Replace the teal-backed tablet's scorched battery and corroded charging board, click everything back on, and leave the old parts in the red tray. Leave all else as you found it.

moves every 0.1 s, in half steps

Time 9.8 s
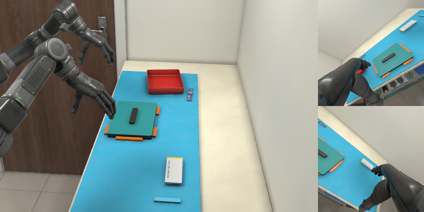C530 R453654508500600500600500495096t515488623i521606624m504606625r487607622l472604602e400632440 L441655605500600500400500505096t515512623i521394624m504394625r487393622l472396602e372652652

R498498498 L498498498
B502503499
B507509497
B513518493
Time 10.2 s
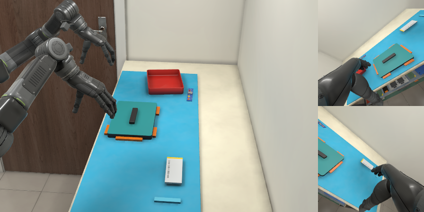C530 R455653509500600500600500494096t515488623i521606624m504606625r487607622l472604602e401632442 L443655606500600500400500506096t515512623i521394624m504394625r487393622l472396602e374653654

B520527490
L503502506 B526534487
B531540485
B535546483
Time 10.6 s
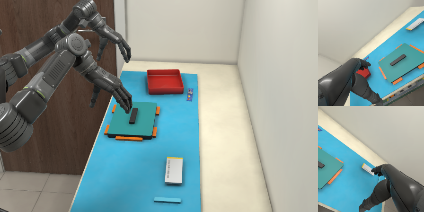C530 R467654519500600500600500490096t515488623i521606624m504606625r487607622l472604602e410632452 L460655616500600500400500510096t515512623i521394624m504394625r487393622l472396602e391653665

B537550481
B539552480
B540552480
B539551480
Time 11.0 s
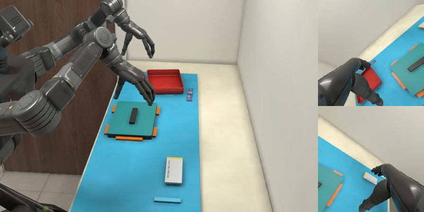C530 R483654531500600500599500485096t515488623i521606624m504606625r487607622l472604602e423632468 L481655628500600500401500515096t515512623i521394624m504394625r487393622l472396602e417653682

B537549481
B534545483
B529539486
B524533488
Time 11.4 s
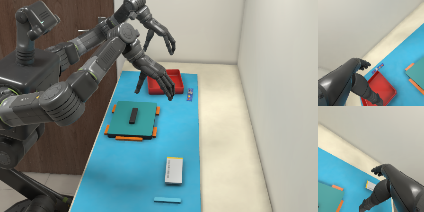C530 R501654542499600500598501479096t515488623i521606624m504606625r487607622l472604602e436632481 L504656639499600500402500521096t515512623i521394624m504394625r487393622l472396602e441652695

B519525490
B512516494
B505507498
hold
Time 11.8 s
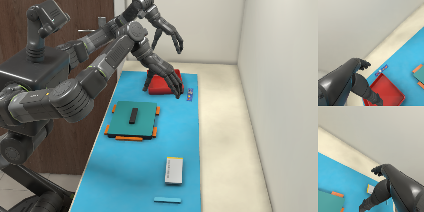C530 R506654545499600500598501478096t515488623i521606624m504606625r487607622l472604602e441632486 L511655642500600500402500522096t515512623i521394624m504394625r487393622l472396602e451652700

hold
hold
hold
hold
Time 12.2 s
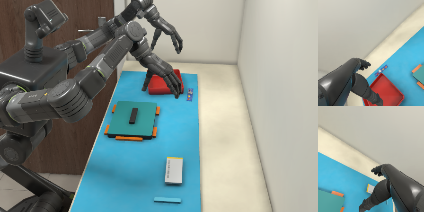C530 R506654545500600500598500478096t515488623i521606624m504606625r487607622l472604602e442632487 L510655642500600500402500522096t515512623i521394624m504394625r487393622l472396602e451652700

hold
hold
hold
R498498498 L498498498i499500500m500504500
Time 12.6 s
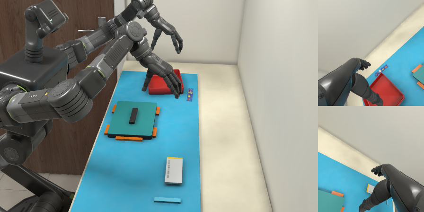C530 R506654544500600500598500478096t515488623i521606624m504606625r487607622l472604602e442632486 L510655642500600500402500522096t515512623i521394624m504394625r487393622l472396602e451652700

Li498500500m500524497r500516501l500505502
Li496500500m501550480r500543492l502529507
Li495500500m502554456r502562465l506558491
Lm502533457r503547448l507557463
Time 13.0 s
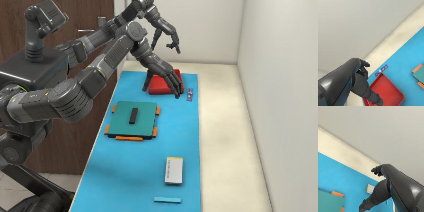C530 R506654545500600500598500478096t515488623i521606624m504606625r487607622l472604602e442632487 L511656642500600500402500522074t515512623i516395624m505452593r489451600l476444602e451653700

Lm501511475l505531455
Lm500502493r501503481l501506468
Lm500501495l500500490
Lr500499496l500500495
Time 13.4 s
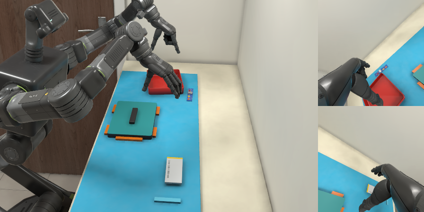C530 R506654545500600500598500478096t515488623i521606624m504606625r487607622l472604602e442632487 L511655642500600500402500522071t515512623i515396624m506456576r490461569l479462562e451653700

hold
Ri501500500m501500500r500484501l500495502 Lr500500498l500500498
Ri502500500r500456492l502471507 Lr500500499
Ri502500500m502500500r502439465l506443491
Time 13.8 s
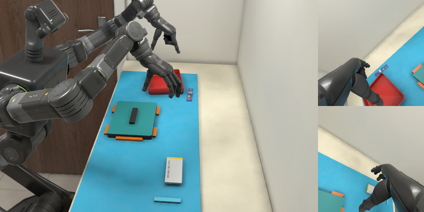C530 R506654545500600500598500478096t515488623i523605624m505606625r487573618l473584608e442632487 L511655642500600500402500522071t515512623i515396624m506456574r490460566l479461560e451653700

Rr503454448l507443463
Rl504469455 Ll500499500
Rl501493468
Rl500500490
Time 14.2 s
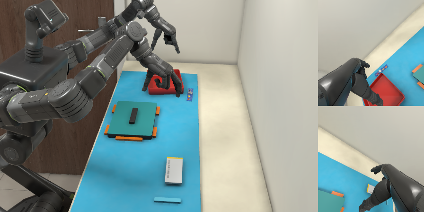C530 R506654545500600500598500478096t515488623i523606624m506606625r490540571l478539564e442632487 L511655642500600500402500522071t515512623i515396624m506456574r490460566l478461559e451653700

Rt500501500i500495501m500498500r500501496l501500495 Lt500498501i500502501
R491506506t500507501i500490501m500493500 L501512514500486500500t500493501i500507501
R484514515500498500500t500511501i501486501m500488500 L506530535500470500500t500488501i500512501
R480524524500496500500t500515501i501488500m500488500r500500499 L513550559500452500500t500486501i500512500
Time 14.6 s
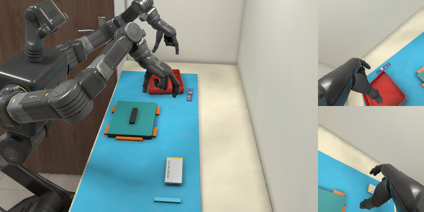C530 R504656547500600500598500479083t515497624i524593626m506597625r490541567l479539559e442633487 L512660646500600500400500509058t515504624i515407626m506456574r490460566l478461560e449654701

R475530531500496500500t500512500i500489500m500488500 L517562572500442500500i500511500
R472538534500496500500t500512500i500489500m500488500 L518566576502436500500i500510500
R470540536500496500500t500513500i500488500m500488500 L517562572502438500500t500497498i500504500
R468540538500494500500t500513500i500489500m500488500 L515552560502448498500t500492500i500504500
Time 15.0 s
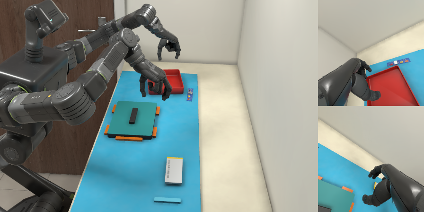C530 R499663554500600500598500481052t515513624i524578626m506582625r490540566l479539559e443635487 L516673661500600500405500468043t515494624i515417626m506456574r490460566l478461560e444658705

R469540540500494500500t500511500i500489500m500488500 L511542549502458498500t500491500i500510499m500500499r500500499
R467540541502494500500t500509500i500494500m500490500 L506530535502470500500t499500500i500501500m500501500r499500500
R468540538502496500500t500502500i500496500m500495500 L504522524500478500500t500498500i500498500m500500501r499500500
R468542538500496500500t500503500m500497500 L502512514500488500500m500500501r500500501
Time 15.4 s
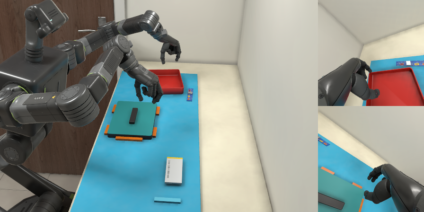C530 R493672562500600500599500485033t515522624i524570626m506571625r490540566l479539559e446638490 L517679668500600500414500450036t515489625i515419625m506457575r490460566l478461560e442660706

R468542538500494500500t500504499i500497499m500497499r500500499
R467542541t500501500i500500499m500499500
R467540541500496500500t500501500i500501500
R468540538500494500500
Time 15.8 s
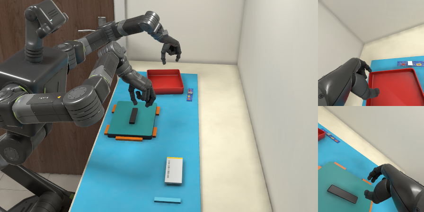C530 R487681570500600500599500488030t515524624i524569625m506569625r490540566l479539559e449641494 L518679669500600500414500449035t515488625i515419625m506457575r490460566l478461560e442660706

R470540536
R472536534502496500500
R475532531500496500500
R478526526
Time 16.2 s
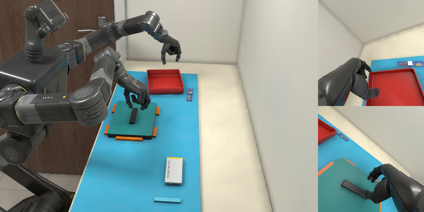C530 R482688577500600500600500491030t515524624i524570625m506569625r490540566l479539559e452643499 L518679669500600500414500449035t515488625i515419625m506457575r490460566l478461560e442660706

R482522522500498500500
R484518515
R488516512502498500500
R490514510
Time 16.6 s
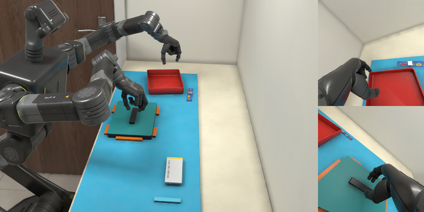C530 R480692580500600500600500492030t515524624i524570625m506569625r490540566l479539559e453645502 L518679669500600500414500449035t515488625i515419625m506457575r490460566l478461560e442660706

R491512508500498500500
hold
hold
R498498498
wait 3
L498496498
R495496497 L495494497
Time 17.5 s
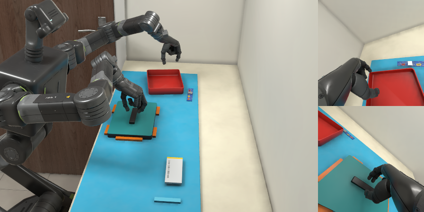C530 R479694581500600500600500493030t515524624i524570625m506569625r490540566l479539559e454646503 L518679669500600500414500449035t515488625i515419625m506457575r490460566l478461560e442660706

hold
hold
hold
R498506498
R500516500
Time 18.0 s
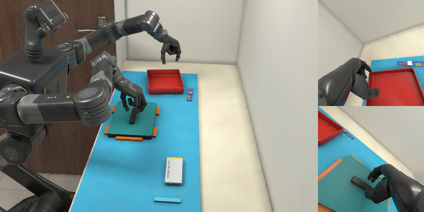C530 R479693581500600500600500493030t515524624i524570625m506569625r490540566l479539559e454646503 L517679668500600500414500449035t515488625i515419625m506457575r490460566l478461560e442660706

R500524500
R500524500
R498520500
R498514500 L498496498
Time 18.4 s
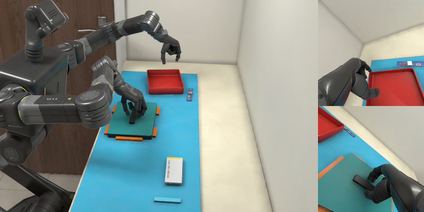C530 R479699581500600500600500493030t515524624i524570625m506569625r490540566l479539559e454649503 L517679668500600500414500449035t515488625i515419625m506457575r490460566l478461560e442660706

R498510500
R498508498
hold
hold
hold
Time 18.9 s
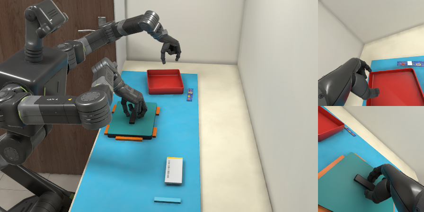C530 R479700581500600500600500493030t515525624i524570625m506569625r490540566l479539559e454649503 L517679668500600500414500449035t515488625i515419625m506457575r490460566l478461560e443660706

Rt500504500i500495500m500495500
hold
Ri500495500m500495500
R498504498t500505500i500495500m500495500
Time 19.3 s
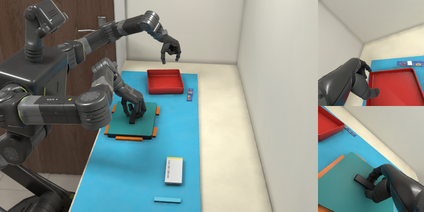C530 R479700581500600500600500493024t515525624i524565625m506565625r490540566l479539559e454649503 L517679668500600500414500449035t515488625i515419625m506457575r490460566l478461560e443660706

Rt500505500i500495500m500499500
Rt500506500i500499500
Rt500508499
Rt500509499
Rt500509499
Rt500509499
Rt500509499
Rt500509499
Rt500510499
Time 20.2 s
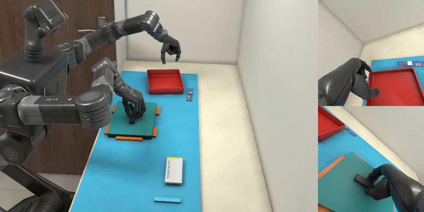C530 R479700582500600500600500493020t514530626i524565626m506565626r490540566l479539559e454649503 L517679668500600500414500449035t515488625i515419625m506457575r490460566l478461560e443660706

hold
Rt501509498i499495499m500497499
Rt502518494i499491497m500492497r500500498l500501499
Rt503526490i498487496m500488495r500500497l500500497
Rt503528489i498487496m500488495
Ri498487496r500500497l501500497
Rr500500497
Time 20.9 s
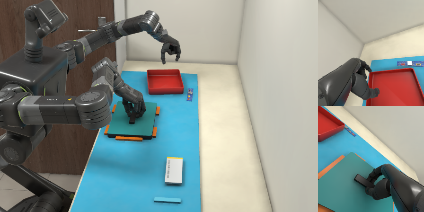C530 R479700582500600500600500493016t515532625i524563626m507564625r490540562l479539556e454649503 L517679668500600500414500449035t515488625i515419625m506457575r490460566l478461560e443660706

Rl501501498
Rr500500497l500500498
hold
Rr500501497l500500498
hold
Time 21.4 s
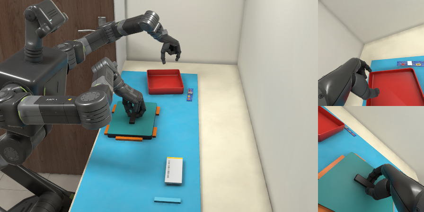C530 R479700581500600500600500493016t515532625i524563626m507564625r491540559l479539553e454649503 L517679668500600500414500449035t515488625i515419625m506457575r490460566l478461560e443660706

R500504498
R500496498r499501499l500501499
R500488498
R500482498
R500478498r500501499l500501499
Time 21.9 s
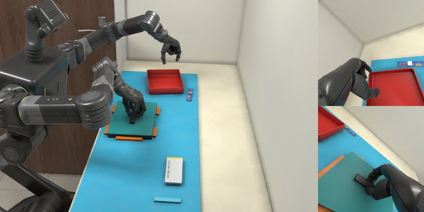C530 R479699581500600500600500493016t515532625i524563626m507564625r490542557l479541551e454649503 L518679668500600500414500449035t515488625i515419625m506457575r490460566l478461560e443660706

R498480498
R496484499
R498488498
hold
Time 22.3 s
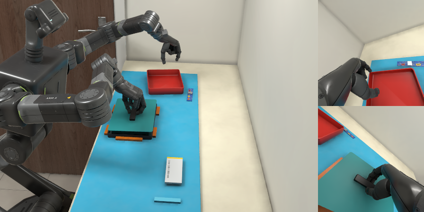C530 R479696581500600500600500493016t515532625i524563626m507564625r490542556l478542551e454647503 L517679668500600500414500449035t515488625i515419625m506457575r490460566l478461560e443660706

hold
hold
R509486496
R526476495
R550478495
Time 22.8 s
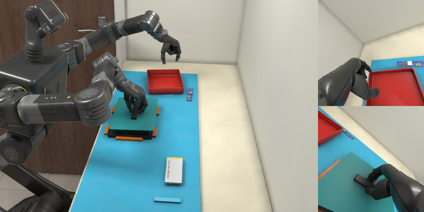C530 R482694581500600500600500493016t515532625i524563626m507564625r490542556l478542551e454646503 L517679668500600500414500449035t515488625i515419625m506457575r490460566l478461560e443660706

R572486493
R590492490
R602496490502502498500
R606498489
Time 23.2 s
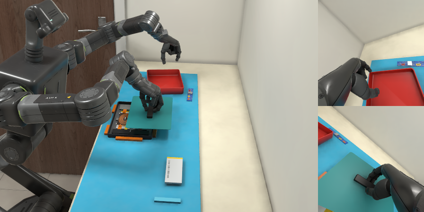C530 R499692580500600500600500492016t515532625i524563626m507564625r490542556l478542551e454647504 L517679668500600500414500449035t515488625i515419625m506457575r490460566l478461560e443660706

R608498489
R606500489
R602504490
R582518491502502498500
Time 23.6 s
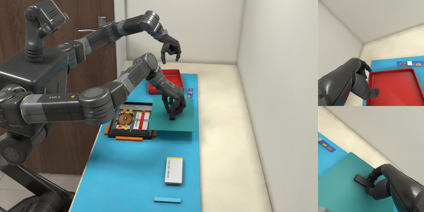C530 R520693578500600500600500492016t515532625i524563626m507564625r490542556l478542551e456649510 L517679668500600500414500449035t515488625i515419625m506457575r490460566l478461560e442660706

R556532494
R530538497
R514534498
R502528500
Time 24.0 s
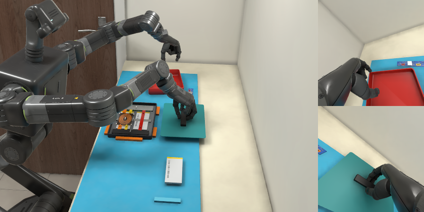C530 R528700577500600501600500491016t515532625i524563626m507564625r490542556l478542551e457654513 L517679668500600500414500449035t515488625i515419625m506457575r490460566l478461560e442660706

R498520498
hold
R498502498
Rt504526490r500501500
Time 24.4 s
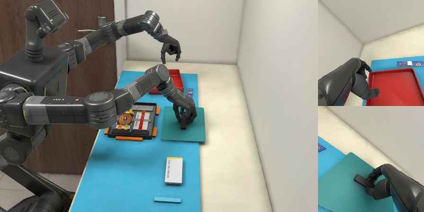C530 R529703577501600501600499491016t515532625i524563626m507564625r490542556l478542551e458655513 L517679668500600500414500449035t515488625i515419625m506457575r490460566l478461560e442660706

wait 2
Rt502514496i499493498m499494498
R498494500t499500500i500499500m500499500r500499500
Rt500499500i500501500m500501500
R498494498t500499500i500502500m500502500
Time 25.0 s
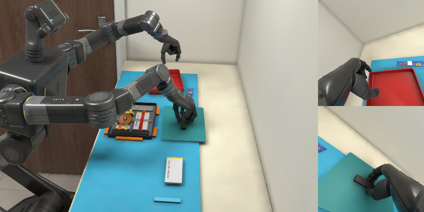C530 R529703577501600501600499491020t514530626i525565626m507565626r490542556l478542551e458655513 L517679668500600500414500449035t515488625i515419625m506457575r490460566l478461560e442660706

Rt500499500i500503500m500502500
R497492496t500498500i500503500m500503500
R498478498t501491499i500507500m500507500r500500503l501498502
R498466498t501493499i499504499m500505499r500499504l500498505
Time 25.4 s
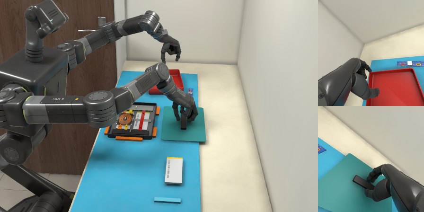C530 R529700577501600501600499491031t515525625i525570626m507571626r490542558l479540552e457654513 L517679668500600500414500449035t515488625i515419625m506457575r490460566l478461560e442660706

R496472499m500502499r500497505l500499504
R496486499t500499500r500499506l500499503
Rl500500502
Rr500501503
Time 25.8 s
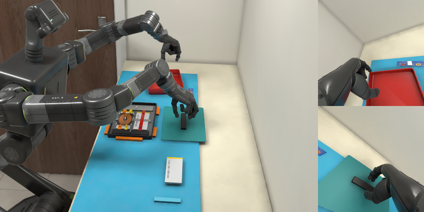C530 R528698577501600501600499491034t515522625i524571625m507571625r490540564l478539556e457653513 L517679668500600500414500449035t515488625i515419625m506457575r490460566l478461560e442660706

Rr500500502l501500502
R498498498i500502501m499499500
Rt500493501i499510502m499491496
Rt500480501i496522502m498478479
Rt500471499i494528499m500474459l500500501
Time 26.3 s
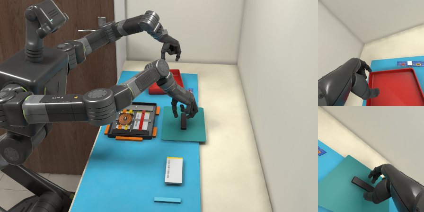C530 R529698577501600501600499491042t515514626i522583627m505559618r490540566l479539558e457653513 L517679668500600500414500449035t515488625i515419625m506457575r490460566l478461560e442660706

Rt500474497i494523496m501483460
Rt500484497i495512496l500500502
Rm500499492l500500501
Rm500501495
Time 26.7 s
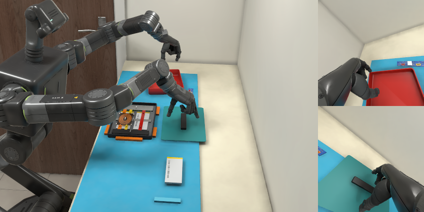C530 R529698577501600501600499491069t515488623i515601625m506542578r490540566l479539559e457653513 L517679668500600500414500449035t515488625i515419625m506457575r490460566l478461560e442660706

hold
R496494501t500505501i500495500
R490486502502502500500t500511501i500490500
R483480505t500513501i500491500
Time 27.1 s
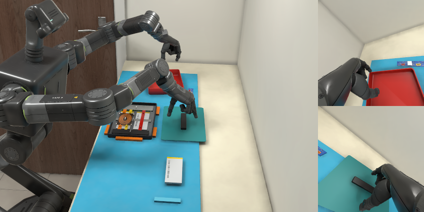C530 R528697578501600501600499491061t515493624i515595627m506544574r490540566l479539559e457652513 L517679668500600500414500449035t515488625i515419625m506457575r490460566l478461560e442660706

R475482509502502500500t500511499i500495498
R468486514502502500500t500511493i500493490
R462490517t500513485i500489483
R457494520502502498500t501510484i501490484
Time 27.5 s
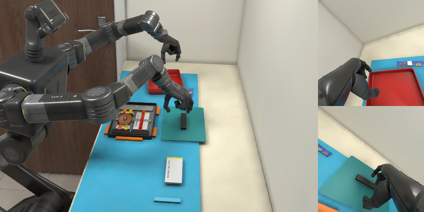C530 R522694580501600503599499489037t515510617i515581616m506544574r490540566l479539559e457650512 L517679668500600500414500449035t515488625i515419625m506457575r490460566l478461560e442660706

R455496520504502497500t501509489i501491491e502504502
R453498523t501511495i501490497
R455498520t501510499i501489500
R455498522502502500500t501510499i501488500
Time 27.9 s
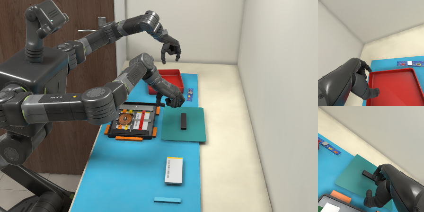C530 R514694585503600504599498488018t517523607i517569608m506544574r490540566l479539559e457650512 L517679668500600500414500449035t515488625i515419625m506457575r490460566l478461560e443660706

R453498523t501507500i501489500
R453498523504502499500i501495500
R453498521t500505500i500496500
R455498520502502500500i500499500
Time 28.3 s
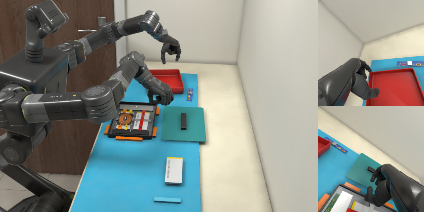C530 R505694590503600506599497487005t518531607i518560608m506544574r490540566l479539559e457650513 L517679668500600500414500449035t515488625i515419625m506457575r490460566l478461560e443660706

R455498522502502500500t500499499i501495498m500500499l500500499
R453498523504502499500t500499500i500499500m501500500l501500500
R453498523t500502500m500500501l500500501
R455496520502502500500t501505498i501497498m500500499r500500499l500500499
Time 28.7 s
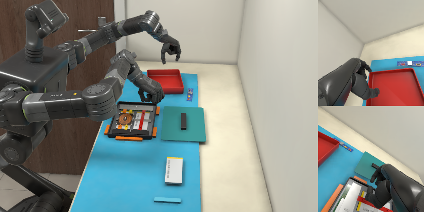C530 R496695594504600508599497486003t517532606i518558608m507543574r490540566l479539559e457649515 L517679668500600500414500449035t515488625i515419625m506457575r490460566l478461560e443660706

R455496522502502498500t500501500i500501500m499500500r499500500l500500501
R455498522502502498500t500501500i500499500l501500500e498478521
R455502520502502500500t500505498i500496498m500500498r500500498l500500499e496472523
R460504517502502500500t500501500i500499500m500500501r500500501l500500499
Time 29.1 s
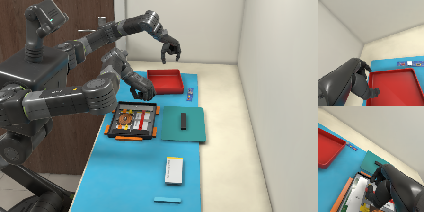C530 R489694598505599509599496484000t518535606i519557607m506543574r490540566l479539560e457645519 L517679668500600500414500449035t515488625i515419625m506457575r490460566l478461560e442660706

R464508515502502500500t500500501i500502501r500500501l500500501
R472510511502502500500l500500501
R477514508502502500500
R483516507
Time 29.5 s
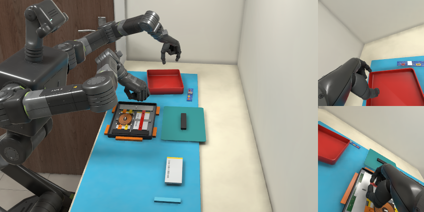C530 R482697602506599510598496483000t518536606i519558608m506543575r490540566l478539560e457645521 L517679668500600500414500449035t515488625i515419625m506457575r490460566l478461560e443660706

R489516504502500500500
R492514501
R496512499502502498500
R496512499
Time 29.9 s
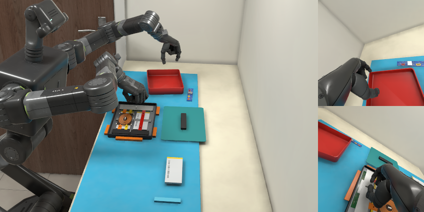C530 R481700602506599511598496482000t518536606i519558608m506543575r490540566l478539560e457647522 L517679668500600500414500449035t515488625i515419625m506457575r490460566l478461560e443660706

R498510500e505522503
R498506500e505524503
hold
hold
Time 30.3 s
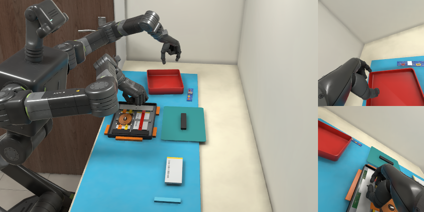C530 R481702603507599511598495482000t518536606i519558608m506543575r490540566l478539560e458650523 L517679668500600500414500449035t515488625i515419625m506457575r490460566l478461560e443660706

hold
R498506498
R499514496
R499516496
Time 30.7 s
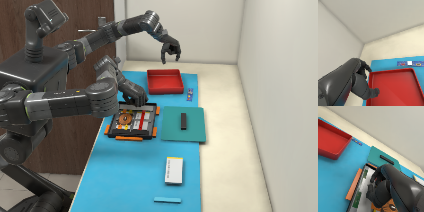C530 R481704602507599511598495482000t518536606i519558608m506543575r490540566l478539560e458651522 L517679668500600500414500449035t515488625i515419625m506457575r490460566l478461560e443660706

R499514496
R498510498
R498508498
hold
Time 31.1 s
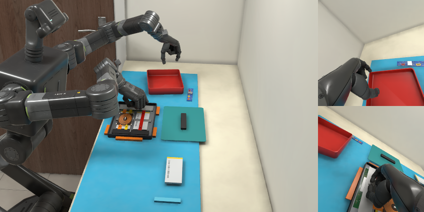C530 R481706602507599511598495482000t518536606i519558608m506543575r490540566l478539560e458652522 L517679668500600500414500449035t515488625i515419625m506457575r490460566l478461560e443660706

hold
Rt500503500i500497500
Rt500505500i500495500
hold
Rt500499500
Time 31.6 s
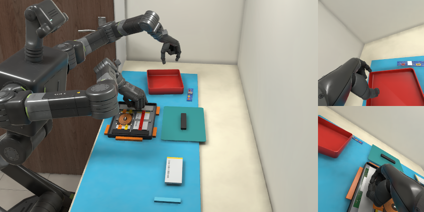C530 R481706602507599511598495482000t518539606i519554608m506543574r490540566l478539560e458652522 L517679668500600500414500449035t515488625i515419625m506457575r490460566l478461560e443660706

Rt500502498i500497498m500500499r500500499l501500499
Rt501503498i501496498m500500498r500500498
Rl500500498
R498498498t500504499m500501498
Rr500501499
Rm500500499
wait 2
Rt501506497i501495497m500500499r500500499l501501499
hold
Rt501507497i501494497
Ri501494496m500500499r500500499
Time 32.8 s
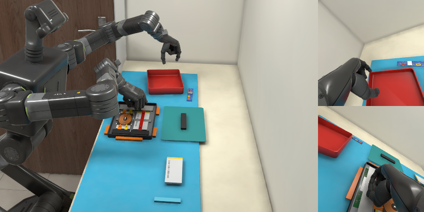C530 R481706602507599511598495482000t518539606i520553608m506544570r490541563l479540557e458652522 L517679668500600500414500449035t515488625i515419625m506457575r490460566l478461560e443660706

Rt501508496i501493496l500500499
Ri501493495r500500499
Rt501509495i501492495m500500499
hold
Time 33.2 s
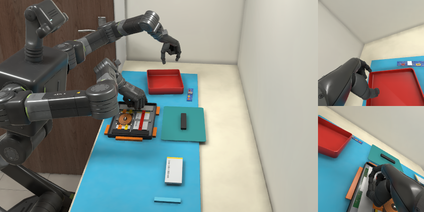C530 R481706602507599511598495482000t518539606i525552607m506544569r490541562l479540556e458652522 L517679668500600500414500449035t515488625i515419625m506457575r490460566l478461560e443660706

Rt501511494i498491494r500500499
R498500500500498500500
Rt502512493i497490494m500500499l500500499
hold
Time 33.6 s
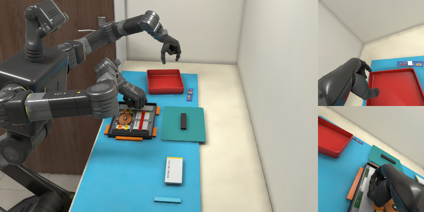C530 R481706603507599511598495482000t516539606i520553608m506544568r490541561l478540555e458652523 L517679669500600500414500449035t515488625i515419625m506457575r490460566l478461560e443660706

R497500494t505513492i502489493r500501499
hold
R497496494t505515491i502488492
R497492494
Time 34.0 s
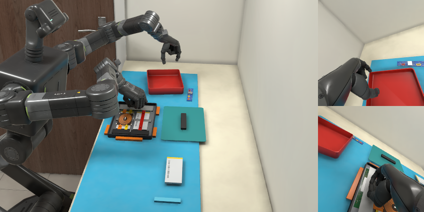C530 R481706603507599511598495482000t516539606i519553608m506544568r490542560l478540555e458652522 L517679669500600500414500449035t515488625i515419625m506457575r490460566l478461560e443660706

R497488494t505516490i503487491m500500499r500500499
R497484496
R497488496t505517489i503485490l501501499
hold
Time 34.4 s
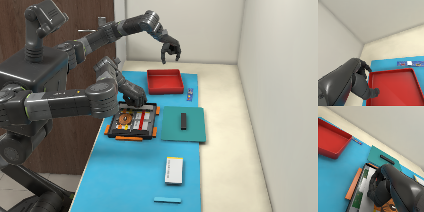C530 R481704602507599511598495482000t516539606i519553608m506544567r490542560l479540554e458651522 L517679668500600500414500449035t515488625i515419625m506457575r490460566l478461560e443660706

Rt506519487i504484488m500501499
hold
Rt506520486i504483487r500500499
R500488498
R501470494
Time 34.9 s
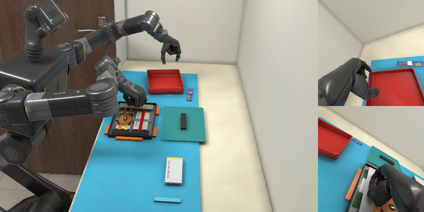C530 R481703602507599511598495482000t516539606i519553608m506545566r490542559l479541554e458651522 L517679668500600500414500449035t515488625i515419625m506457575r490460566l478461560e443660706

R510460476t506521485i504482486m500500499l500500499
R524462451502502500500t506522484i504481485
R540474428
R551484410i505480484r499501499
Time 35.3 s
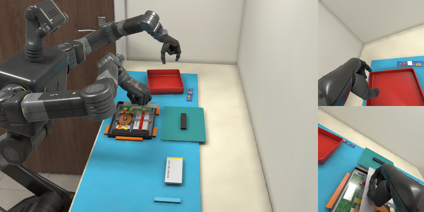C530 R487697592507599512598495481000t516540606i519553608m506545565r490542559l479541553e457648513 L517679668500600500414500449035t515488625i515419625m506457575r490460566l478461560e443660706

R554494403t507523483m500500499
R555498399502500498500
R555498401t507524482i505479483r500500499l500501499
R555498401
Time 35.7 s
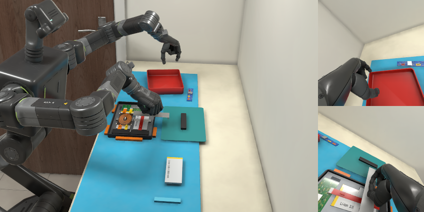C530 R499697572508599513598495482000t516540607i519553609m506545564r490542558l478541552e452650495 L517679668500600500414500449035t515488625i515419625m506457575r490460566l478461560e442660706

R555498401t507525480i505478481
R555498401502502498500
R555498401t507526479i505477480m500500499
R555500401
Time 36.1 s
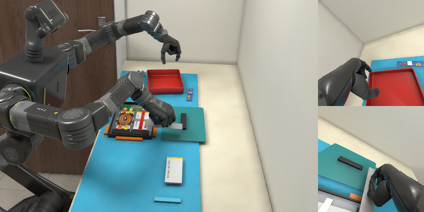C530 R510697553508599513598494481000t516540607i519553609m506545564r490542557l478542552e445652482 L517679668500600500414500449035t515488625i515419625m506457575r490460566l478461560e442660706

R549508410t508526478i506476479r500501499l500500499
R538522428502500498500
R524532453t508527477i506476478
R513536473
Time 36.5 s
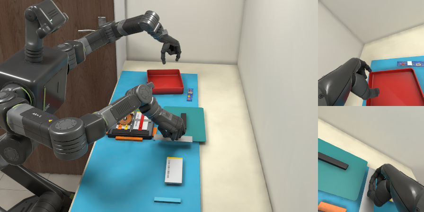C530 R518702540509599514598494481000t516540607i519553609m506545564r490543556l478542551e440656475 L517679668500600500414500449035t515488625i515419625m506457575r490460566l478461560e442660706

R504532489
R499524496
R498514498
R498506498
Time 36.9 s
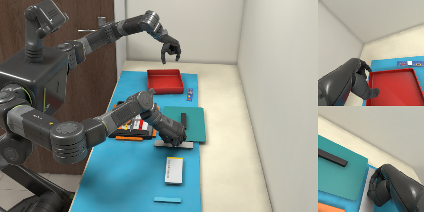C530 R518706539509599514598493481000t516540607i519553609m506545564r490543556l478542551e440659474 L517679668500600500414500449035t515488625i515419625m506457575r490460566l478461560e442660706

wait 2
Rt506522483i504480484m500500499
R498496498t502508495i501492495m500500499
Rt500499500i500501500m500500501
Rt500499500m500500501
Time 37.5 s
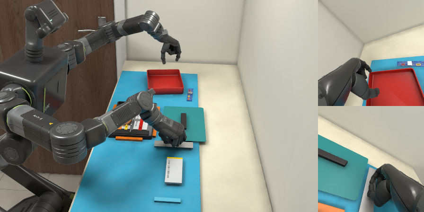C530 R518706539509599514598493481000t516540607i519553609m506545563r490543556l478542551e440659474 L517679668500600500414500449035t515488625i515419625m506457575r490460566l478461560e442660706

R498494500t500498500i500502500
R496490501t500497500i500504500
R485472505t501496500i499505500m500499505r500500503l500500503
R470456512t501498500m500499507r500498506l501498505
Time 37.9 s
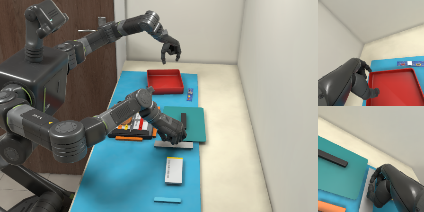C530 R517703540509599514598493481000t516536607i518558609m506544567r490543558l478541553e440658474 L517679668500600500414500449035t515488625i515419625m506457575r490460566l478461560e442660706

R439458523498500502500t501499500i500501499m500499507r500499504l500499503
R411474536m500500502r500497504l501498504
R394490544m500500502r500498504l501499504
R394496544498498502500m500500502l501499503
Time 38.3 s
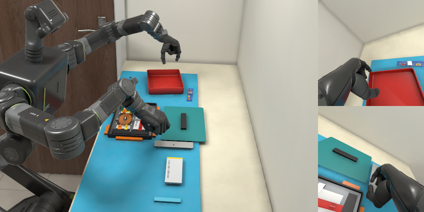C530 R500699548509599513598494481000t517536607i519558608m506543571r490540564l479539558e438654473 L517679668500600500414500449035t515488625i515419625m506457575r490460566l478461560e442660706

R396500543l500500502
R400502543m500500502r500501501l500500501
R415510536498500502500
R436518526
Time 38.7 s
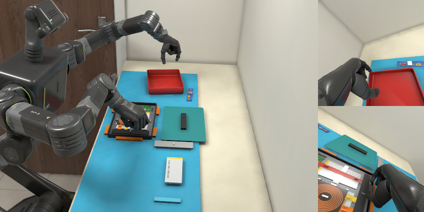C530 R482700555508599512598494482000t517536607i519558608m506543574r490540566l478539559e440653475 L517679668500600500414500449035t515488625i515419625m506457575r490460566l478461560e442660706

R460526515498500502500
R477528508498498502500
R491524504
R496516501
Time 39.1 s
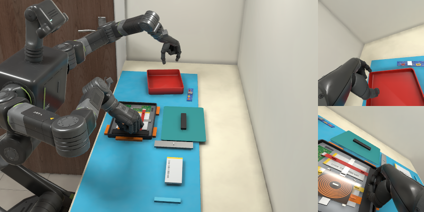C530 R478705557507599511598495482000t517536607i519558608m506543574r490540566l478539559e442655477 L517679668500600500414500449035t515488625i515419625m506457575r490460566l478461560e442660706

R498508498
hold
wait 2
Rt500504500i500495500
hold
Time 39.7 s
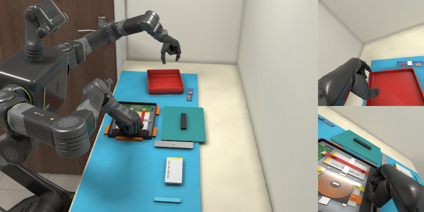C530 R478706557507599511598496482000t517537606i519557608m506543574r490540566l478539559e442656477 L517679668500600500414500449035t515488625i515419625m506457575r490460566l478461560e442660706

Ri500495500
Rt500499500i500500499
Rt501502498i501497498m500501499r500500499l500500499
hold
Rt501504498m500500498r500500498l501500498
Ri500497499
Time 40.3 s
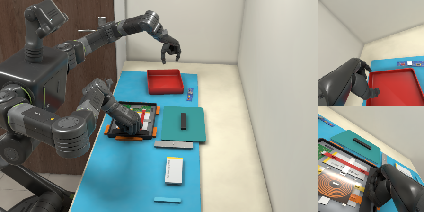C530 R478706557507599511598496482000t518539606i520553607m506544573r490540564l478539558e442656477 L517679668500600500414500449035t515488625i515419625m506457575r490460566l478461560e442660706

Rt500504498i500496498m500500498
Rt500505498r500500499
Rt501506497i501495497l500501499
Rt501507497i501494497m500500499r500501499
Rt501507496
Rt501508496i501493496r500500499l500500499
hold
Rt501509495i502492495m500500499r500500499
hold
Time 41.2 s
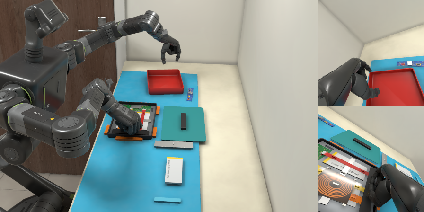C530 R478706557507599511598496482000t518539606i521552607m507544569r490541562l479540556e442656477 L517679668500600500414500449035t515488625i515419625m506457575r490460566l478461560e442660706

Rt502511494i502490494
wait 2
Rt503513493i502489493m500500499r500501499l500500499
R497498496
R497494496t503514492i503488492m500500499
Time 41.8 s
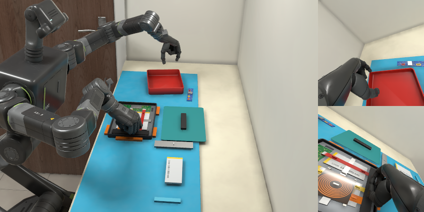C530 R478706557507599511598495482000t517539606i519553608m507544569r490541561l478540555e442656477 L517679669500600500414500449035t515488625i515419625m506457575r490460566l478461560e442660706

R498490498
R498484498t503515490i503487490m500500499r500500499
R498484498t504516490i504485489l500501499
R498490498
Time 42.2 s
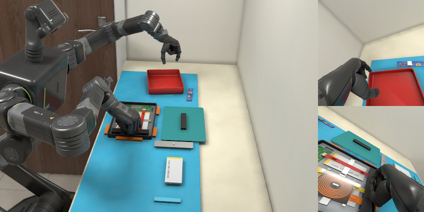C530 R478704557507599511598496482000t516539607i519553608m507544567r490542560l478540555e442654477 L517679668500600500414500449035t515488625i515419625m506457575r490460566l478461560e442660706

Rt504517489i504484488m500500499
hold
Rt504519488i504483487r500500499
R498496498
R497480492t504520487i504482486l501500499
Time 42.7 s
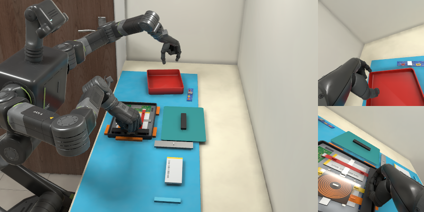C530 R478704557507599511598496482000t516539607i519553608m507544567r490542559l478541554e442654477 L517679668500600500414500449035t515488625i515419625m506457575r490460566l478461560e442660706

R497464482
R496460454502502500500t505520486i505481485m500501499
R493472426
R491496414504502501500t505521485i505480484r499501499
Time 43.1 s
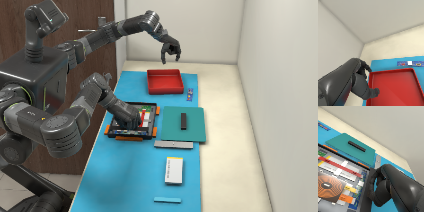C530 R477698549507599512598496481000t516540607i519553608m507545566r490542559l479541553e435652469 L517679669500600500414500449035t515488625i515419625m506457575r490460566l478461560e442660706

R490520421
R495536448t505522484i505479483m500500499l500500499
R497538474e478520482
R499532492t506523482i506478481r500500499e492510491
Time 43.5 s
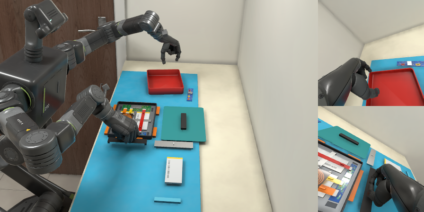C530 R476703538506599513598497481000t516540607i519553609m507545565r490542558l479541552e425657460 L517679668500600500414500449035t515488625i515419625m506457575r490460566l478461560e442660706

R497524496e497510496
Rt506524481i506478480m500500499
R498504498
R498500498t506525480i506477479l500501499
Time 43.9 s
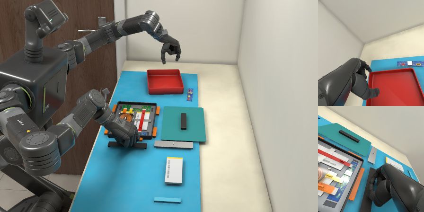C530 R476706538506599513598496481000t516540607i519553608m507545564r490542557l478541552e425658460 L517679668500600500414500449035t515488625i515419625m506457575r490460566l478461560e442660706

hold
Rt506526480i506476478r500501499
Rt503515491i503486490
R498498498t500499500i500499500r500500501l500499501
Ri500501500r500499501
R498496498t500498500i500502500
Rt500497500i500503500
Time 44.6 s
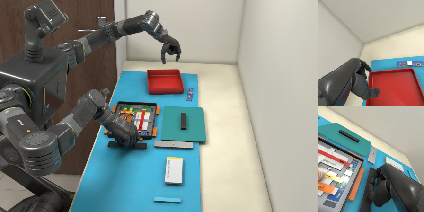C530 R476706538506599513598497481000t517539607i519554609m507545564r490542558l478541552e425658460 L517679668500600500414500449035t515488625i515419625m506457575r490460566l478461560e442660706

Rt500496500i499504500m500500501
R497484507t500498500i499504500m500499505r500500502l501499503
R495462517t501499500m500500506l501499504
R494454544i500501499m499500506r500499506l501499502
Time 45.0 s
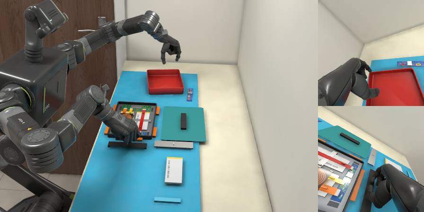C530 R476702540506599513598496481001t517535607i518558609m507544569r490542560l478540555e426656461 L517679668500600500414500449035t515488625i515419625m506457575r490460566l478461560e442660706

R490466577m499501503l500500502
R486484602m500500502r500499504l500500502
R485492610498500498500m500500502r500500502
R485496608r500500502l500500502
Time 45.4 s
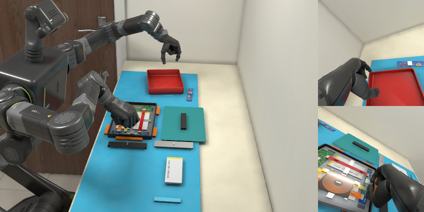C530 R474699560507599512598496481001t517535607i518558608m506544572r490541565l478539557e441652476 L517679669500600500414500449035t515488625i515419625m506457575r490460566l478461560e442660706

R485498606m500500502
R484506592500498500500l501500502
R487514574
R492522548
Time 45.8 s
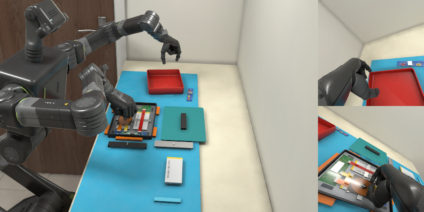C530 R472700576507599512598496482001t517535607i518558608m506544573r490541566l479539559e452650496 L517679669500600500414500449035t515488625i515419625m506457575r490460566l478461560e442660706

R494526525500500500500
R496524511
R496520503
R498512500
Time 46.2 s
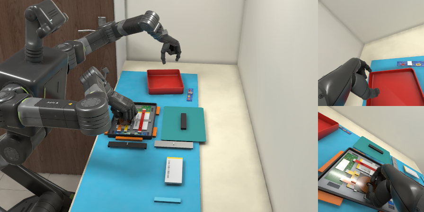C530 R471706580506599511598496482001t517535607i518558608m506544574r490541566l479539559e454653500 L517679668500600500414500449035t515488625i515419625m506457575r490460566l478461560e443660706

R498504498
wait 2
Rt500501499
Rt500502499i500497500
Rt500504500i500495500
hold
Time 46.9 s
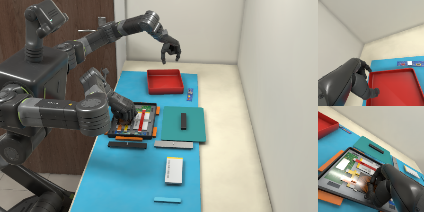C530 R471706580506599512598496482000t517537606i519556608m506544573r490541566l479539559e454654500 L517679668500600500414500449035t515488625i515419625m506457575r490460566l478461560e443660706

Ri501495500
Rt500500499i500498499
Rt501502498i501497498m500499499r500500499l500500499
Rt501504498i501496498r500500498l500500498
Ri501496498m500500498
Rt500505498i500496498r500500498
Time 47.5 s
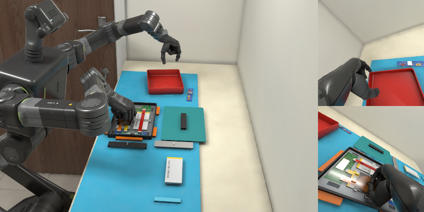C530 R471706580506599512598496482000t518539606i519553608m506544572r490541564l479539558e454654500 L517679668500600500414500449035t515488625i515419625m506457575r490460566l478461560e443660706

Ri500495497m500500498r500500498l500500499
Rt501506497i501494497
Rt501507497i501493496
hold
Rt501508496i502492495m500500499r500500499l501500499
hold
Rt501509495i501491494m500500499
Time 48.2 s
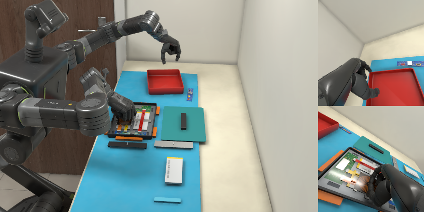C530 R471706580506599512598496482000t518539606i522552608m507543570r490541562l479539556e454654500 L517679668500600500414500449035t515488625i515419625m506457575r490460566l478461560e443660706

Rt501510494i499491494r500501499
hold
Rt502512493i497490493m500500499l500501499
hold
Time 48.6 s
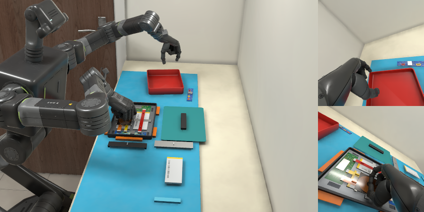C530 R471706580506599512598496482000t517539606i522552608m507543569r490541561l479540556e454653500 L517679668500600500414500449035t515488625i515419625m506457575r490460566l478461560e442660706

hold
Rt504514492i502488492m500500499r500500499
hold
R497496496t505515491i503487491l500500499
R497492496
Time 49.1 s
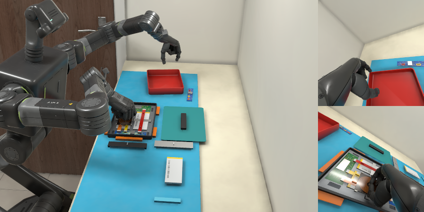C530 R471706580506599512598496482000t516539606i519552608m507543568r490541560l479540555e454653500 L517679669500600500414500449035t515488625i515419625m506457575r490460566l478461560e443660706

R497488496t505516490i503486490r500500499
R497484496
R497488496t505517489i503485489m500501499
hold
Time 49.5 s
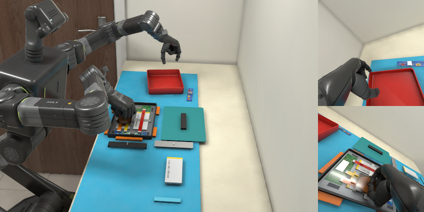C530 R471704580506599512598496482000t516539606i519552608m507544567r490541560l478540554e454652500 L517679668500600500414500449035t515488625i515419625m506457575r490460566l478461560e443660706

Rt505518488i503484488l500500499
hold
Rt506519487i504483487m500500499r500501499
R497488496
R499472492t506520486i504482486m500500499
R499462474
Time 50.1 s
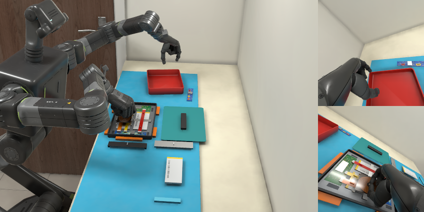C530 R471702579506599512598496482000t516539606i519553608m507544566r490542559l478540553e453651499 L517679668500600500414500449035t515488625i515419625m506457575r490460566l478461560e443660706

R500464445t507521485i505481485m500500499r499500499
R501474416502500498500
R502486398502502498500t507522484i505480484l500501499
R502494388
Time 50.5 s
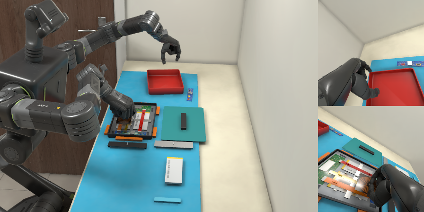C530 R472697565508599512598495481000t516539606i519553608m507544565r490542558l478541553e446649484 L517679668500600500414500449035t515488625i515419625m506457575r490460566l478461560e443660706

R502498386t507523483i505480483m500500499
R504498386e408514397
R504500387500502498500t507524482i505479482r500501499e399514402
R502502386e393518416
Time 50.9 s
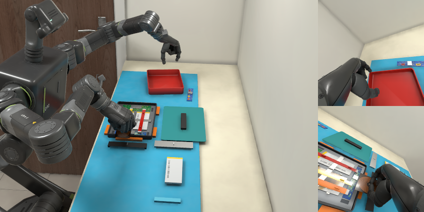C530 R473697545508599512598495481000t516539606i519553608m507544564r490542558l478541552e428652463 L517679668500600500414500449035t515488625i515419625m506457575r490460566l478461560e442660706

R502504388t508525481i506478481l501500499e388522423
R502516400502500498500e398526443
R503532424t508526479i506477479m500500499r500500499
R500544455
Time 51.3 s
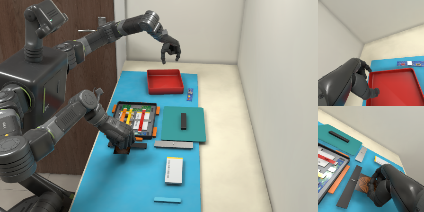C530 R474699524509599513598493480000t516539607i519553609m507544564r490543557l478541552e408657451 L517679668500600500414500449035t515488625i515419625m506457575r490460566l478461560e442660706

R498544478500502500500
R499534492t508527478i506476478
R498524498
R498516500
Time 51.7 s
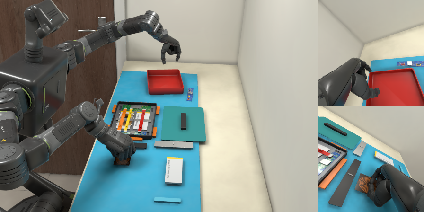C530 R474708520509599513598494480000t516540607i519553609m507544563r490543557l478541551e406661450 L517679668500600500414500449035t515488625i515419625m506457575r490460566l478461560e442660706

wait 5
R498500500
hold
hold
Rt505515490i503486490
Rt500499500i500499500
R498498500i500501500
Rt500498500i500502500
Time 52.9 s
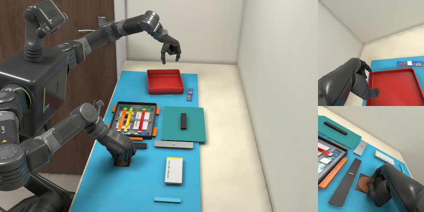C530 R474709520509599513598493479000t516539607i519553609m507544563r490543557l478541551e406662450 L517679668500600500414500449035t515488625i515419625m506457575r490460566l478461560e442660706

R498496500t500497500i500503500
R498492500t500497500i500503500
R499470504t501498500i500504500m500499504r500499504l500499503
R503452516i499503500m500500506
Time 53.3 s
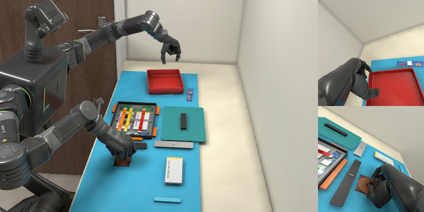C530 R474705521509599513598493479000t516536607i519557609m507544566r490542559l478541553e406661450 L517679668500600500414500449035t515488625i515419625m506457575r490460566l478461560e442660706

R513448547500498500500t501500500m500500506l501497504
R522462575498498502500t501500500m499500506r500498504l501499505
R527478595i500500499m500500502r500498504e607470562
R529492603498500502500m500500502
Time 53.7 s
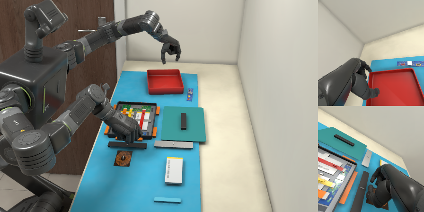C530 R479699536508599512598494480000t517536607i518559608m506544571r490540564l479539558e421656458 L517679668500600500414500449035t515488625i515419625m506457575r490460566l478461560e442660706

R527496603m500500502r500500502l500500502
R526498601500498502500r500500502
R525500595m500500502
R524504587500498500500
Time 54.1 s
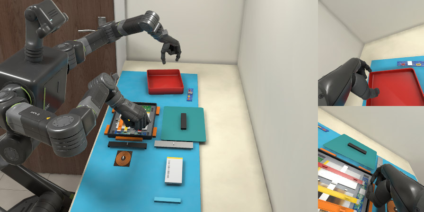C530 R484699556506599512598496481000t517536607i518558608m506543574r490540566l479539560e440653475 L517679668500600500414500449035t515488625i515419625m506457575r490460566l478461560e442660706

R519512570
R513520548500500500500
R505526526
R502524512500500500500
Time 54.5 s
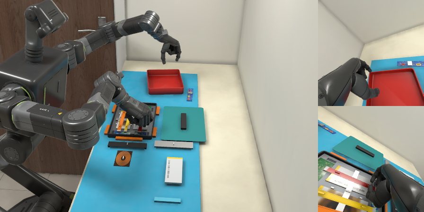C530 R487704565506599512598496481000t517536607i518558608m507543574r490540566l479539560e447655485 L517679668500600500414500449035t515488625i515419625m506457575r490460566l478461560e442660706

R499520504
R498516500
R498508498
hold
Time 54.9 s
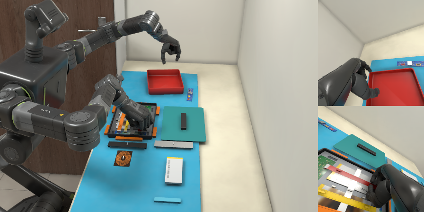C530 R487706566506599511598496482000t518536606i518558608m507543574r490540566l479539560e448657486 L517679668500600500414500449035t515488625i515419625m506457575r490460566l478461560e442660706

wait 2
Rt500501500i500497500
Rt500504500i501495500
hold
Ri501495500
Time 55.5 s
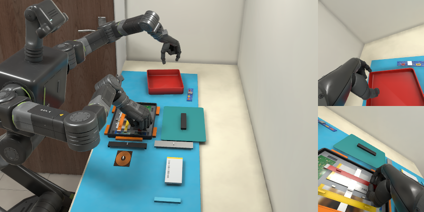C530 R487707566506599511598496482000t518538606i519554608m507544574r490540566l479539560e448657486 L517679668500600500414500449035t515488625i515419625m506457575r490460566l478461560e442660706

Rt500500499i500498499
Rt500501498i500498498m500500499r500501499l500500499
Rt500504498i500496498m500500498r500501498l500500498
hold
Ri501496498m500500498r500500498l501501498
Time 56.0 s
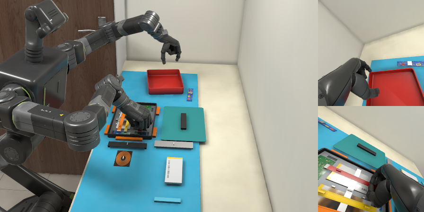C530 R487707566506599511598496482000t517538606i519552608m507544572r490541564l478539558e448657486 L517679668500600500414500449035t515488625i515419625m506457575r490460566l478461560e442660706

Rt501506498i501495498m500500498
Rt501506497i501494497
Rt501507497r500500499l500500499
Rt501508496i501493496m500500499
hold
Rt501509495i502492495m500500499r500500499
hold
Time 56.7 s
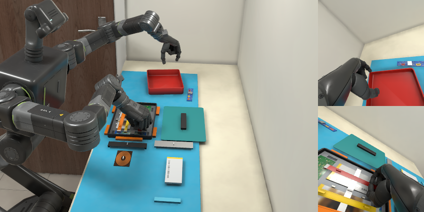C530 R487706566506599511598496482000t518539606i521552608m507544570r490541562l479540556e448657486 L517679668500600500414500449035t515488625i515419625m506457575r490460566l478461560e442660706

Rt502510495i502491494m500500499l500500499
Rt501511494i499490494r500501499
hold
Rt502512493i502489492m500500499
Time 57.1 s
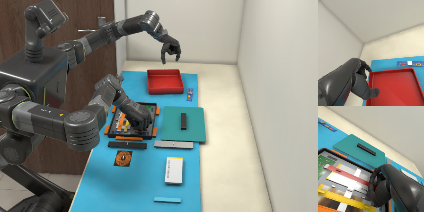C530 R487706566506599511598496482000t518539606i521552608m507544569r490541561l478540555e448657486 L517679668500600500414500449035t515488625i515419625m506457575r490460566l478461560e442660706

hold
Rt502513492i501488491r500500499
hold
Rt503515492i502487491m500500499l501501499
hold
Rt503516491i503486490
R498496498t503516490i503485489r500500499
R497494496
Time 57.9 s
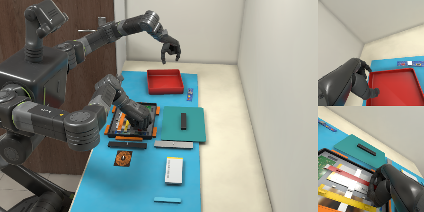C530 R487706566506599512598496482000t517539606i519552608m507544567r490541560l479541554e448657486 L517679668500600500414500449035t515488625i515419625m506457575r490460566l478461560e442660706

R497488496t504517489i504484488m500500499l500500499
R497484496
R498486498t504518488i504483487
hold
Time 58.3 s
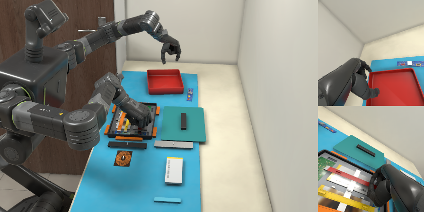C530 R487704566506599511598496482000t517539606i519552609m507544567r490541559l479541554e448655486 L517679668500600500414500449035t515488625i515419625m506457575r490460566l478461560e442660706

Rt504519487i504482486r500501499
hold
Rt505520486i505481484m500501499l500500499
R497488496
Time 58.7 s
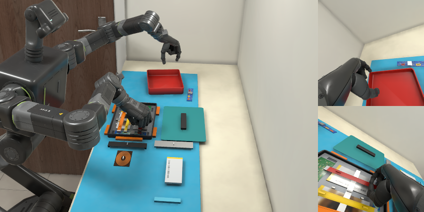C530 R487704566506599511598496482000t517539606i519552609m507544566r490542558l479541553e448655486 L517679668500600500414500449035t515488625i515419625m506457575r490460566l478461560e442660706

R497472492t505521485i505480483
R495460474
R495462448t505522484i505479482m500500499r499500499
R494470420502500500500
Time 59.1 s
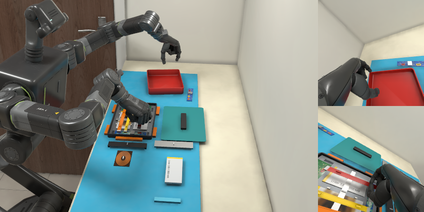C530 R487698561506599511598496482000t517539606i519552609m507545565r490542558l478541553e445652481 L517679669500600500414500449035t515488625i515419625m506457575r490460566l478461560e442660706

R490486402t505523483i505479481l500501499
R490494390
R490498388t505524482i505478480m500500499
R489498386502502500500
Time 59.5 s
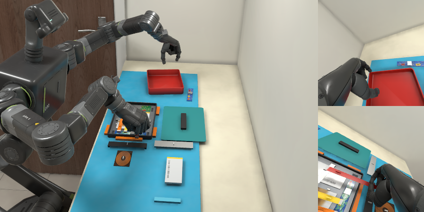C530 R486697543506599512598496482000t517539606i519552609m507545565r490542557l478541552e430654464 L517679668500600500414500449035t515488625i515419625m506457575r490460566l478461560e442660706

R490500388t506525481i506477479r500501499
R490500388
R489498386t506526480i506476478e402508451
R489500386e401508457
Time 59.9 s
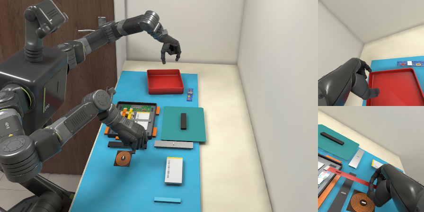C530 R484697518506599513598496481000t517539606i519552609m507545564r490543557l478542552e410657452 L517679668500600500414500449035t515488625i515419625m506457575r490460566l478461560e442660706

R490502388502500500500t506526479i506476477m500500499r500500499l500500499e404510467
R493514404
R495530426502502498500
R494542454
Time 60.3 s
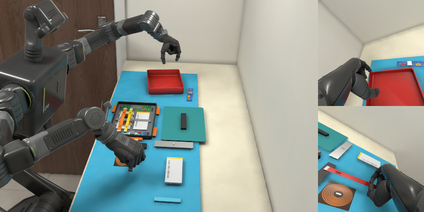C530 R483700499507599514598496481000t517540607i519553609m507545563r490543556l478542551e394660446 L517679668500600500414500449035t515488625i515419625m506457575r490460566l478461560e442660706

R496540476
R499532492
R498524498
R498516500
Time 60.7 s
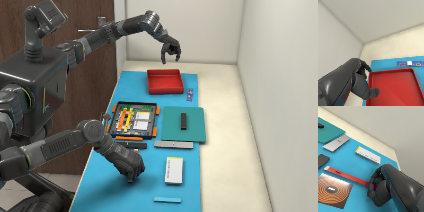C530 R482707496507599514598496480000t517540607i519553609m507545563r490543556l478542551e391662446 L517679668500600500414500449035t515488625i515419625m506457575r490460566l478461560e442660706

hold
hold
hold
Rt505521485i505480483
R498498500t502508496i502492495
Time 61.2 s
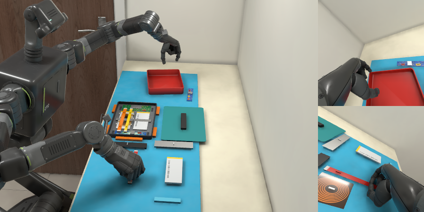C530 R482708496507599514598496480000t517540607i519553609m507545563r490543556l478542551e391663446 L517679668500600500414500449035t515488625i515419625m506457575r490460566l478461560e442660706

Rt500499500i500501500
Rt499498500
R498496500t499497500i497503501
R498492500t499497500i499503500
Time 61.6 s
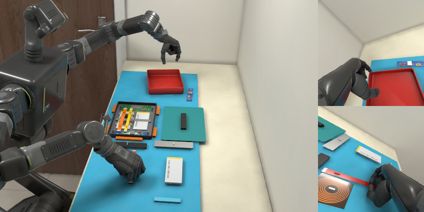C530 R482708496507599514598496480000t517538607i519554609m507545563r490543556l478542551e391663446 L517679668500600500414500449035t515488625i515419625m506457575r490460566l478461560e442660706

R497470509500500502500t500496500i499504500
R496450521t500499500i499504499m500499505r500498503l500499501
R491452552500498502500t501500500m500499506r500498506l501498505
R489468583499498504500i500501499m499500506r500499504l501499504
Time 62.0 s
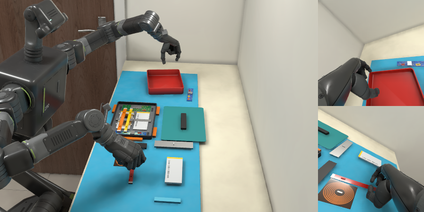C530 R481700503506599515598497481001t517535607i518559608m507544568r490541560l478540554e395661446 L517679668500600500414500449035t515488625i515419625m506457575r490460566l478461560e442660706

R486484602m499500506r500500503l501498504e577480523
R487492608499500504500m500500505r500500502l501499504e589478533
R485498608499500504500l501499504e590480537
R485496610m500500502r500500502l500501503
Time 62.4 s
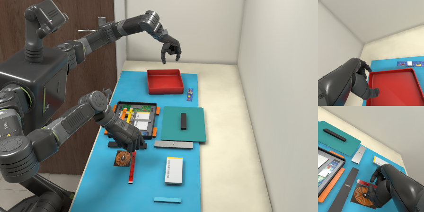C530 R479699522503599514598499481000t517536607i519559608m507544573r490541563l479539558e411657452 L517679668500600500414500449035t515488625i515419625m506457575r490460566l478461560e442660706

R483498609499498504500r500500502l500500501
R485498608r500500502l500500501
R485498608501500504500r500500502
R485498606501500504500
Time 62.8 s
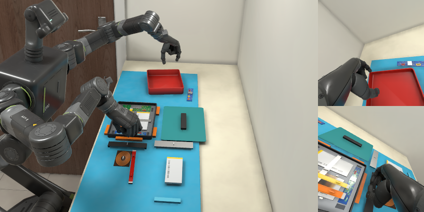C530 R476699546500599513598502481000t517536607i519559608m506543574r490541565l478539560e430654465 L517679668500600500414500449035t515488625i515419625m506457575r490460566l478461560e442660706

R484500602
R487504594498498502500e568482585
R489512575498498502500
R492520554
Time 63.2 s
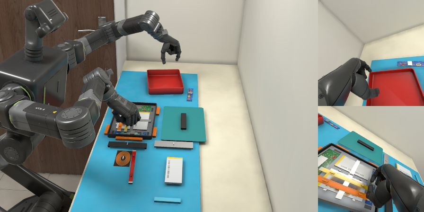C530 R474701564498599512598504482000t517536607i519559608m506543574r490541566l478539560e445651482 L517679669500600500414500449035t515488625i515419625m506457575r490460566l478461560e442660706

R493526530500500502500
R496526511500500502500
R498522502
R498516500
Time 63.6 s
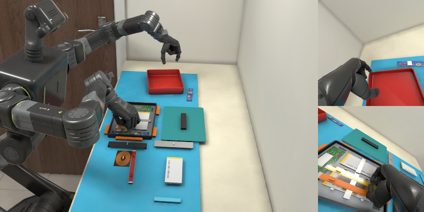C530 R474706567497599512598505482000t517536607i519559608m506543574r490541566l478539560e448654486 L517679668500600500414500449035t515488625i515419625m506457575r490460566l478461560e442660706

hold
hold
R498500498
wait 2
Rt500504500i500495500
hold
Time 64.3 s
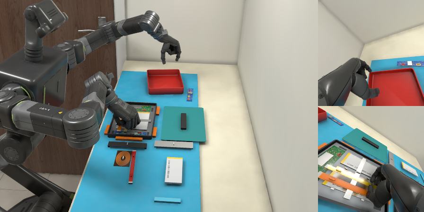C530 R474707567497599512598505482000t517537606i519558608m506543574r490541566l478539560e448654486 L517679668500600500414500449035t515488625i515419625m506457575r490460566l478461560e442660706

Rt500501500i500495500
Rt501502498i501497498
Rm500500499r500500499l501500499
Rt501503498i501497498m500500498l501501498
Rr500500498
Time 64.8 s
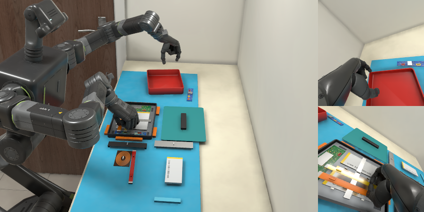C530 R473707567497599512598505482000t518538605i520553607m506543573r490541564l479540558e448654486 L517679668500600500414500449035t515488625i515419625m506457575r490460566l478461560e442660706

Rt500503499m500500498
Rl500500499
Rt500504499
R498498498501500492500i500497499m500500499r500500499
R498498498499500484500t500505498i500496498l500500499
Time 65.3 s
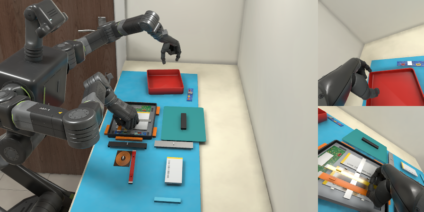C530 R474707567501599512598502482000t518538606i519553607m506543571r490541563l479540557e448654486 L517679668500600500414500449035t515488625i515419625m506457575r490460566l478461560e442660706

R498498498499500486500t501506498
Rt501506497i501495497m500500499r500500499
Rt501507497i501494497
Ri501493496
Rt501508496
Rt502509495i502492495l500500499
Rt502510495m500500499r500500499
hold
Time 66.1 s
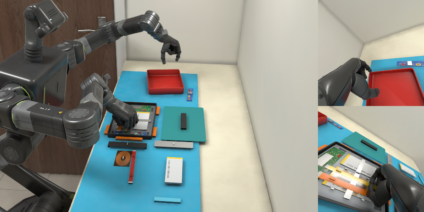C530 R474706567505599512598497482000t518538606i519552608m506544570r490541562l478540556e448654486 L517679668500600500414500449035t515488625i515419625m506457575r490460566l478461560e442660706

Rt502511494i502491494
hold
Rt501512493i502489493m500500499r500501499
hold
Rt502514492i503488492l501501499
hold
Rt502515492i503487491
hold
Rt502516491i503486490m500501499r500500499
R498500498
R498496498t503517490i504485489l500500499
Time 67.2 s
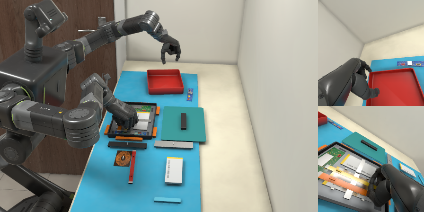C530 R474706567505599512598497482000t517539606i519552608m507544567r490542560l479541555e448654486 L517679668500600500414500449035t515488625i515419625m506457575r490460566l478461560e442660706

R498492498
R498486498t503518488i504484487m500500499
R498484498
Rt503519487i504483486r500500499
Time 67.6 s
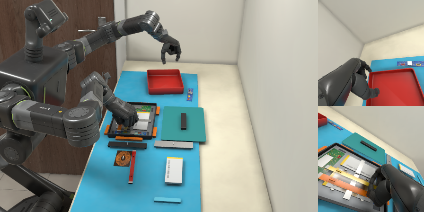C530 R474704567505599512598497482000t517539607i519552608m507544566r490541559l479540554e448653486 L517679668500600500414500449035t515488625i515419625m506457575r490460566l478461560e442660706

hold
Rt503520486i504482485m500500499l500500499
hold
R498496498t503521485i504481484r500501499
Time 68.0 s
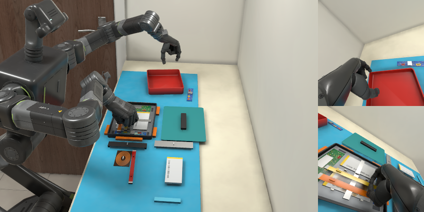C530 R474704567505599512598497482000t517539607i519552608m507544566r490541559l478540553e448653486 L517679668500600500414500449035t515488625i515419625m506457575r490460566l478461560e442660706

R497480494
R496464487t504522484i505480483l500501499
R493460461
R488468435t504523483i505479482m500500499
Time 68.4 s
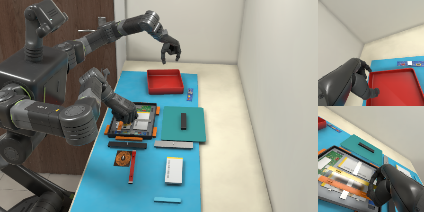C530 R473700565505599512598497482000t517539607i519552608m507544565r490542558l478541552e445650483 L517679668500600500414500449035t515488625i515419625m506457575r490460566l478461560e442660706

R484480409
R481490394t504524482i505478481r499500499
R480496388
R480500388500500498500t505524481i506478479m500500499
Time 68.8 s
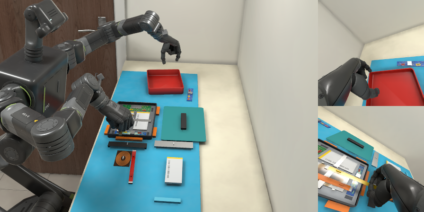C530 R470697544505599512598497482000t517539607i519552609m507544565r490542557l478541552e429652464 L517679668500600500414500449035t515488625i515419625m506457575r490460566l478461560e442660706

R480500390
R480500390t505525480i506477478r500501499
R480498388
R480498388502502500500t505526479i506476477l500500499
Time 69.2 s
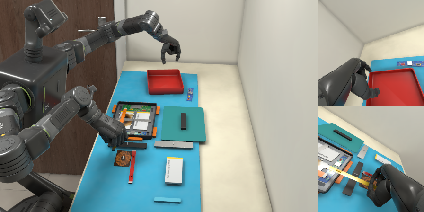C530 R467697522506599512598496482000t517539607i519552608m507544564r490543557l478541552e404656449 L517679668500600500414500449035t515488625i515419625m506457575r490460566l478461560e442660706

R482502389
R483508395
R485522415
R489536441
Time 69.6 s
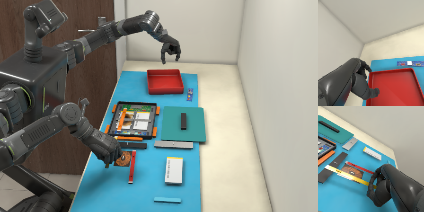C530 R464699502506599513598496481000t517539607i519553609m507544564r490543556l478541551e380661445 L517679668500600500414500449035t515488625i515419625m506457575r490460566l478461560e442660706

R494540467500500498500
R497538484
R497528496
R498520500
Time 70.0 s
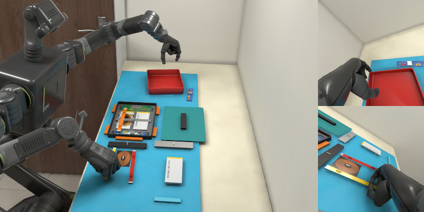C530 R463707497507599513598496481000t517539607i519553609m507544564r490543556l478541551e375663444 L517679668500600500414500449035t515488625i515419625m506457575r490460566l478461560e442660706

R498510500
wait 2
Rt502515491i503486490
Rt500499500i500499500
R498498500i500501500
Rt500498500i500502500
Rt500497500i500503500
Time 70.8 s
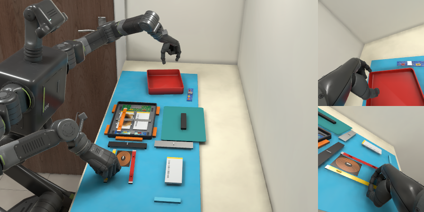C530 R463708498507599513598496481000t517538607i519554609m507544564r490543556l478541551e375663444 L517679668500600500414500449035t515488625i515419625m506457575r490460566l478461560e442660706

R500492502t500497500i500503500
R502470512i499504500m500499504r500499502l500500501
R505448528m500500506r500498506l500499503
R513452561m500499507r500499504l501497504e574480503
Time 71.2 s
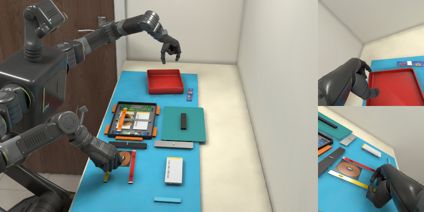C530 R463703500507599513598495481000t517536607i518558609m507544567r490542559l478541552e377662444 L517679668500600500414500449035t515488625i515419625m506457575r490460566l478461560e442660706

R519470594498500502500m500500503r501497504l501498505e616474510
R523486614i500500499m500500502r500498504l501500503e642476523
R522492620m500500502l501500503e649478538
R516498621r500500502e645478551
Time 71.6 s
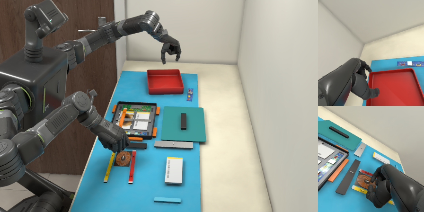C530 R468699523506599512598497481001t517535607i518559608m507543572r490539564l479539558e403657449 L517679668500600500414500449035t515488625i515419625m506457575r490460566l478461560e442660706

R508498621500498502500m499500502r500501501l500500502e640476568
R503498619m499500502r500501501e633476582
R499498620r500501501l500500501
R495498619500500500500
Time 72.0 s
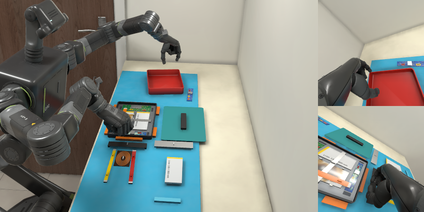C530 R469699544505599512598497482001t517535607i518559608m506543574r490540566l478539559e430653464 L517679668500600500414500449035t515488625i515419625m506457575r490460566l478461560e442660706

R490500614
R489510596
R491518573
R494526544
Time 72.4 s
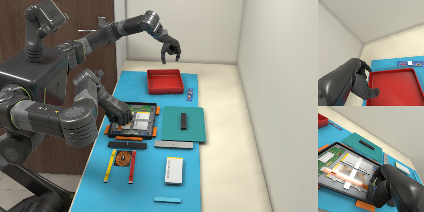C530 R468701564505599512598498482001t517535607i518559608m506543574r490540566l479539559e446651484 L517679669500600500414500449035t515488625i515419625m506457575r490460566l478461560e443660706

R496528521
R497526507500500500500
R498520500
hold
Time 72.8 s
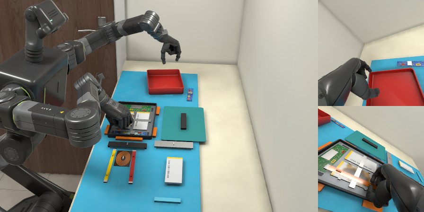C530 R467706567504599512598498482000t517535607i518559608m506543574r490540566l479539559e449654487 L517679668500600500414500449035t515488625i515419625m506457575r490460566l478461560e443660706

hold
hold
Rt500504500i500495500
hold
Rt500501500i501495500
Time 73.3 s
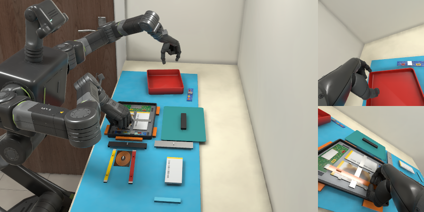C530 R467706567504599512598498482000t517538606i519555608m506543574r490540566l479539559e449655487 L517679668500600500414500449035t515488625i515419625m506457575r490460566l478461560e443660706

R498500498500500500500t500498500i500499500
Rt501501498i501497498m500501499r500500499l500500499
Rt501503499i501496498r500500498
Rm500500498l500500498
Rt500503499
Rt500504498i500496498r500500499
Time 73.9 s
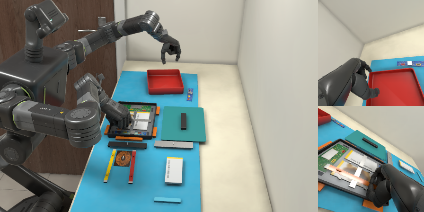C530 R467707567504599512598498482000t517538605i519553607m506543572r490540564l478539557e449655487 L517679668500600500414500449035t515488625i515419625m506457575r490460566l478461560e443660706

Rm500500499
Rt501505498i501495498r500500499l501501499
Ri501494497m500500499
Rt501506497r500501499
R498500498t501507497i501493496m500500499
hold
Rt501509496i502492495r500500499l500500499
hold
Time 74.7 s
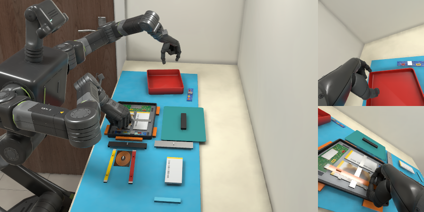C530 R467707567504599512598498482000t518539606i520552608m506543570r490541562l479540556e449655487 L517679668500600500414500449035t515488625i515419625m506457575r490460566l478461560e443660706

Rt501510495i501491494m500500499
Ri500490494
Rt501511494i500489493r500500499
hold
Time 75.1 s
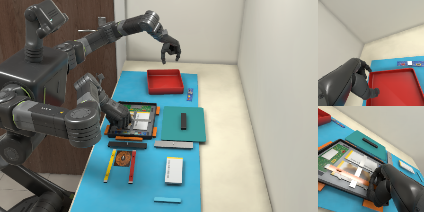C530 R467707567504599512598498482000t517539606i520553608m506543569r490541561l479540556e449655487 L517679669500600500414500449035t515488625i515419625m506457575r490460566l478461560e443660706

hold
Rt502513493i502487492m500501499l500500499
R499498496
R499496496t503514492i503486491m500500499r499501499
R497492496
R497486496t503515490i503486489m500500499
R497484496
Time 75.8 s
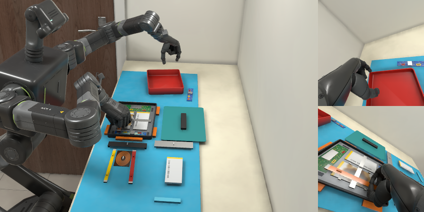C530 R467705567504599512598498482000t517539606i519552609m506544568r490541560l478540555e448654487 L517679668500600500414500449035t515488625i515419625m506457575r490460566l478461560e443660706

Rt504516489i504485488r500500499l500500499
hold
Rt504517489i504484487m500500499
Rt504518488i504483486
R498496498
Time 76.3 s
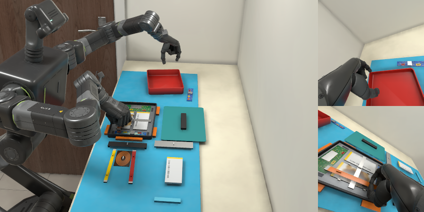C530 R467704567504599512598498482000t517539606i519552609m506544567r490541559l478540554e448653487 L517679668500600500414500449035t515488625i515419625m506457575r490460566l478461560e443660706

R499480496t504519487i504482485m500500499r500501499l501501499
R504464487
R516458463t504520486i504481484
R529464434502500498500
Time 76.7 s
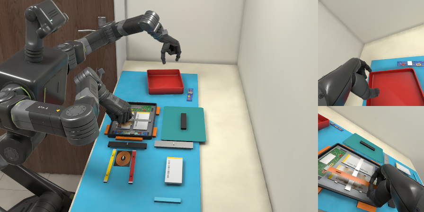C530 R469699564504599512598498482000t517539606i519552609m506544566r490542559l479541553e446651484 L517679669500600500414500449035t515488625i515419625m506457575r490460566l478461560e443660706

R539478410t505521485i505480483m500500499r500500499
R546492396
R548498394502500500500t505522484i505480482
R549498391
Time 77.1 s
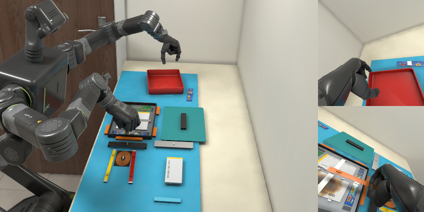C530 R478697545505599513598498482000t517539606i519552609m506544565r490542558l479541553e432653466 L517679668500600500414500449035t515488625i515419625m506457575r490460566l478461560e443660706

R549498391502502498500t505523483i505479481l500500499
R548498394
R547500392502500498500t505524482i505478480m500501499r500501499e434512459
R546504396502500498500e441510466
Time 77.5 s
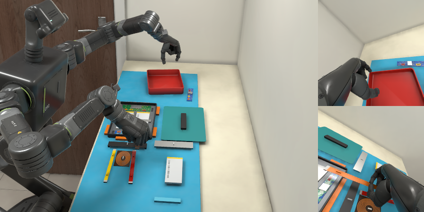C530 R488697524505599514598497481000t517539606i519552609m506544564r490542557l478541552e418657456 L517679668500600500414500449035t515488625i515419625m506457575r490460566l478461560e442660706

R539520412t506525481i506477479
R529536434502502498500
R516542463t506525480i506476477m500500499r500500499
R507538482
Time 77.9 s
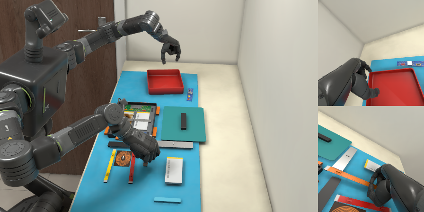C530 R494702511506599515598497481000t517539606i519552609m506545564r490543557l478541552e411660452 L517679668500600500414500449035t515488625i515419625m506457575r490460566l478461560e442660706

R499530496500500498500
R498522498
R498512500
hold
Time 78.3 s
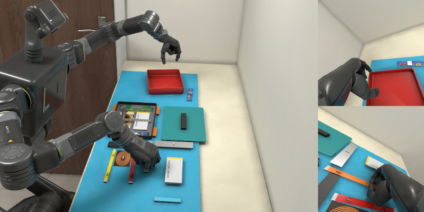C530 R495708510507599514598496481000t517539606i519552609m506545563r490543556l478541552e410663452 L517679668500600500414500449035t515488625i515419625m506457575r490460566l478461560e442660706

hold
Rt505521485i505480483l500501499
R498498498t501508496i501492495l500501500
R498496498t500499500i500501500l500500501
Rt500498500l500499501
Rt500497500i500502500
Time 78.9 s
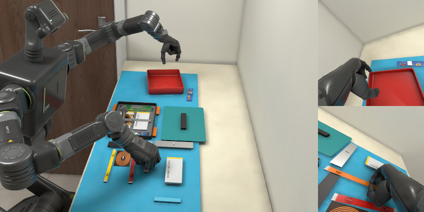C530 R495708510507599514598496481000t517538606i519553609m506545563r490543556l478541552e410663452 L517679668500600500414500449035t515488625i515419625m506457575r490460566l478461560e442660706

R498492500t500497500i500503500
R496470509t500497500i499506500m500499502r500499502l501500501
R494452521t501499500i500504500m500499506
R487452551t501500500i500502499r500498506l501498505
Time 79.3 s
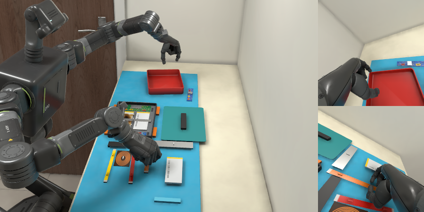C530 R495703512507599515598496481001t517535606i518558609m506544565r490542558l478541553e411661452 L517679668500600500414500449035t515488625i515419625m506457575r490460566l478461560e442660706

R480468581i500500499m500500506r500499504
R475482600498498500500m500500506l500499503e564478537
R475494606m500500502r500500502l500500503
R475498608498500500500m500500502l500500502
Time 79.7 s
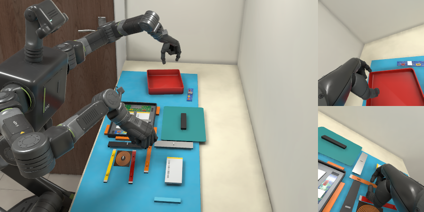C530 R490699530507599514598496481001t517535606i519558608m506544572r490541562l478539557e423657459 L517679668500600500414500449035t515488625i515419625m506457575r490460566l478461560e442660706

R475498606m500500502r500500502
R475498606m500500502r500500502l501500501
R475498606r500500502
R475498606498498500500
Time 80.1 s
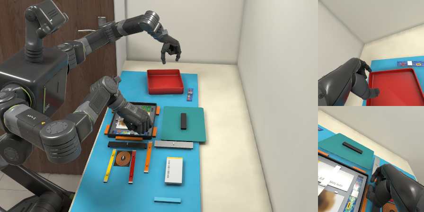C530 R486699551507599513598496481001t517535606i519558608m506544574r490541565l479539559e438655472 L517679668500600500414500449035t515488625i515419625m506457575r490460566l478461560e442660706

R474496604
R476498602
R476502594
R481512575500500500500
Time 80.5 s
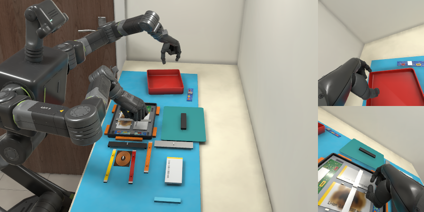C530 R482699569506599512598496482001t517535606i519558608m506544574r490541565l479539559e450653490 L517679669500600500414500449035t515488625i515419625m506457575r490460566l478461560e442660706

R485522553
R491526528
R494526513500500500500
R496520503
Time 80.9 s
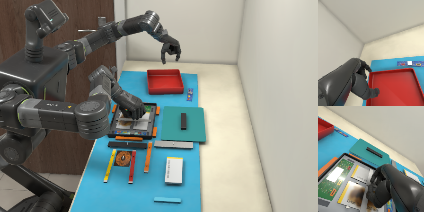C530 R480704579506599512598496482001t517535606i519558608m506544574r490541565l479539559e454655498 L517679668500600500414500449035t515488625i515419625m506457575r490460566l478461560e443660706

R496516501
hold
hold
hold
hold
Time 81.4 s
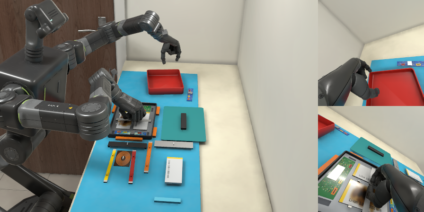C530 R479706579506599512598496482001t517535606i519558608m506544574r490541565l479539559e454656499 L517679668500600500414500449035t515488625i515419625m506457575r490460566l478461560e443660706

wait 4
Rt500504500i500495500
hold
Ri501495500
Rt500499500i500499500
Rt501507495i501493495m500500499r500500499l500500499
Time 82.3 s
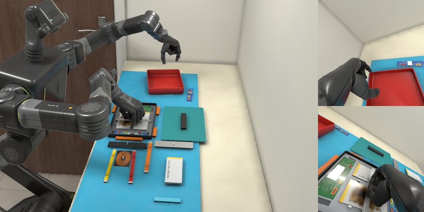C530 R479706579506599512598496482000t517538607i519554608m506544574r490541565l479539559e454656499 L517679668500600500414500449035t515488625i515419625m506457575r490460566l478461560e443660706

Rt503517488i504485488m500500497r500500497l500500498
Rt504524481i506478481l500500497
Rt504524481i506478481m500500497r500500497
Rt504525481i506476480m500500497r500500497l501501497
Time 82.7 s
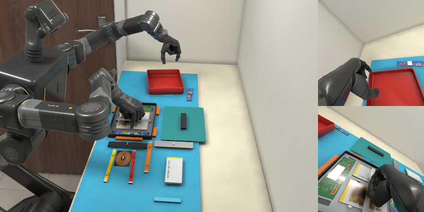C530 R479706579506599512598496482000t518539606i519553608m507544570r490541562l479539556e454656499 L517679668500600500414500449035t515488625i515419625m506457575r490460566l478461560e443660706

R498496498m500500497
R498494498t504525480i506476479m500500497r500500497l501501498
R498492498m500500497l500500498
R498488498m500500497r500501497l500500498
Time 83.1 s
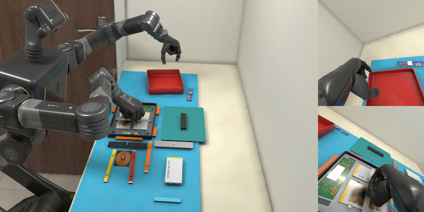C530 R479706579506599512598496482000t518540606i519553608m507544566r491541559l479540553e454656499 L517679668500600500414500449035t515488625i515419625m506457575r490460566l478461560e443660706

R498484498
R498490498m500500497l500501498
Rm500501498r499501499
hold
hold
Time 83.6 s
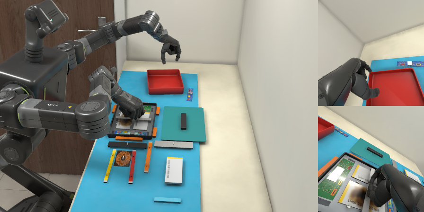C530 R479704579506599512598496482000t518540606i519553608m507544563r490542557l479541551e454655499 L517679668500600500414500449035t515488625i515419625m506457575r490460566l478461560e443660706

R499480496
R506462489
R522456465500500498500
R538464442
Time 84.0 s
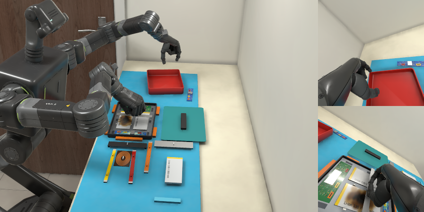C530 R481700578506599512598496482000t518540606i519553608m507545563r490542557l479541551e452652496 L517679668500600500414500449035t515488625i515419625m506457575r490460566l478461560e443660706

R555478423
R566490413
R568498406
R568498406502500498500
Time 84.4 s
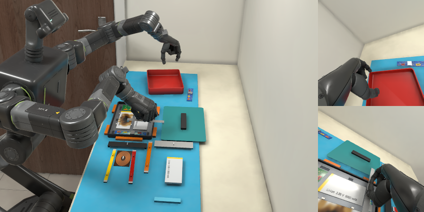C530 R494696560507599511598496482000t518540606i519553608m507545563r490542557l479541551e445653482 L517679668500600500414500449035t515488625i515419625m506457575r490460566l478461560e443660706

R566498407
R566498407
R568498406
R565502411
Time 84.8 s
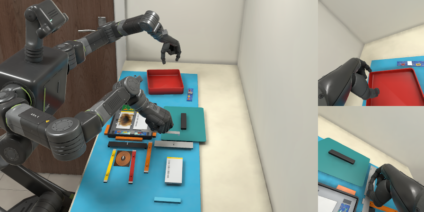C530 R508697542507599512598495482000t518540606i519553608m507545563r490542557l479541551e438656473 L517679668500600500414500449035t515488625i515419625m506457575r490460566l478461560e442660706

R554516425
R539532444
R522538465
R509536482
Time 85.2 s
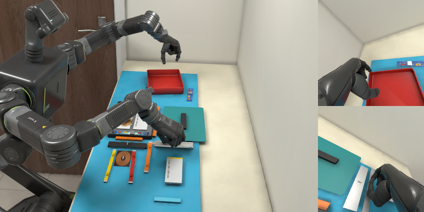C530 R517702530507599512598495482000t518540606i519553608m507545563r490542557l479541551e436660469 L517679668500600500414500449035t515488625i515419625m506457575r490460566l478461560e442660706

R501528494502500498500
R498522498
R498512498500500498500
hold
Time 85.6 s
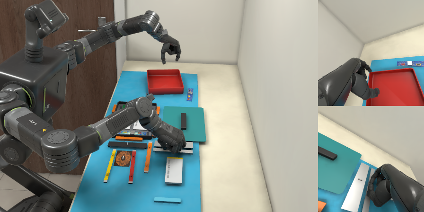C530 R517707530508599513598494482000t518540606i519553608m507545563r490542557l479541551e435662469 L517679668500600500414500449035t515488625i515419625m506457575r490460566l478461560e442660706

hold
Rt503520486i504481484r500501499l500501500 L485500472500504500500
R498496500t501507496i501492496l500501500 L470504445500508498500
Rt500499500i500501500r500499500l500499500 L454506417498514498500e513494492
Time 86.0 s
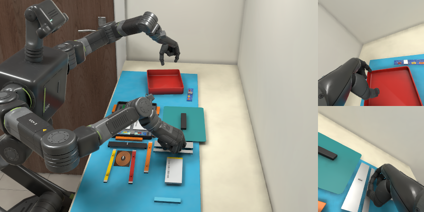C530 R517707530508599512598494482000t517539606i519553608m507545563r490543556l478542551e435662469 L515679664500600500413500451035t515488625i515419625m506457575r490460566l478461560e443660706

R498496498t500498500r500499501l500499500 L448506404498518498500e518494489
R498494498t500498500i500503500 L443506399498518498500e525490483
R498490498t500497500i500503500 L443508397498518500500e536492475
R499468494500498500500t500494500i499507500m500499504r500500502l501499502 L445508396496518501500
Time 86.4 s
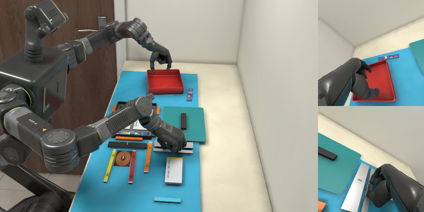C530 R517706530508599512598494482000t517537606i519555608m507545563r490542557l478541551e435662469 L505681644502600498408501462035t515488625i515419625m506457575r490460566l478461560e448658703

R499444484498496502500t500490500i499511499m500500506r500500504l501499505 L445510396496520501500
R498438454497494505500t499486501i498514499m500500506r500499503 L445508398496520501500
R496450423497492505500t499484501i498516500m500500506r500497504 L443508397496520501500e555484447
R497472403497492505500t498485504i497514503m500499505r500498504l500500502 L445508396496518501500e551462446
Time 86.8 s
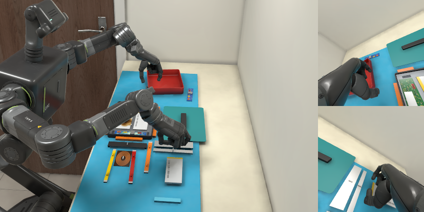C530 R517696522506599511599496486020t517522607i517571608m507544570r490540561l479540556e432657466 L494684624501600496403500474035t515488625i515419625m506457575r490460566l478461560e458657695

R496490399497492505500t498491502 L445508396498518498500e550450438
R495508418496494503500t499496501l500500502 L445508398498518498500e548446430
R497518440498494502500r500501502 L443508399496520501500e545444421
R498528466498496502500l500500502 L443510399496520501500e543444411
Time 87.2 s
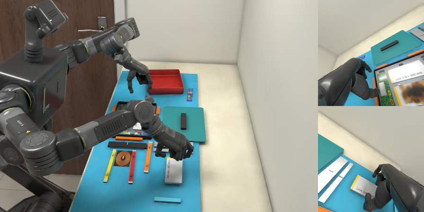C530 R517696506503600509599498490033t515513609i515580611m507543574r490539564l478540558e425658460 L485685606502600494401501485035t515488625i515419625m506457575r490460566l478461560e468647681

R499524482498496500500 L445508400496518501500e544460405
R497518494498498500500 L448518406496518501500e541480401
L452526415496518501500e536496408
L465538439496516501500
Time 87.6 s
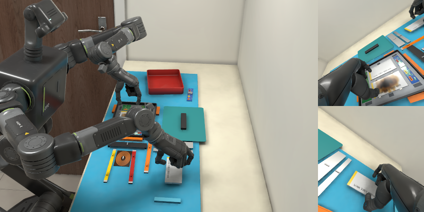C530 R517701502502600508600499492033t515513609i515580611m507543574r490540566l478540559e424659459 L473690584500600492400500499035t515488625i515419625m506457575r490460566l478461560e476641661

L479544465496514501500
L489540486498510500500
L496532499498506500500
L496518503
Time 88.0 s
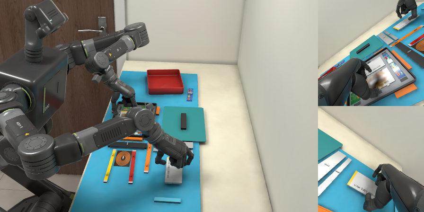C530 R517701503502600508600499492033t515513609i515580611m507543574r490540566l478540559e424660459 L471698579499600491400500507035t515488625i515419625m506457575r490460566l478461560e479645657

L498506502
hold
hold
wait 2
R499498506 L501498504
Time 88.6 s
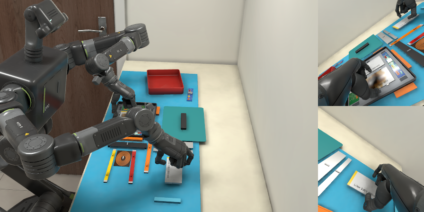C530 R517701503502600508600499492033t515513609i515580611m507543574r490540566l478540559e424660459 L471699579499600491400500507035t515488625i515419625m506457575r490460566l478461560e479646657

hold
hold
hold
L498508502
L496516503
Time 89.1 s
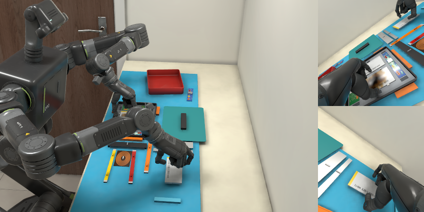C530 R517701503502600508600499492033t515513609i515580611m507543574r490540566l478540559e424660459 L471699579499600490400500507035t515488625i515419625m506457575r490460566l478461560e479647657

L496518503
L498516502
L498512502
L498508502
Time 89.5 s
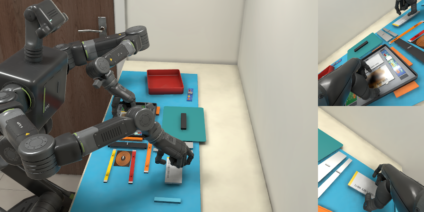C530 R517701503502600508600499492033t515513609i515580611m507543574r490540566l478540559e424660459 L471703580499600491400500507035t515488625i515419625m506457575r490460566l478461560e479649657

L498504502
hold
hold
Lt500495500i500506500
Lt500489500i500511500
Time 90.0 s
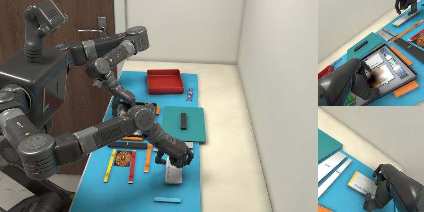C530 R517701503502600508600499492033t515513609i515580611m507543574r490540566l478540559e424660459 L471703580499600490400500507034t515487625i515420625m506457575r490460566l478461560e479650657

Lt500488500i500512500
Lt500497499i500504499m500500499r500500499
Lt500494499i501507499m500500498r500500498l501500499
Lm500500497r500500497l501500498
Lt500491499i501508499m500500497
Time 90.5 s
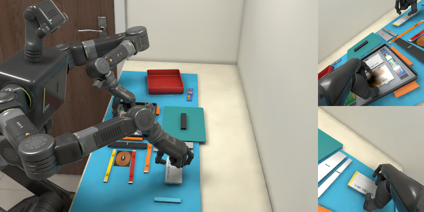C530 R517701503502600508600499492033t515513609i515580611m507543574r490540566l478540559e424660459 L471703580499600490400500507029t515484625i515424625m506456573r490460565l479461559e479649657

Lr500499498l500500498
hold
Lt500492499i500507499m500500499r500499499
Lt500493499i500508499m500500498r500500499l500500499
Lt501492499i501510499r500500498
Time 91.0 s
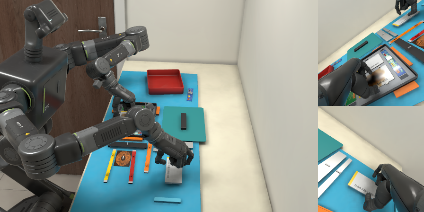C530 R517701503502600508600499492033t515513609i515580611m507543574r490540566l478540559e424660459 L471703580499600490400500507022t515479624i515427625m506456570r490459563l479460556e479649657

L498502502t501490498i501511498m500500498l500499498
hold
Lt501488497i501513497r500499499
L496500501t501486497i501514497m500500499r500499498
hold
Lt501484497i502516496m500499498l500500499
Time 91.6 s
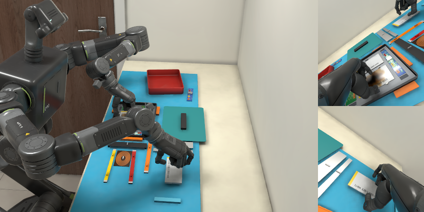C530 R517701503502600508600499492033t515513609i515580611m507543574r490540566l478540559e424660459 L471703580499600490400500507022t515479624i515428625m506456567r490458559l478459554e479649657

L498498502t501483497i502517496
Lt501482496i502518495r500499499l500500499
Lt501481495i502519495m500500499l501499499
Lt502480495i503521495m500500498r499499498l501499499
Lt502478494i503522494l500499499
hold
Lt501476494i502524493m500500499r500500499l500500499
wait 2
L496500501
hold
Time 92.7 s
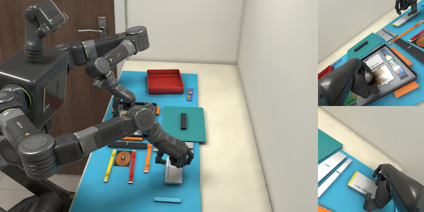C530 R517701503502600508600499492033t515513609i515580611m507543574r490540566l478540559e424660459 L471703580499600490400500507022t515478624i515428626m506455563r490457557l478458552e479649657

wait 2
L496498501
L496494501
L498490502
L498486502
L498482502
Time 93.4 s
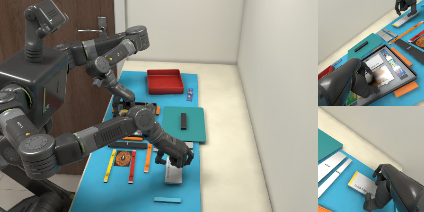C530 R517701503502600508600499492033t515513609i515580611m507543574r490540566l478540559e424660459 L471702580499600490400500507022t515478624i515427626m506455563r490457557l478458552e479648657

L498482500e496482501
L498486500e498488502
Le498492498
hold
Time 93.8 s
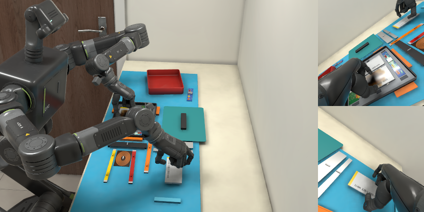C530 R517701503502600508600499492033t515513609i515580611m507543574r490540566l478540559e424660459 L471699580499600490400500507022t515478624i515427626m506455563r490457557l478458552e479646657

hold
hold
L498480502500494500500
L501462508500484500500
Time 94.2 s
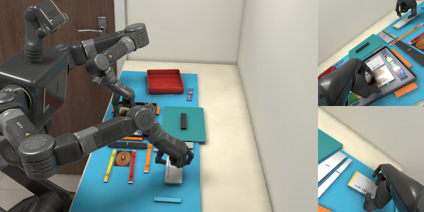C530 R517701503502600508600499492033t515513609i515580611m507543574r490540566l478540559e424660459 L471698580499600491400500506022t515478625i515428626m506455563r490457557l478458552e479645657

L508446523500470500500e484448501
L516444544500456500500e469422520
L529460570500450500500e453418543
L537478591500448500500e453448563
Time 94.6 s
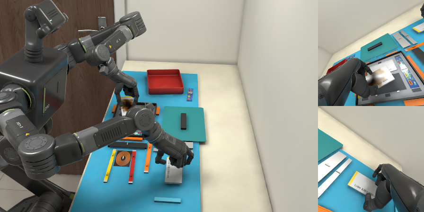C530 R517701503502600508600499492033t515513609i515580611m507543574r490540566l478540559e424660459 L474689587502600491402500479022t515478625i515428626m506455563r490457557l478458552e473632661

L543492602500448500500e454470569
L545496602500448500500e458484569
L545498602502448500500e458488562
L543498602502450500500e458496560
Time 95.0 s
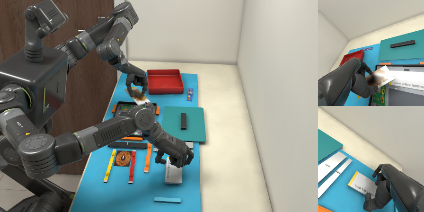C530 R517701503502600508600499492033t515513609i515580611m507543574r490540566l478540559e424660459 L483688607505600492416499446022t515478625i515428626m506455563r490457557l478458552e464628675

L543496600502450498500e464506557
L543496600500450498500e467518555
L545498602502448500500
L545498602502448500500
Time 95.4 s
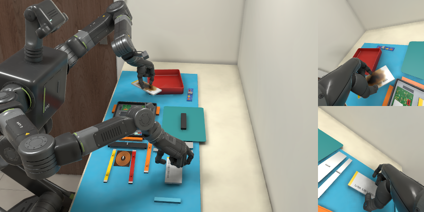C530 R517701503502600508600499492033t515513609i515580611m507543574r490540566l478540559e424660459 L492688627507600494439499421022t515478625i515428626m506455563r490457557l478458552e457631687

L544498600502450500500
L544498600502450500500
L543498600502450500500e480516526
L542496598502450498500
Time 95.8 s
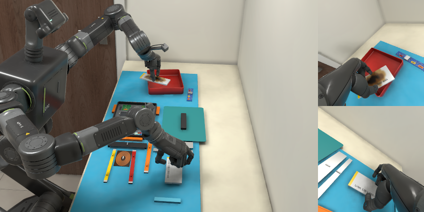C530 R517701503502600508600499492033t515513609i515580611m507543574r490540566l478540559e424660459 L501688648509600497470500405022t515478625i515428626m506455563r490457557l478458552e453637694

L538498589502456498500
L534502577502462500500
L527510558502466500500
L517514540500468500500
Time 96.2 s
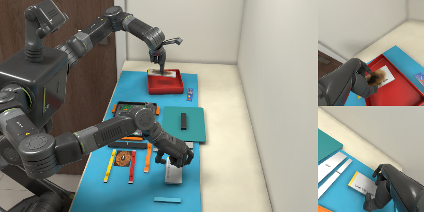C530 R517701503502600508600499492033t515513609i515580611m507543574r490540566l478540559e424660459 L508689662509600500495500400022t515478625i515428626m506455563r490457557l478458552e451640696

L508510519500480498500
hold
hold
L496496499502500500500
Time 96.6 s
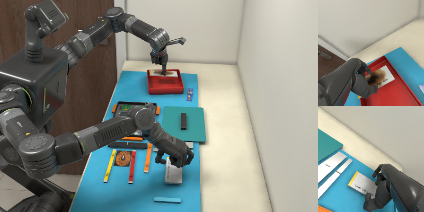C530 R517701503502600508600499492033t515513609i515580611m507543574r490540566l478540559e424660459 L510691666510600500507500400022t515478625i515428626m506455563r490457557l478458552e452641696

hold
L498498498
L500508500
L504524501
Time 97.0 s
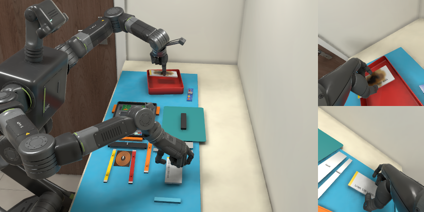C530 R517701503502600508600499492033t515513609i515580611m507543574r490540566l478540559e424660459 L510692666510600501507500400022t515478625i515428626m506455563r490457557l478458552e452641696

L505536503
L504538501e506504497
L500532502
L500524500
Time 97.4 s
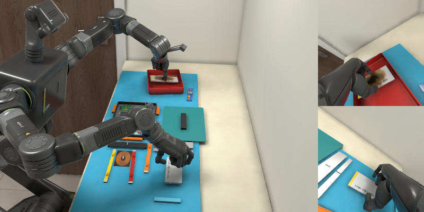C530 R517701503502600508600499492033t515513609i515580611m507543574r490540566l478540559e424660459 L511699667510600501507501400022t515478625i515428626m506455563r490457557l478458552e453642696

L498518498
L498514498
L498508498
L498502500
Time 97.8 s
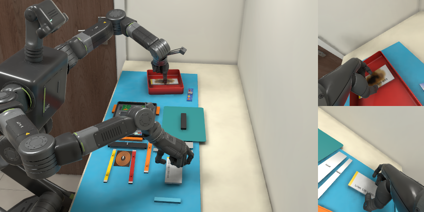C530 R517701503502600508600499492033t515513609i515580611m507543574r490540566l478540559e424660459 L511702667510600501507500400022t515478625i515428626m506455563r490457557l478458552e453643696

hold
hold
L498498500
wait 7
Lt502477493i503523493r500499499l500500499
L498500500t501486496i502515496m500500502r500501502l501501501
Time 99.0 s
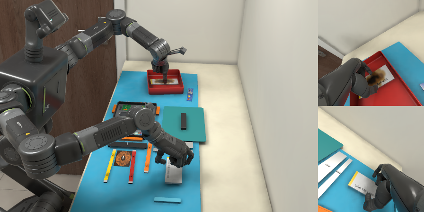C530 R517701503502600508600499492033t515513609i515580611m507543574r490540566l478540559e424660459 L511702667510600501507500400022t515478625i515428626m506455563r490457556l478458551e453643696

Lt500501499i501500499m500501507r500503504l501502505
Lt500510500i500490500m500501509r500502508l500501505
Lt500511500i500488500m500501508r500501507l500501504
L498500498t500512500i500487500
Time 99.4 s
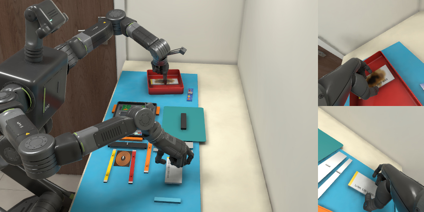C530 R517701503502600508600499492033t515513609i515580611m507543574r490540566l478540559e424660459 L511703667510600501507500400032t515485624i515420625m506457572r490460564l478460556e453643696

Lt500506500i500496500m500500502r500500502l500500502
Lt500501500i500501500r500500501
Ll501500502
Lt500498500l501500501
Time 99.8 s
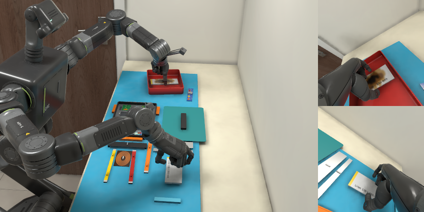C530 R517701503502600508600499492033t515513609i515580611m507543574r490540566l478540559e424660459 L511703667510600501507500400038t515490624i515417625m506457574r490460566l479460559e454643696

L498496500
Ll500501501
L498492500
L498482500
L498472500
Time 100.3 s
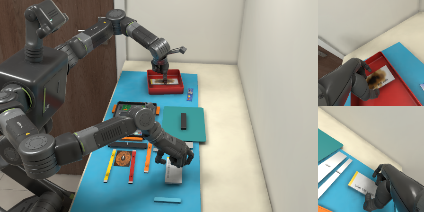C530 R517701503502600508600499492033t515513609i515580611m507543574r490540566l478540559e424660459 L511702667510600501507501400037t515489624i515417625m506457574r490460566l478461560e453643696

L498464498
L498462498
L498464498
L498474498
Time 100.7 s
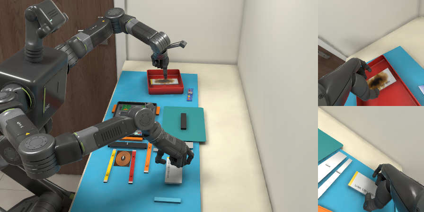C530 R517701503502600508600499492033t515513609i515580611m507543574r490540566l478540559e424660459 L511694667510600501507500400037t515489624i515417625m506457574r490460566l478461560e453641696

L498486500
L498494500
hold
hold
hold
hold
L498496498
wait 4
L498498498t500503501i500496501
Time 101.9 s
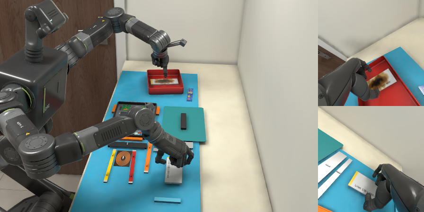C530 R517701503502600508600499492033t515513609i515580611m507543574r490540566l478540559e424660459 L511693667510600501507500400037t515489624i515417625m506457574r490460566l478461560e452641696

Lt500510501i500488501
Lt500517500i500482499
Lt500519498i500483497
Li500489498
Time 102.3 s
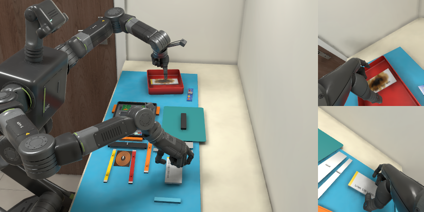C530 R517701503502600508600499492033t515513609i515580611m507543574r490540566l478540559e424660459 L511693667510600501507500400067t515509624i515397624m506457574r490460566l478461560e452641696

hold
hold
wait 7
R498506500
R498516500
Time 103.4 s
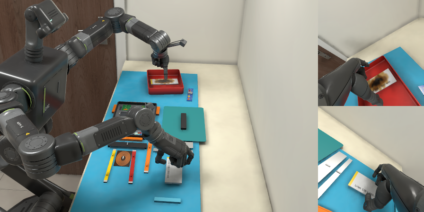C530 R517701503502600508600499492033t515513609i515580611m507543574r490540566l478540559e424660459 L511693667510600501507500400072t515512623i515394624m506457574r490460566l478461560e452641696

R498522500
R498518498500500502500
R498512498
R498508498
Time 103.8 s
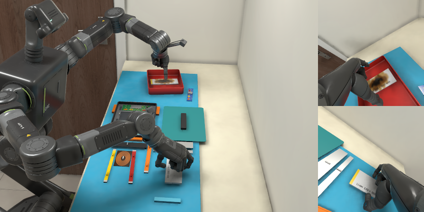C530 R517705503501600508600500492033t515513609i515580611m507543574r490540566l478540559e424661459 L511693667510600501507500400072t515512623i515394624m506457574r490460566l478461560e452641696

R498504500
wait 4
R498498498i500501499
hold
hold
hold
Rt501505497i501495498
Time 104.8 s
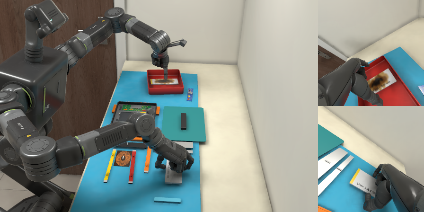C530 R517706503501600508600500492034t515513609i515581610m507543574r490540566l478540559e424662459 L511693667510600501507500400072t515512623i515394624m506457574r490460566l478461560e452641696

Rt502511497i502489498
Rt502512498i502488499
Rt500502500i500499500
Rt499506499i500494498m500500498r500500498l501500498
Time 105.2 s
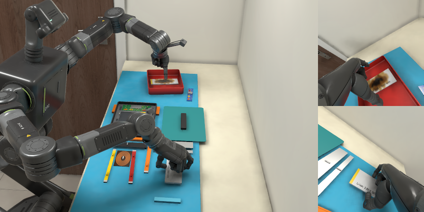C530 R517706503501600508600500492029t517516608i516578610m507543574r490540566l478540559e424662459 L511693667510600501507500400072t515512623i515394624m506457574r490460566l478461560e452641696

Rt500511498i501489496m500500497r500500497
Rt500512497i502487496m500500497r500500497l501500497
R498498498m500500497r500500497
Rm500500497r500500497l501500498
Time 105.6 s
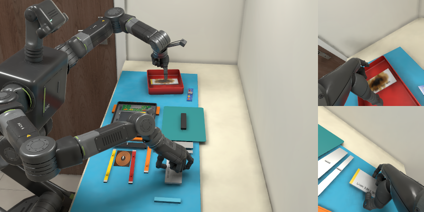C530 R517706503501600508600500492030t516516608i516578609m507543570r490540562l479540556e424662459 L511693667510600501507500400072t515512623i515394624m506457574r490460566l478461560e452641696

Rm500500497r500500497l500500498
Rm500500497r500500497l500500498
hold
Rm500500497r500501497l500501498
hold
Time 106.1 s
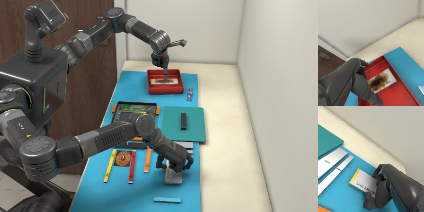C530 R517706503501600508600500492030t516516608i516578609m507544566r490540558l479540553e424662459 L511693667510600501507500400072t515512623i515394624m506457574r490460566l478461560e452641696

R498490500 L500492500500512500500t500490502i500510502
R496472501m500501498r500501499l500501498 L502484500499536504500t500485501i500516501
R490454514 L502476502499558506500t500485499i500516497e468502526
R478446535498500500500 L503472504501568506500t500490494i500512490e463504529
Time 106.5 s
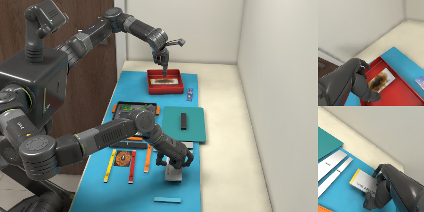C530 R516702504501600508600500492030t516516608i516578609m507544563r490541557l478541551e424660459 L512691667507600499486500401049t515498624i515410624m506457574r490460566l478461560e449641698

R464454559r499502499 L507470505503570504500t500490488i501511483
R451472580498500502500 L513468504503568504500t501490485i501510487
R444488594 L517466503503568506500t501490488i501510493
R441496598 L519466505505568505500t501488493i501510498
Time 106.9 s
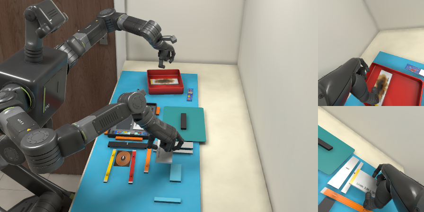C530 R508696518500600507600500492030t516516608i516578609m507545563r490543556l478542551e426656461 L514685667503600498442500419029t516485609i516425608m506457574r490460566l478461560e442644704

R440498596500500502500 L519468505505564503500t501490498i501511500
R440498596498500502500 L517470505502554502500t501489499i501505500
R440496596 L511478502502540502500t500496500i500500499
R441498598498500502500 L504488501502522500500t500502499i501503499m500500499r500500499l500499499
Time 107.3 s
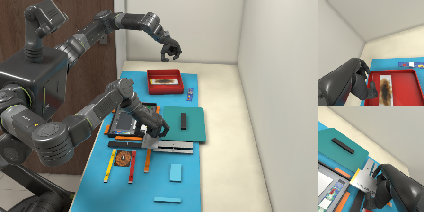C530 R496696538499600506600501492030t516516608i516578609m507545563r490543556l478542551e433654467 L518680669500600500416500446012t517472607i517433607m506457574r490460566l478461560e438647707

R440498596501500504500e546478551 Lt500505500i500502500m500499500r500500501
R441498598 Lt500498500r500500501l501500500e500494498
R440498596
R440498596498500502500
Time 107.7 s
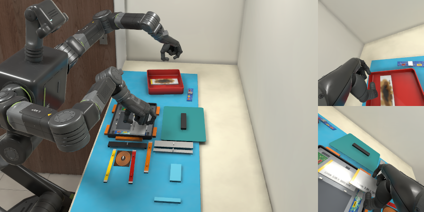C530 R485696558498600507600503492030t516516608i516578609m507545563r490543556l478542551e442650479 L518680669500600500414500449012t517473607i518435608m506456574r490460567l479461560e437647707

R440498594 Lt501497499i501505499m500500499r500500499l500500499
R443500592 Lt500499500i500501500m500501500l499500500
R449508578500498502500 Lt500498499i500503499l500500499
R462520560 Lt500500501i499498500m500500501l500500501
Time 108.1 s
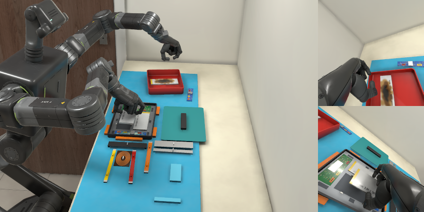C530 R475696574497600506600503491030t516516608i516578609m507545563r490543556l478542551e451647495 L518680669500600500414500449009t517471606i518437607m506457574r490460566l478461559e437647707

R474528537500500502500 L497496496
R487530517 Li500498501
R495522505
Lt500500499
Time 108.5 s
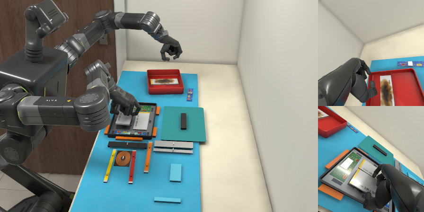C530 R471702581496600506600504492030t516516608i516578609m507545563r490543556l478542551e454650501 L518680669500600500414500449009t517470607i518435608m506456575r490460566l478461560e438647707

R498502498
hold
hold
R497500496
R497502496502500500500
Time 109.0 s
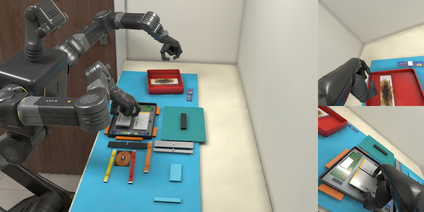C530 R471703581496600506600505492030t516516608i516578609m507545563r490543556l478542551e454650501 L518680669500600500414500449009t518470606i518435608m506456575r490460566l478461560e437647707

R497504496
R498504498
R498504498
R498506498
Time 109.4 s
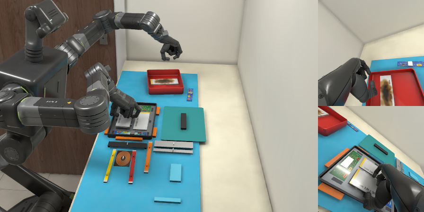C530 R471704581496600507600505492030t516516608i516578609m507545563r490543556l478542551e454651500 L518680669500600500414500449009t518470606i518435608m506456575r490460566l478461560e437647707

R498506498
R498506498
R500502500
R500500502
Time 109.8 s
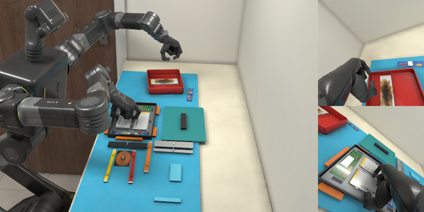C530 R471706581496600507600505492030t516516608i516578609m507545563r490543556l478542551e454652500 L518680669500600500414500449009t518470606i518435608m506456575r490460566l478461560e437647707

R500498502
R500498502
R500498500504500499500
R500500500506500499500
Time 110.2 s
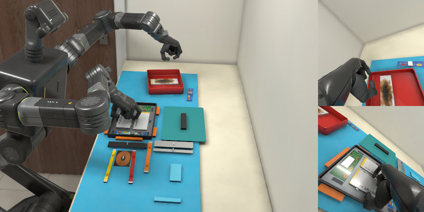C530 R471706581496600507600505492030t516516608i516578609m507545563r490543556l478542551e454652500 L518680669500600500414500449009t518470606i518435608m506456575r490460566l478461560e437647707

hold
hold
hold
Rt501507498i501494498
R498496498t501500500i500499500
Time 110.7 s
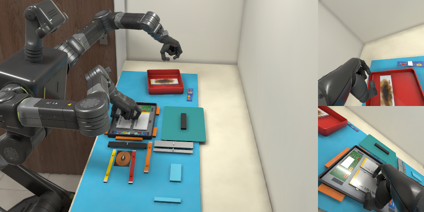C530 R471706581496600509600505492030t516515608i516578609m507545563r490543556l478542551e454653500 L518680669500600500414500449009t518470606i518435608m506456575r490460566l478461560e437647707

Rt500499502i500501502
Rt500498503i500502504
R498494498t499498503m500500502r500499501l500499501
R498492498t499498502i499502502m500499506r500499502
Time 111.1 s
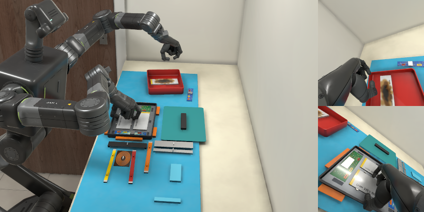C530 R471706581496600509600504492033t516513611i516579613m507544564r490542556l478541551e454653500 L518680669500600500414500449009t518470606i518435608m506456575r490460566l478461560e437647707

R498482498r500497503l501498503
R498474498i500501500m500499505r500497503l501499505
R498476498m500500504r500499505
Rt500499500i500501500m500500504l500500502
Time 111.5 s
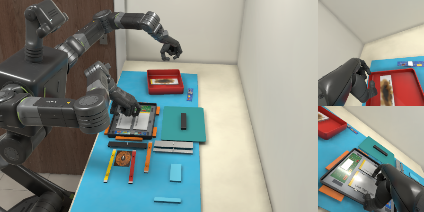C530 R471702581496600509600504492034t515513612i515581613m507543571r490540561l478540556e453651499 L518680669500600500414500449009t518470606i518435608m506456575r490460566l478461560e437647707

Rm500500504r500500503l500500502
Rr500500502
Rr500500502
R501486492r500500502l501500502 L493498483500502500500
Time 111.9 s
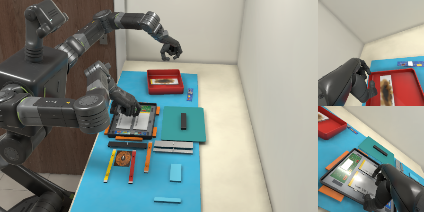C530 R471702581496600509600504492035t515512612i515581613m507543574r490540564l478540557e453651499 L518680669500600500414500449009t518470606i518435608m506456575r490460566l478461560e437647707

R504462479r500500502 L482500458500506500500
R511452451498500500500 L473502428498510498500
R520464417498498498500 L465504407498512498500
R525482394498498498500 L462506393498514498500e526470477
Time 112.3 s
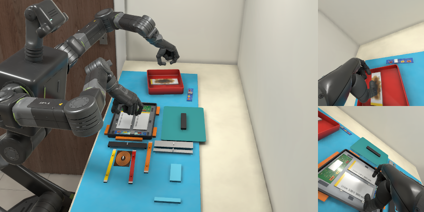C530 R474695570497600508600504493035t515512612i515581613m507543574r490540566l479539559e449647491 L513681654501600499411501455009t518470606i518435608m506456575r490460566l478461560e440645705

R530492385498500498500 L460506389498514500500e531462470
R530496385496500499500 L460506391498514500500e536460463
R530498385 L460506393496514499500e539464458
R530498385496500499500 L460506391496516499500e542462452
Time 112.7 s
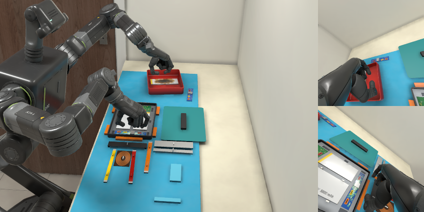C530 R481694547497600506600503493035t515512612i515581613m507543574r490540566l479539559e436650471 L505683632502600497407501463009t518470606i518435608m506456575r490460566l478461560e447637698

R530496385 L460506391496516499500e545462443
R530496385497500496500 L460506391498516500500e545456435
R530496385497500496500 L460506391498514500500
R530496385 L460506391496514499500
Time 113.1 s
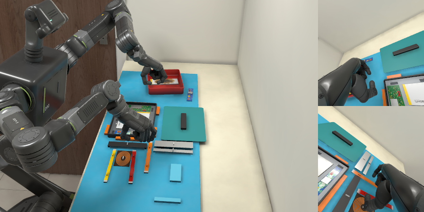C530 R487694527499600504600502493035t515512612i515581613m507543574r490540566l479539559e422654458 L499684613502600496404501472009t518470606i518435608m506456575r490460566l478461560e456628685

R530496385496500499500 L460506393496514499500
R530496387 L460506393496516499500e539468412
R529496391496500499500 L460506393498516500500
R527498402 L460506391496516501500
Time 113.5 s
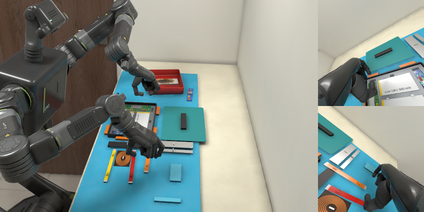C530 R494694502499600502600501493035t515512612i515581613m507543574r490540566l479539559e411656452 L490686589502600494401501483009t518470606i518435608m506456575r490460566l478461560e465622668

R520498421497500496500 L462506393496514501500
R516498442 L463506395496514499500e523486400
R511496459498500498500 L461508395496514499500e516486398
R506496475 L462520403496516499500e515498406
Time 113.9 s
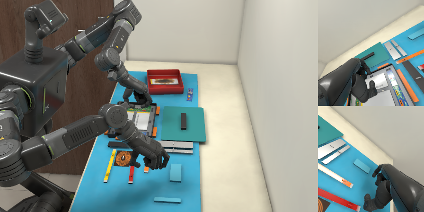C530 R497694490500600501600500493035t515512612i515581613m507543574r490540566l479539559e406658450 L483688567501600492400501493009t518470606i518435608m506456575r490460566l478461560e470619648

L469540418496518501500e518514421
L480556445496516501500
L489558472496512501500
L495550493496508499500
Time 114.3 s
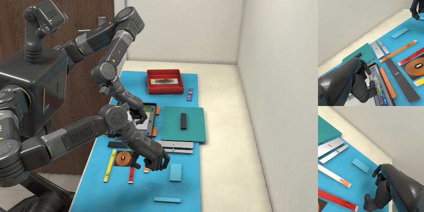C530 R497694489500600501600500493035t515512612i515581613m507543574r490540566l479539559e406658450 L480699557500600490400500503009t518470606i518435608m506456575r490460566l478461560e473623635

L496540503
R498496502 L496524503
L498510502500502500500
hold
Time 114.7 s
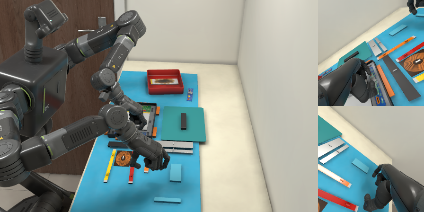C530 R497694489500600500600500493035t515512612i515581613m507543574r490540566l479539559e406658450 L479703557500599489400501505009t518470606i518435608m506456575r490460566l478461560e475627634

hold
hold
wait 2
R499498504 L501498504
hold
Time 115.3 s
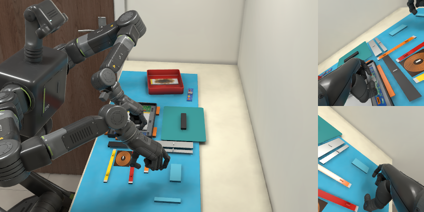C530 R497694489500600501600500493035t515512612i515581613m507543574r490540566l479539559e406658450 L480703557500599489400501505009t518470606i518435608m506456575r490460566l478461560e475627635

hold
R499496504
hold
hold
L498506502
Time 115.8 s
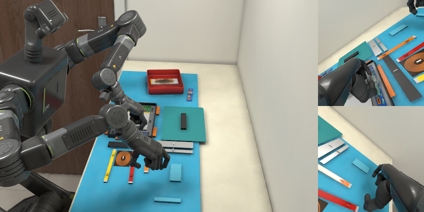C530 R497694490500600500600500493035t515512612i515581613m507543574r490540566l479539559e406658450 L480703557500599489400501505009t518470606i518435608m506456575r490460566l478461560e475627635

L498512502
L498516502
L498512502
L498510502
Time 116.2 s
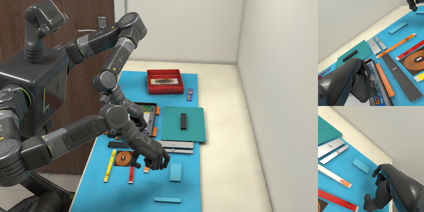C530 R497694490500600500600500493035t515512612i515581613m507543574r490540566l479539559e406658450 L480706557500599489400501505009t518470606i518435608m506456575r490460566l478461560e476629634

L498506502
hold
L498500502
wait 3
Lt500495500i500505500
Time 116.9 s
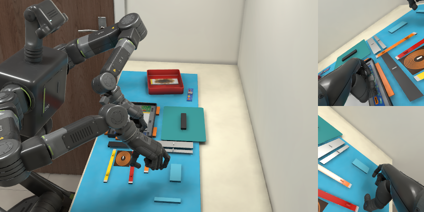C530 R497694490500600500600500493035t515512612i515581613m507543574r490540566l479539559e406658450 L480707557500599489400501505009t518470606i518435608m506456575r490460566l478461560e476629634

hold
Li500505500
Lt500499500i501505500
Lt500501500i500502499l501500499
Lt500497498i501505497m500500497r500499498l501500498
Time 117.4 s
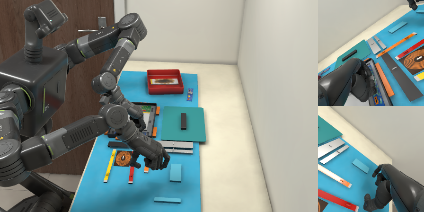C530 R497694490500600500600500493035t515512612i515581613m507543574r490540566l479539559e406658450 L480707557500599489400501505004t517468607i518441608m506456574r490460566l479461560e476629634

Lt501493496i502507495r500500497l501500497
Lt501492495i502508495m500500497r500500497
Lt501490495i502510495m500500497r500500497l501500497
Li501510495m500500497r500500497
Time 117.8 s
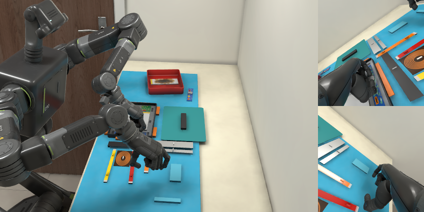C530 R497694490500600500600500493035t515512612i515581613m507543574r490540566l479539559e406658450 L480707557500599489400501505004t518467606i519441608m506456570r490460562l479461556e476629634

Lm500500497r500500497l500500498
Lm500500497r500500497l500500498
hold
Lm500500497r500499498l500499498
L498496502
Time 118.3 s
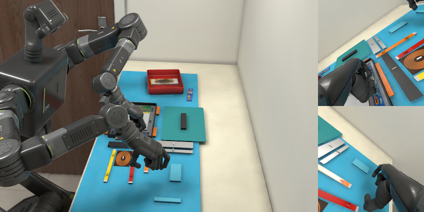C530 R497694490500600501600500493035t515512612i515581613m507543574r490540566l479539559e406658450 L480707557500599489400501505004t518467607i518441608m506456566r490460558l479461553e476629634

L498492502500498500500m500500497r500499498l500499498
L498488502
L498486502e494486501
L500484502m500499499r499499499l500499499
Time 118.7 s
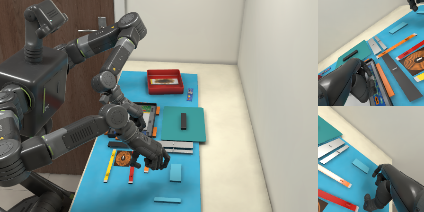C530 R497694490500600501600500493035t515512612i515581613m507543574r490540566l479539559e406658450 L480706557500599489400501504004t518467607i518441608m506456563r491459557l479460552e476628634

L500482502
L498486502
Lr500498500
hold
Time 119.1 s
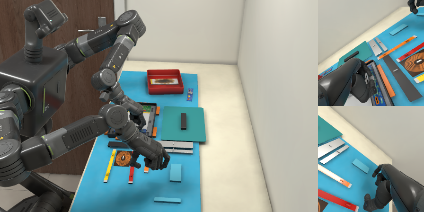C530 R497694490500600500600500493035t515512612i515581613m507543574r490540566l479539559e406658450 L480703557500599489400501504004t518467607i518441608m506455563r490457556l478459551e475626634

hold
L498478502
L499456504
L505434515500498500500
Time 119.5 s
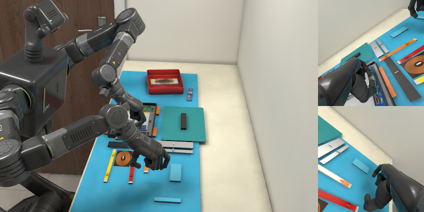C530 R497694490500600501600500493035t515512612i515581613m507543574r490540566l479539559e406658450 L480698558500599490400501504004t518467607i518441608m506455563r490457556l478459551e474625636

L510428533500496500500
L522440565500496500500e480478579
L533466594500496500500e478492606
L540488609500496500500
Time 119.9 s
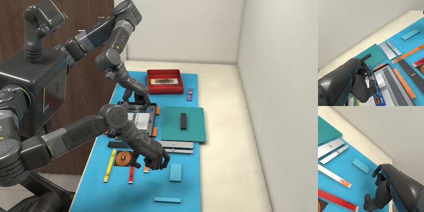C530 R497694490500600501600500493035t515512612i515581613m507543574r490540566l479539559e406658450 L485688571501599489400501501004t518467607i518441608m506455563r490457556l478459551e470620650

L543496612500496500500
L541496613500496500500
L539498613500496500500e460536613
R498498500 L539498613500496500500e451538611
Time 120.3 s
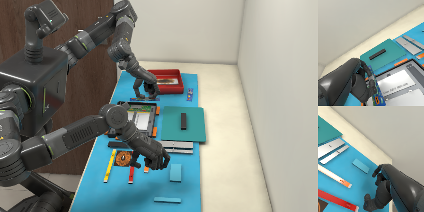C530 R497694490500600501600500493035t515512612i515581613m507543574r490540566l479539559e406658450 L493688593501599489400501498004t518467607i518441608m506455563r490457556l478459551e464627674

L541498613502496500500e449546601
L540498611502496500500e446550593
L543498612500494500500e439550588
L540498611
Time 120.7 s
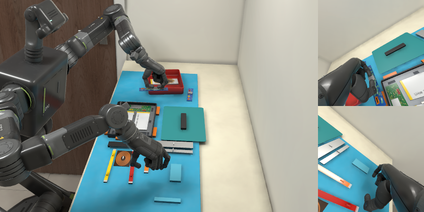C530 R497694490500600500600500493035t515512612i515581613m507543574r490540566l479539559e406658450 L501688613501599489400501496004t518467607i518441608m506455563r490457556l478459551e453637694

L540498611500496500500
L540498611502496500500
L540500609502494498500
L537506601
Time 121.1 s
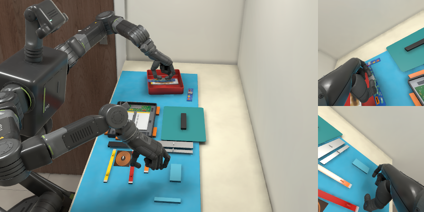C530 R497694490500600500600500493035t515512612i515581613m507543574r490540566l479539559e406658450 L510689637502599489400501492004t518467607i518441608m506455563r490457556l478459551e441648705

L532516588502496500500
L521528557
L510534531500496500500
L502524510
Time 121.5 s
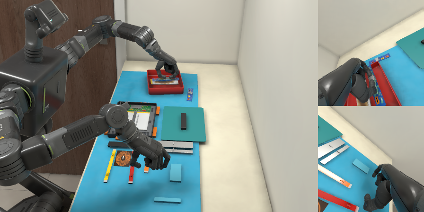C530 R498694490500600500600500493035t515512612i515581613m507543574r490540566l479539559e406658450 L514694648501599489400500491004t518467607i518441608m506455563r490457556l478459551e435654709

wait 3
L498498500
hold
L498498498
hold
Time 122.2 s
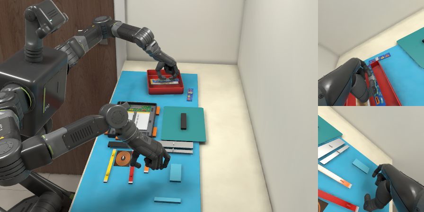C530 R498694490500600500600500493035t515512612i515581613m507543574r490540566l479539559e406658450 L514695648502599489400501490004t518467607i518441608m506455563r490457556l478459551e435655710

hold
hold
L497516496
L495534495e500500498
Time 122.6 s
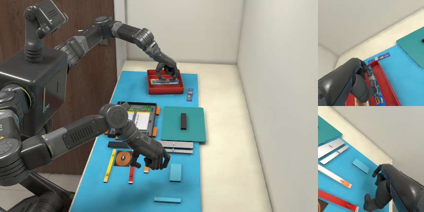C530 R497694490500600500600500493035t515512612i515581613m507543574r490540566l479539559e406658450 L514696648502599489400501490004t518467607i518441608m506455563r490457556l478459551e435655710

L495542495
L497536496
L498530498
L498522500
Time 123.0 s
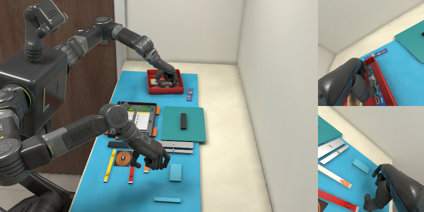C530 R497694490500600500600500493035t515512612i515581613m507543574r490540566l479539559e406658450 L514704647502599489400501490004t518467607i518441608m506455563r490457556l478459551e435655710

L498516500
L498512500
hold
hold
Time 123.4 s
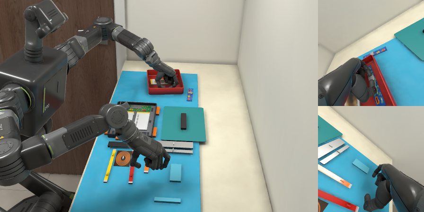C530 R497694490500600500600500493035t515512612i515581613m507543574r490540566l479539559e406658450 L514707647502599489400501490004t518467607i518441608m506455563r490457556l478459551e435656710

hold
Lt500495498i501505498
Lt500501500i500501500
Li500499500
Lt500502500i500498500
Lt500503500i500497500
Li499495500m500501505r500502503l500500503
Lm500502507r500501503l500501503
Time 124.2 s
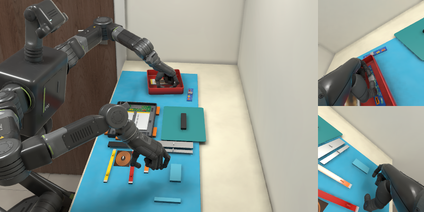C530 R498694490500600500600500493035t515512612i515581613m507543574r490540566l479539559e406658450 L514707647502599489400501490009t518471607i518437608m506456565r490458558l478459552e435656710

Lm500502507r500502506l501502506
Lm500500506r500501503l500501503
Lm500499504l500500502
L498496500m500499503r500500502l500500502
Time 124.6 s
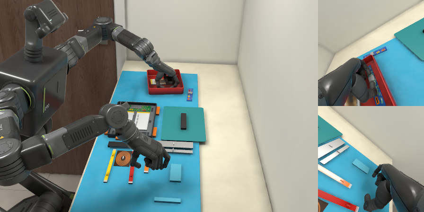C530 R497694490500600500600500493035t515512612i515581613m507543574r490540566l479539559e406658450 L514707647502599489400501490010t518471607i517435608m506457573r490459562l478460556e435656710

hold
L498488498r500500502
L498478498r500500502l501500501
L498466498l501500501
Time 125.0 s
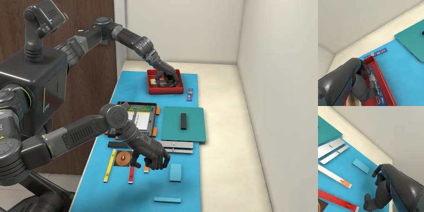C530 R498694490500600500600500493035t515512612i515581613m507543574r490540566l479539559e406658450 L514704647502599489400501490010t518471607i517435608m506457574r490459565l479461558e435656710

L498460500
L500454500500514500500r500501501l500500501
L504446499500534500500
L514444498500554500500
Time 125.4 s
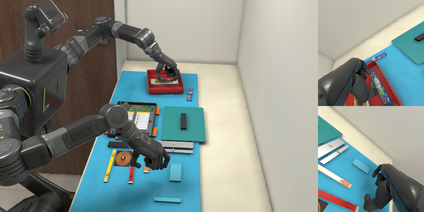C530 R497694490500600500600500493035t515512612i515581613m507543574r490540566l479539559e406658450 L514695647500599489400501505010t518471607i517435608m506457574r490460566l479461559e435655710

L523450494500568500500
L537462489500574500500e525474483
L548474485500574498500
L560484481500574498500
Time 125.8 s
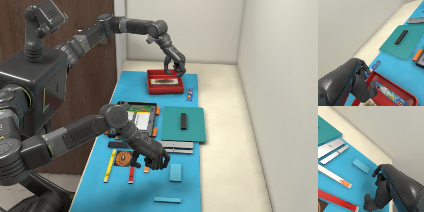C530 R498694490500600500600500493035t515512612i515581613m507543574r490540566l479539559e406658450 L522689645495599491414500552010t518471607i517435608m506457574r490460566l479461560e439651707

L565494480500576500500
L565500480500576500500
L560508481500576498500
L548520485500574498500e589502417
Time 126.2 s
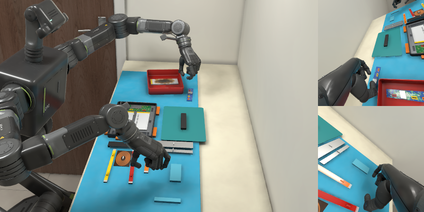C530 R498694490500600500600500493035t515512612i515581613m507543574r490540566l479539559e406658450 L535690641490599495451500587010t518471607i517435608m506457574r490460566l479461560e456648695

L536534487500576498500
L523542492500572498500
L511548494500566498500
L504546499500552498500
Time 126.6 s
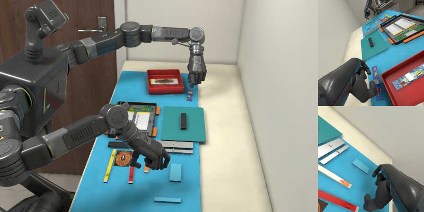C530 R498694490500600500600500493035t515512612i515581613m507543574r490540566l479539559e406658450 L540699640489599499497501600010t518471607i517435608m506457574r490460566l479461560e471652678

L498538500500536500500
L496524501500520500500
hold
L498500500
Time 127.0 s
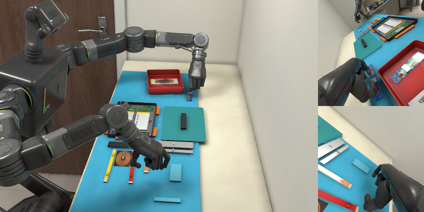C530 R497694490500600500600500493035t515512612i515581613m507543574r490540566l479539559e406658450 L539703640489599500509501600010t518471607i517435608m506457574r490460566l479461560e475656672

hold
hold
L498508500
L498516500
L498518502
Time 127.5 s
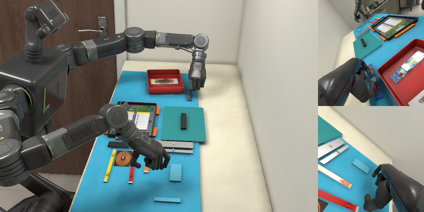C530 R497694490500600500600500493035t515512612i515581613m507543574r490540566l479539559e406658450 L540705640489599500509501600010t518471607i517435608m506457574r490460566l479461560e475656672

L498514502
L498510500
L498506500
L498502500
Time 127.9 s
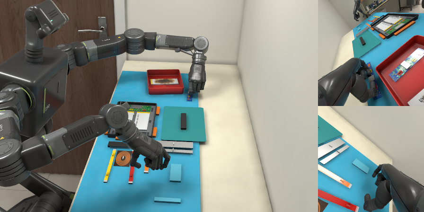C530 R497694490500600500600500493035t515512612i515581613m507543574r490540566l479539559e406658450 L540708640489599500509501600010t518471607i517435608m506457574r490460566l479461560e475658672

hold
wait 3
L496498499
hold
hold
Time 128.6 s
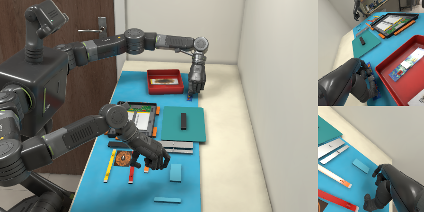C530 R498694490500600500600500493035t515512612i515581613m507543574r490540566l479539559e406658450 L540708640489599500509501600010t518471607i517435608m506457574r490460566l479461560e475658672

hold
Lt500495500i501506500
hold
Li501506500
Li501506500
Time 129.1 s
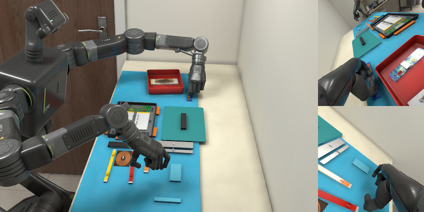C530 R497694490500600500600500493035t515512612i515581613m507543574r490540566l479539559e406658450 L540708640489599500509501600004t518467607i518440609m506457574r490460566l479461560e475658672

Lt500501499i501503498
Lt500497497i501506496m500500498r500500498l500500498
Lt500492495i501508494m500500497r500500497
Lm500500497r500500497l501500497
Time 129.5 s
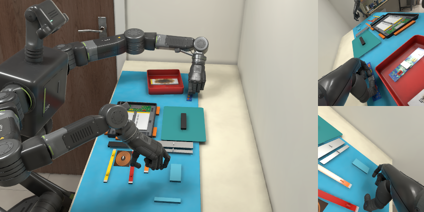C530 R498694490500600500600500493035t515512612i515581613m507543574r490540566l479539559e406658450 L540708640489599500509501600004t518468607i518441608m506456572r490460564l478461558e475658672

Lt501490495i502510495m500500497r500500497
Lm500500497r500500497l501499498
Lm500500497r500500497l500500498
Lm500500497r500500497l500500498
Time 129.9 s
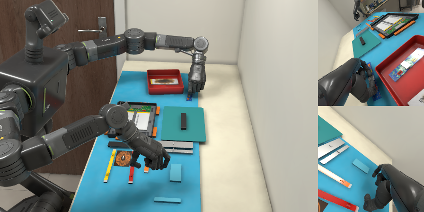C530 R498694490500600500600500493035t515512612i515581613m507543574r490540566l479539559e406658450 L540708640489599500509501600004t518468607i519441608m507456568r490460561l479460555e475658672

hold
L496494501500502500500m500500497r500499497l500499498
L496478501500506500500
L498456498500512500500e511476470
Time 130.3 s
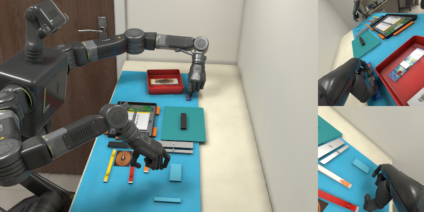C530 R498694490500600500600500493035t515512612i515581613m507543574r490540566l479539559e406658450 L539707640489599500511501599004t518467607i519441609m507456565r490459557l479459553e475657672

L495428495500520500500m500499498r499499499l500499498
L490412488500530502500
L471420461500538502500
L449442432500544502500r500498499
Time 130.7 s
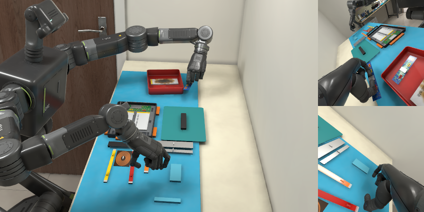C530 R497694490500600500600500493035t515512612i515581613m507543574r490540566l479539559e406658450 L538692637489599502529501596004t518467607i519441609m507455563r490459556l478458551e478651662

L434468416503544504500
L426486408501542504500e496486503
L426496404500538502500e501486496
L425498402500538502500e503488485
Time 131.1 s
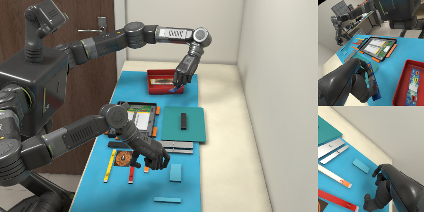C530 R497694490500600500600500493035t515512612i515581613m507543574r490540566l479539559e406658450 L524688619489599507555501583004t518467607i519441609m507455563r490457556l478458551e477647664

L425500402500538502500e511494472
L425500402501538504500e511496461
L425498402501538504500e513496451
L428498403498538502500e512492445
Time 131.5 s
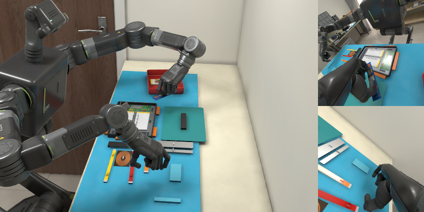C530 R498694490500600500600500493035t515512612i515581613m507543574r490540566l479539559e406658450 L510688600489599511575501566004t518467607i519441609m507455563r490457556l478458551e479645657

L426498404498538502500
L426498406500538502500
L426498406502538502500e512500419
L428500405500538502500e507498413
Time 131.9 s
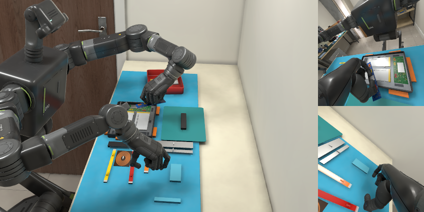C530 R497694490500600500600500493035t515512612i515581613m507543574r490540566l479539559e406658450 L496688580492599514590501544004t518467607i519441609m507455563r490457556l478458551e481644644

L428500405500538502500e501492404
L428504407500538502500
L434524418502540502500
L447548434502542502500
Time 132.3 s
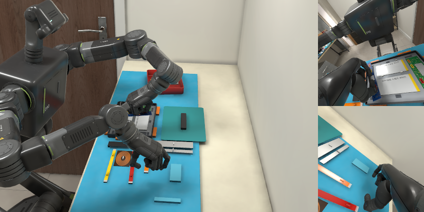C530 R497694489500600500600500493035t515512612i515581613m507543574r490540566l479539559e406658450 L482690562495598517598502518004t518467607i519441609m507455563r490457556l478458551e481644625

L467560463500536500500e494530436
L485560486500526500500e497528460
L496548501500516500500
L498536502500510500500
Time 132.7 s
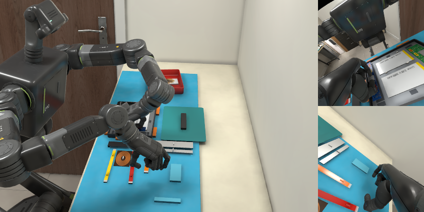C530 R497694490500600500600500493035t515512612i515581613m507543574r490540566l479539559e406658450 L478701557498598519600503499004t518467607i519441609m507455563r490457556l478458551e480650615

L498518502
hold
hold
hold
hold
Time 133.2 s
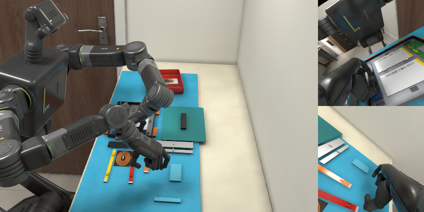C530 R497694490500600500600500493035t515512612i515581613m507543574r490540566l479539559e406658450 L478705557498598519600502496004t518467607i519441609m507455563r490457556l478458551e480652615

hold
L501498504
hold
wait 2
L498500502500498500500
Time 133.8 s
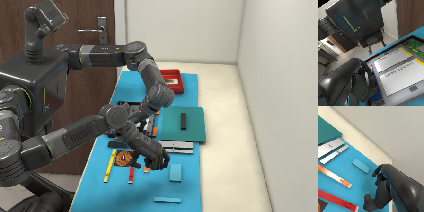C530 R497694490500600500600500493035t515512612i515581613m507543574r490540566l479539559e406658450 L479705557498598519600502496004t518467607i519441609m507455563r490457556l478458551e480652615

L499504504500494500500
L499504504
L499504504
L498504502
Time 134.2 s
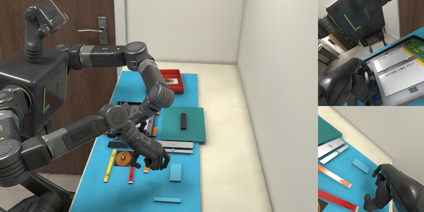C530 R497694490500600500600500493035t515512612i515581613m507543574r490540566l479539559e406658450 L479706557498598519600503499004t518467607i519441609m507455563r490457556l478458551e481652616

L498504502t502490495
L500502500
hold
L502498500
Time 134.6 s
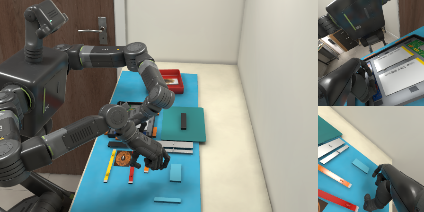C530 R497694490500600500600500493035t515512612i515581613m507543574r490540566l479539559e406658450 L479706557498598519600503499004t519467607i519441609m507455563r490457556l478458551e481653616

L502498500
L502500500496500499500
L500502502492500499500
L501502504489500498500
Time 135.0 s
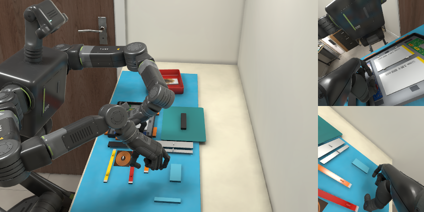C530 R497694490500600501600500493035t515512612i515581613m507543574r490540566l479539559e406658450 L479706557498599516600502499004t519467607i519441609m507455563r490457556l478458551e481653616

L501502506489500498500
L501502504491500497500
hold
hold
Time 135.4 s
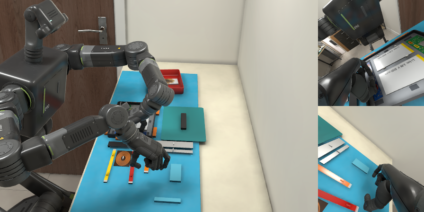C530 R497694490500600500600500493035t515512612i515581613m507543574r490540566l479539559e406658450 L479706557499599511600501498004t519467607i519441608m507455563r490457556l478458551e481653619

Lt500492496i500507497
Lt500497499i500503499
L499500504t500501500i500499500
hold
L498498502t500503500i500498500
L498494502t500503500i500497500
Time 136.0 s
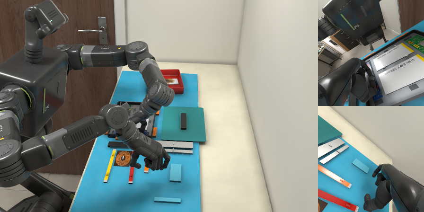C530 R498694490500600501600500493035t515512612i515581613m507543574r490540566l479539559e406658450 L479707557499599511600501498007t519470607i519440608m507455563r490457556l478458551e482653619

L498482502t500505501i500493500m500500502r500501501l500501501e497488496
L498472502t499502500i499494500m500501506r500501502e497482494
L498476502r500502506l501502505
Lt499500499m500500506r500501504l501501504
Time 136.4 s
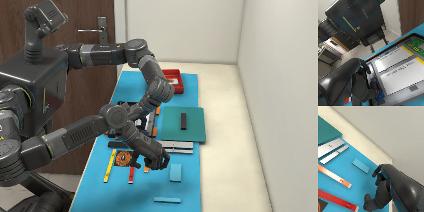C530 R497694490500600500600500493035t515512612i515581613m507543574r490540566l479539559e406658450 L479703557499599511600501498013t519472607i518433608m507456568r490459560l478460554e481651619

Lt499500499i499500499m500500506
Lr500502503l500500502
Lr500502503
L498502502500496500500r500501503l500500502
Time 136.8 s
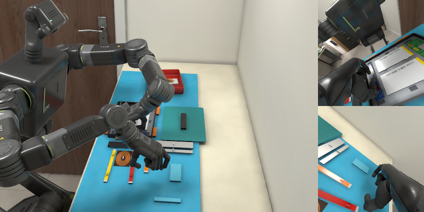C530 R497694490500600501600500493035t515512612i515581613m507543574r490540566l479539559e406658450 L479703557499599511600501499012t518472606i517434607m507456574r490461563l478461557e481650619

L498508502498494500500r500500502l500500502
L499512504498492500500
L499512504498494500500r500499501l501500502
L498510502498496500500r500499501
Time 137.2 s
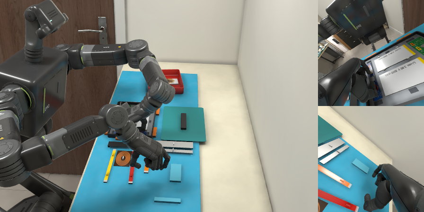C530 R497694490500600500600500493035t515512612i515581613m507543574r490540566l479539559e406658450 L479705557498599510600501503012t518472606i517434607m507456574r490460565l479461559e482652621

L498508502
L498504502
hold
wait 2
Lt500495500i501505500
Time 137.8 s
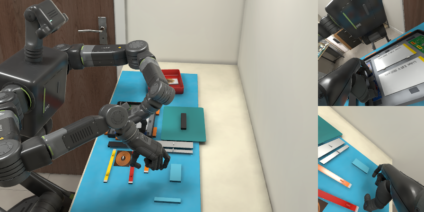C530 R497694490500600500600500493035t515512612i515581613m507543574r490540566l479539559e406658450 L479706557498599510600502504012t518472606i517434607m507456574r490460566l479460560e482653621

hold
hold
Li500505500
Lt500499500
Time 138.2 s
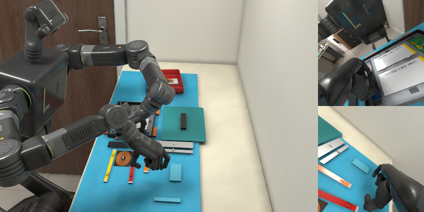C530 R497694490500600500600500493035t515512612i515581613m507543574r490540566l479539559e406658450 L479706557498599510600502504005t518468606i518439608m507456574r490460566l479460560e482653621

Lt500498500i501505500
Lt500500499i500501499
Lt500496497i501504497m500500498r500500498l500500498
Lt500493496i501507496m500500497r500500497
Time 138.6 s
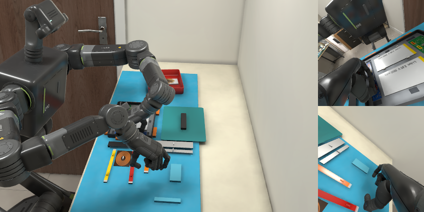C530 R497694490500600500600500493035t515512612i515581613m507543574r490540566l479539559e406658450 L479706557498599510600502504004t518468606i518441608m507456573r490460565l479460559e482653621

Lt501492496i502508496m500500497l500500497
Lt501491496i502510495m500500497r500500497
Lm500500497r500500497l501499498
Lm500500497r500500497l501499498
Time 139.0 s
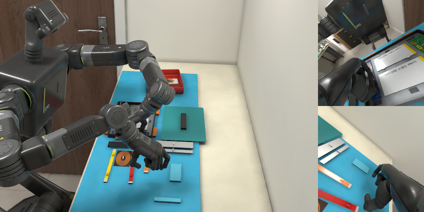C530 R497694490500600500600500493035t515512612i515581613m507543574r490540566l479539559e406658450 L479706557498599510600502504004t518467606i519441608m507456569r490460562l479460556e482653621

Lm500500497r500500497l500499498
hold
Lm500500497r500499497l500500498
L498496502
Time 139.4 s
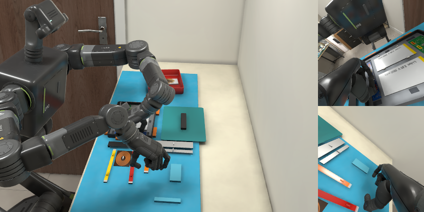C530 R497694490500600500600500493035t515512612i515581613m507543574r490540566l479539559e406658450 L479706557498599510600502504004t518467606i519441608m507456565r490459558l479459553e482653621

L498494502m500499497l500499498
L498490502
L498486502r499499499l500499498
L498482502
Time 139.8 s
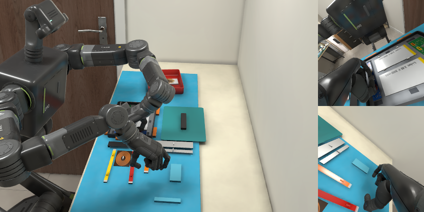C530 R497694490500600500600500493035t515512612i515581613m507543574r490540566l479539559e406658450 L479705557498599510600502504004t518467607i519441608m507455563r490459557l478458551e482652621

L498482502
L498486502r500498499
hold
hold
hold
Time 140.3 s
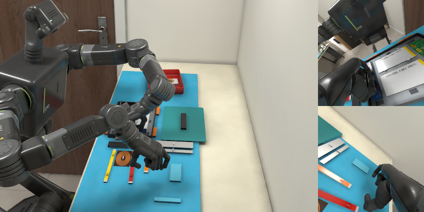C530 R497694490500600500600500493035t515512612i515581613m507543574r490540566l479539559e406658450 L479703557498599510600502504004t518467607i519441608m507455563r490457556l478458550e482651622

L498480502502502500500
L498468502504504499500e494480487
L496482501506506499500e493484483
L492512501510508498500
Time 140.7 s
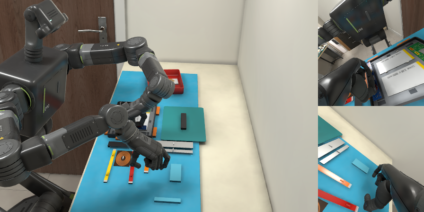C530 R497694490500600500600500493035t515512612i515581613m507543574r490540566l479539559e406658450 L479699557499599512600501501004t518467607i519441608m507455563r490457556l478458550e481649620

L494528503508508499500
L498528502
L498516502
hold
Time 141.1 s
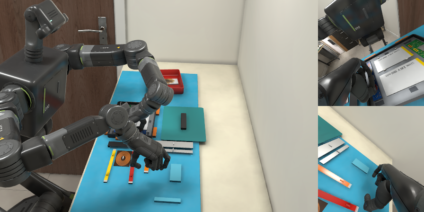C530 R498694490500600500600500493035t515512612i515581613m507543574r490540566l479539559e406658450 L479705557500599516600501498004t518467607i519441608m507455563r490457556l478458550e481651618

L496498503500500498500
hold
hold
L501502504502500500500
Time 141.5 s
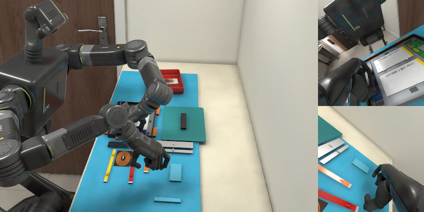C530 R497694490500600500600500493035t515512612i515581613m507543574r490540566l479539559e406658450 L479705557500599516600500498004t518467607i519441608m507455563r490457556l478458550e481651618

L501504504504500497500
L498506502504500497500
hold
L498502502
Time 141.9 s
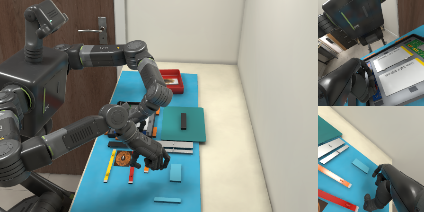C530 R497694490500600501600500493035t515512612i515581613m507543574r490540566l479539559e406658450 L479706557502598518600499498004t518467607i519441608m507455563r490457556l478458550e481651617

L498502502
L500502502
L502500500
L502498498
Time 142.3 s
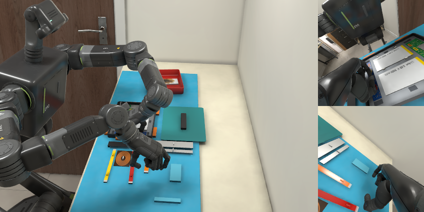C530 R497694490500600500600500493035t515512612i515581613m507543574r490540566l479539559e406658450 L479706557501598518600499498004t518467607i519441608m507455563r490457556l478458550e481652617

hold
L500500500496500499500
L500500502492500499500
L500502502487500498500
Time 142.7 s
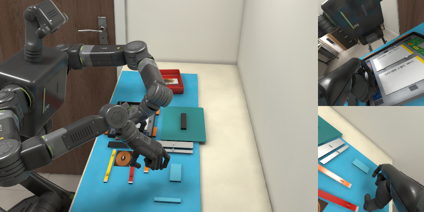C530 R497694490500600500600500493035t515512612i515581613m507543574r490540566l479539559e406658450 L479707557502599515600499498004t518467607i519441608m507455563r490457556l478458550e481652617

L500502502487500498500t502490495
hold
L500500502
hold
hold
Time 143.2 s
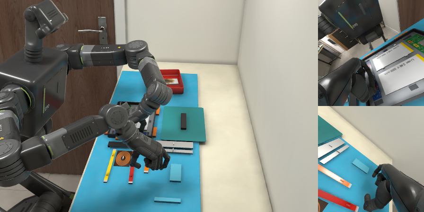C530 R497694490500600501600500493035t515512612i515581613m507543574r490540566l479539559e406658450 L479707557502599510600498498004t518467607i519441608m507455563r490457556l478458550e482652620

hold
Lt501495498i500505498
L500498500t501500500i500501500
L500496500t500501500i500499500
Lt499502500i500498500
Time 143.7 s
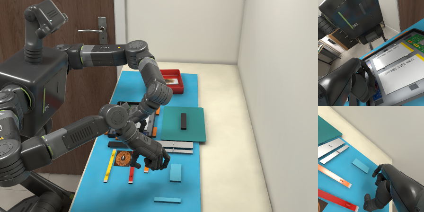C530 R497694490500600501600500493035t515512612i515581613m507543574r490540566l479539559e406658450 L479707557502599510600498498004t519467607i519440609m507455563r490457556l478458550e482652620

L498496502t499503500i500497499
L496494503t500504500i500497500
L496482503t500504500i499495500m500501505r500502504l500502504e498486498
L498472502m500502507l500501503e496480499
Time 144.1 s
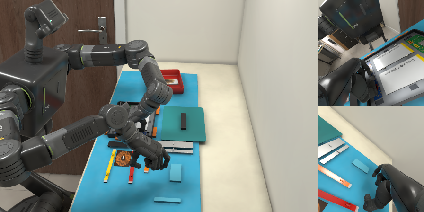C530 R497694490500600500600500493035t515512612i515581613m507543574r490540566l479539559e406658450 L479706557502599510600498498010t518471607i519436608m507456564r490457556l478459551e481651620

L498476502t499501500m500502507r500502507l501502505
Lm500500506r500501504
Lr500500504l500500502
Lm500499503r500500502l500500502
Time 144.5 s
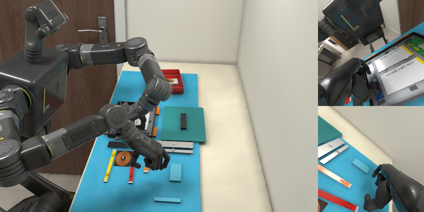C530 R497694490500600500600500493035t515512612i515581613m507543574r490540566l479539559e406658450 L479703557502599510600498498012t517472607i518434608m507457573r490459563l479460556e481649620

Lr500500502
R502498512t501506494i501495494 L499482504500488500500r500500502l500500502
R511500528502502498500t502511494i502490494 L501454504498468500500l500500502
R521502547504504497500t502511496i502490496 L504434513498448498500r500501501
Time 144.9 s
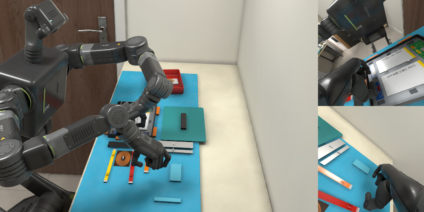C530 R498694491500600501600500492027t516517608i516576608m507543574r490540566l479539559e408658451 L479699557502599511600498507012t517472607i518434608m507456574r490459565l478460558e481648623

R527504560504504497500t501510499i501490499 L509432529498432498500e499462584
R531506568504504497500t501508500i501488500 L515448548498424500500e495464607
R534508573506506497500i501489500 L520464567496422501500e488472626
R536508575506506497500t501504500i501495500e557496534 L525478583496422501500e481484642
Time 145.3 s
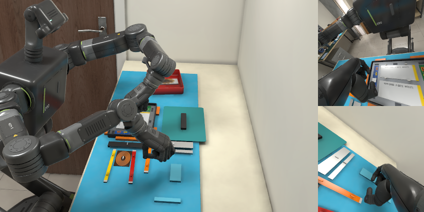C530 R505696504502600504599498489009t517528607i518562608m507543574r490540566l479539559e418658456 L482689565497600509584497554012t517472607i518434608m507456574r490460566l478460559e480641643

R534506575506506497500t500506500i500496500 L529486590496422499500e468492640
R534504575506506497500t500503500i500499500 L531490594498422498500e458492636
R534508573506504497500t500499498i501495498m500500499r500501499 L529490594498422498500e446492626
R530508566506504497500t500499500i500499500m499500500r500501500 L531490592498422498500e436492617
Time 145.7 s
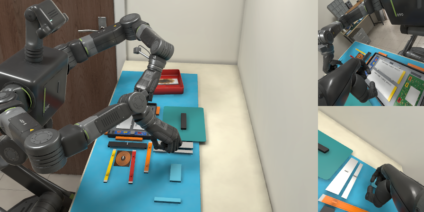C530 R511697517504600507599498486003t518533607i518559608m507543574r490540566l479539559e429657463 L488687581495600505550498586012t517472607i518434608m507456574r490460566l478460559e472639670

R526508554504504497500t500502500 L529490592500422498500
R520510543504504497500t500505499i500497499m500500499r500500499l500500499 L529492592500422498500
R514512532504502497500t500501500i500501500m500501501r500500501l500499500 L529490592500422498500
R508514521504502497500t500501499i500499499 L529490590500422498500e426510576
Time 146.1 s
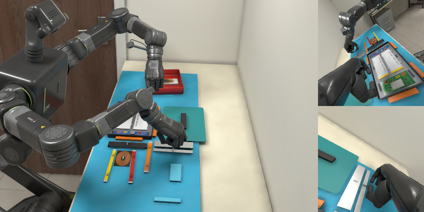C530 R517700529505599510598496483000t518535606i519556607m506543573r490540565l479539559e436659469 L495685601494600501492499600012t517472607i518434608m507456574r490460566l478460559e457640691

R504516509t500501501i500502501r500500501l500500501 L529490590502422498500e429510566
R501512504502502498500 L529490590502422498500e433516557
R498506500 L531490590502422498500e440518548
L531490590502420498500e450528540
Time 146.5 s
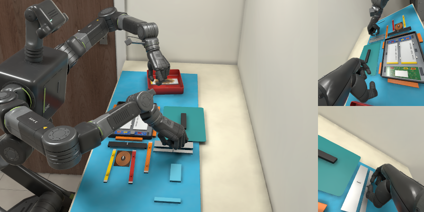C530 R518703530507599511598495482000t518536607i519558608m506544575r490540566l478539560e436660470 L501684620496600498442499581012t517472607i518434608m507456574r490460566l478460559e443643703

L529490590504420497500e461534531
L529490590504420497500e468530524
L531490590504420499500e475516517
L530490588504422499500e485510509
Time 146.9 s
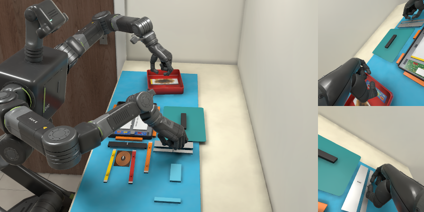C530 R517703530507599511598496482000t518536607i519558608m506544575r490540566l478539560e436660470 L507683638498600497408500539012t517472607i518434608m507456574r490460566l478460559e436649708

L531490590504422499500e495512505
L529490590504422499500
L529490590504422499500
L527490582504428501500
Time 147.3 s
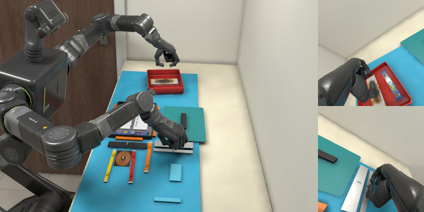C530 R517703530507599511598495482000t518536607i519558608m506544575r490540566l478539560e436660470 L512682654500600497400500493012t517472607i518434608m507456574r490460566l478460559e435651709

L522490567504438501500
L518492552504452501500
L511494539504464501500
L507496525504478501500
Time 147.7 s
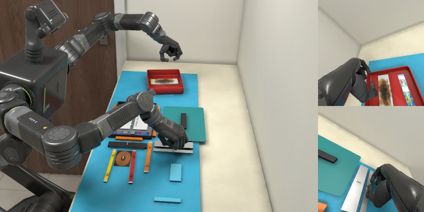C530 R518703530507599511598495482000t518536607i519558608m506544575r490540566l478539560e436660470 L517680668500600499412500453012t517472607i518434608m507456574r490460566l478460559e437649708

L502496510502490500500
hold
hold
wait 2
R497498496 L497496496
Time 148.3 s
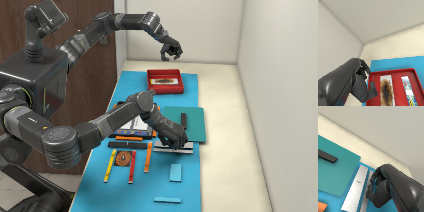C530 R517703530507599511598495482000t518536607i519558608m506544575r490540566l478539560e436660470 L518680669500600500414500449012t517472607i518434608m507456574r490460566l478460559e437649708

R497498494 L497496494
hold
hold
hold
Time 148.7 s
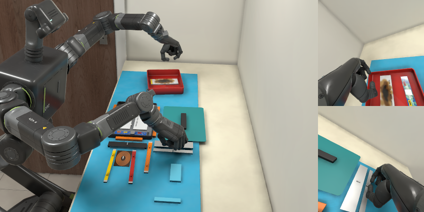C530 R517703530507599511598495482000t518536607i519558608m506544575r490540566l478539560e436660470 L518680669500600500414500449012t517472607i518434608m507456574r490460566l478460559e438648707

R498506498
R498514500
R498516498
R498514498
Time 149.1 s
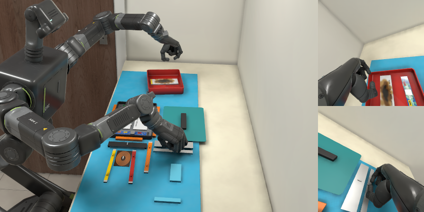C530 R517705530507599511598496482000t518536607i519558608m506544575r490540566l478539560e436661470 L518680669500600500414500449012t517472607i518434608m507456574r490460566l478460559e438648707

R498510498
R498508500
hold
R498500498
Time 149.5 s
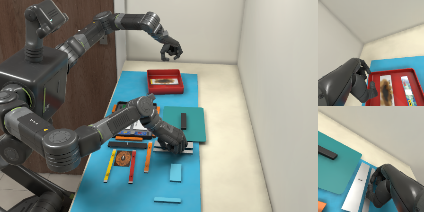C530 R517707530507599511598495482000t518536607i519558608m506544575r490540566l478539560e436662470 L518680669500600500414500449012t517472607i518434608m507456574r490460566l478460559e438648707

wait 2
Rt499505500i500495500
hold
Rt500504500i500495500
Rt500499500i500498500
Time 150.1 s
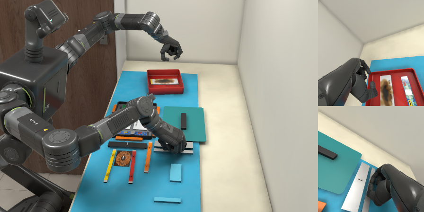C530 R517707530507599511598495482000t517539607i519554609m506544574r490540566l478539560e436662469 L518680669500600500414500449012t517472607i518434608m507456574r490460566l478460559e438648707

Rt502509494i502490494m500500498r500500498l500500499
Rt503519486i504482486m500500497r500500497l501500497
Rt505526479i506477479m500500497r500500497
Rm500500497r500500497l501501497
Rt505526479i506475478m500500497r500500497
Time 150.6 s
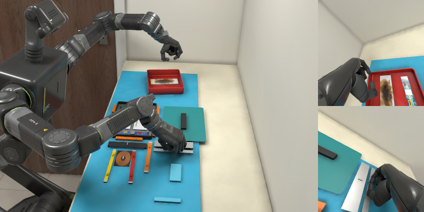C530 R517707530507599511598495482000t517540606i519554608m506544570r490540562l479540556e436662469 L518680669500600500414500449012t517472607i518434608m507456574r490460566l478460559e438648707

R498496498m500500497r500500497l500500498
R496478501m500500497r500500497l500500498
R491460508
R477448529m500500497r500501497l500501498
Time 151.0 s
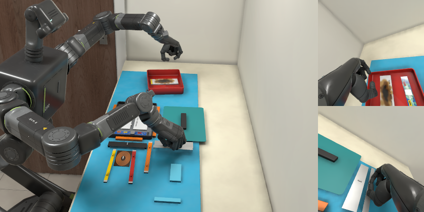C530 R517704530507599511598496482000t517541607i519554609m506544567r490540559l479540554e436661470 L518680669500600500414500449012t517472607i518434608m507456574r490460566l478460559e438648707

R459450552
R440468574i506475477m500500497r500501498l500501498
R430486586
R425498593 L498498498
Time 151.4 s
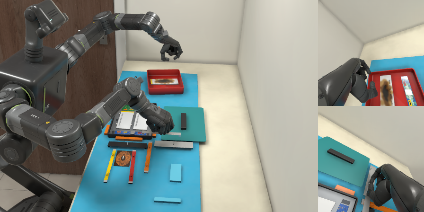C530 R507697544507599511598495482000t517541607i519554609m506544564r490541557l478541552e439657473 L518680669500600500414500449012t517472607i518434608m507456574r490460566l478460559e438648707

R426498595m500501499r499501499l500501499
R424498595
R424498595
R427498590500500502500
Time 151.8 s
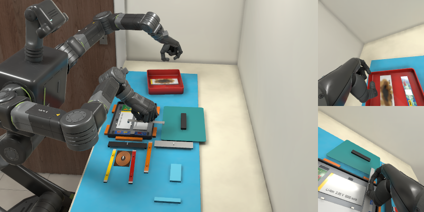C530 R490697565507599511598495482000t517541607i519554609m506545563r490542556l478542551e447655484 L518680669500600500414500449012t517472607i518434608m507456574r490460566l478460559e438648707

R431502588
R442510572
R457518553
R475526529
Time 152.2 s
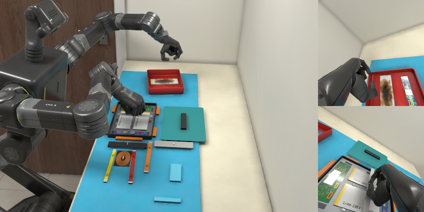C530 R480700578507599511598496482000t517541607i519554609m506545563r490542556l478542551e453654497 L518680669500600500414500449012t517472607i518434608m507456574r490460566l478460559e438648707

R488526512
R494518501
hold
hold
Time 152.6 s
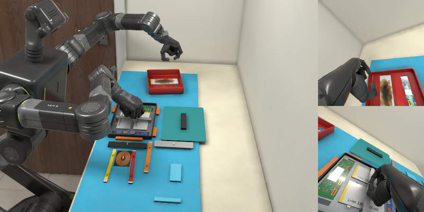C530 R479703579506599511598496482000t517541607i519554609m506545563r490542556l478542551e454656499 L518680669500600500414500449012t517472607i518434608m507456574r490460566l478460559e438648707

hold
R496502499498500498500
R494508499497502496500
R494508499
R498506498
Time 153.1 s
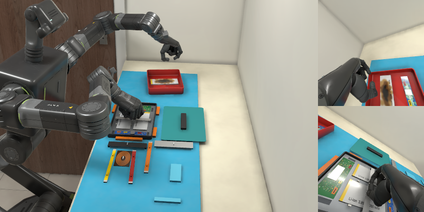C530 R479705579508599510598494481000t517541607i519554609m506545563r490542556l478542551e454656500 L518680669500600500414500449012t517472607i518434608m507456574r490460566l478460559e438648707

R498504498
R500504498
R500502498
R502500498
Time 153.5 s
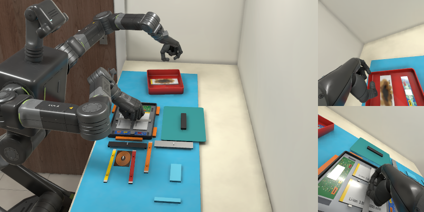C530 R479706579508599510598494481000t517541606i519554609m506545563r490542556l478542551e454657500 L518680669500600500414500449012t517472607i518434608m507456574r490460566l478460559e438648707

R500500500
R498500502
hold
hold
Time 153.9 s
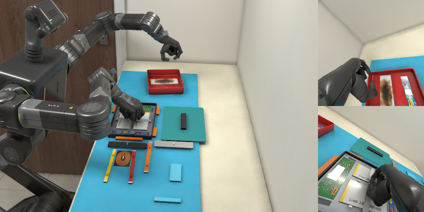C530 R479706579508599510598494481000t517541606i519554609m506545563r490542556l478542551e454657500 L518680669500600500414500449012t517472607i518434608m507456574r490460566l478460559e438648707

R498500500504500499500
R498500498506500499500
R497500496506500499500
hold
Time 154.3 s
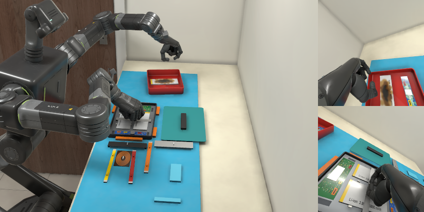C530 R479706579508599513598494481000t517541606i519554609m506545563r490542556l478542551e454658499 L518680669500600500414500449012t517472607i518434608m507456574r490460566l478460559e438648707

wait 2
R498504498
R498508498
R498510498
R498514498
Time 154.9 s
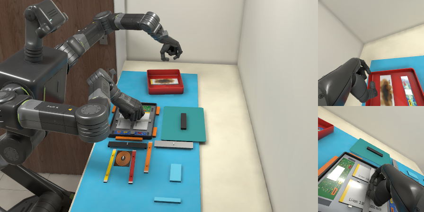C530 R479706579509599513598494481000t517541606i519554609m506545563r490542556l478542551e454658498 L518680669500600500414500449012t517472607i518434608m507456574r490460566l478460559e438648707

R498516498t505525480i506474476r500501500
R498516500
hold
Rt505526479i506475478
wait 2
R498504498
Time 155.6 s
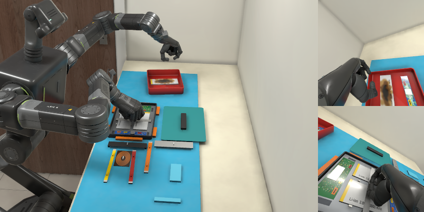C530 R479706579509599513598493481000t517541606i519555608m506545563r490543556l478542551e454658498 L518680669500600500414500449012t517472607i518434608m507456574r490460566l478460559e438648707

R498496498
R498494498
hold
hold
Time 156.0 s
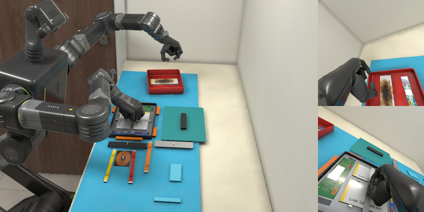C530 R479706579508599513598494481000t517541606i519555609m506545563r490543556l478542551e454658498 L518680669500600500414500449012t517472607i518434608m507456574r490460566l478460559e438648707

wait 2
Rt503514490i503485490
Rt500499500i500499500
Ri500501500
Rt500498500i500502500
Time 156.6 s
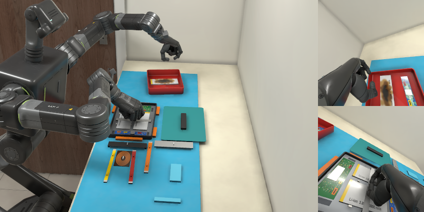C530 R479706579508599513598494481000t517541606i519555609m506545563r490543556l478542551e454658498 L518680669500600500414500449012t517472607i518434608m507456574r490460566l478460559e438648707

Rt500497500i500503500
Rt500495500i499504500m500499502r500499501l500499501
Ri499502499m500499505r500500503l500500503
Rm500498507r500499504l500499504
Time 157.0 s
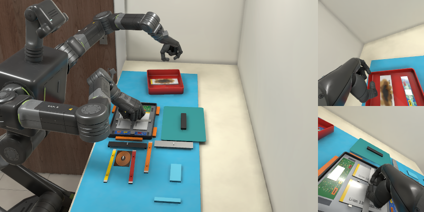C530 R479706579508599513598494481000t517536606i518559608m506544566r490542558l478542553e454658498 L518680669500600500414500449012t517472607i518434608m507456574r490460566l478460559e438648707

Ri500500499m500498505l501498506
Rm500499504r500497504
R498496498r500498504l500500502
Rm500500502l500500502
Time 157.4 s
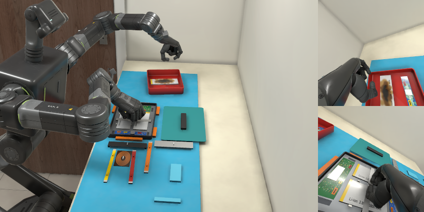C530 R479706579508599513598494481000t517535606i518559608m506542571r490540563l478540558e454658498 L518680669500600500414500449012t517472607i518434608m507456574r490460566l478460559e438648707

R501484492m500500502r500500502
R503464481m500501502r500500502
R508456456
R515468426m500501501l501499501
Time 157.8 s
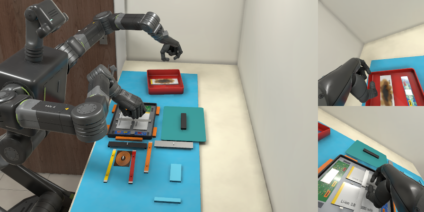C530 R480700574509599513598494481001t517535606i518559608m506543573r490540565l478540559e452655494 L518680669500600500414500449012t517472607i518434608m507456574r490460566l478460559e438648707

R519484403m500501501
R522494394498498500500
R521498392
R521498392
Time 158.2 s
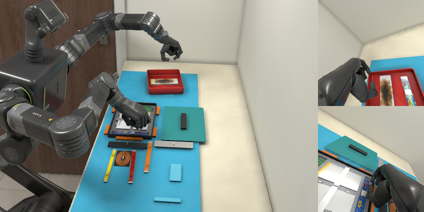C530 R485699553508599512598494482001t517535606i518559608m506544574r490540566l479539560e441655476 L518680669500600500414500449012t517472607i518434608m507456574r490460566l478460559e438648707

R522498394500500502500
R522498394
R521500392
R523498392498500500500
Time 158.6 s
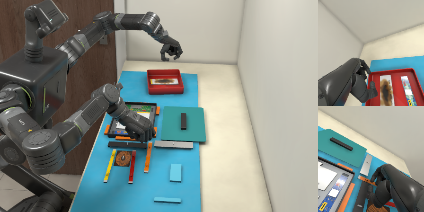C530 R490699532507599513598495482001t517535606i518559608m506544574r490540566l479539560e427658461 L518680669500600500414500449012t517472607i518434608m507456574r490460566l478460559e438648707

R522498396
R521500403
R517504416
R512512433
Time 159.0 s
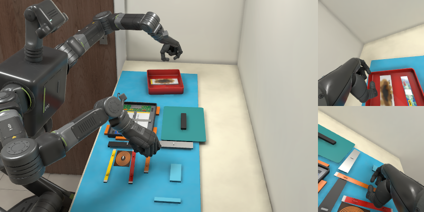C530 R494700514507599512598496482001t517535606i518559608m506544574r490540566l479539560e415660454 L518680669500600500414500449012t517472607i518434608m507456574r490460566l478460559e438648707

R506518456
R504522477
R501518492
R498510498
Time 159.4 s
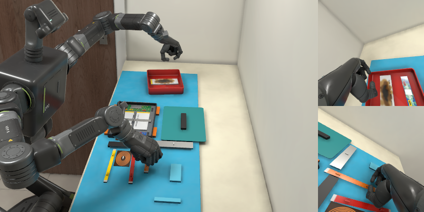C530 R495704509507599512598496482001t517535606i518559608m506544574r490540566l479539560e411662452 L518680669500600500414500449012t517472607i518434608m507456574r490460566l478460559e438648707

Re500494500
hold
hold
hold
R498506498
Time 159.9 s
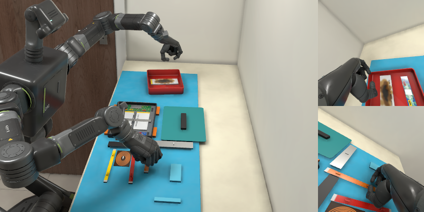C530 R495704510507599512598495482001t517535606i518559608m506544574r490540566l479539560e411661452 L518680669500600500414500449012t517472607i518434608m507456574r490460566l478460559e438649707

R498512498
R498516498500498500500
R498512500
R498510498
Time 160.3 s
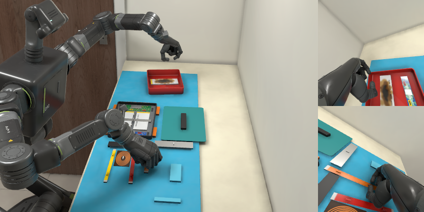C530 R495707509507599512598496482001t517535606i518559608m506544574r490540566l479539560e411662452 L518680669500600500414500449012t517472607i518434608m507456574r490460566l478460559e438649707

R498506498
R498504498
hold
hold
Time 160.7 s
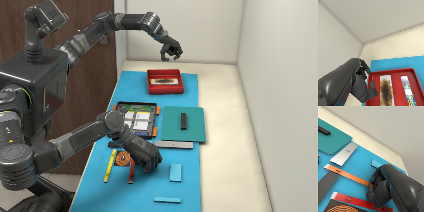C530 R495708509507599512598496483001t517535606i518559608m506544574r490540566l479539560e411663452 L518680669500600500414500449012t517472607i518434608m507456574r490460566l478460559e438649707

hold
Rt501504500i501495500
hold
Ri500495500
Rt500503500i500496500
Ri500499500
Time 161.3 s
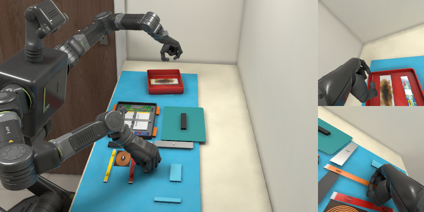C530 R495708509507599512598495483000t518539607i519554608m506544574r490540566l479539560e411663452 L518680669500600500414500449012t517472607i518434608m507456574r490460566l478460559e438649707

Rt501508494i502491494m500500499r500501499l500500499
Rt502518487i504482486m500500497r500500497l501500497
Rt504524479i506476478
Rt504524480m500500497r500500497l501500497
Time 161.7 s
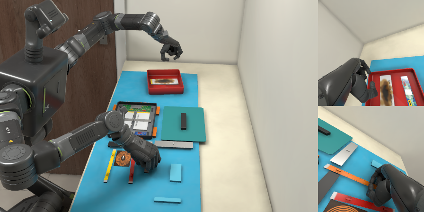C530 R495708509507599512598496483000t518540606i519553608m507544572r490540563l479539558e411663452 L518680669500600500414500449012t517472607i518434608m507456574r490460566l478460559e438649707

R498494500t504526479i506475478m500500497r500500497l501500497
R498480500m500500497
R497462505m500500497r500500497l500500498
R489446518m500500497l500500498
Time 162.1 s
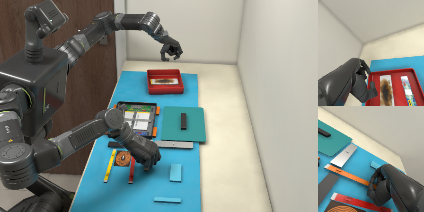C530 R495706510507599512598495482000t518540606i519554609m507544569r490539560l479539555e411662452 L518680669500600500414500449012t517472607i518434608m507456574r490460566l478460559e438649707

R480440538500500502500
R467454565i506474477m500500497r500501498l500501498
R458476585
R452492596
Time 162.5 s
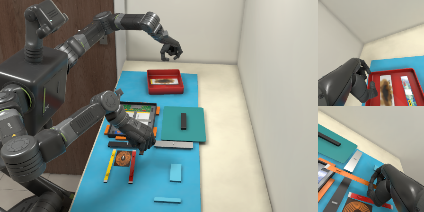C530 R489696521506599512598496482000t518540606i519554609m507544565r490540558l479540552e416658455 L518680669500600500414500449012t517472607i518434608m507456574r490460566l478460559e438649707

R451496598500500502500m500501498r500501499l500501499e560480540
R449498601e566476549
R451498598500500502500
R451498598500500502500r499502499l500501499
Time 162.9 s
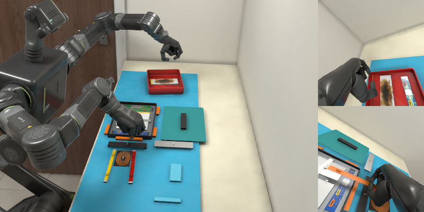C530 R480696541505599512598497482000t518540606i519554609m507545563r490541557l478541551e429654464 L518680669500600500414500449012t517472607i518434608m507456574r490460566l478460559e438648707

R451498598
R454500594500500502500
R456504585
R463510568500500502500
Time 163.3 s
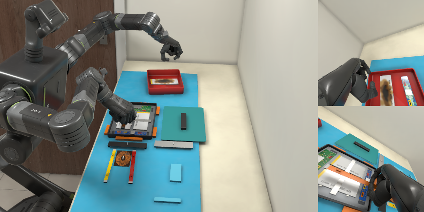C530 R471697560504599512598498482000t518540606i519554609m507545563r490543556l478542551e443651479 L518680669500600500414500449012t517472607i518434608m507456574r490460566l478460559e438648707

R472518550500500502500
R485524527
R492526512500500502500
R496516501
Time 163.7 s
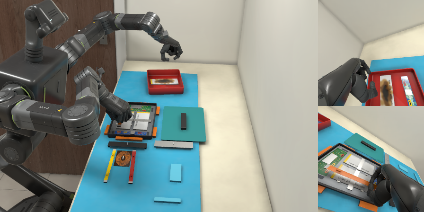C530 R467700567503599512598499482000t518540606i519554609m507545563r490543556l478542551e448652487 L518680669500600500414500449012t517472607i518434608m507456574r490460566l478460559e438648707

hold
hold
hold
R498508498
R498516498
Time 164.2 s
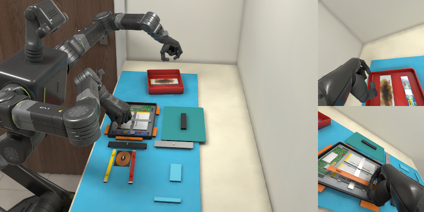C530 R467702567503599512598499482000t518540606i519554609m507545563r490543556l478542551e448653487 L518680669500600500414500449012t517472607i518434608m507456574r490460566l478460559e438648707

R496518499
R498510498
R498508498
R498506498
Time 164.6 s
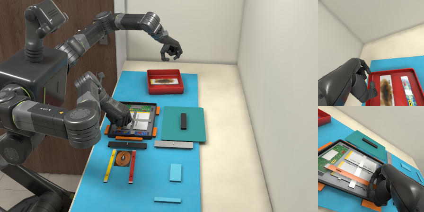C530 R467705567503599512598499482000t518540606i519554609m507545563r490543556l478542551e448655487 L518680669500600500414500449012t517472607i518434608m507456574r490460566l478460559e438648707

R498504498
hold
hold
R498504498
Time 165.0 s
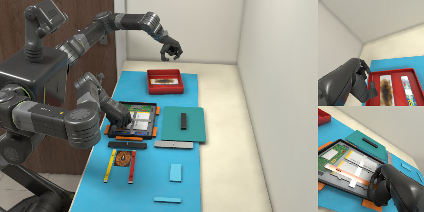C530 R467706567503599512598499482000t518540606i519554609m507545563r490543556l478542551e448655487 L518680669500600500414500449012t517472607i518434608m507456574r490460566l478460559e438648707

R498508498
R498510498t505525479i507474476
R498512498
R498514498
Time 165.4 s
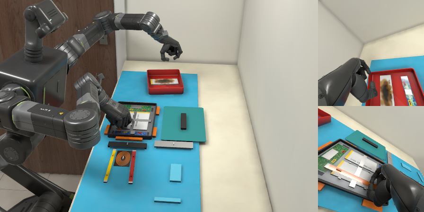C530 R467706567503599512598499482000t518540606i519554608m507545563r490543556l478542551e448656487 L518680669500600500414500449012t517472607i518434608m507456574r490460566l478460559e438648707

R498514498
hold
Rt505525481i507474478
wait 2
R498504498
R498494498
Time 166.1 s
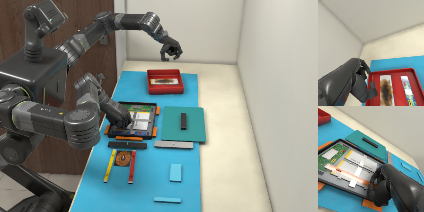C530 R467706567503599512598499482000t518540606i519554608m507545563r490543556l478542551e448656487 L518680669500600500414500449012t517472607i518434608m507456574r490460566l478460559e438648707

R498492498
hold
hold
Ri507475476
hold
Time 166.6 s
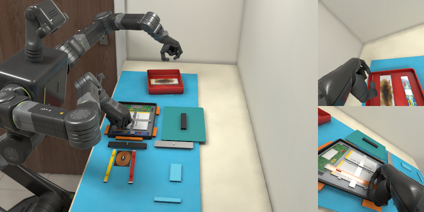C530 R467706567503599512598499482000t518540607i519553609m507545563r490543556l478542551e448655487 L518680669500600500414500449012t517472607i518434608m507456574r490460566l478460559e438648707

R498498498
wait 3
Rt503517489i504482487
R498496498t501503498i501496498
Rt500499500i500501500
Rt500498500i500502500
Rt500497500i500503500
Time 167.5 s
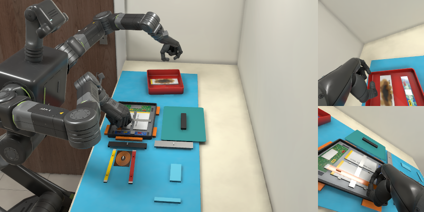C530 R467706567503599512598499482000t518539607i519554609m507545563r490543556l478542551e448655487 L518680669500600500414500449012t517472607i518434608m507456574r490460566l478460559e438648707

Rt500497500i499503500
Rt500497500i499504499m500499505r500500503l501498504
Rm500499506r500499504l500499503
Ri500501500m500500506r500498507l501498505
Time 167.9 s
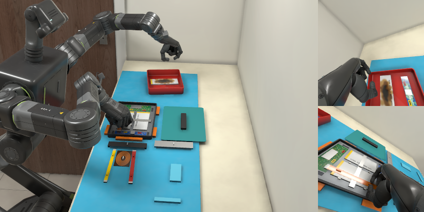C530 R467706567503599512598500482000t518536607i518559608m507544567r490542559l478540553e448655487 L518680669500600500414500449012t517472607i518434608m507456574r490460566l478460559e438648707

Rm500500506r500499504l500499503
Ri500499500m500500505r500501503
R498496498m500499503r500500502l500500502
Rm499500502r500500502
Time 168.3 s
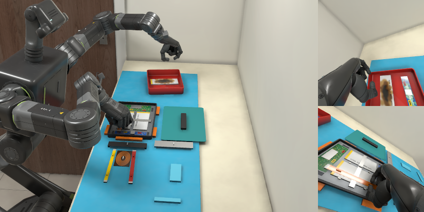C530 R467706567503599512598500482001t518535607i518558609m507543573r490542563l478539557e448655487 L518680669500600500414500449012t517472607i518434608m507456574r490460566l478460559e438648707

Rl501500502
R499488494r500500501l501500502
R500466478500500498500m500500501r500499501
R502456453
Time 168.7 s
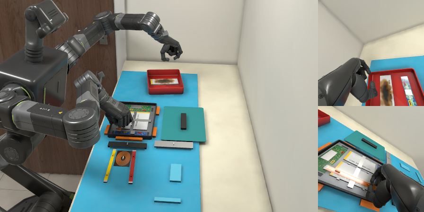C530 R467703565503599512598499482001t518535607i518558608m506543574r490541565l479539559e447653485 L518680669500600500414500449012t517472607i518434608m507456574r490460566l478460559e438648707

R505466418r500499501
R507484391500500498500
R504494377
R500498378
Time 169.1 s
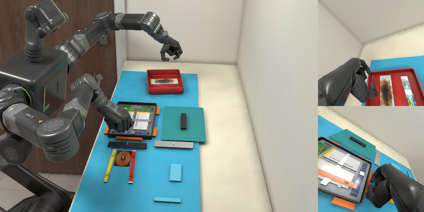C530 R469699546504599511598498482001t518535607i518558608m506543574r490540566l479539559e432654466 L518680669500600500414500449012t517472607i518434608m507456574r490460566l478460559e438648707

R496498379500500498500
R493498381
R488498378
R482498379500500498500
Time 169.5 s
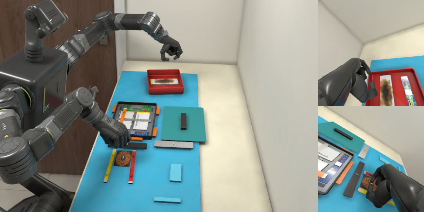C530 R468699523505599511598497482001t518535607i518558608m506543574r490540566l479539559e406658450 L518680669500600500414500449012t517472607i518434608m507456574r490460566l478460559e438648707

R477500384
R477504394
R480510414
R485516440500500498500
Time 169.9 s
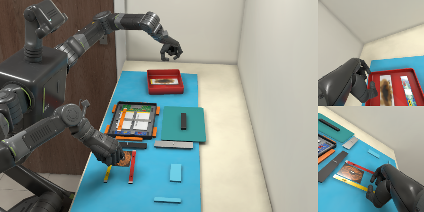C530 R464700502506599511598496482001t518535607i518558608m506543574r490540566l479539559e381661445 L518680668500600500414500449012t517472607i518434608m507456574r490460566l478460559e438648707

R492522467
R495522485
hold
R498504498
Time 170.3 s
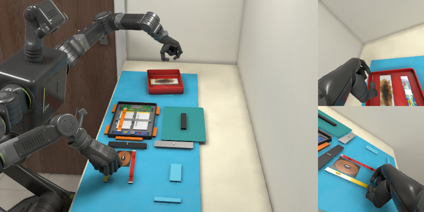C530 R463704497507599511598496482001t518535607i518558608m506543574r490540566l479539559e375663444 L518680669500600500414500449012t517472607i518434608m507456574r490460566l478460559e438648707

hold
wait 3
R500498500
R500498502
hold
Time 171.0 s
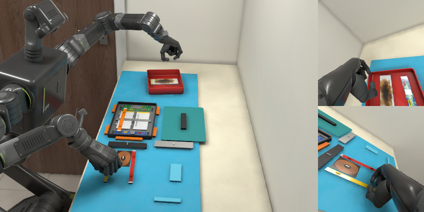C530 R463704497507599511598496482001t518535607i518558608m506543574r490540566l479539559e375663444 L518680669500600500414500449012t517472607i518434608m507456574r490460566l478460559e438648707

hold
hold
R498506500
R498514500500502500500
R498516498
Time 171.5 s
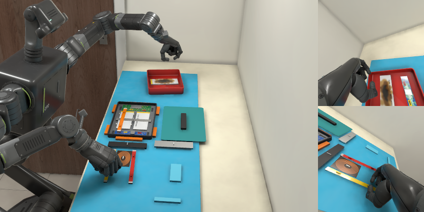C530 R463705497506599511598496482001t518535607i518558608m506543574r490540566l479539559e376663444 L518680669500600500414500449012t517472607i518434608m507456574r490460566l478460559e438648707

R498512500
R498508500
R498506500
hold
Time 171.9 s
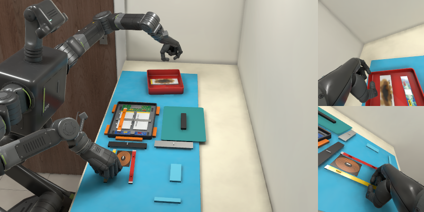C530 R463708497507599511598496481001t518535607i518558608m506543574r490540566l479539559e375663444 L518680669500600500414500449012t517472607i518434608m507456574r490460566l478460559e438648707

hold
hold
Rt500504500i501494500
hold
Ri501494499
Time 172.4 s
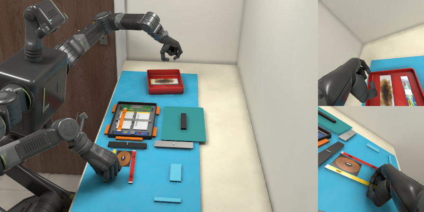C530 R463708497507599511598496481000t518538607i519554609m506543574r490540566l479539559e375663444 L518680669500600500414500449012t517472607i518434608m507456574r490460566l478460559e438648707

Rt500504500
Rt500503497i500496497
Rm500500498r500500499l500500499
Rt500504497i501494497r500501498l500500498
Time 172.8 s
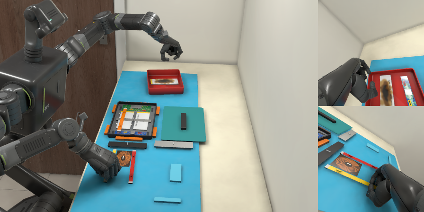C530 R463708497507599511598496481000t517539606i519553608m506543573r490540565l479539559e375663444 L518680669500600500414500449012t517472607i518434608m507456574r490460566l478460559e438648707

Rt501505498m500500498
Ri501494497m500500498r500501498
R498500500t501507497i501493496l500500499
hold
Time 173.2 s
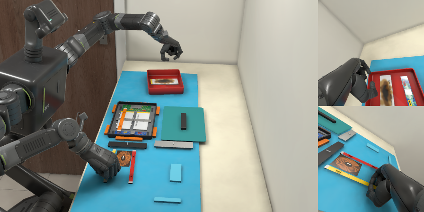C530 R463708497507599511598496481000t517538606i519552608m506543571r490541563l478539557e375663444 L518680669500600500414500449012t517472607i518434608m507456574r490460566l478460559e438648707

Rt501508495i502492495m500500499r500500499l501501499
hold
hold
Rt501510495i500491494m500500499r500500499l500500499
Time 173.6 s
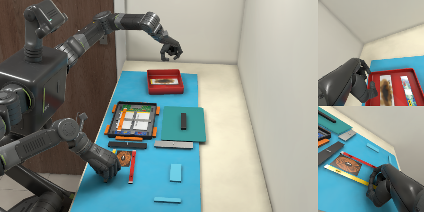C530 R463708497507599511598496481000t518539606i521551608m506543570r490541563l479540556e375663444 L518680669500600500414500449012t517472607i518434608m507456574r490460566l478460559e438648707

R500496500
R500480500t501511494i500490493m500500499r500500499
R501460504
R503444526500500502500t502512493i501489492m500500499r500500499l500500499
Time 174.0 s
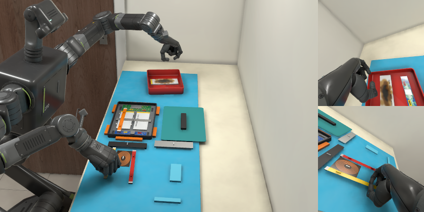C530 R463703498506599511598496481000t517539606i520552609m506543569r490541562l479540556e376663444 L518680668500600500414500449012t517472607i518434608m507456574r490460566l478460559e438648707

R507440552e564472503
R513458581501500504500t503513492i502487491e597470509
R516478601
R517494615501498504500t503514491i503486490m500501499r500501499
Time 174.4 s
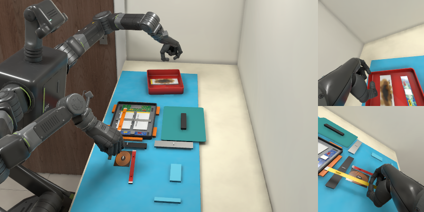C530 R466696515504599512598498481000t517539606i520552609m506543569r490541561l478540555e393658446 L518680669500600500414500449012t517472607i518434608m507456574r490460566l478460559e438648707

R517498617501498504500
R517498617t503516490i503485489
R515498617500500502500e634472575
R515498615500500502500
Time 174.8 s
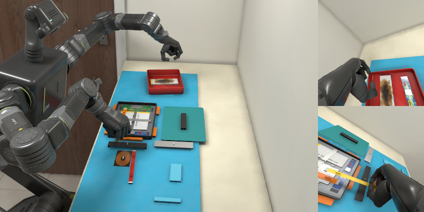C530 R469696538502599512598500482000t517539606i519552609m506544568r490542560l478540555e421654458 L518680669500600500414500449012t517472607i518434608m507456574r490460566l478460559e438648707

R516498613500500502500t504517489i504484487m500500499r500500499l501501499
R516500611501500504500
R515500605t504518488i504483486m500500499
R509510586
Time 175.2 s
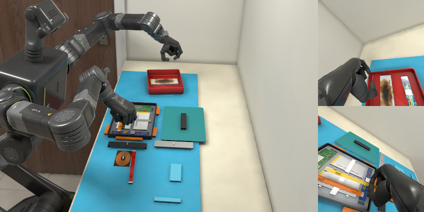C530 R473697560500599511598502482000t517539606i519552609m506544567r490542559l479541554e441650477 L518680669500600500414500449012t517472607i518434608m507456574r490460566l478460559e438648707

R507518562502500502500t504519487i504482485m500500499r500500499l500500499
R502524534
R501526514t505520486i505481484
R498516502
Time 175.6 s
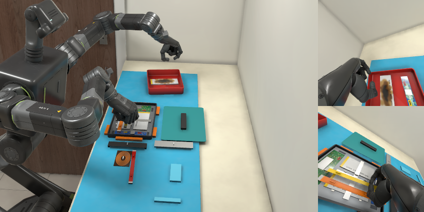C530 R474702567499599512598503481000t517539606i519552609m506544566r490542558l479541553e447652486 L518680669500600500414500449012t517472607i518434608m507456574r490460566l478460559e438648707

Rt505521485i505480483m500500499
hold
R498498498t505522484i505479482r499501499
hold
Rt505523483i505478481m500500499l500501499
hold
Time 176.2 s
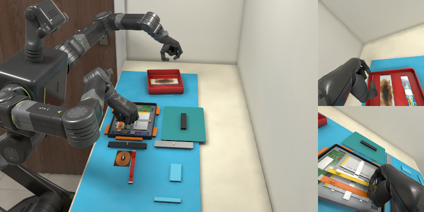C530 R474702567499599512598503482000t517539606i519552609m506544564r489543558l478541552e447653486 L518680669500600500414500449012t517472607i518434608m507456574r490460566l478460559e438648707

R497498496t506524482i506478480r500500499
hold
Rt506525481i506477479
hold
Rt506526480i506476478m500501499l500500499
Rt506526479i506476477r500501499
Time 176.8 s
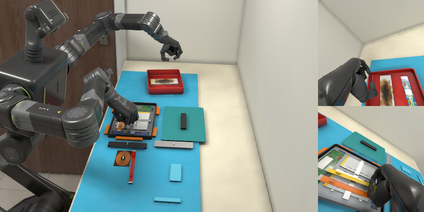C530 R474702566499599512598503482000t517539607i519552609m506545564r490542557l478542552e447653485 L518680669500600500414500449012t517472607i518434608m507456574r490460566l478460559e438648707

R498502498502500500500
R498510500506502499500t506527479i506475476
R498516500506504501500
R500514500
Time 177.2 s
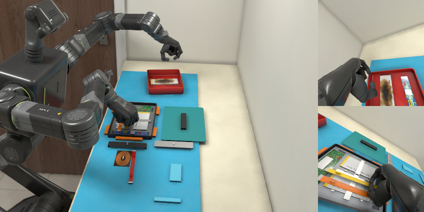C530 R474704567499599515598504481000t517539607i519552609m506545563r490543556l478542551e447655485 L518680669500600500414500449012t517472607i518434608m507456574r490460566l478460559e438648707

R500510498
R498508498
R498506498
hold
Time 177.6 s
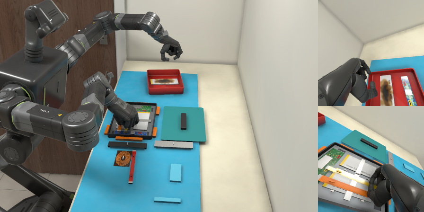C530 R474706567499599516598504480000t517539607i519552609m506545563r490543556l478542551e447656485 L518680669500600500414500449012t517472607i518434608m507456574r490460566l478460559e438648707

hold
R496502499500498500500
R494502499500494500500
hold
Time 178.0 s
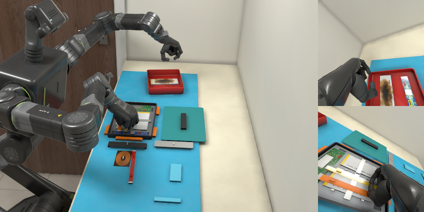C530 R474706567499599516598504482000t517539607i519552609m506545563r490543556l478542551e447656484 L518680669500600500414500449012t517472607i518434608m507456574r490460566l478460559e438648707

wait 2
R496504499
R496508499
R496510499
R498512498
R498514498
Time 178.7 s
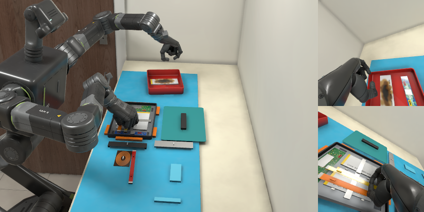C530 R474706567499599516598503483000t517539607i519552609m506545563r490543556l478542551e447656484 L518680669500600500414500449012t517472607i518434608m507456574r490460566l478460559e438648707

R498516498
hold
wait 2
R498504498
R496494499
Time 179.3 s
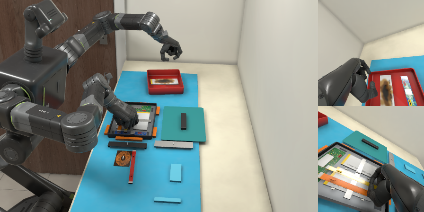C530 R473706567499599516598503483000t517539606i519553609m506545563r490543556l478542551e447657484 L518680669500600500414500449012t517472607i518434608m507456574r490460566l478460559e438648707

hold
R496494499
hold
hold
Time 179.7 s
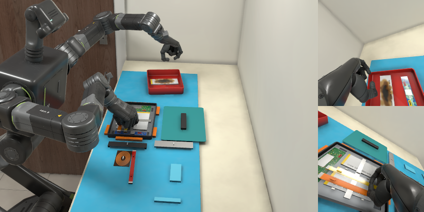C530 R473706567499599515598504483000t517540607i519553609m506545563r490543556l478542551e447656484 L518680669500600500414500449012t517472607i518434608m507456574r490460566l478460559e438648707

hold
R498496498t503515490i503485489
Rt500499500i500499500
Ri500501500
Rt500498500i500502500
Rt500497500i500503500
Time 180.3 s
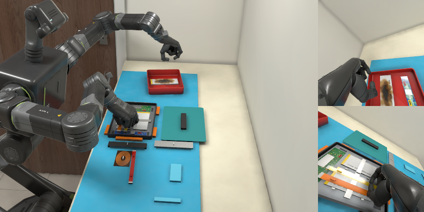C530 R473706567499599516598504483000t517539607i519554609m506545563r490543556l478542551e447656484 L518680669500600500414500449012t517472607i518434608m507456574r490460566l478460559e438648707

Rt500496500i499505500m500500501r500499501l500500501
Ri499504499m500499505r500498503l501498503
Rm500500506r500497504
Rt501500500m500500506r500499506l501498505
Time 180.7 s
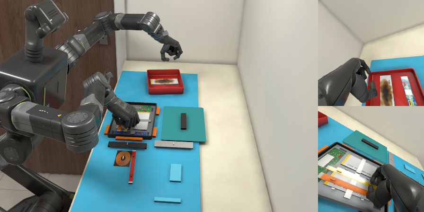C530 R473706567499599515598504483001t517535607i518559609m507545568r490541560l478540554e447656484 L518680669500600500414500449012t517472607i518434608m507456574r490460566l478460559e438648707

Ri500500499m500500503r500499505
Rm500500502r500500504
Rm500500502l500500502
R498496498r500500502
Rm500500502l500500502
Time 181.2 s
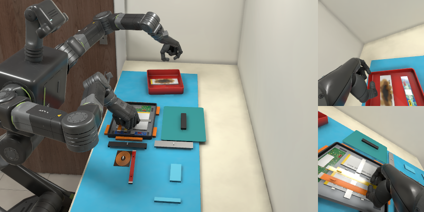C530 R473706567499599515598504483001t518536607i518559608m507544572r490540565l478539558e447656484 L518680669500600500414500449012t517472607i518434608m507456574r490460566l478460559e438648707

R499484492
R500466480500500498500
R504460455499500496500m500499501
R506470424
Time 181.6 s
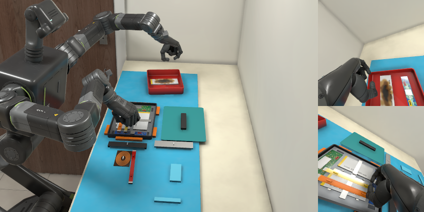C530 R474701563500599515598503483001t518536607i518559608m507544573r490540566l478539559e444653480 L518680669500600500414500449012t517472607i518434608m507456574r490460566l478460559e438648707

R510484401500500498500m500499501
R511494392498500498500
R511498392497500496500e417508424
R511500392e410508427
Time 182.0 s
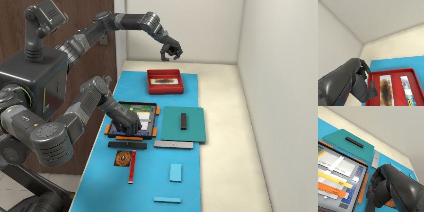C530 R477699543501599514598501483000t518536607i518559608m507543574r490540566l478539559e429655464 L518680668500600500414500449012t517472607i518434608m507456574r490460566l478460559e438648707

R511498392499500496500
R511498390497502496500
R511498392497502496500
R511500392
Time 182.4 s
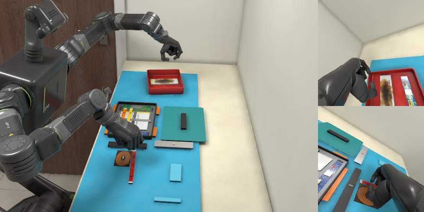C530 R479699522504599513598499482000t518536607i518559608m507543574r490540566l478539559e411657452 L518680669500600500414500449012t517472607i518434608m507456574r490460566l478460559e438648707

R511500394499500496500
R510500399
R509504413497500496500
R506510432
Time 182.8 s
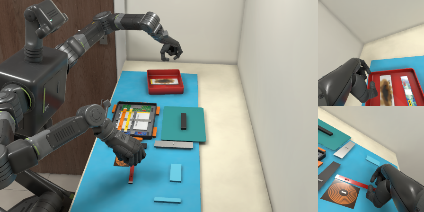C530 R482699502505599512598497482000t518536607i518559608m507543574r490540566l478539559e396660447 L518680669500600500414500449012t517472607i518434608m507456574r490460566l478460559e438648707

R504518457
R500522478
R499518492500502498500
R498510498
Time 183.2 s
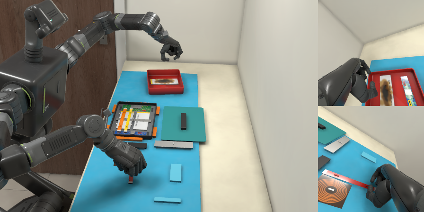C530 R483703496506599512598496482000t518536607i518559608m507543574r490540566l478539559e392662446 L518680669500600500414500449012t517472607i518434608m507456574r490460566l478460559e438648707

R498502500
hold
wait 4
R498496502
hold
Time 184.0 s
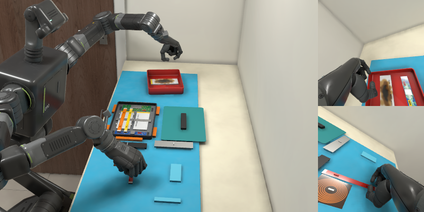C530 R483704496507599512598496481000t518536607i518559608m507543574r490540566l478539559e392662446 L518680669500600500414500449012t517472607i518434608m507456574r490460566l478460559e438648707

hold
hold
R498506498500494500500
R498514498500490500500
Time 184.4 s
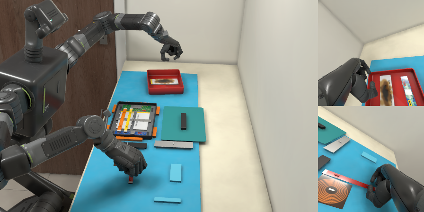C530 R483704496506599512598496483000t518536607i518559608m507543574r490540566l478539559e392662446 L518680669500600500414500449012t517472607i518434608m507456574r490460566l478460559e438648707

R498518498500492500500
R498514500
R498510500500498500500
R498506500
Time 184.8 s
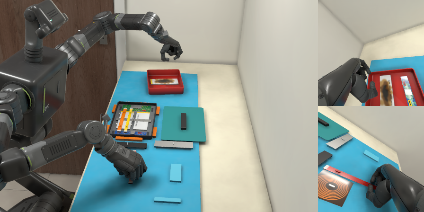C530 R483708496506599512599496487000t518536607i518559608m507543574r490540566l478539559e392663446 L518680669500600500414500449012t517472607i518434608m507456574r490460566l478460559e438648707

R498502500
hold
hold
Rt500504499i501495500
hold
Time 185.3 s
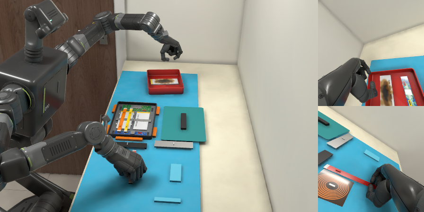C530 R483708496506599512599496487000t518537606i519556608m507543574r490540566l478539559e392663446 L518680669500600500414500449012t517472607i518434608m507456574r490460566l478460559e438648707

Rt500503500i501495500
Rt500503500i500496500
Rt500498500i500499500
Rt501509494i502491493m500500499r500500499l501500499
Rt503519486i504482485m500500497r500500497l501500497
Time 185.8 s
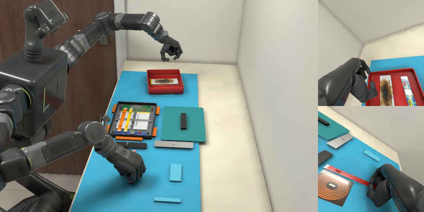C530 R483708496506599512599496487000t518538606i519553608m507543574r490540566l478539559e392663446 L518680669500600500414500449012t517472607i518434608m507456574r490460566l478460559e438648707

Rt504525480i506477480
Rm500500497r500500497l501500497
R498494500t504526480i506476479m500500497r500500497l501501498
R498480500m500500497l501501498e500488500
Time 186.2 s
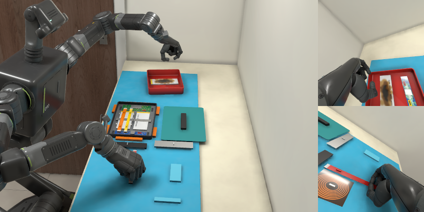C530 R483708496506599512599496487000t518540606i519553608m507543570r490540562l479539555e392663446 L518680669500600500414500449012t517472607i518434608m507456574r490460566l478460559e438648707

R499460506m500500497r500500497l500500498e506484501
R499444527e519476505
R501440551500502500500i506475478m500500497r500501497l500500498
R504456581
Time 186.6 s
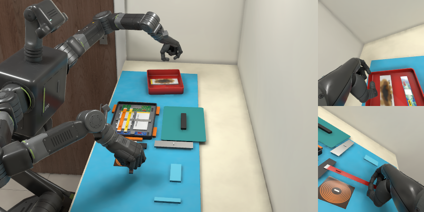C530 R483699501506599512599496486000t518540606i519553609m507543566r490540559l479540553e395659447 L518680668500600500414500449012t517472607i518434608m507456574r490460566l478460559e438648707

R506478603500502500500m500500497r500501498l500501498
R507494615500502500500
R505496617
R505498619500502500500i506475477m500501499r500501499l500501499e606480556
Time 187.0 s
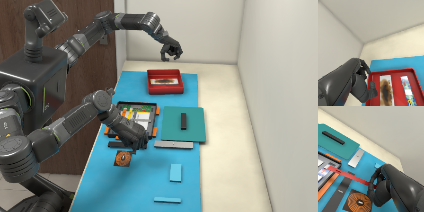C530 R484696519506599512599496485000t518540606i519553609m507543564r490541557l478540551e414657454 L518680669500600500414500449012t517472607i518434608m507456574r490460566l478460559e438648707

R505496617
R505498617500502500500
R505496615m500501500r499501499
R504498611502502500500
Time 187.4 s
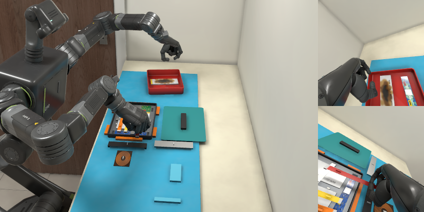C530 R486696546506599511599496484000t518540606i519553609m507545563r490542556l478541551e434653468 L518680669500600500414500449012t517472607i518434608m507456574r490460566l478460559e438649707

R505502605
R503510585500502500500
R501520563
R500524535
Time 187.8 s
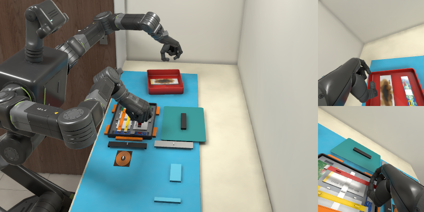C530 R487698564506599511598496482000t518540606i519553609m507545563r490543556l478541551e446652484 L518680669500600500414500449012t517472607i518434608m507456574r490460566l478460559e438649707

R499526514
R498516502502500498500
hold
hold
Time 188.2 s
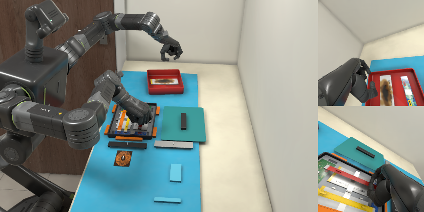C530 R487702566507599512598496482000t517540606i519553609m507545563r490543556l478541551e448655486 L518680669500600500414500449012t517472607i518434608m507456574r490460566l478460559e438648707

hold
R498508498500502500500
R497516496502504500500
R497518496
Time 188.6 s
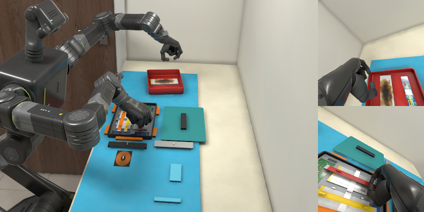C530 R487704566507599512598496481000t517540606i519553609m507545563r490543556l478541551e448656486 L518680669500600500414500449012t517472607i518434608m507456574r490460566l478460559e438649707

R497512496
R498506498
R498504498
hold
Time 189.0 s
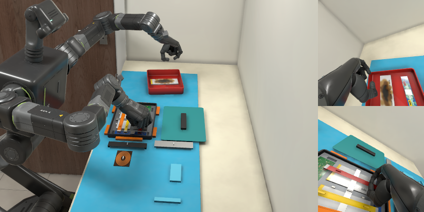C530 R487706566507599512598495481000t517540606i519553609m507545563r490543556l478541551e448657485 L518680669500600500414500449012t517472607i518434608m507456574r490460566l478460559e438649707

R498500498
R498500498
hold
hold
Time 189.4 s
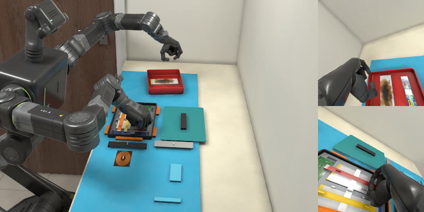C530 R487706566507599512598495481000t517540606i519553609m507545563r490543556l478541551e448657485 L518680669500600500414500449012t517472607i518434608m507456574r490460566l478460559e438649707

R498502498
R498506498
R498510498
R498510498
R498512498
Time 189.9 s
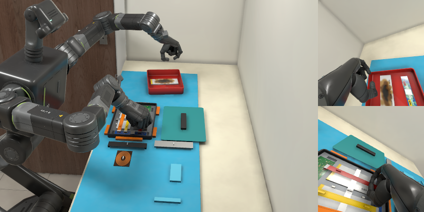C530 R487706566508599513598495481000t517540606i519553608m507545563r490543556l478541551e448657485 L518680669500600500414500449012t517472607i518434608m507456574r490460566l478460559e438648707

R498514498
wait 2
R498504498
R498494498
R498492498
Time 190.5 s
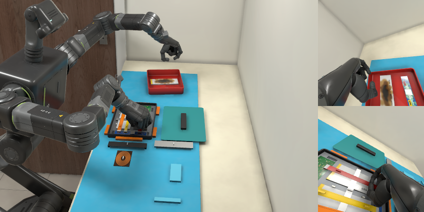C530 R487706566507599512598495481000t517540606i519553608m507545563r490543556l478541551e448657485 L518680669500600500414500449012t517472607i518434608m507456574r490460566l478460559e438649707

hold
R498494498500500500500
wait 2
Rt502514491i503485490
Rt500500499i500499500
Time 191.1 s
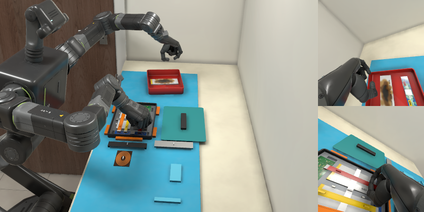C530 R487706566507599512598496481000t517540607i519553609m507545563r490543556l478541551e448657485 L518680669500600500414500449012t517472607i518434608m507456574r490460566l478460559e438649707

Rt500499500i500501500
Rt500498500i500502500
Rt500497500i500503499
Rt500496500i499505499m500499504r500500503l500499503
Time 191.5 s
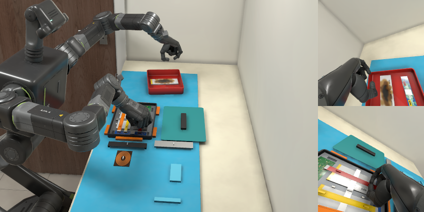C530 R487705565507599512598496481000t517538606i519555609m507545563r490543556l478541551e448657485 L518680669500600500414500449012t517472607i518434608m507456574r490460566l478460559e438649707

Rm500500506r500499503
Rt500499500m500500506r500498507l501498506
Rm500500503r500499504l501499503
Ri500499500m499500502
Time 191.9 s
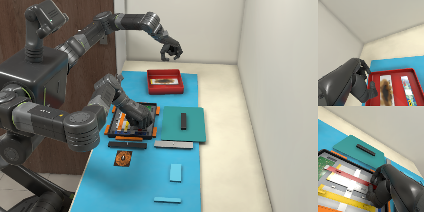C530 R487706565507599512598496481001t517535606i518559608m507545569r490541561l478539555e448657485 L518680669500600500414500449012t517472607i518434608m507456574r490460566l478460559e438649707

R498496500i500499500m499500502r500500502l500500502
hold
R497484492m500500502r500500502
R492466481m500500502r500500502l501500502
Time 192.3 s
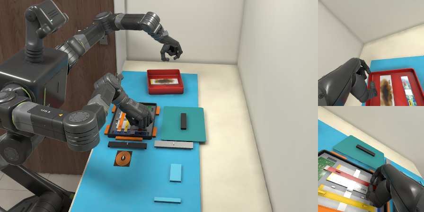C530 R487704565507599512598496481001t517536606i518559608m506544572r490541564l478539558e448656485 L518680669500600500414500449012t517472607i518434608m507456574r490460566l478460559e438649707

R486458458m500500502
R477470429m500500502
R473484407r500499501
R469494398m500500501
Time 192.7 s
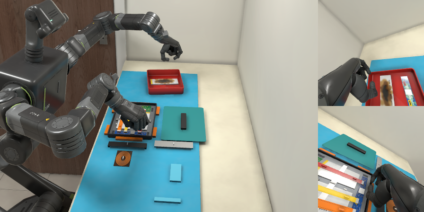C530 R483699553507599512598496481001t517536606i518558608m506544573r490541566l479539559e439654474 L518680669500600500414500449012t517472607i518434608m507456574r490460566l478460559e438649707

R469498398498498500500
R469498398e406504421
R470500404e404504432
R471502408
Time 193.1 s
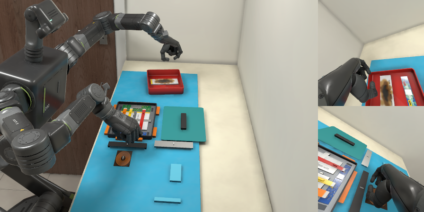C530 R477699531507599512598495482000t517536606i518558608m506544574r490540566l479539559e421655458 L518680669500600500414500449012t517472607i518434608m507456574r490460566l478460559e438648707

R476510421
R483518442
R489524463
R495524483
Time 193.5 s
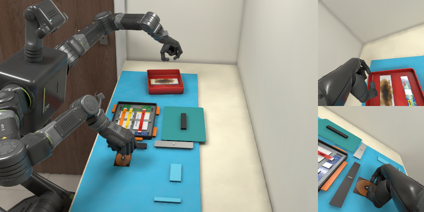C530 R474703520506599512598496482000t517536606i518558608m506544574r490540566l479539559e407659450 L518680669500600500414500449012t517472607i518434608m507456574r490460566l478460559e438648707

R497520492
hold
hold
hold
hold
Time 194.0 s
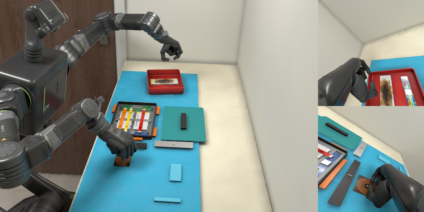C530 R474705520506599511598496482000t517536606i518558608m506544574r490540566l479539559e406660450 L518680669500600500414500449012t517472607i518434608m507456574r490460566l478460559e438648707

R498506500
R496512501500498500500
R496516501
R498512498
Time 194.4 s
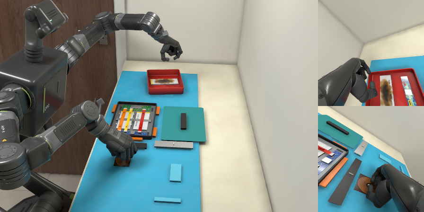C530 R474708520506599511598496482000t517536606i518558608m506544574r490540566l479539559e406661450 L518680669500600500414500449012t517472607i518434608m507456574r490460566l478460559e438648707

R498510498
R498506498
hold
R498500498
hold
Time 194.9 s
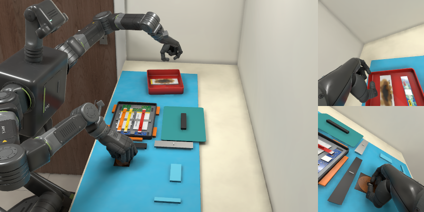C530 R474709520506599511598496482000t517536606i518558608m506544574r490540566l479539559e406662450 L518680669500600500414500449012t517472607i518434608m507456574r490460566l478460559e438648707

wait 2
Rt500504500i501495500
R498498500
Ri501495500
Rt500503500i500496499
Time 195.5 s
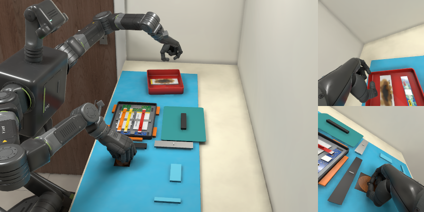C530 R474709520506599511598496482000t517539607i519554608m506544574r490540566l479539559e406662450 L518680669500600500414500449012t517472607i518434608m507456574r490460566l478460559e438648707

Rt500499499i500499499
Rt501502497i501496497m500500499r500500499l500500499
Rt501504497i501495497r500501498
Rm500500498l500500498
Rr500501498
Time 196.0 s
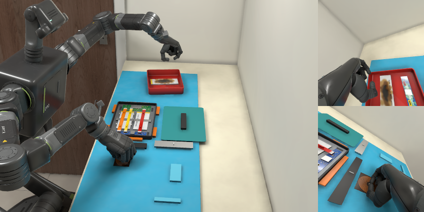C530 R474709520506599511598496482000t518539606i519553608m506544572r490541564l479539558e406662450 L518680669500600500414500449012t517472607i518434608m507456574r490460566l478460559e438648707

Rt501506498i501495497m500500498
Ri501494497r500500498l500500499
Rt501507497i501493496
hold
Rt501508496i502492495m500500499l501501499
hold
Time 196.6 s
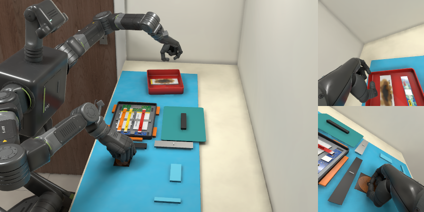C530 R474709520506599511598496482000t517539606i519553608m506544571r490541562l478539557e406662450 L518680669500600500414500449012t517472607i518434608m507456574r490460566l478460559e438648707

R498496498t501509495i501491494m500500499r500500499
R498480500
R499460506t501511494i499490494m500500499l500500499
R497444527
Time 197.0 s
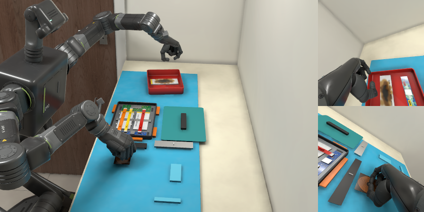C530 R474706521506599512598496482000t517539606i520552608m506544569r490541561l479540556e407660450 L518680669500600500414500449012t517472607i518434608m507456574r490460566l478460559e438648707

R496440554t502512493i501489492m500500499e554460527
R495458584
R495478605t504513492i503487491m500500499r500501499
R493494617
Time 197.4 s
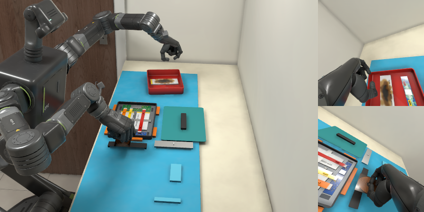C530 R473697535506599511598496482000t516539606i519553609m506544568r490541561l479540555e422654458 L518680669500600500414500449012t517472607i518434608m507456574r490460566l478460559e438648707

R493496619t504515491i503486490l500500499
R491498619
R491498618t505516490i504485489m500500499r500500499e592478613
R492498613
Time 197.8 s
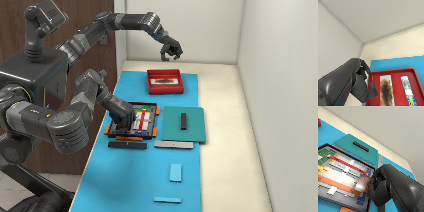C530 R472697559506599511598496482000t516539606i519553609m506544568r490542560l478540554e442650479 L518680669500600500414500449012t517472607i518434608m507456574r490460566l478460559e438648707

R493502607t505517489i504484488
R494510589
R493520564t505518488i504483487m500500499r500500499
R496526535
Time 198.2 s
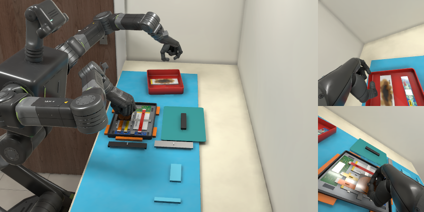C530 R471699578506599511598496482000t516539606i519553609m506544567r490541560l478540554e453649498 L518680669500600500414500449012t517472607i518434608m507456574r490460566l478460559e438648707

R497526515t505519487i504482486l500501499
R498516502
Rt505520486i504481485r500501499
R498498498
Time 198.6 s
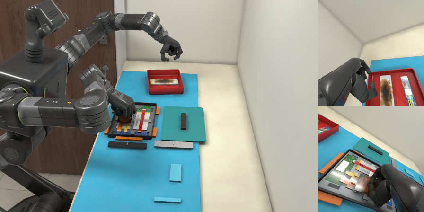C530 R471703580506599511598496482000t516539606i519553609m506544566r490542558l478541553e454651500 L518680669500600500414500449012t517472607i518434608m507456574r490460566l478460559e438648707

Rt506521485i505480484m500500499
hold
R498500500504502497500t506522484i505479483l501500499
R498504500509506492500
R496508499510506490500t506523483i505478482m500501499r500500499
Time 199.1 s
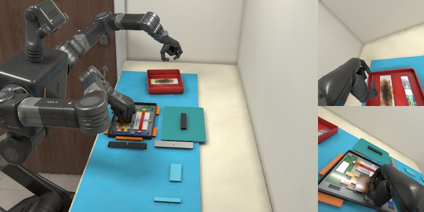C530 R471704580510598515598493480000t516539607i519552609m506544565r490542558l479541552e454652500 L518680669500600500414500449012t517472607i518434608m507456574r490460566l478460559e438648707

R498508498
R498506498t507524481i506478480
R498506498
R498504498t507525480i506477479m500500499
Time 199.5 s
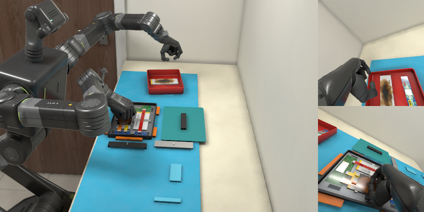C530 R471705580511598516597492479000t516539607i519552609m506545564r490542557l479541552e454654500 L518680669500600500414500449012t517472607i518434608m507456574r490460566l478460559e438648707

R498502498
Rt507526479i506476478r499501499l500501499
hold
Rt507527478i506475477
hold
R498496500
R498492500
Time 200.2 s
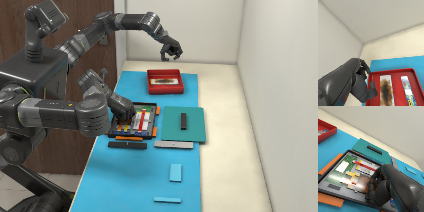C530 R471706580511598516597492479000t516540607i519553609m507545564r489543557l478542551e454654500 L518680669500600500414500449012t517472607i518434608m507456574r490460566l478460559e438648707

hold
Ri506475475m500500499r500500499
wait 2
R498494498t504515490i503485489
R498496498t499500500i500499500m500500501r500500501
Rt500499500i500501500
R498496498t500498500i500502500
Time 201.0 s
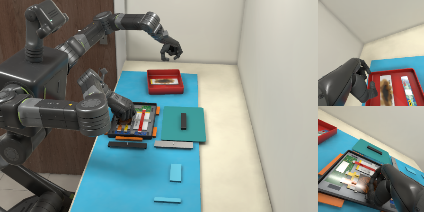C530 R471705580512598516597492479000t516539607i519553610m507545563r490543557l478542551e454654500 L518680669500600500414500449012t517472607i518434608m507456574r490460566l478460559e438648707

Rt501497500i500503500
R499494496t501496499i499506499m500499505r500498503l501498502
R499476484i499504499m500500506r500499503l500499503
R502460465498498502500m500500506r500497504l501498506
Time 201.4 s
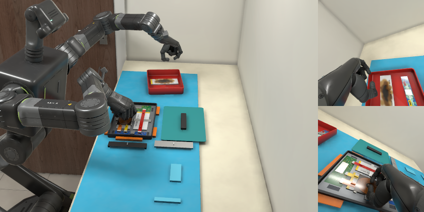C530 R471704580511598516597492479000t517536607i519557609m507544566r490541559l479541552e454652499 L518680669500600500414500449012t517472607i518434608m507456574r490460566l478460559e438648707

R504464434496498503500t501500500i500500499m500500502r500498504l500499504
R509478405496498503500m500500502l500500503
R512492388496500503500m500500502r500500502l500500502
R512496386496498503500r500500502
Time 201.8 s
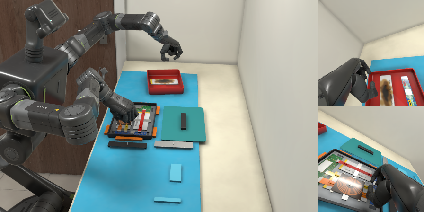C530 R473699563510599514598493480001t518535606i518558608m507544571r490539563l478540558e444650482 L518680669500600500414500449012t517472607i518434608m507456574r490460566l478460559e438648707

R511500390496498503500m500500502
R510500399496498503500r500500502l500500501
R509504415m500500502r500501501
R507508436498500502500r500501501
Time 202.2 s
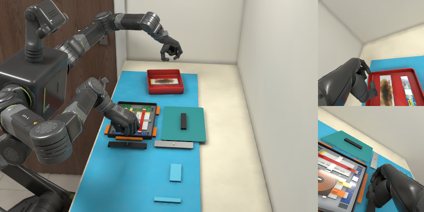C530 R476699543508599512598495482001t518535606i518558608m507544573r490540565l478540559e429653464 L518680669500600500414500449012t517472607i518434608m507456574r490460566l478460559e438649707

R503516461
R500518480498500500500
R499514492
hold
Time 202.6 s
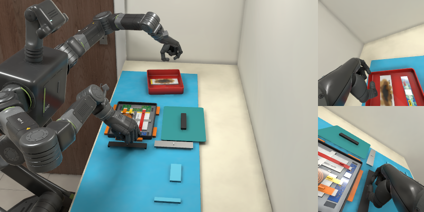C530 R477702538507599511598495482001t518535606i518558608m507544574r490540566l478540559e425656460 L518680669500600500414500449012t517472607i518434608m507456574r490460566l478460559e438649707

hold
hold
R498504498
R498512498
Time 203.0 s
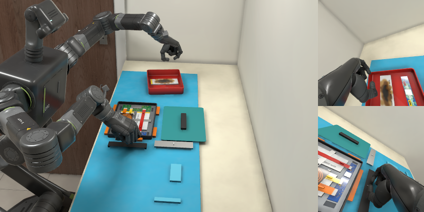C530 R477703538507599511598495482001t518535606i518558608m507544574r490540566l478540559e425656460 L518680669500600500414500449012t517472607i518434608m507456574r490460566l478460559e438649707

R498516498
R498512498
R498510498
R498508498
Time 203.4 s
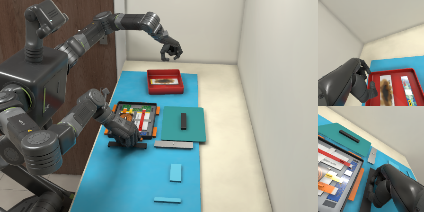C530 R477706538507599511598495482001t518535606i518558608m507544574r490540566l478540559e425658460 L518680669500600500414500449012t517472607i518434608m507456574r490460566l478460559e438649707

hold
hold
hold
Rt500502500i500497500
Rt500504500i501495500
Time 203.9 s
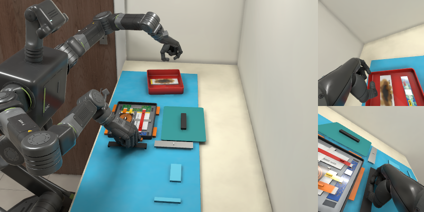C530 R476707538507599511598495482000t518536606i518558608m507544574r490540566l478540559e425658460 L518680669500600500414500449012t517472607i518434608m507456574r490460566l478460559e438649707

hold
Rt500503500i501495500
R498498498t500503500i500497500
Rt500503498i500496498
Rt500503497i500496497m500499499r500500499l501500499
Rt501506496i502494496m500499498r500500498l501500498
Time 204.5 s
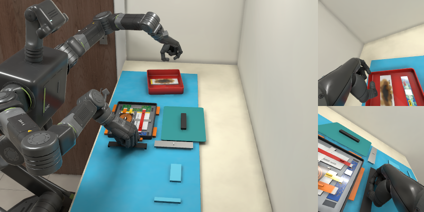C530 R476707538507599511598495482000t517539606i519553608m507544573r490540565l479540559e425658460 L518680669500600500414500449012t517472607i518434608m507456574r490460566l478460559e438649707

Ri501493496m500500497r500500497
Rt501507497i501493496l500500498
Rt501508496i501492495m500500498r500501498
hold
R498500498
Rt501509495i502490494m500500499l500500499
hold
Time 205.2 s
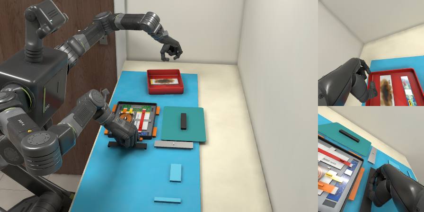C530 R476707538507599511598495482000t518539606i519553608m507544570r490541562l478540556e425658460 L518680669500600500414500449012t517472607i518434608m507456574r490460566l478460559e438649707

Rt501511494i502489493r500500499
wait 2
R496482501t501512493i502488492m500500499
R497466505t501513492i502487491r500500499l501501499
R500452522
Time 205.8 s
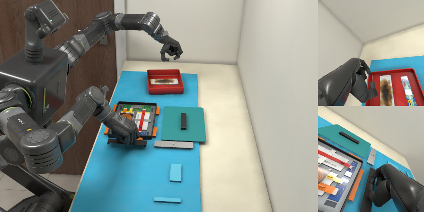C530 R476703538507599511598495482000t518539606i519552608m507544569r490541561l479540555e425657461 L518680669500600500414500449012t517472607i518434608m507456574r490460566l478460559e438649707

R502452544t502514492i503486490m500500499
R502466569e559466556
R504486579t502515491i503485489r500501499
R502508569t503516490
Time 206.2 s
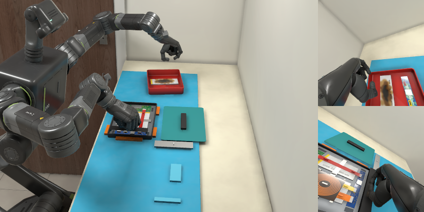C530 R477698552507599511598495482000t517539606i519553609m507544568r490541560l479541555e436651470 L518680669500600500414500449012t517472607i518434608m507456574r490460566l478460559e438648707

R501520549i504484488m500500499l500500499
R499526527t503517489i504484487
R498524511
R498514502t503518488i504483486r500500499
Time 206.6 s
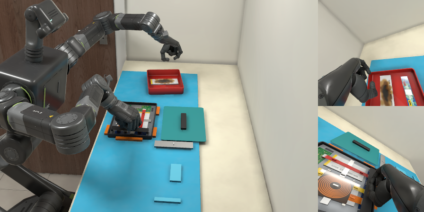C530 R477703557507599511598495482000t517539606i519553609m507544567r490542560l479541554e442653477 L518680669500600500414500449012t517472607i518434608m507456574r490460566l478460559e438648707

hold
Rt503519487i504482485m500501499
hold
Rt503520487i504481484l500500499
R498502498
R498506498498502500500t504521486i505480483m500500499r499501499
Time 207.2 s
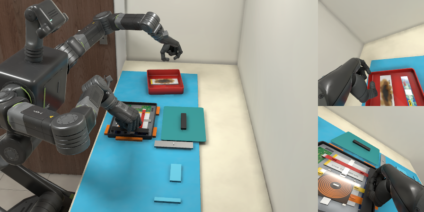C530 R478703557507599511598495482000t517539607i519553609m507545566r490542559l478541553e442653477 L518680669500600500414500449012t517472607i518434608m507456574r490460566l478460559e438648707

R498508500496502499500
R498506500t504522485i505479482
R498506498
R498504498t504523483i505478480r500500499l500501499
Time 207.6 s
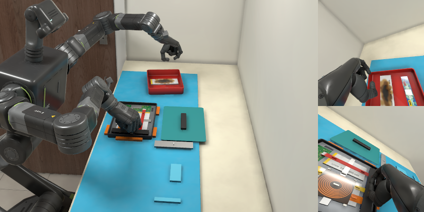C530 R478705557507599509598495481000t517539607i519553609m507545565r490542558l478541553e443654478 L518680669500600500414500449012t517472607i518434608m507456574r490460566l478460559e438648707

R500504498
Ri506477479m500500499
R502500500t505524482
R500500502
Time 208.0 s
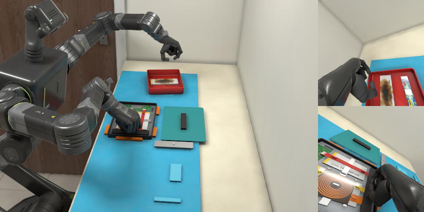C530 R478706557507599509598494481000t517539607i519553609m507545565r490542557l478542552e443654478 L518680669500600500414500449012t517472607i518434608m507456574r490460566l478460559e438648707

Rt505525481i506476478r500501499
hold
R498500500502500500500t505526479i507475476m500500499
R498502498506500501500
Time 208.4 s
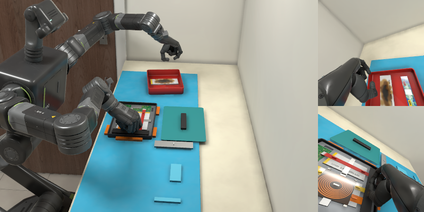C530 R478706557507599510598495481000t517540607i519553609m507545564r490543557l478542552e443654478 L518680669500600500414500449012t517472607i518434608m507456574r490460566l478460559e438648707

R497502496506500501500
R497502496504500499500
hold
hold
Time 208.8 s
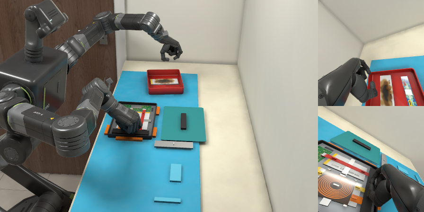C530 R478706557508599512598495481000t517540607i519553609m507545563r490543557l478542552e442655477 L518680669500600500414500449012t517472607i518434608m507456574r490460566l478460559e438648707

R498504498
R498508498
R498512498
R498514498
R498516498
R500516498
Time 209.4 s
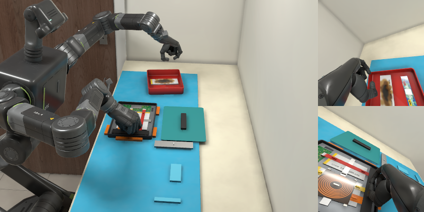C530 R478706557508599513598494481000t517540606i519553608m507545563r490543557l478542552e442656477 L518680669500600500414500449012t517472607i518434608m507456574r490460566l478460559e438648707

hold
hold
R498504498i506475478r500500499l500500499
R498494498
R498494498
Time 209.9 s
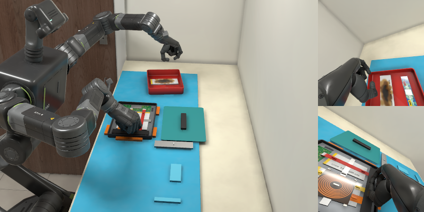C530 R478706557508599512598495481000t517540606i519553609m507545563r490543556l478542551e442655477 L518680669500600500414500449012t517472607i518434608m507456574r490460566l478460559e438648707

R498494498
Rt505526478i506475477
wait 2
Rt502515490i503485489
Rt500499500i500499500
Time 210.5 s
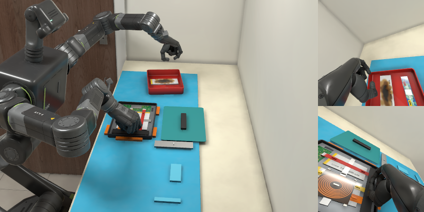C530 R478706557507599512598495481000t517540607i519553609m507545563r490543556l478542551e442655477 L518680669500600500414500449012t517472607i518434608m507456574r490460566l478460559e438648707

Ri500501500
Rt500498500i500502500
Rt500497500i500503500
Rt500496500i499505500m500499505r500498504l501499504
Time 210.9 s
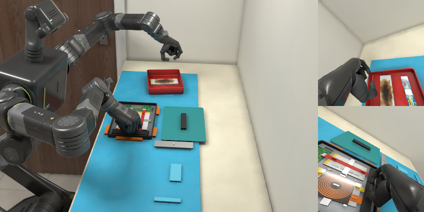C530 R478705557508599512598495481000t517537607i519555609m507545563r490543556l478542551e442655477 L518680669500600500414500449012t517472607i518434608m507456574r490460566l478460559e438648707

Rt500498500i499504499m499500506r500499504l500499503
Rm499500506r500498507l501498506
Rl500500503
Rm500500502r500499505l500500503
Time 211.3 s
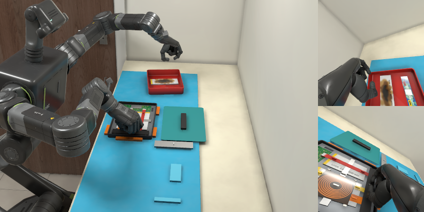C530 R478705557508599512598495481001t517536607i518559608m506544570r490540563l478540557e442655477 L518680669500600500414500449012t517472607i518434608m507456574r490460566l478460559e438648707

Rm500500502r500500502l500500502
Rm500500502r500500502
Rm500500502
R498496498m500500502l501500501
R505484495m500500502
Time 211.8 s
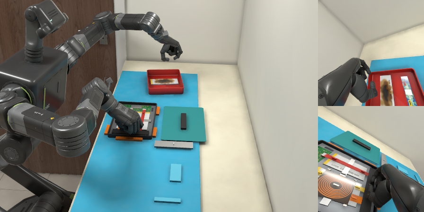C530 R478705557507599512598495481000t517536607i518559608m506544573r490540566l478540559e442655477 L518680669500600500414500449012t517472607i518434608m507456574r490460566l478460559e438648707

R520464488m500500502
R545458478500500500500l500499501
R573472464
R593488455
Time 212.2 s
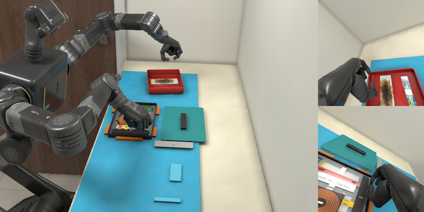C530 R489699552507599512598495481000t517536607i518559608m506543574r490540566l478539560e440652475 L518680669500600500414500449012t517472607i518434608m507456574r490460566l478460559e438648707

R603494451500498500500
R601498451
R597498454
R586502458
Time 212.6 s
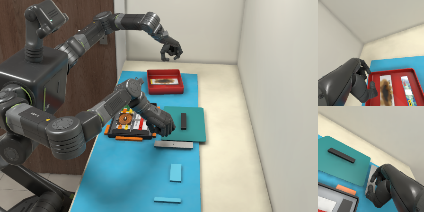C530 R509699543506599512598496482000t517536607i518559608m506543574r490540566l478539560e439654474 L518680669500600500414500449012t517472607i518434608m507456574r490460566l478460559e438648707

R569506467498500498500
R549512477
R526518487
R511518492
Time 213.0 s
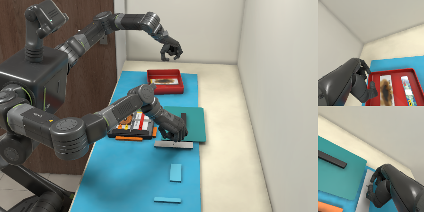C530 R518702539506599511598496482000t517536607i518559608m506543574r490540566l478539560e441656475 L518680669500600500414500449012t517472607i518434608m507456574r490460566l478460559e438648707

hold
hold
hold
R498506498
R498514498500498500500
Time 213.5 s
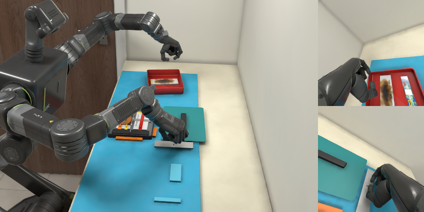C530 R518703539507599511598495482000t517536607i518559608m506543574r490540566l478539560e441657475 L518680669500600500414500449012t517472607i518434608m507456574r490460566l478460559e438648707

R498516498
R498512500
R498508500
R496506501
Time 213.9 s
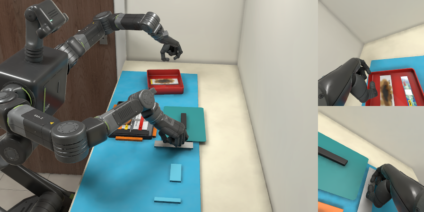C530 R518706539506599511598496483000t517536607i518559608m506543574r490540566l478539560e441659475 L518680669500600500414500449012t517472607i518434608m507456574r490460566l478460559e438648707

R498504498
hold
R498498498
R498498498
Rt500500499
Rt500504500i501494500
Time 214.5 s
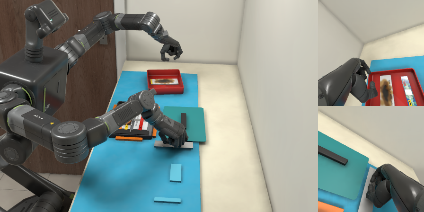C530 R518707539506599511598496483000t517536606i518559608m506543574r490540566l478539560e441659475 L518680669500600500414500449012t517472607i518434608m507456574r490460566l478460559e438648707

hold
Rt500503500i501494499
Rt501503498i501495497
Rm500500499r500500499l501501499
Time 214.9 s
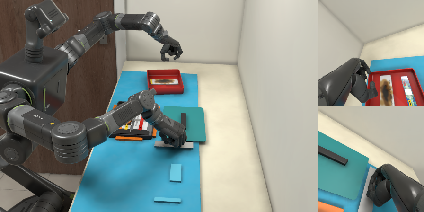C530 R518707539506599511598496483000t518539606i519553608m506543574r490540566l478539560e441659475 L518680669500600500414500449012t517472607i518434608m507456574r490460566l478460559e438648707

Rt501503498m500500498r500500498l501501498
Rt500504498i500496498m500500497
Ri500495498r500500498l500500498
Rt501505497i501494497m500500498
Rt501506496r500501498
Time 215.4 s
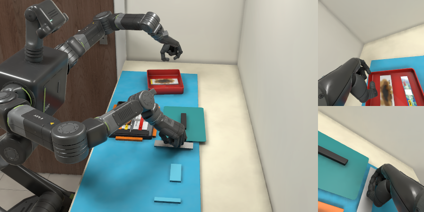C530 R518707539506599511598496483000t518539606i519553608m506544571r490540563l479540557e441659475 L518680669500600500414500449012t517472607i518434608m507456574r490460566l478460559e438648707

Rt501507496i502493496l500500499
hold
Rt501509495i501492495m500500499
hold
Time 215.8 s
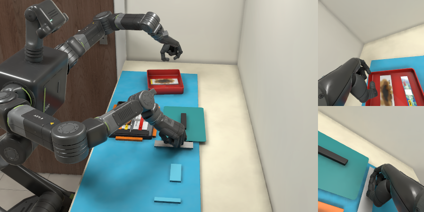C530 R518707539506599511598496483000t518539606i521552608m506544570r490541562l478540556e441659475 L518680669500600500414500449012t517472607i518434608m507456574r490460566l478460559e438648707

Rt501510495i500491494m500500499r500500499
R498494498
R496480501t502511494i502490493m500500499l500500499e500484502
R493460507t501512493i501489492
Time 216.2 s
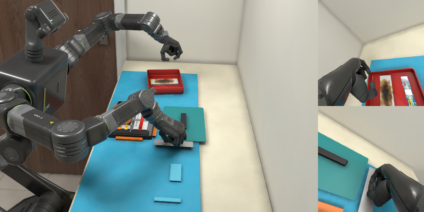C530 R518706539506599511598496483000t517539606i519553609m506544569r490541561l478540556e441658475 L518680669500600500414500449012t517472607i518434608m507456574r490460566l478460559e438649707

R479450530
R465452555t503513492i503487491m500500499r500500499
R451468580
R444484594
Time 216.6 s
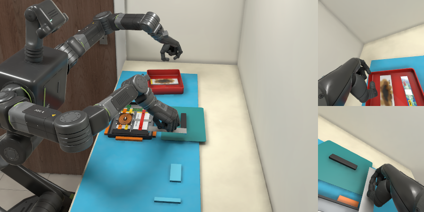C530 R511697551507599511598495483000t517539606i519553609m506544568r490541561l478540555e443653479 L518680669500600500414500449012t517472607i518434608m507456574r490460566l478460559e438648707

R439496601t503515491i503486490r500501499l501501499
R437498603
R437498603t503516490i503485489m500500499
R437498603i503484488
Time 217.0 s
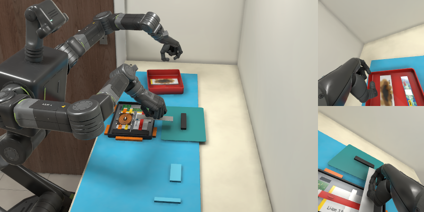C530 R501697569507599511598495483000t517540606i519553609m506544568r490542560l479541554e450651491 L518680669500600500414500449012t517472607i518434608m507456574r490460566l478460559e438648707

R437498603t504517489i504484488
R437498601i503483487r500500499l500500499
R439498599502502502500
R443500592t504518488i504482486m500501499
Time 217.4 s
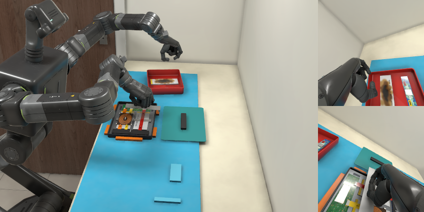C530 R487697592506599512598496482000t517540606i519553609m506544567r490542559l479541553e456649509 L518680669500600500414500449012t517472607i518434608m507456574r490460566l478460559e438648707

R453508576
R465518555t504519487i504481485
R479526530
R490526512t504520486i504480484m500500499r499501499
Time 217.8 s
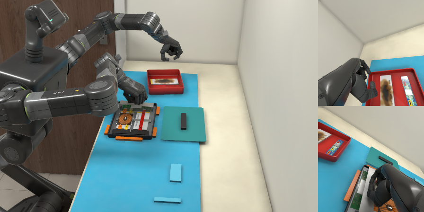C530 R481701602506599512598496481000t517540606i519553609m506545566r490542559l479541553e458649521 L518680669500600500414500449012t517472607i518434608m507456574r490460566l478460559e438648707

R494518503t505521485i505480483l500500499
hold
hold
Rt505522484i505479482m500500499r500500499
hold
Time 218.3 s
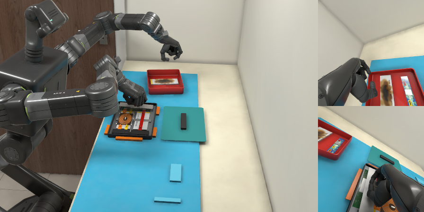C530 R481703603506599512598496482000t517540606i519553609m507545565r490542558l478541553e458651522 L518680669500600500414500449012t517472607i518434608m507456574r490460566l478460559e438648707

R498500498501500496500t505523483i505478481l500501499
R498506498503502491500t505524482i505477480
R495510497502502489500
R496508499t506525481i506477479m500500499
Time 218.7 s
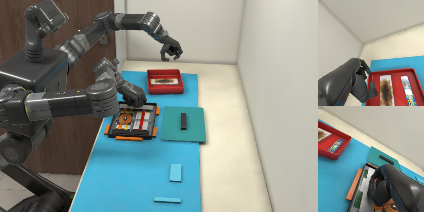C530 R481705603511599513598492481000t517540607i519553609m507545564r490542557l478541552e458651522 L518680669500600500414500449012t517472607i518434608m507456574r490460566l478460559e438648707

R498504498
R498504498t505525480i506476477r500501499
R500502498
R502502498t505525479i506475476
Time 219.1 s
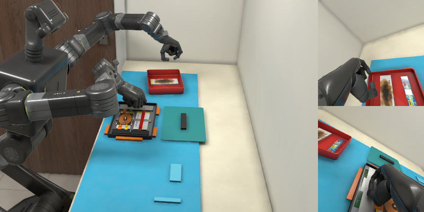C530 R481705603512598513598491481000t517541606i519553609m507545563r490543557l478542552e458652523 L518680669500600500414500449012t517472607i518434608m507456574r490460566l478460559e438648707

hold
R500502500
R500502502
hold
R500502500502500500500
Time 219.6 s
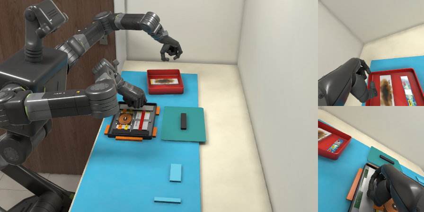C530 R481706603512598513598491481000t517541606i519553609m507545563r490543557l478542552e458652523 L518680669500600500414500449012t517472607i518434608m507456574r490460566l478460559e438648707

R500502498506500499500
R497502496508500501500
hold
hold
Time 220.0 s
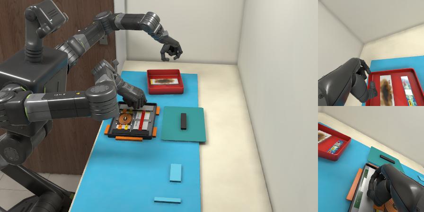C530 R481705603512598517598492480000t517540606i519553609m507545563r490543557l478542552e458653521 L518680669500600500414500449012t517472607i518434608m507456574r490460566l478460559e438648707

R498506498
R498510498
R498512498
R500516498
R500518498e503520504
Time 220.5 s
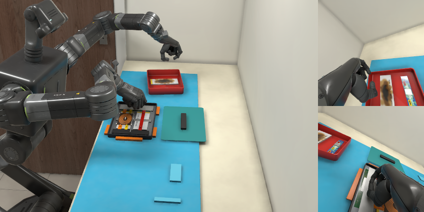C530 R481706603512598517598491480000t517540606i519553609m507545563r490543557l478542552e458653521 L518680669500600500414500449012t517472607i518434608m507456574r490460566l478460559e438648707

R500518498e503526504
Re503522504
hold
hold
hold
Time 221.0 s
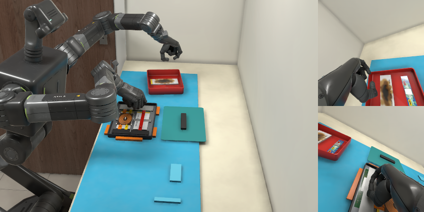C530 R481706603512598517598491480000t518540605i519554608m507545563r490543557l478542552e458655521 L517680669500600500414500449012t517472607i518434608m507456574r490460566l478460559e438648707

R500506498
R500496498
R500494498
hold
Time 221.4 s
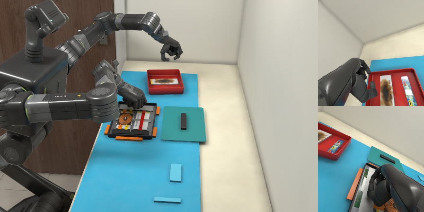C530 R481706603511598517598492480000t517540606i519554609m507545563r490543557l478542552e458655521 L518680669500600500414500449012t517472607i518434608m507456574r490460566l478460559e438648707

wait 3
Rt502515491i503485490
Rt500500499i500499500
Rt500499500i500501500
R500498498t500498500i500502500
Rt500498500i500504500
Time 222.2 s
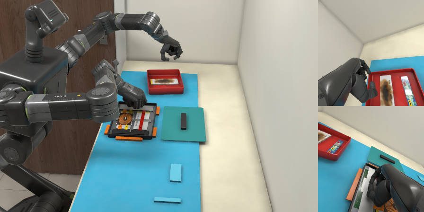C530 R481706603511598517598492480000t517539606i519554609m507545563r490543557l478542552e458655521 L518680669500600500414500449012t517472607i518434608m507456574r490460566l478460559e438648707

Rt500497500i500504500
Ri499504500m500499503r500499502l500500501
Ri499502499m500500506l501498503
Rm500500506r500497504l501497504
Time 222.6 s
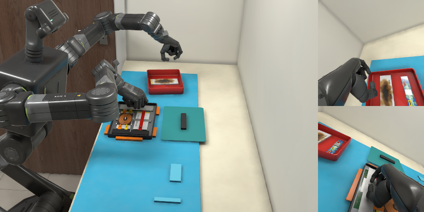C530 R481706603511598517598492480000t517536606i518559609m507544566r490542558l478541553e458655521 L518680669500600500414500449012t517472607i518434608m507456574r490460566l478460559e438648707

Rm500500506r500497504l501499505
Rm500500502r500498504l500500503
Rm500500502r500500502l500500503
R498496498i500499500m500500502r500500502
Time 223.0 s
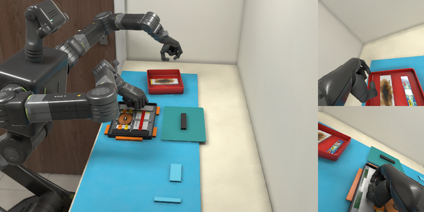C530 R481706603511598517598492480001t517536606i518559608m507544571r490540563l478539557e458655521 L518680669500600500414500449012t517472607i518434608m507456574r490460566l478460559e438648707

Rr500500502
R498488498m500500502r500500502l501500501
R498478498
R498466498r500501501
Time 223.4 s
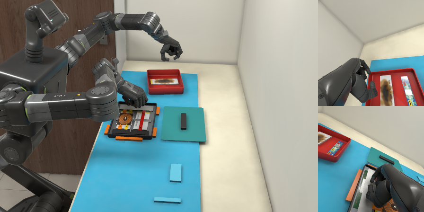C530 R481703603511598517598492480000t517536606i518558608m507544574r490540565l479539559e458654520 L518680669500600500414500449012t517472607i518434608m507456574r490460566l478460559e438648707

R498460498
R498464498r500500501
hold
hold
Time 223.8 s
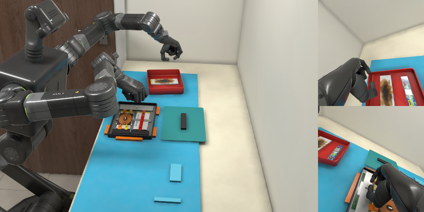C530 R481698603511598517598492480000t517536606i518558608m507544574r490540566l479539559e458650520 L518680669500600500414500449012t517472607i518434608m507456574r490460566l478460559e438648707

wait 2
Rt501496505i499505506m499500505
Rt500484514i499519515m499502520
Rt501466518i502535517m498522542
Rt500461511i503539508m497554544
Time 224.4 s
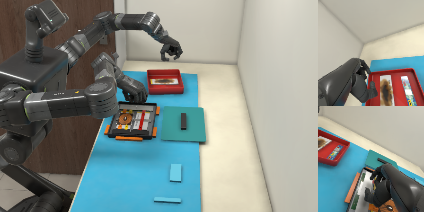C530 R481698603511598517598492480029t518519621i517579625m505547598r490540566l479539559e458650520 L518680669500600500414500449012t517472607i518434608m507456574r490460566l478460559e438648707

Rt499470502i505523501m501554528
Rt497484498i505512498m502540508
Rm502517500
Rm501507499
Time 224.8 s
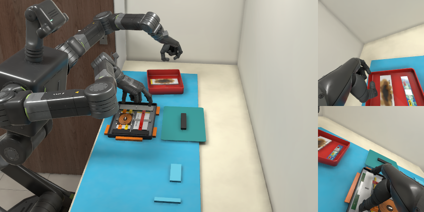C530 R481698603511598517598492480096t516489623i523604625m506604626r490540566l479539559e458650520 L518680669500600500414500449012t517472607i518434608m507456574r490460566l478460559e438648707

hold
hold
R507486495498498500500t500505501i500499500m500499500
R516478489496498501500t500511501i500494500m500493500
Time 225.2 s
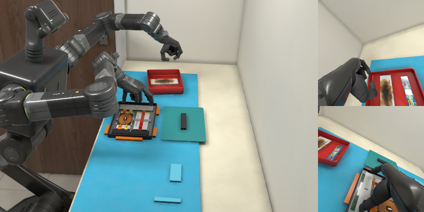C530 R482697602511598516598492481096t515491624i524602626m506606625r490540566l479539559e458650520 L518680669500600500414500449012t517472607i518434608m507456574r490460566l478460559e438648707

R531478480494496503500t500516501i500489500m500488500
R542484474494496503500t500513500m500488500
R554490470494496503500t500512500i500490500m500488500
R559494467496498503500t500513500i500488500m500488500
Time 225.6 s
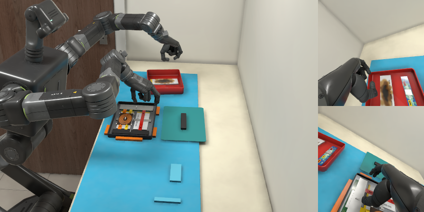C530 R491694597508599512598494484066t515508624i524589626m506590625r490540566l479539559e457648516 L518680669500600500414500449012t517472607i518434608m507456574r490460566l478460559e438648707

R561498467494496503500t500515500i500488500m500488500
R559498465494496503500t500512500i500489500m500488500
R559498467494496503500t500509500i500488500m500488500
R559498467494496503500t500501500i500495500m500489500
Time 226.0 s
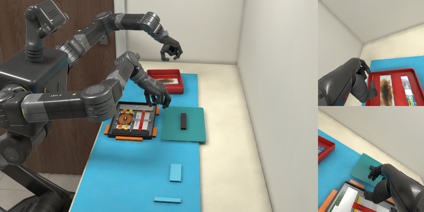C530 R504694591505599509599496487036t515523624i524573626m506574625r490540566l479539559e457649512 L518680669500600500414500449012t517472607i518434608m507456574r490460566l478460559e438648707

R559498467494496503500t500502500i500494500m500495500
R559496465494496501500t500502499i500497499m500499499
R559496465496496501500t501516496i499490498m500494497r500501498l500500499
R557496467496496501500t500501500i500499500m500499500r500501500l500500501
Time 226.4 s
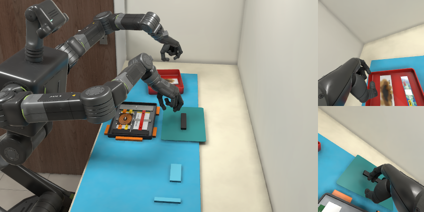C530 R516694584503600505599498490021t516531622i523566624m506568624r490540565l479539559e456649511 L518680669500600500414500449012t517472607i518434608m507456574r490460566l478460559e438648707

R554498470496498503500t500509498i500495499m500494499r500500499l500500499
R548500473496498501500t499493502i501504501m500502502r500500501l500500501
R539500479496498501500m500502501
R531502482496498501500r500500501
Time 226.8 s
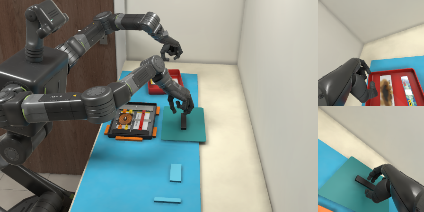C530 R525695579501600502600499491028t515526624i524569625m506569625r490540566l479539560e457650512 L518680669500600500414500449012t517472607i518434608m507456574r490460566l478460559e438648707

R524504486498498500500
R516508487498498500500
R509510492498498500500
R503510495498498500500
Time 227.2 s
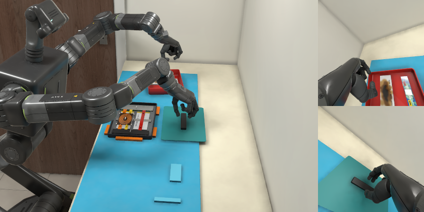C530 R529697577500600501600500493030t515525624i524569625m506569625r490540566l479539560e457651513 L518680669500600500414500449012t517472607i518434608m507456574r490460566l478460559e438648707

hold
R498500498
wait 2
R496508501
R496518501500498500500
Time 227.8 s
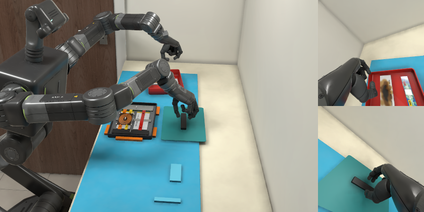C530 R529698577500600500600500493030t515525624i524569625m506569625r490540566l479539560e457652514 L518680669500600500414500449012t517472607i518434608m507456574r490460566l478460559e438648707

R496522499
R498518498500498500500
R498514498
R498508498
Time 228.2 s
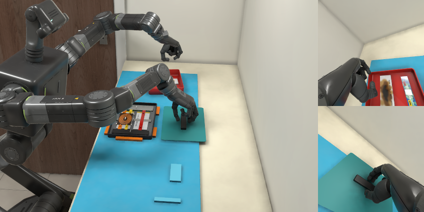C530 R529702578500600500600500495030t515525624i524569625m506569625r490540566l479539560e457654513 L518680669500600500414500449012t517472607i518434608m507456574r490460566l478460559e438648707

R498504498
hold
hold
hold
Rt500506500i500495500m500495500
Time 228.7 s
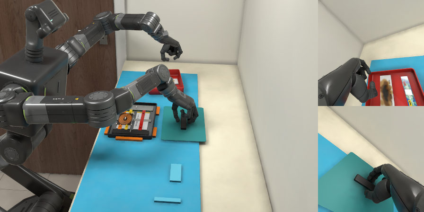C530 R529703578500600500600500495030t515525624i524569625m506569625r490540566l479539560e458655513 L518680669500600500414500449012t517472607i518434608m507456574r490460566l478460559e438648707

hold
Rt500506500i500495500m500495500
Rt500505500i500495500m500495500
Rt500505500i500494500m500495500
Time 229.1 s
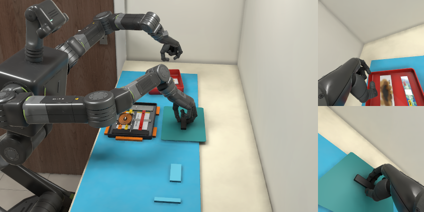C530 R529703578500600500600500495020t515529625i524564626m506564626r490540566l479539560e458654513 L518680669500600500414500449012t517472607i518434608m507456574r490460566l478460559e438648707

Rt500506498i499497499m500498499l500500499
Rt501514495i498494497m500494497r500500497l500500498
Rt502522492i498490496m499491495l501500497
Rt503523492i498489496m499490495r500500497
Rm499489495r500500497l501501497
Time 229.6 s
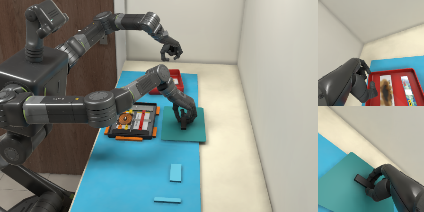C530 R529703578500600500600500495017t515531624i524563625m506563625r490540563l479539557e458655513 L518680669500600500414500449012t517472607i518434608m507456574r490460566l478460559e438648707

Rr500500497
Rr500500497l500500498
Rr500500497l500500498
hold
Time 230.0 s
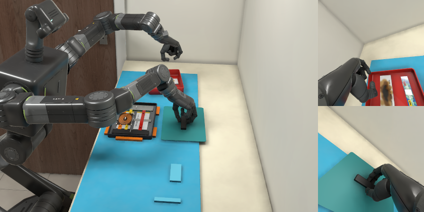C530 R529703578500600500600500495017t515531624i523563625m506563625r490540559l479540554e458655513 L518680669500600500414500449012t517472607i518434608m507456574r490460566l478460559e438648707

Rr500501497l500501498
R498488498
R498472498
R490452500t502522492m500490496r499501499l500501499
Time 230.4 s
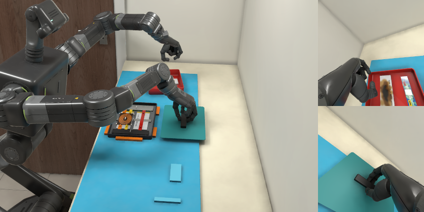C530 R529701577500600500600500495016t515531624i523563625m506563625r490541557l478541552e457654513 L518680669500600500414500449012t517472607i518434608m507456574r490460566l478460559e438648707

R474438501e495474495
R447442501e493474483
R421460504498500502500r500502499e491480475
R401482506e491482471
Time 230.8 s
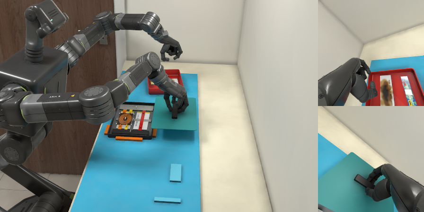C530 R520691578500600500600500495016t515531624i523563625m506563625r490542556l478542551e456649509 L518680669500600500414500449012t517472607i518434608m507456574r490460566l478460559e438648707

R394492507498502502500
R392496507
R390498508
R394498507
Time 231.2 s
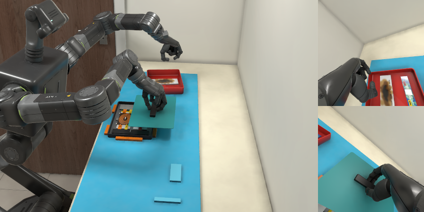C530 R497691580500600499600500494016t515531624i523563625m506563625r490543556l478542551e454645504 L518680669500600500414500449012t517472607i518434608m507456574r490460566l478460559e438649707

R399500506
R414504506
R434510504499502504500
R456516502
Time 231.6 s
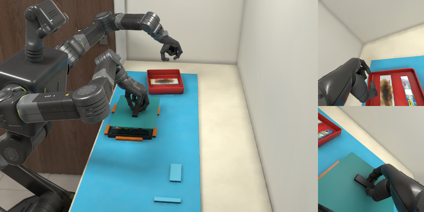C530 R481692581499600499600501493016t515531624i523563625m506563625r490543556l478542551e453644503 L518680669500600500414500449012t517472607i518434608m507456574r490460566l478460559e438648707

R474522501
R486518501
R494508499
hold
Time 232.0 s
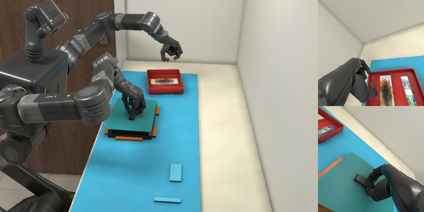C530 R479695581498600499600502493016t515531624i523563625m506563625r490543556l478542551e454645504 L518680669500600500414500449012t517472607i518434608m507456574r490460566l478460559e438648707

R498498498
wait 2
R498504500502498500500
R496510501
R496512501
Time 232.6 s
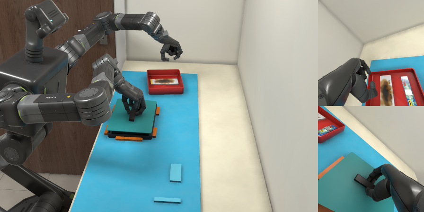C530 R479697581498600500600502494016t515531624i523563625m506563625r490543556l478542551e454646503 L518680669500600500414500449012t517472607i518434608m507456574r490460566l478460559e438648707

R498508500
R498506498
R500504498
R500502500
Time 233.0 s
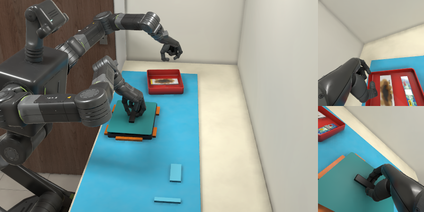C530 R479699582498600500600502494016t515531624i523563625m506563625r490543556l478542551e454647503 L518680669500600500414500449012t517472607i518434608m507456574r490460566l478460559e438648707

hold
R500498502
R502498502
R500500500502500498500
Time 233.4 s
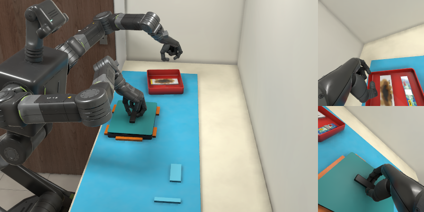C530 R480699582498600500600502494016t514531624i523563625m506563625r490543556l478542551e454647504 L518680669500600500414500449012t517472607i518434608m507456574r490460566l478460559e438648707

R496502499503500495500
R496502499
R496502499502500498500
hold
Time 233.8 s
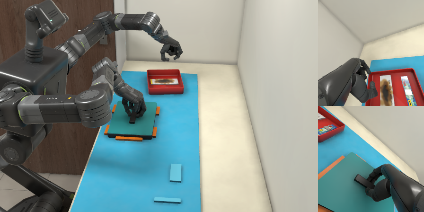C530 R479700582500600501600500493016t514531624i523563625m506563625r490543556l478542551e454648503 L518680669500600500414500449012t517472607i518434608m507456574r490460566l478460559e438648707

hold
R498506498
R498510498
R496514499
R498518498
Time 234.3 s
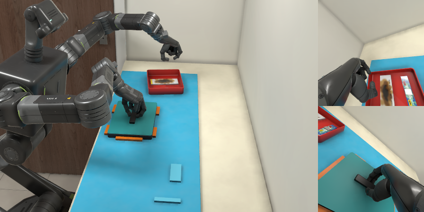C530 R479700582501600501600500493016t514532624i523563625m506563625r490543556l478542551e454648503 L518680669500600500414500449012t517472607i518434608m507456574r490460566l478460559e438648707

R498522498
R498524498
hold
R498524498
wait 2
R498508498
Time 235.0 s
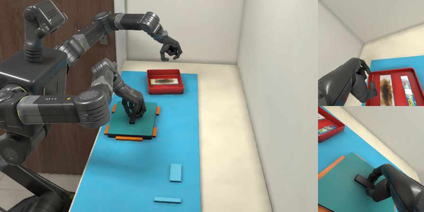C530 R479700582500600502600500493016t514531624i523563625m506563625r490543556l478542551e454648503 L517680669500600500414500449012t517472607i518434608m507456574r490460566l478460559e438649707

R498496498
R496494499
R496494499
hold
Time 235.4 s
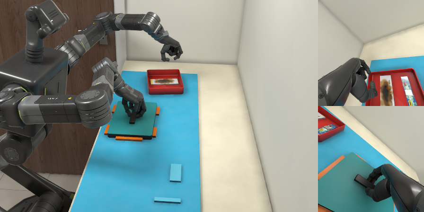C530 R479700582500600501600500493016t514531624i523563625m506563625r490543556l478542551e454648503 L518680669500600500414500449012t517472607i518434608m507456574r490460566l478460559e438649707

hold
hold
Rt501511497i500494499m500495498 L498496498t500505500i499495499
Rt500499500i500499500m500499500 L498494498t499511500i498489499
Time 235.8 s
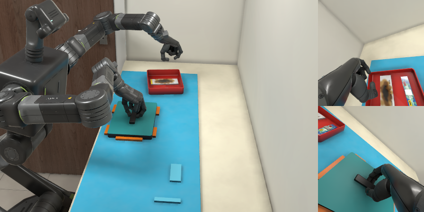C530 R479700582500600501600500494017t514531624i523563625m506563625r490543556l478542551e454648503 L518680669500600500414500449014t517473607i518433608m507456574r490460566l478460559e438649707

Ri500501500m500501500 Lt497515506i497485506
Rt500499500i499501500m500501500 Lt498515512i498483514
R498496498t500498500i500502500m500502500 Lt499512515i499489515
R498492498t500497500i500502500m500502500
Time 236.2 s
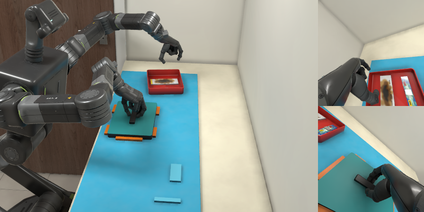C530 R479699582500600501600500494022t514529624i523566626m506566626r490543556l478542551e454648503 L518680669500600500414500449045t515493621i515411623m507456574r490460566l478460559e438648707

R498472498t500491500i500509499m500508499r500498504l500499502 Li500499503
R497450494t501487500i500513499m500513499r500499503l501497503 Lt500501501
R495428483t501483500i500517500m500516500r500498507l501498505 Lt500501500
R492420469t500483500i500516500m500516500r500500504l500499503
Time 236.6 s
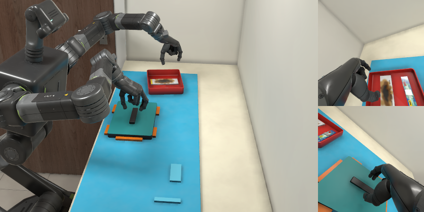C530 R479689580500600501600500494054t515513624i523582625m506581625r490541561l479539556e453643502 L518680669500600500414500449046t515495623i515411624m507456574r490460566l478460559e438648707

R488424447r500500504l500500502 Lt500501500
R485436430t500494500r500500502l500500502
R484450422r500500502
R483460428l501500502
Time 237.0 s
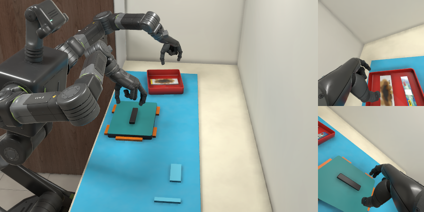C530 R477678569500600501600500494070t515504624i523589625m506589625r490541564l478539558e446638490 L518680669500600500414500449047t515496623i515411624m507456574r490460566l478460559e438648707

R485470440r500499501l501500502
R490476455r500499501
R493486475r500499501
hold
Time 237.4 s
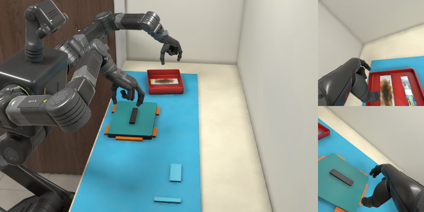C530 R475673559500600501600500494070t515504624i523589625m506589625r490540566l479539560e441637482 L518680669500600500414500449047t515496623i515411624m507456574r490460566l478460559e438648707

R497498496
hold
hold
hold
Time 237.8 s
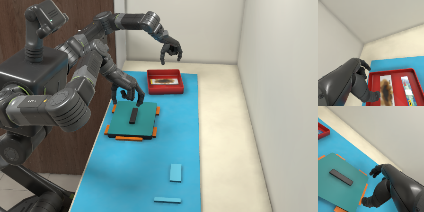C530 R475673559500600501600500494070t515504624i523589625m506589625r490540566l479539560e441637482 L518680669500600500414500449047t515496623i515411624m507456574r490460566l478460559e438648707

hold
hold
hold
hold
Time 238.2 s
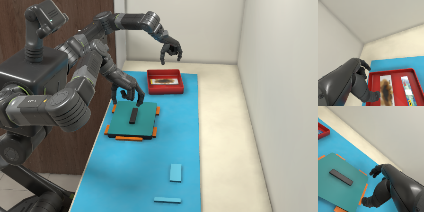C530 R475673559500600501600500494070t515504624i523589625m506589625r490540566l479539560e441637482 L518680669500600500414500449047t515496623i515411624m507456574r490460566l478460559e438648707

done
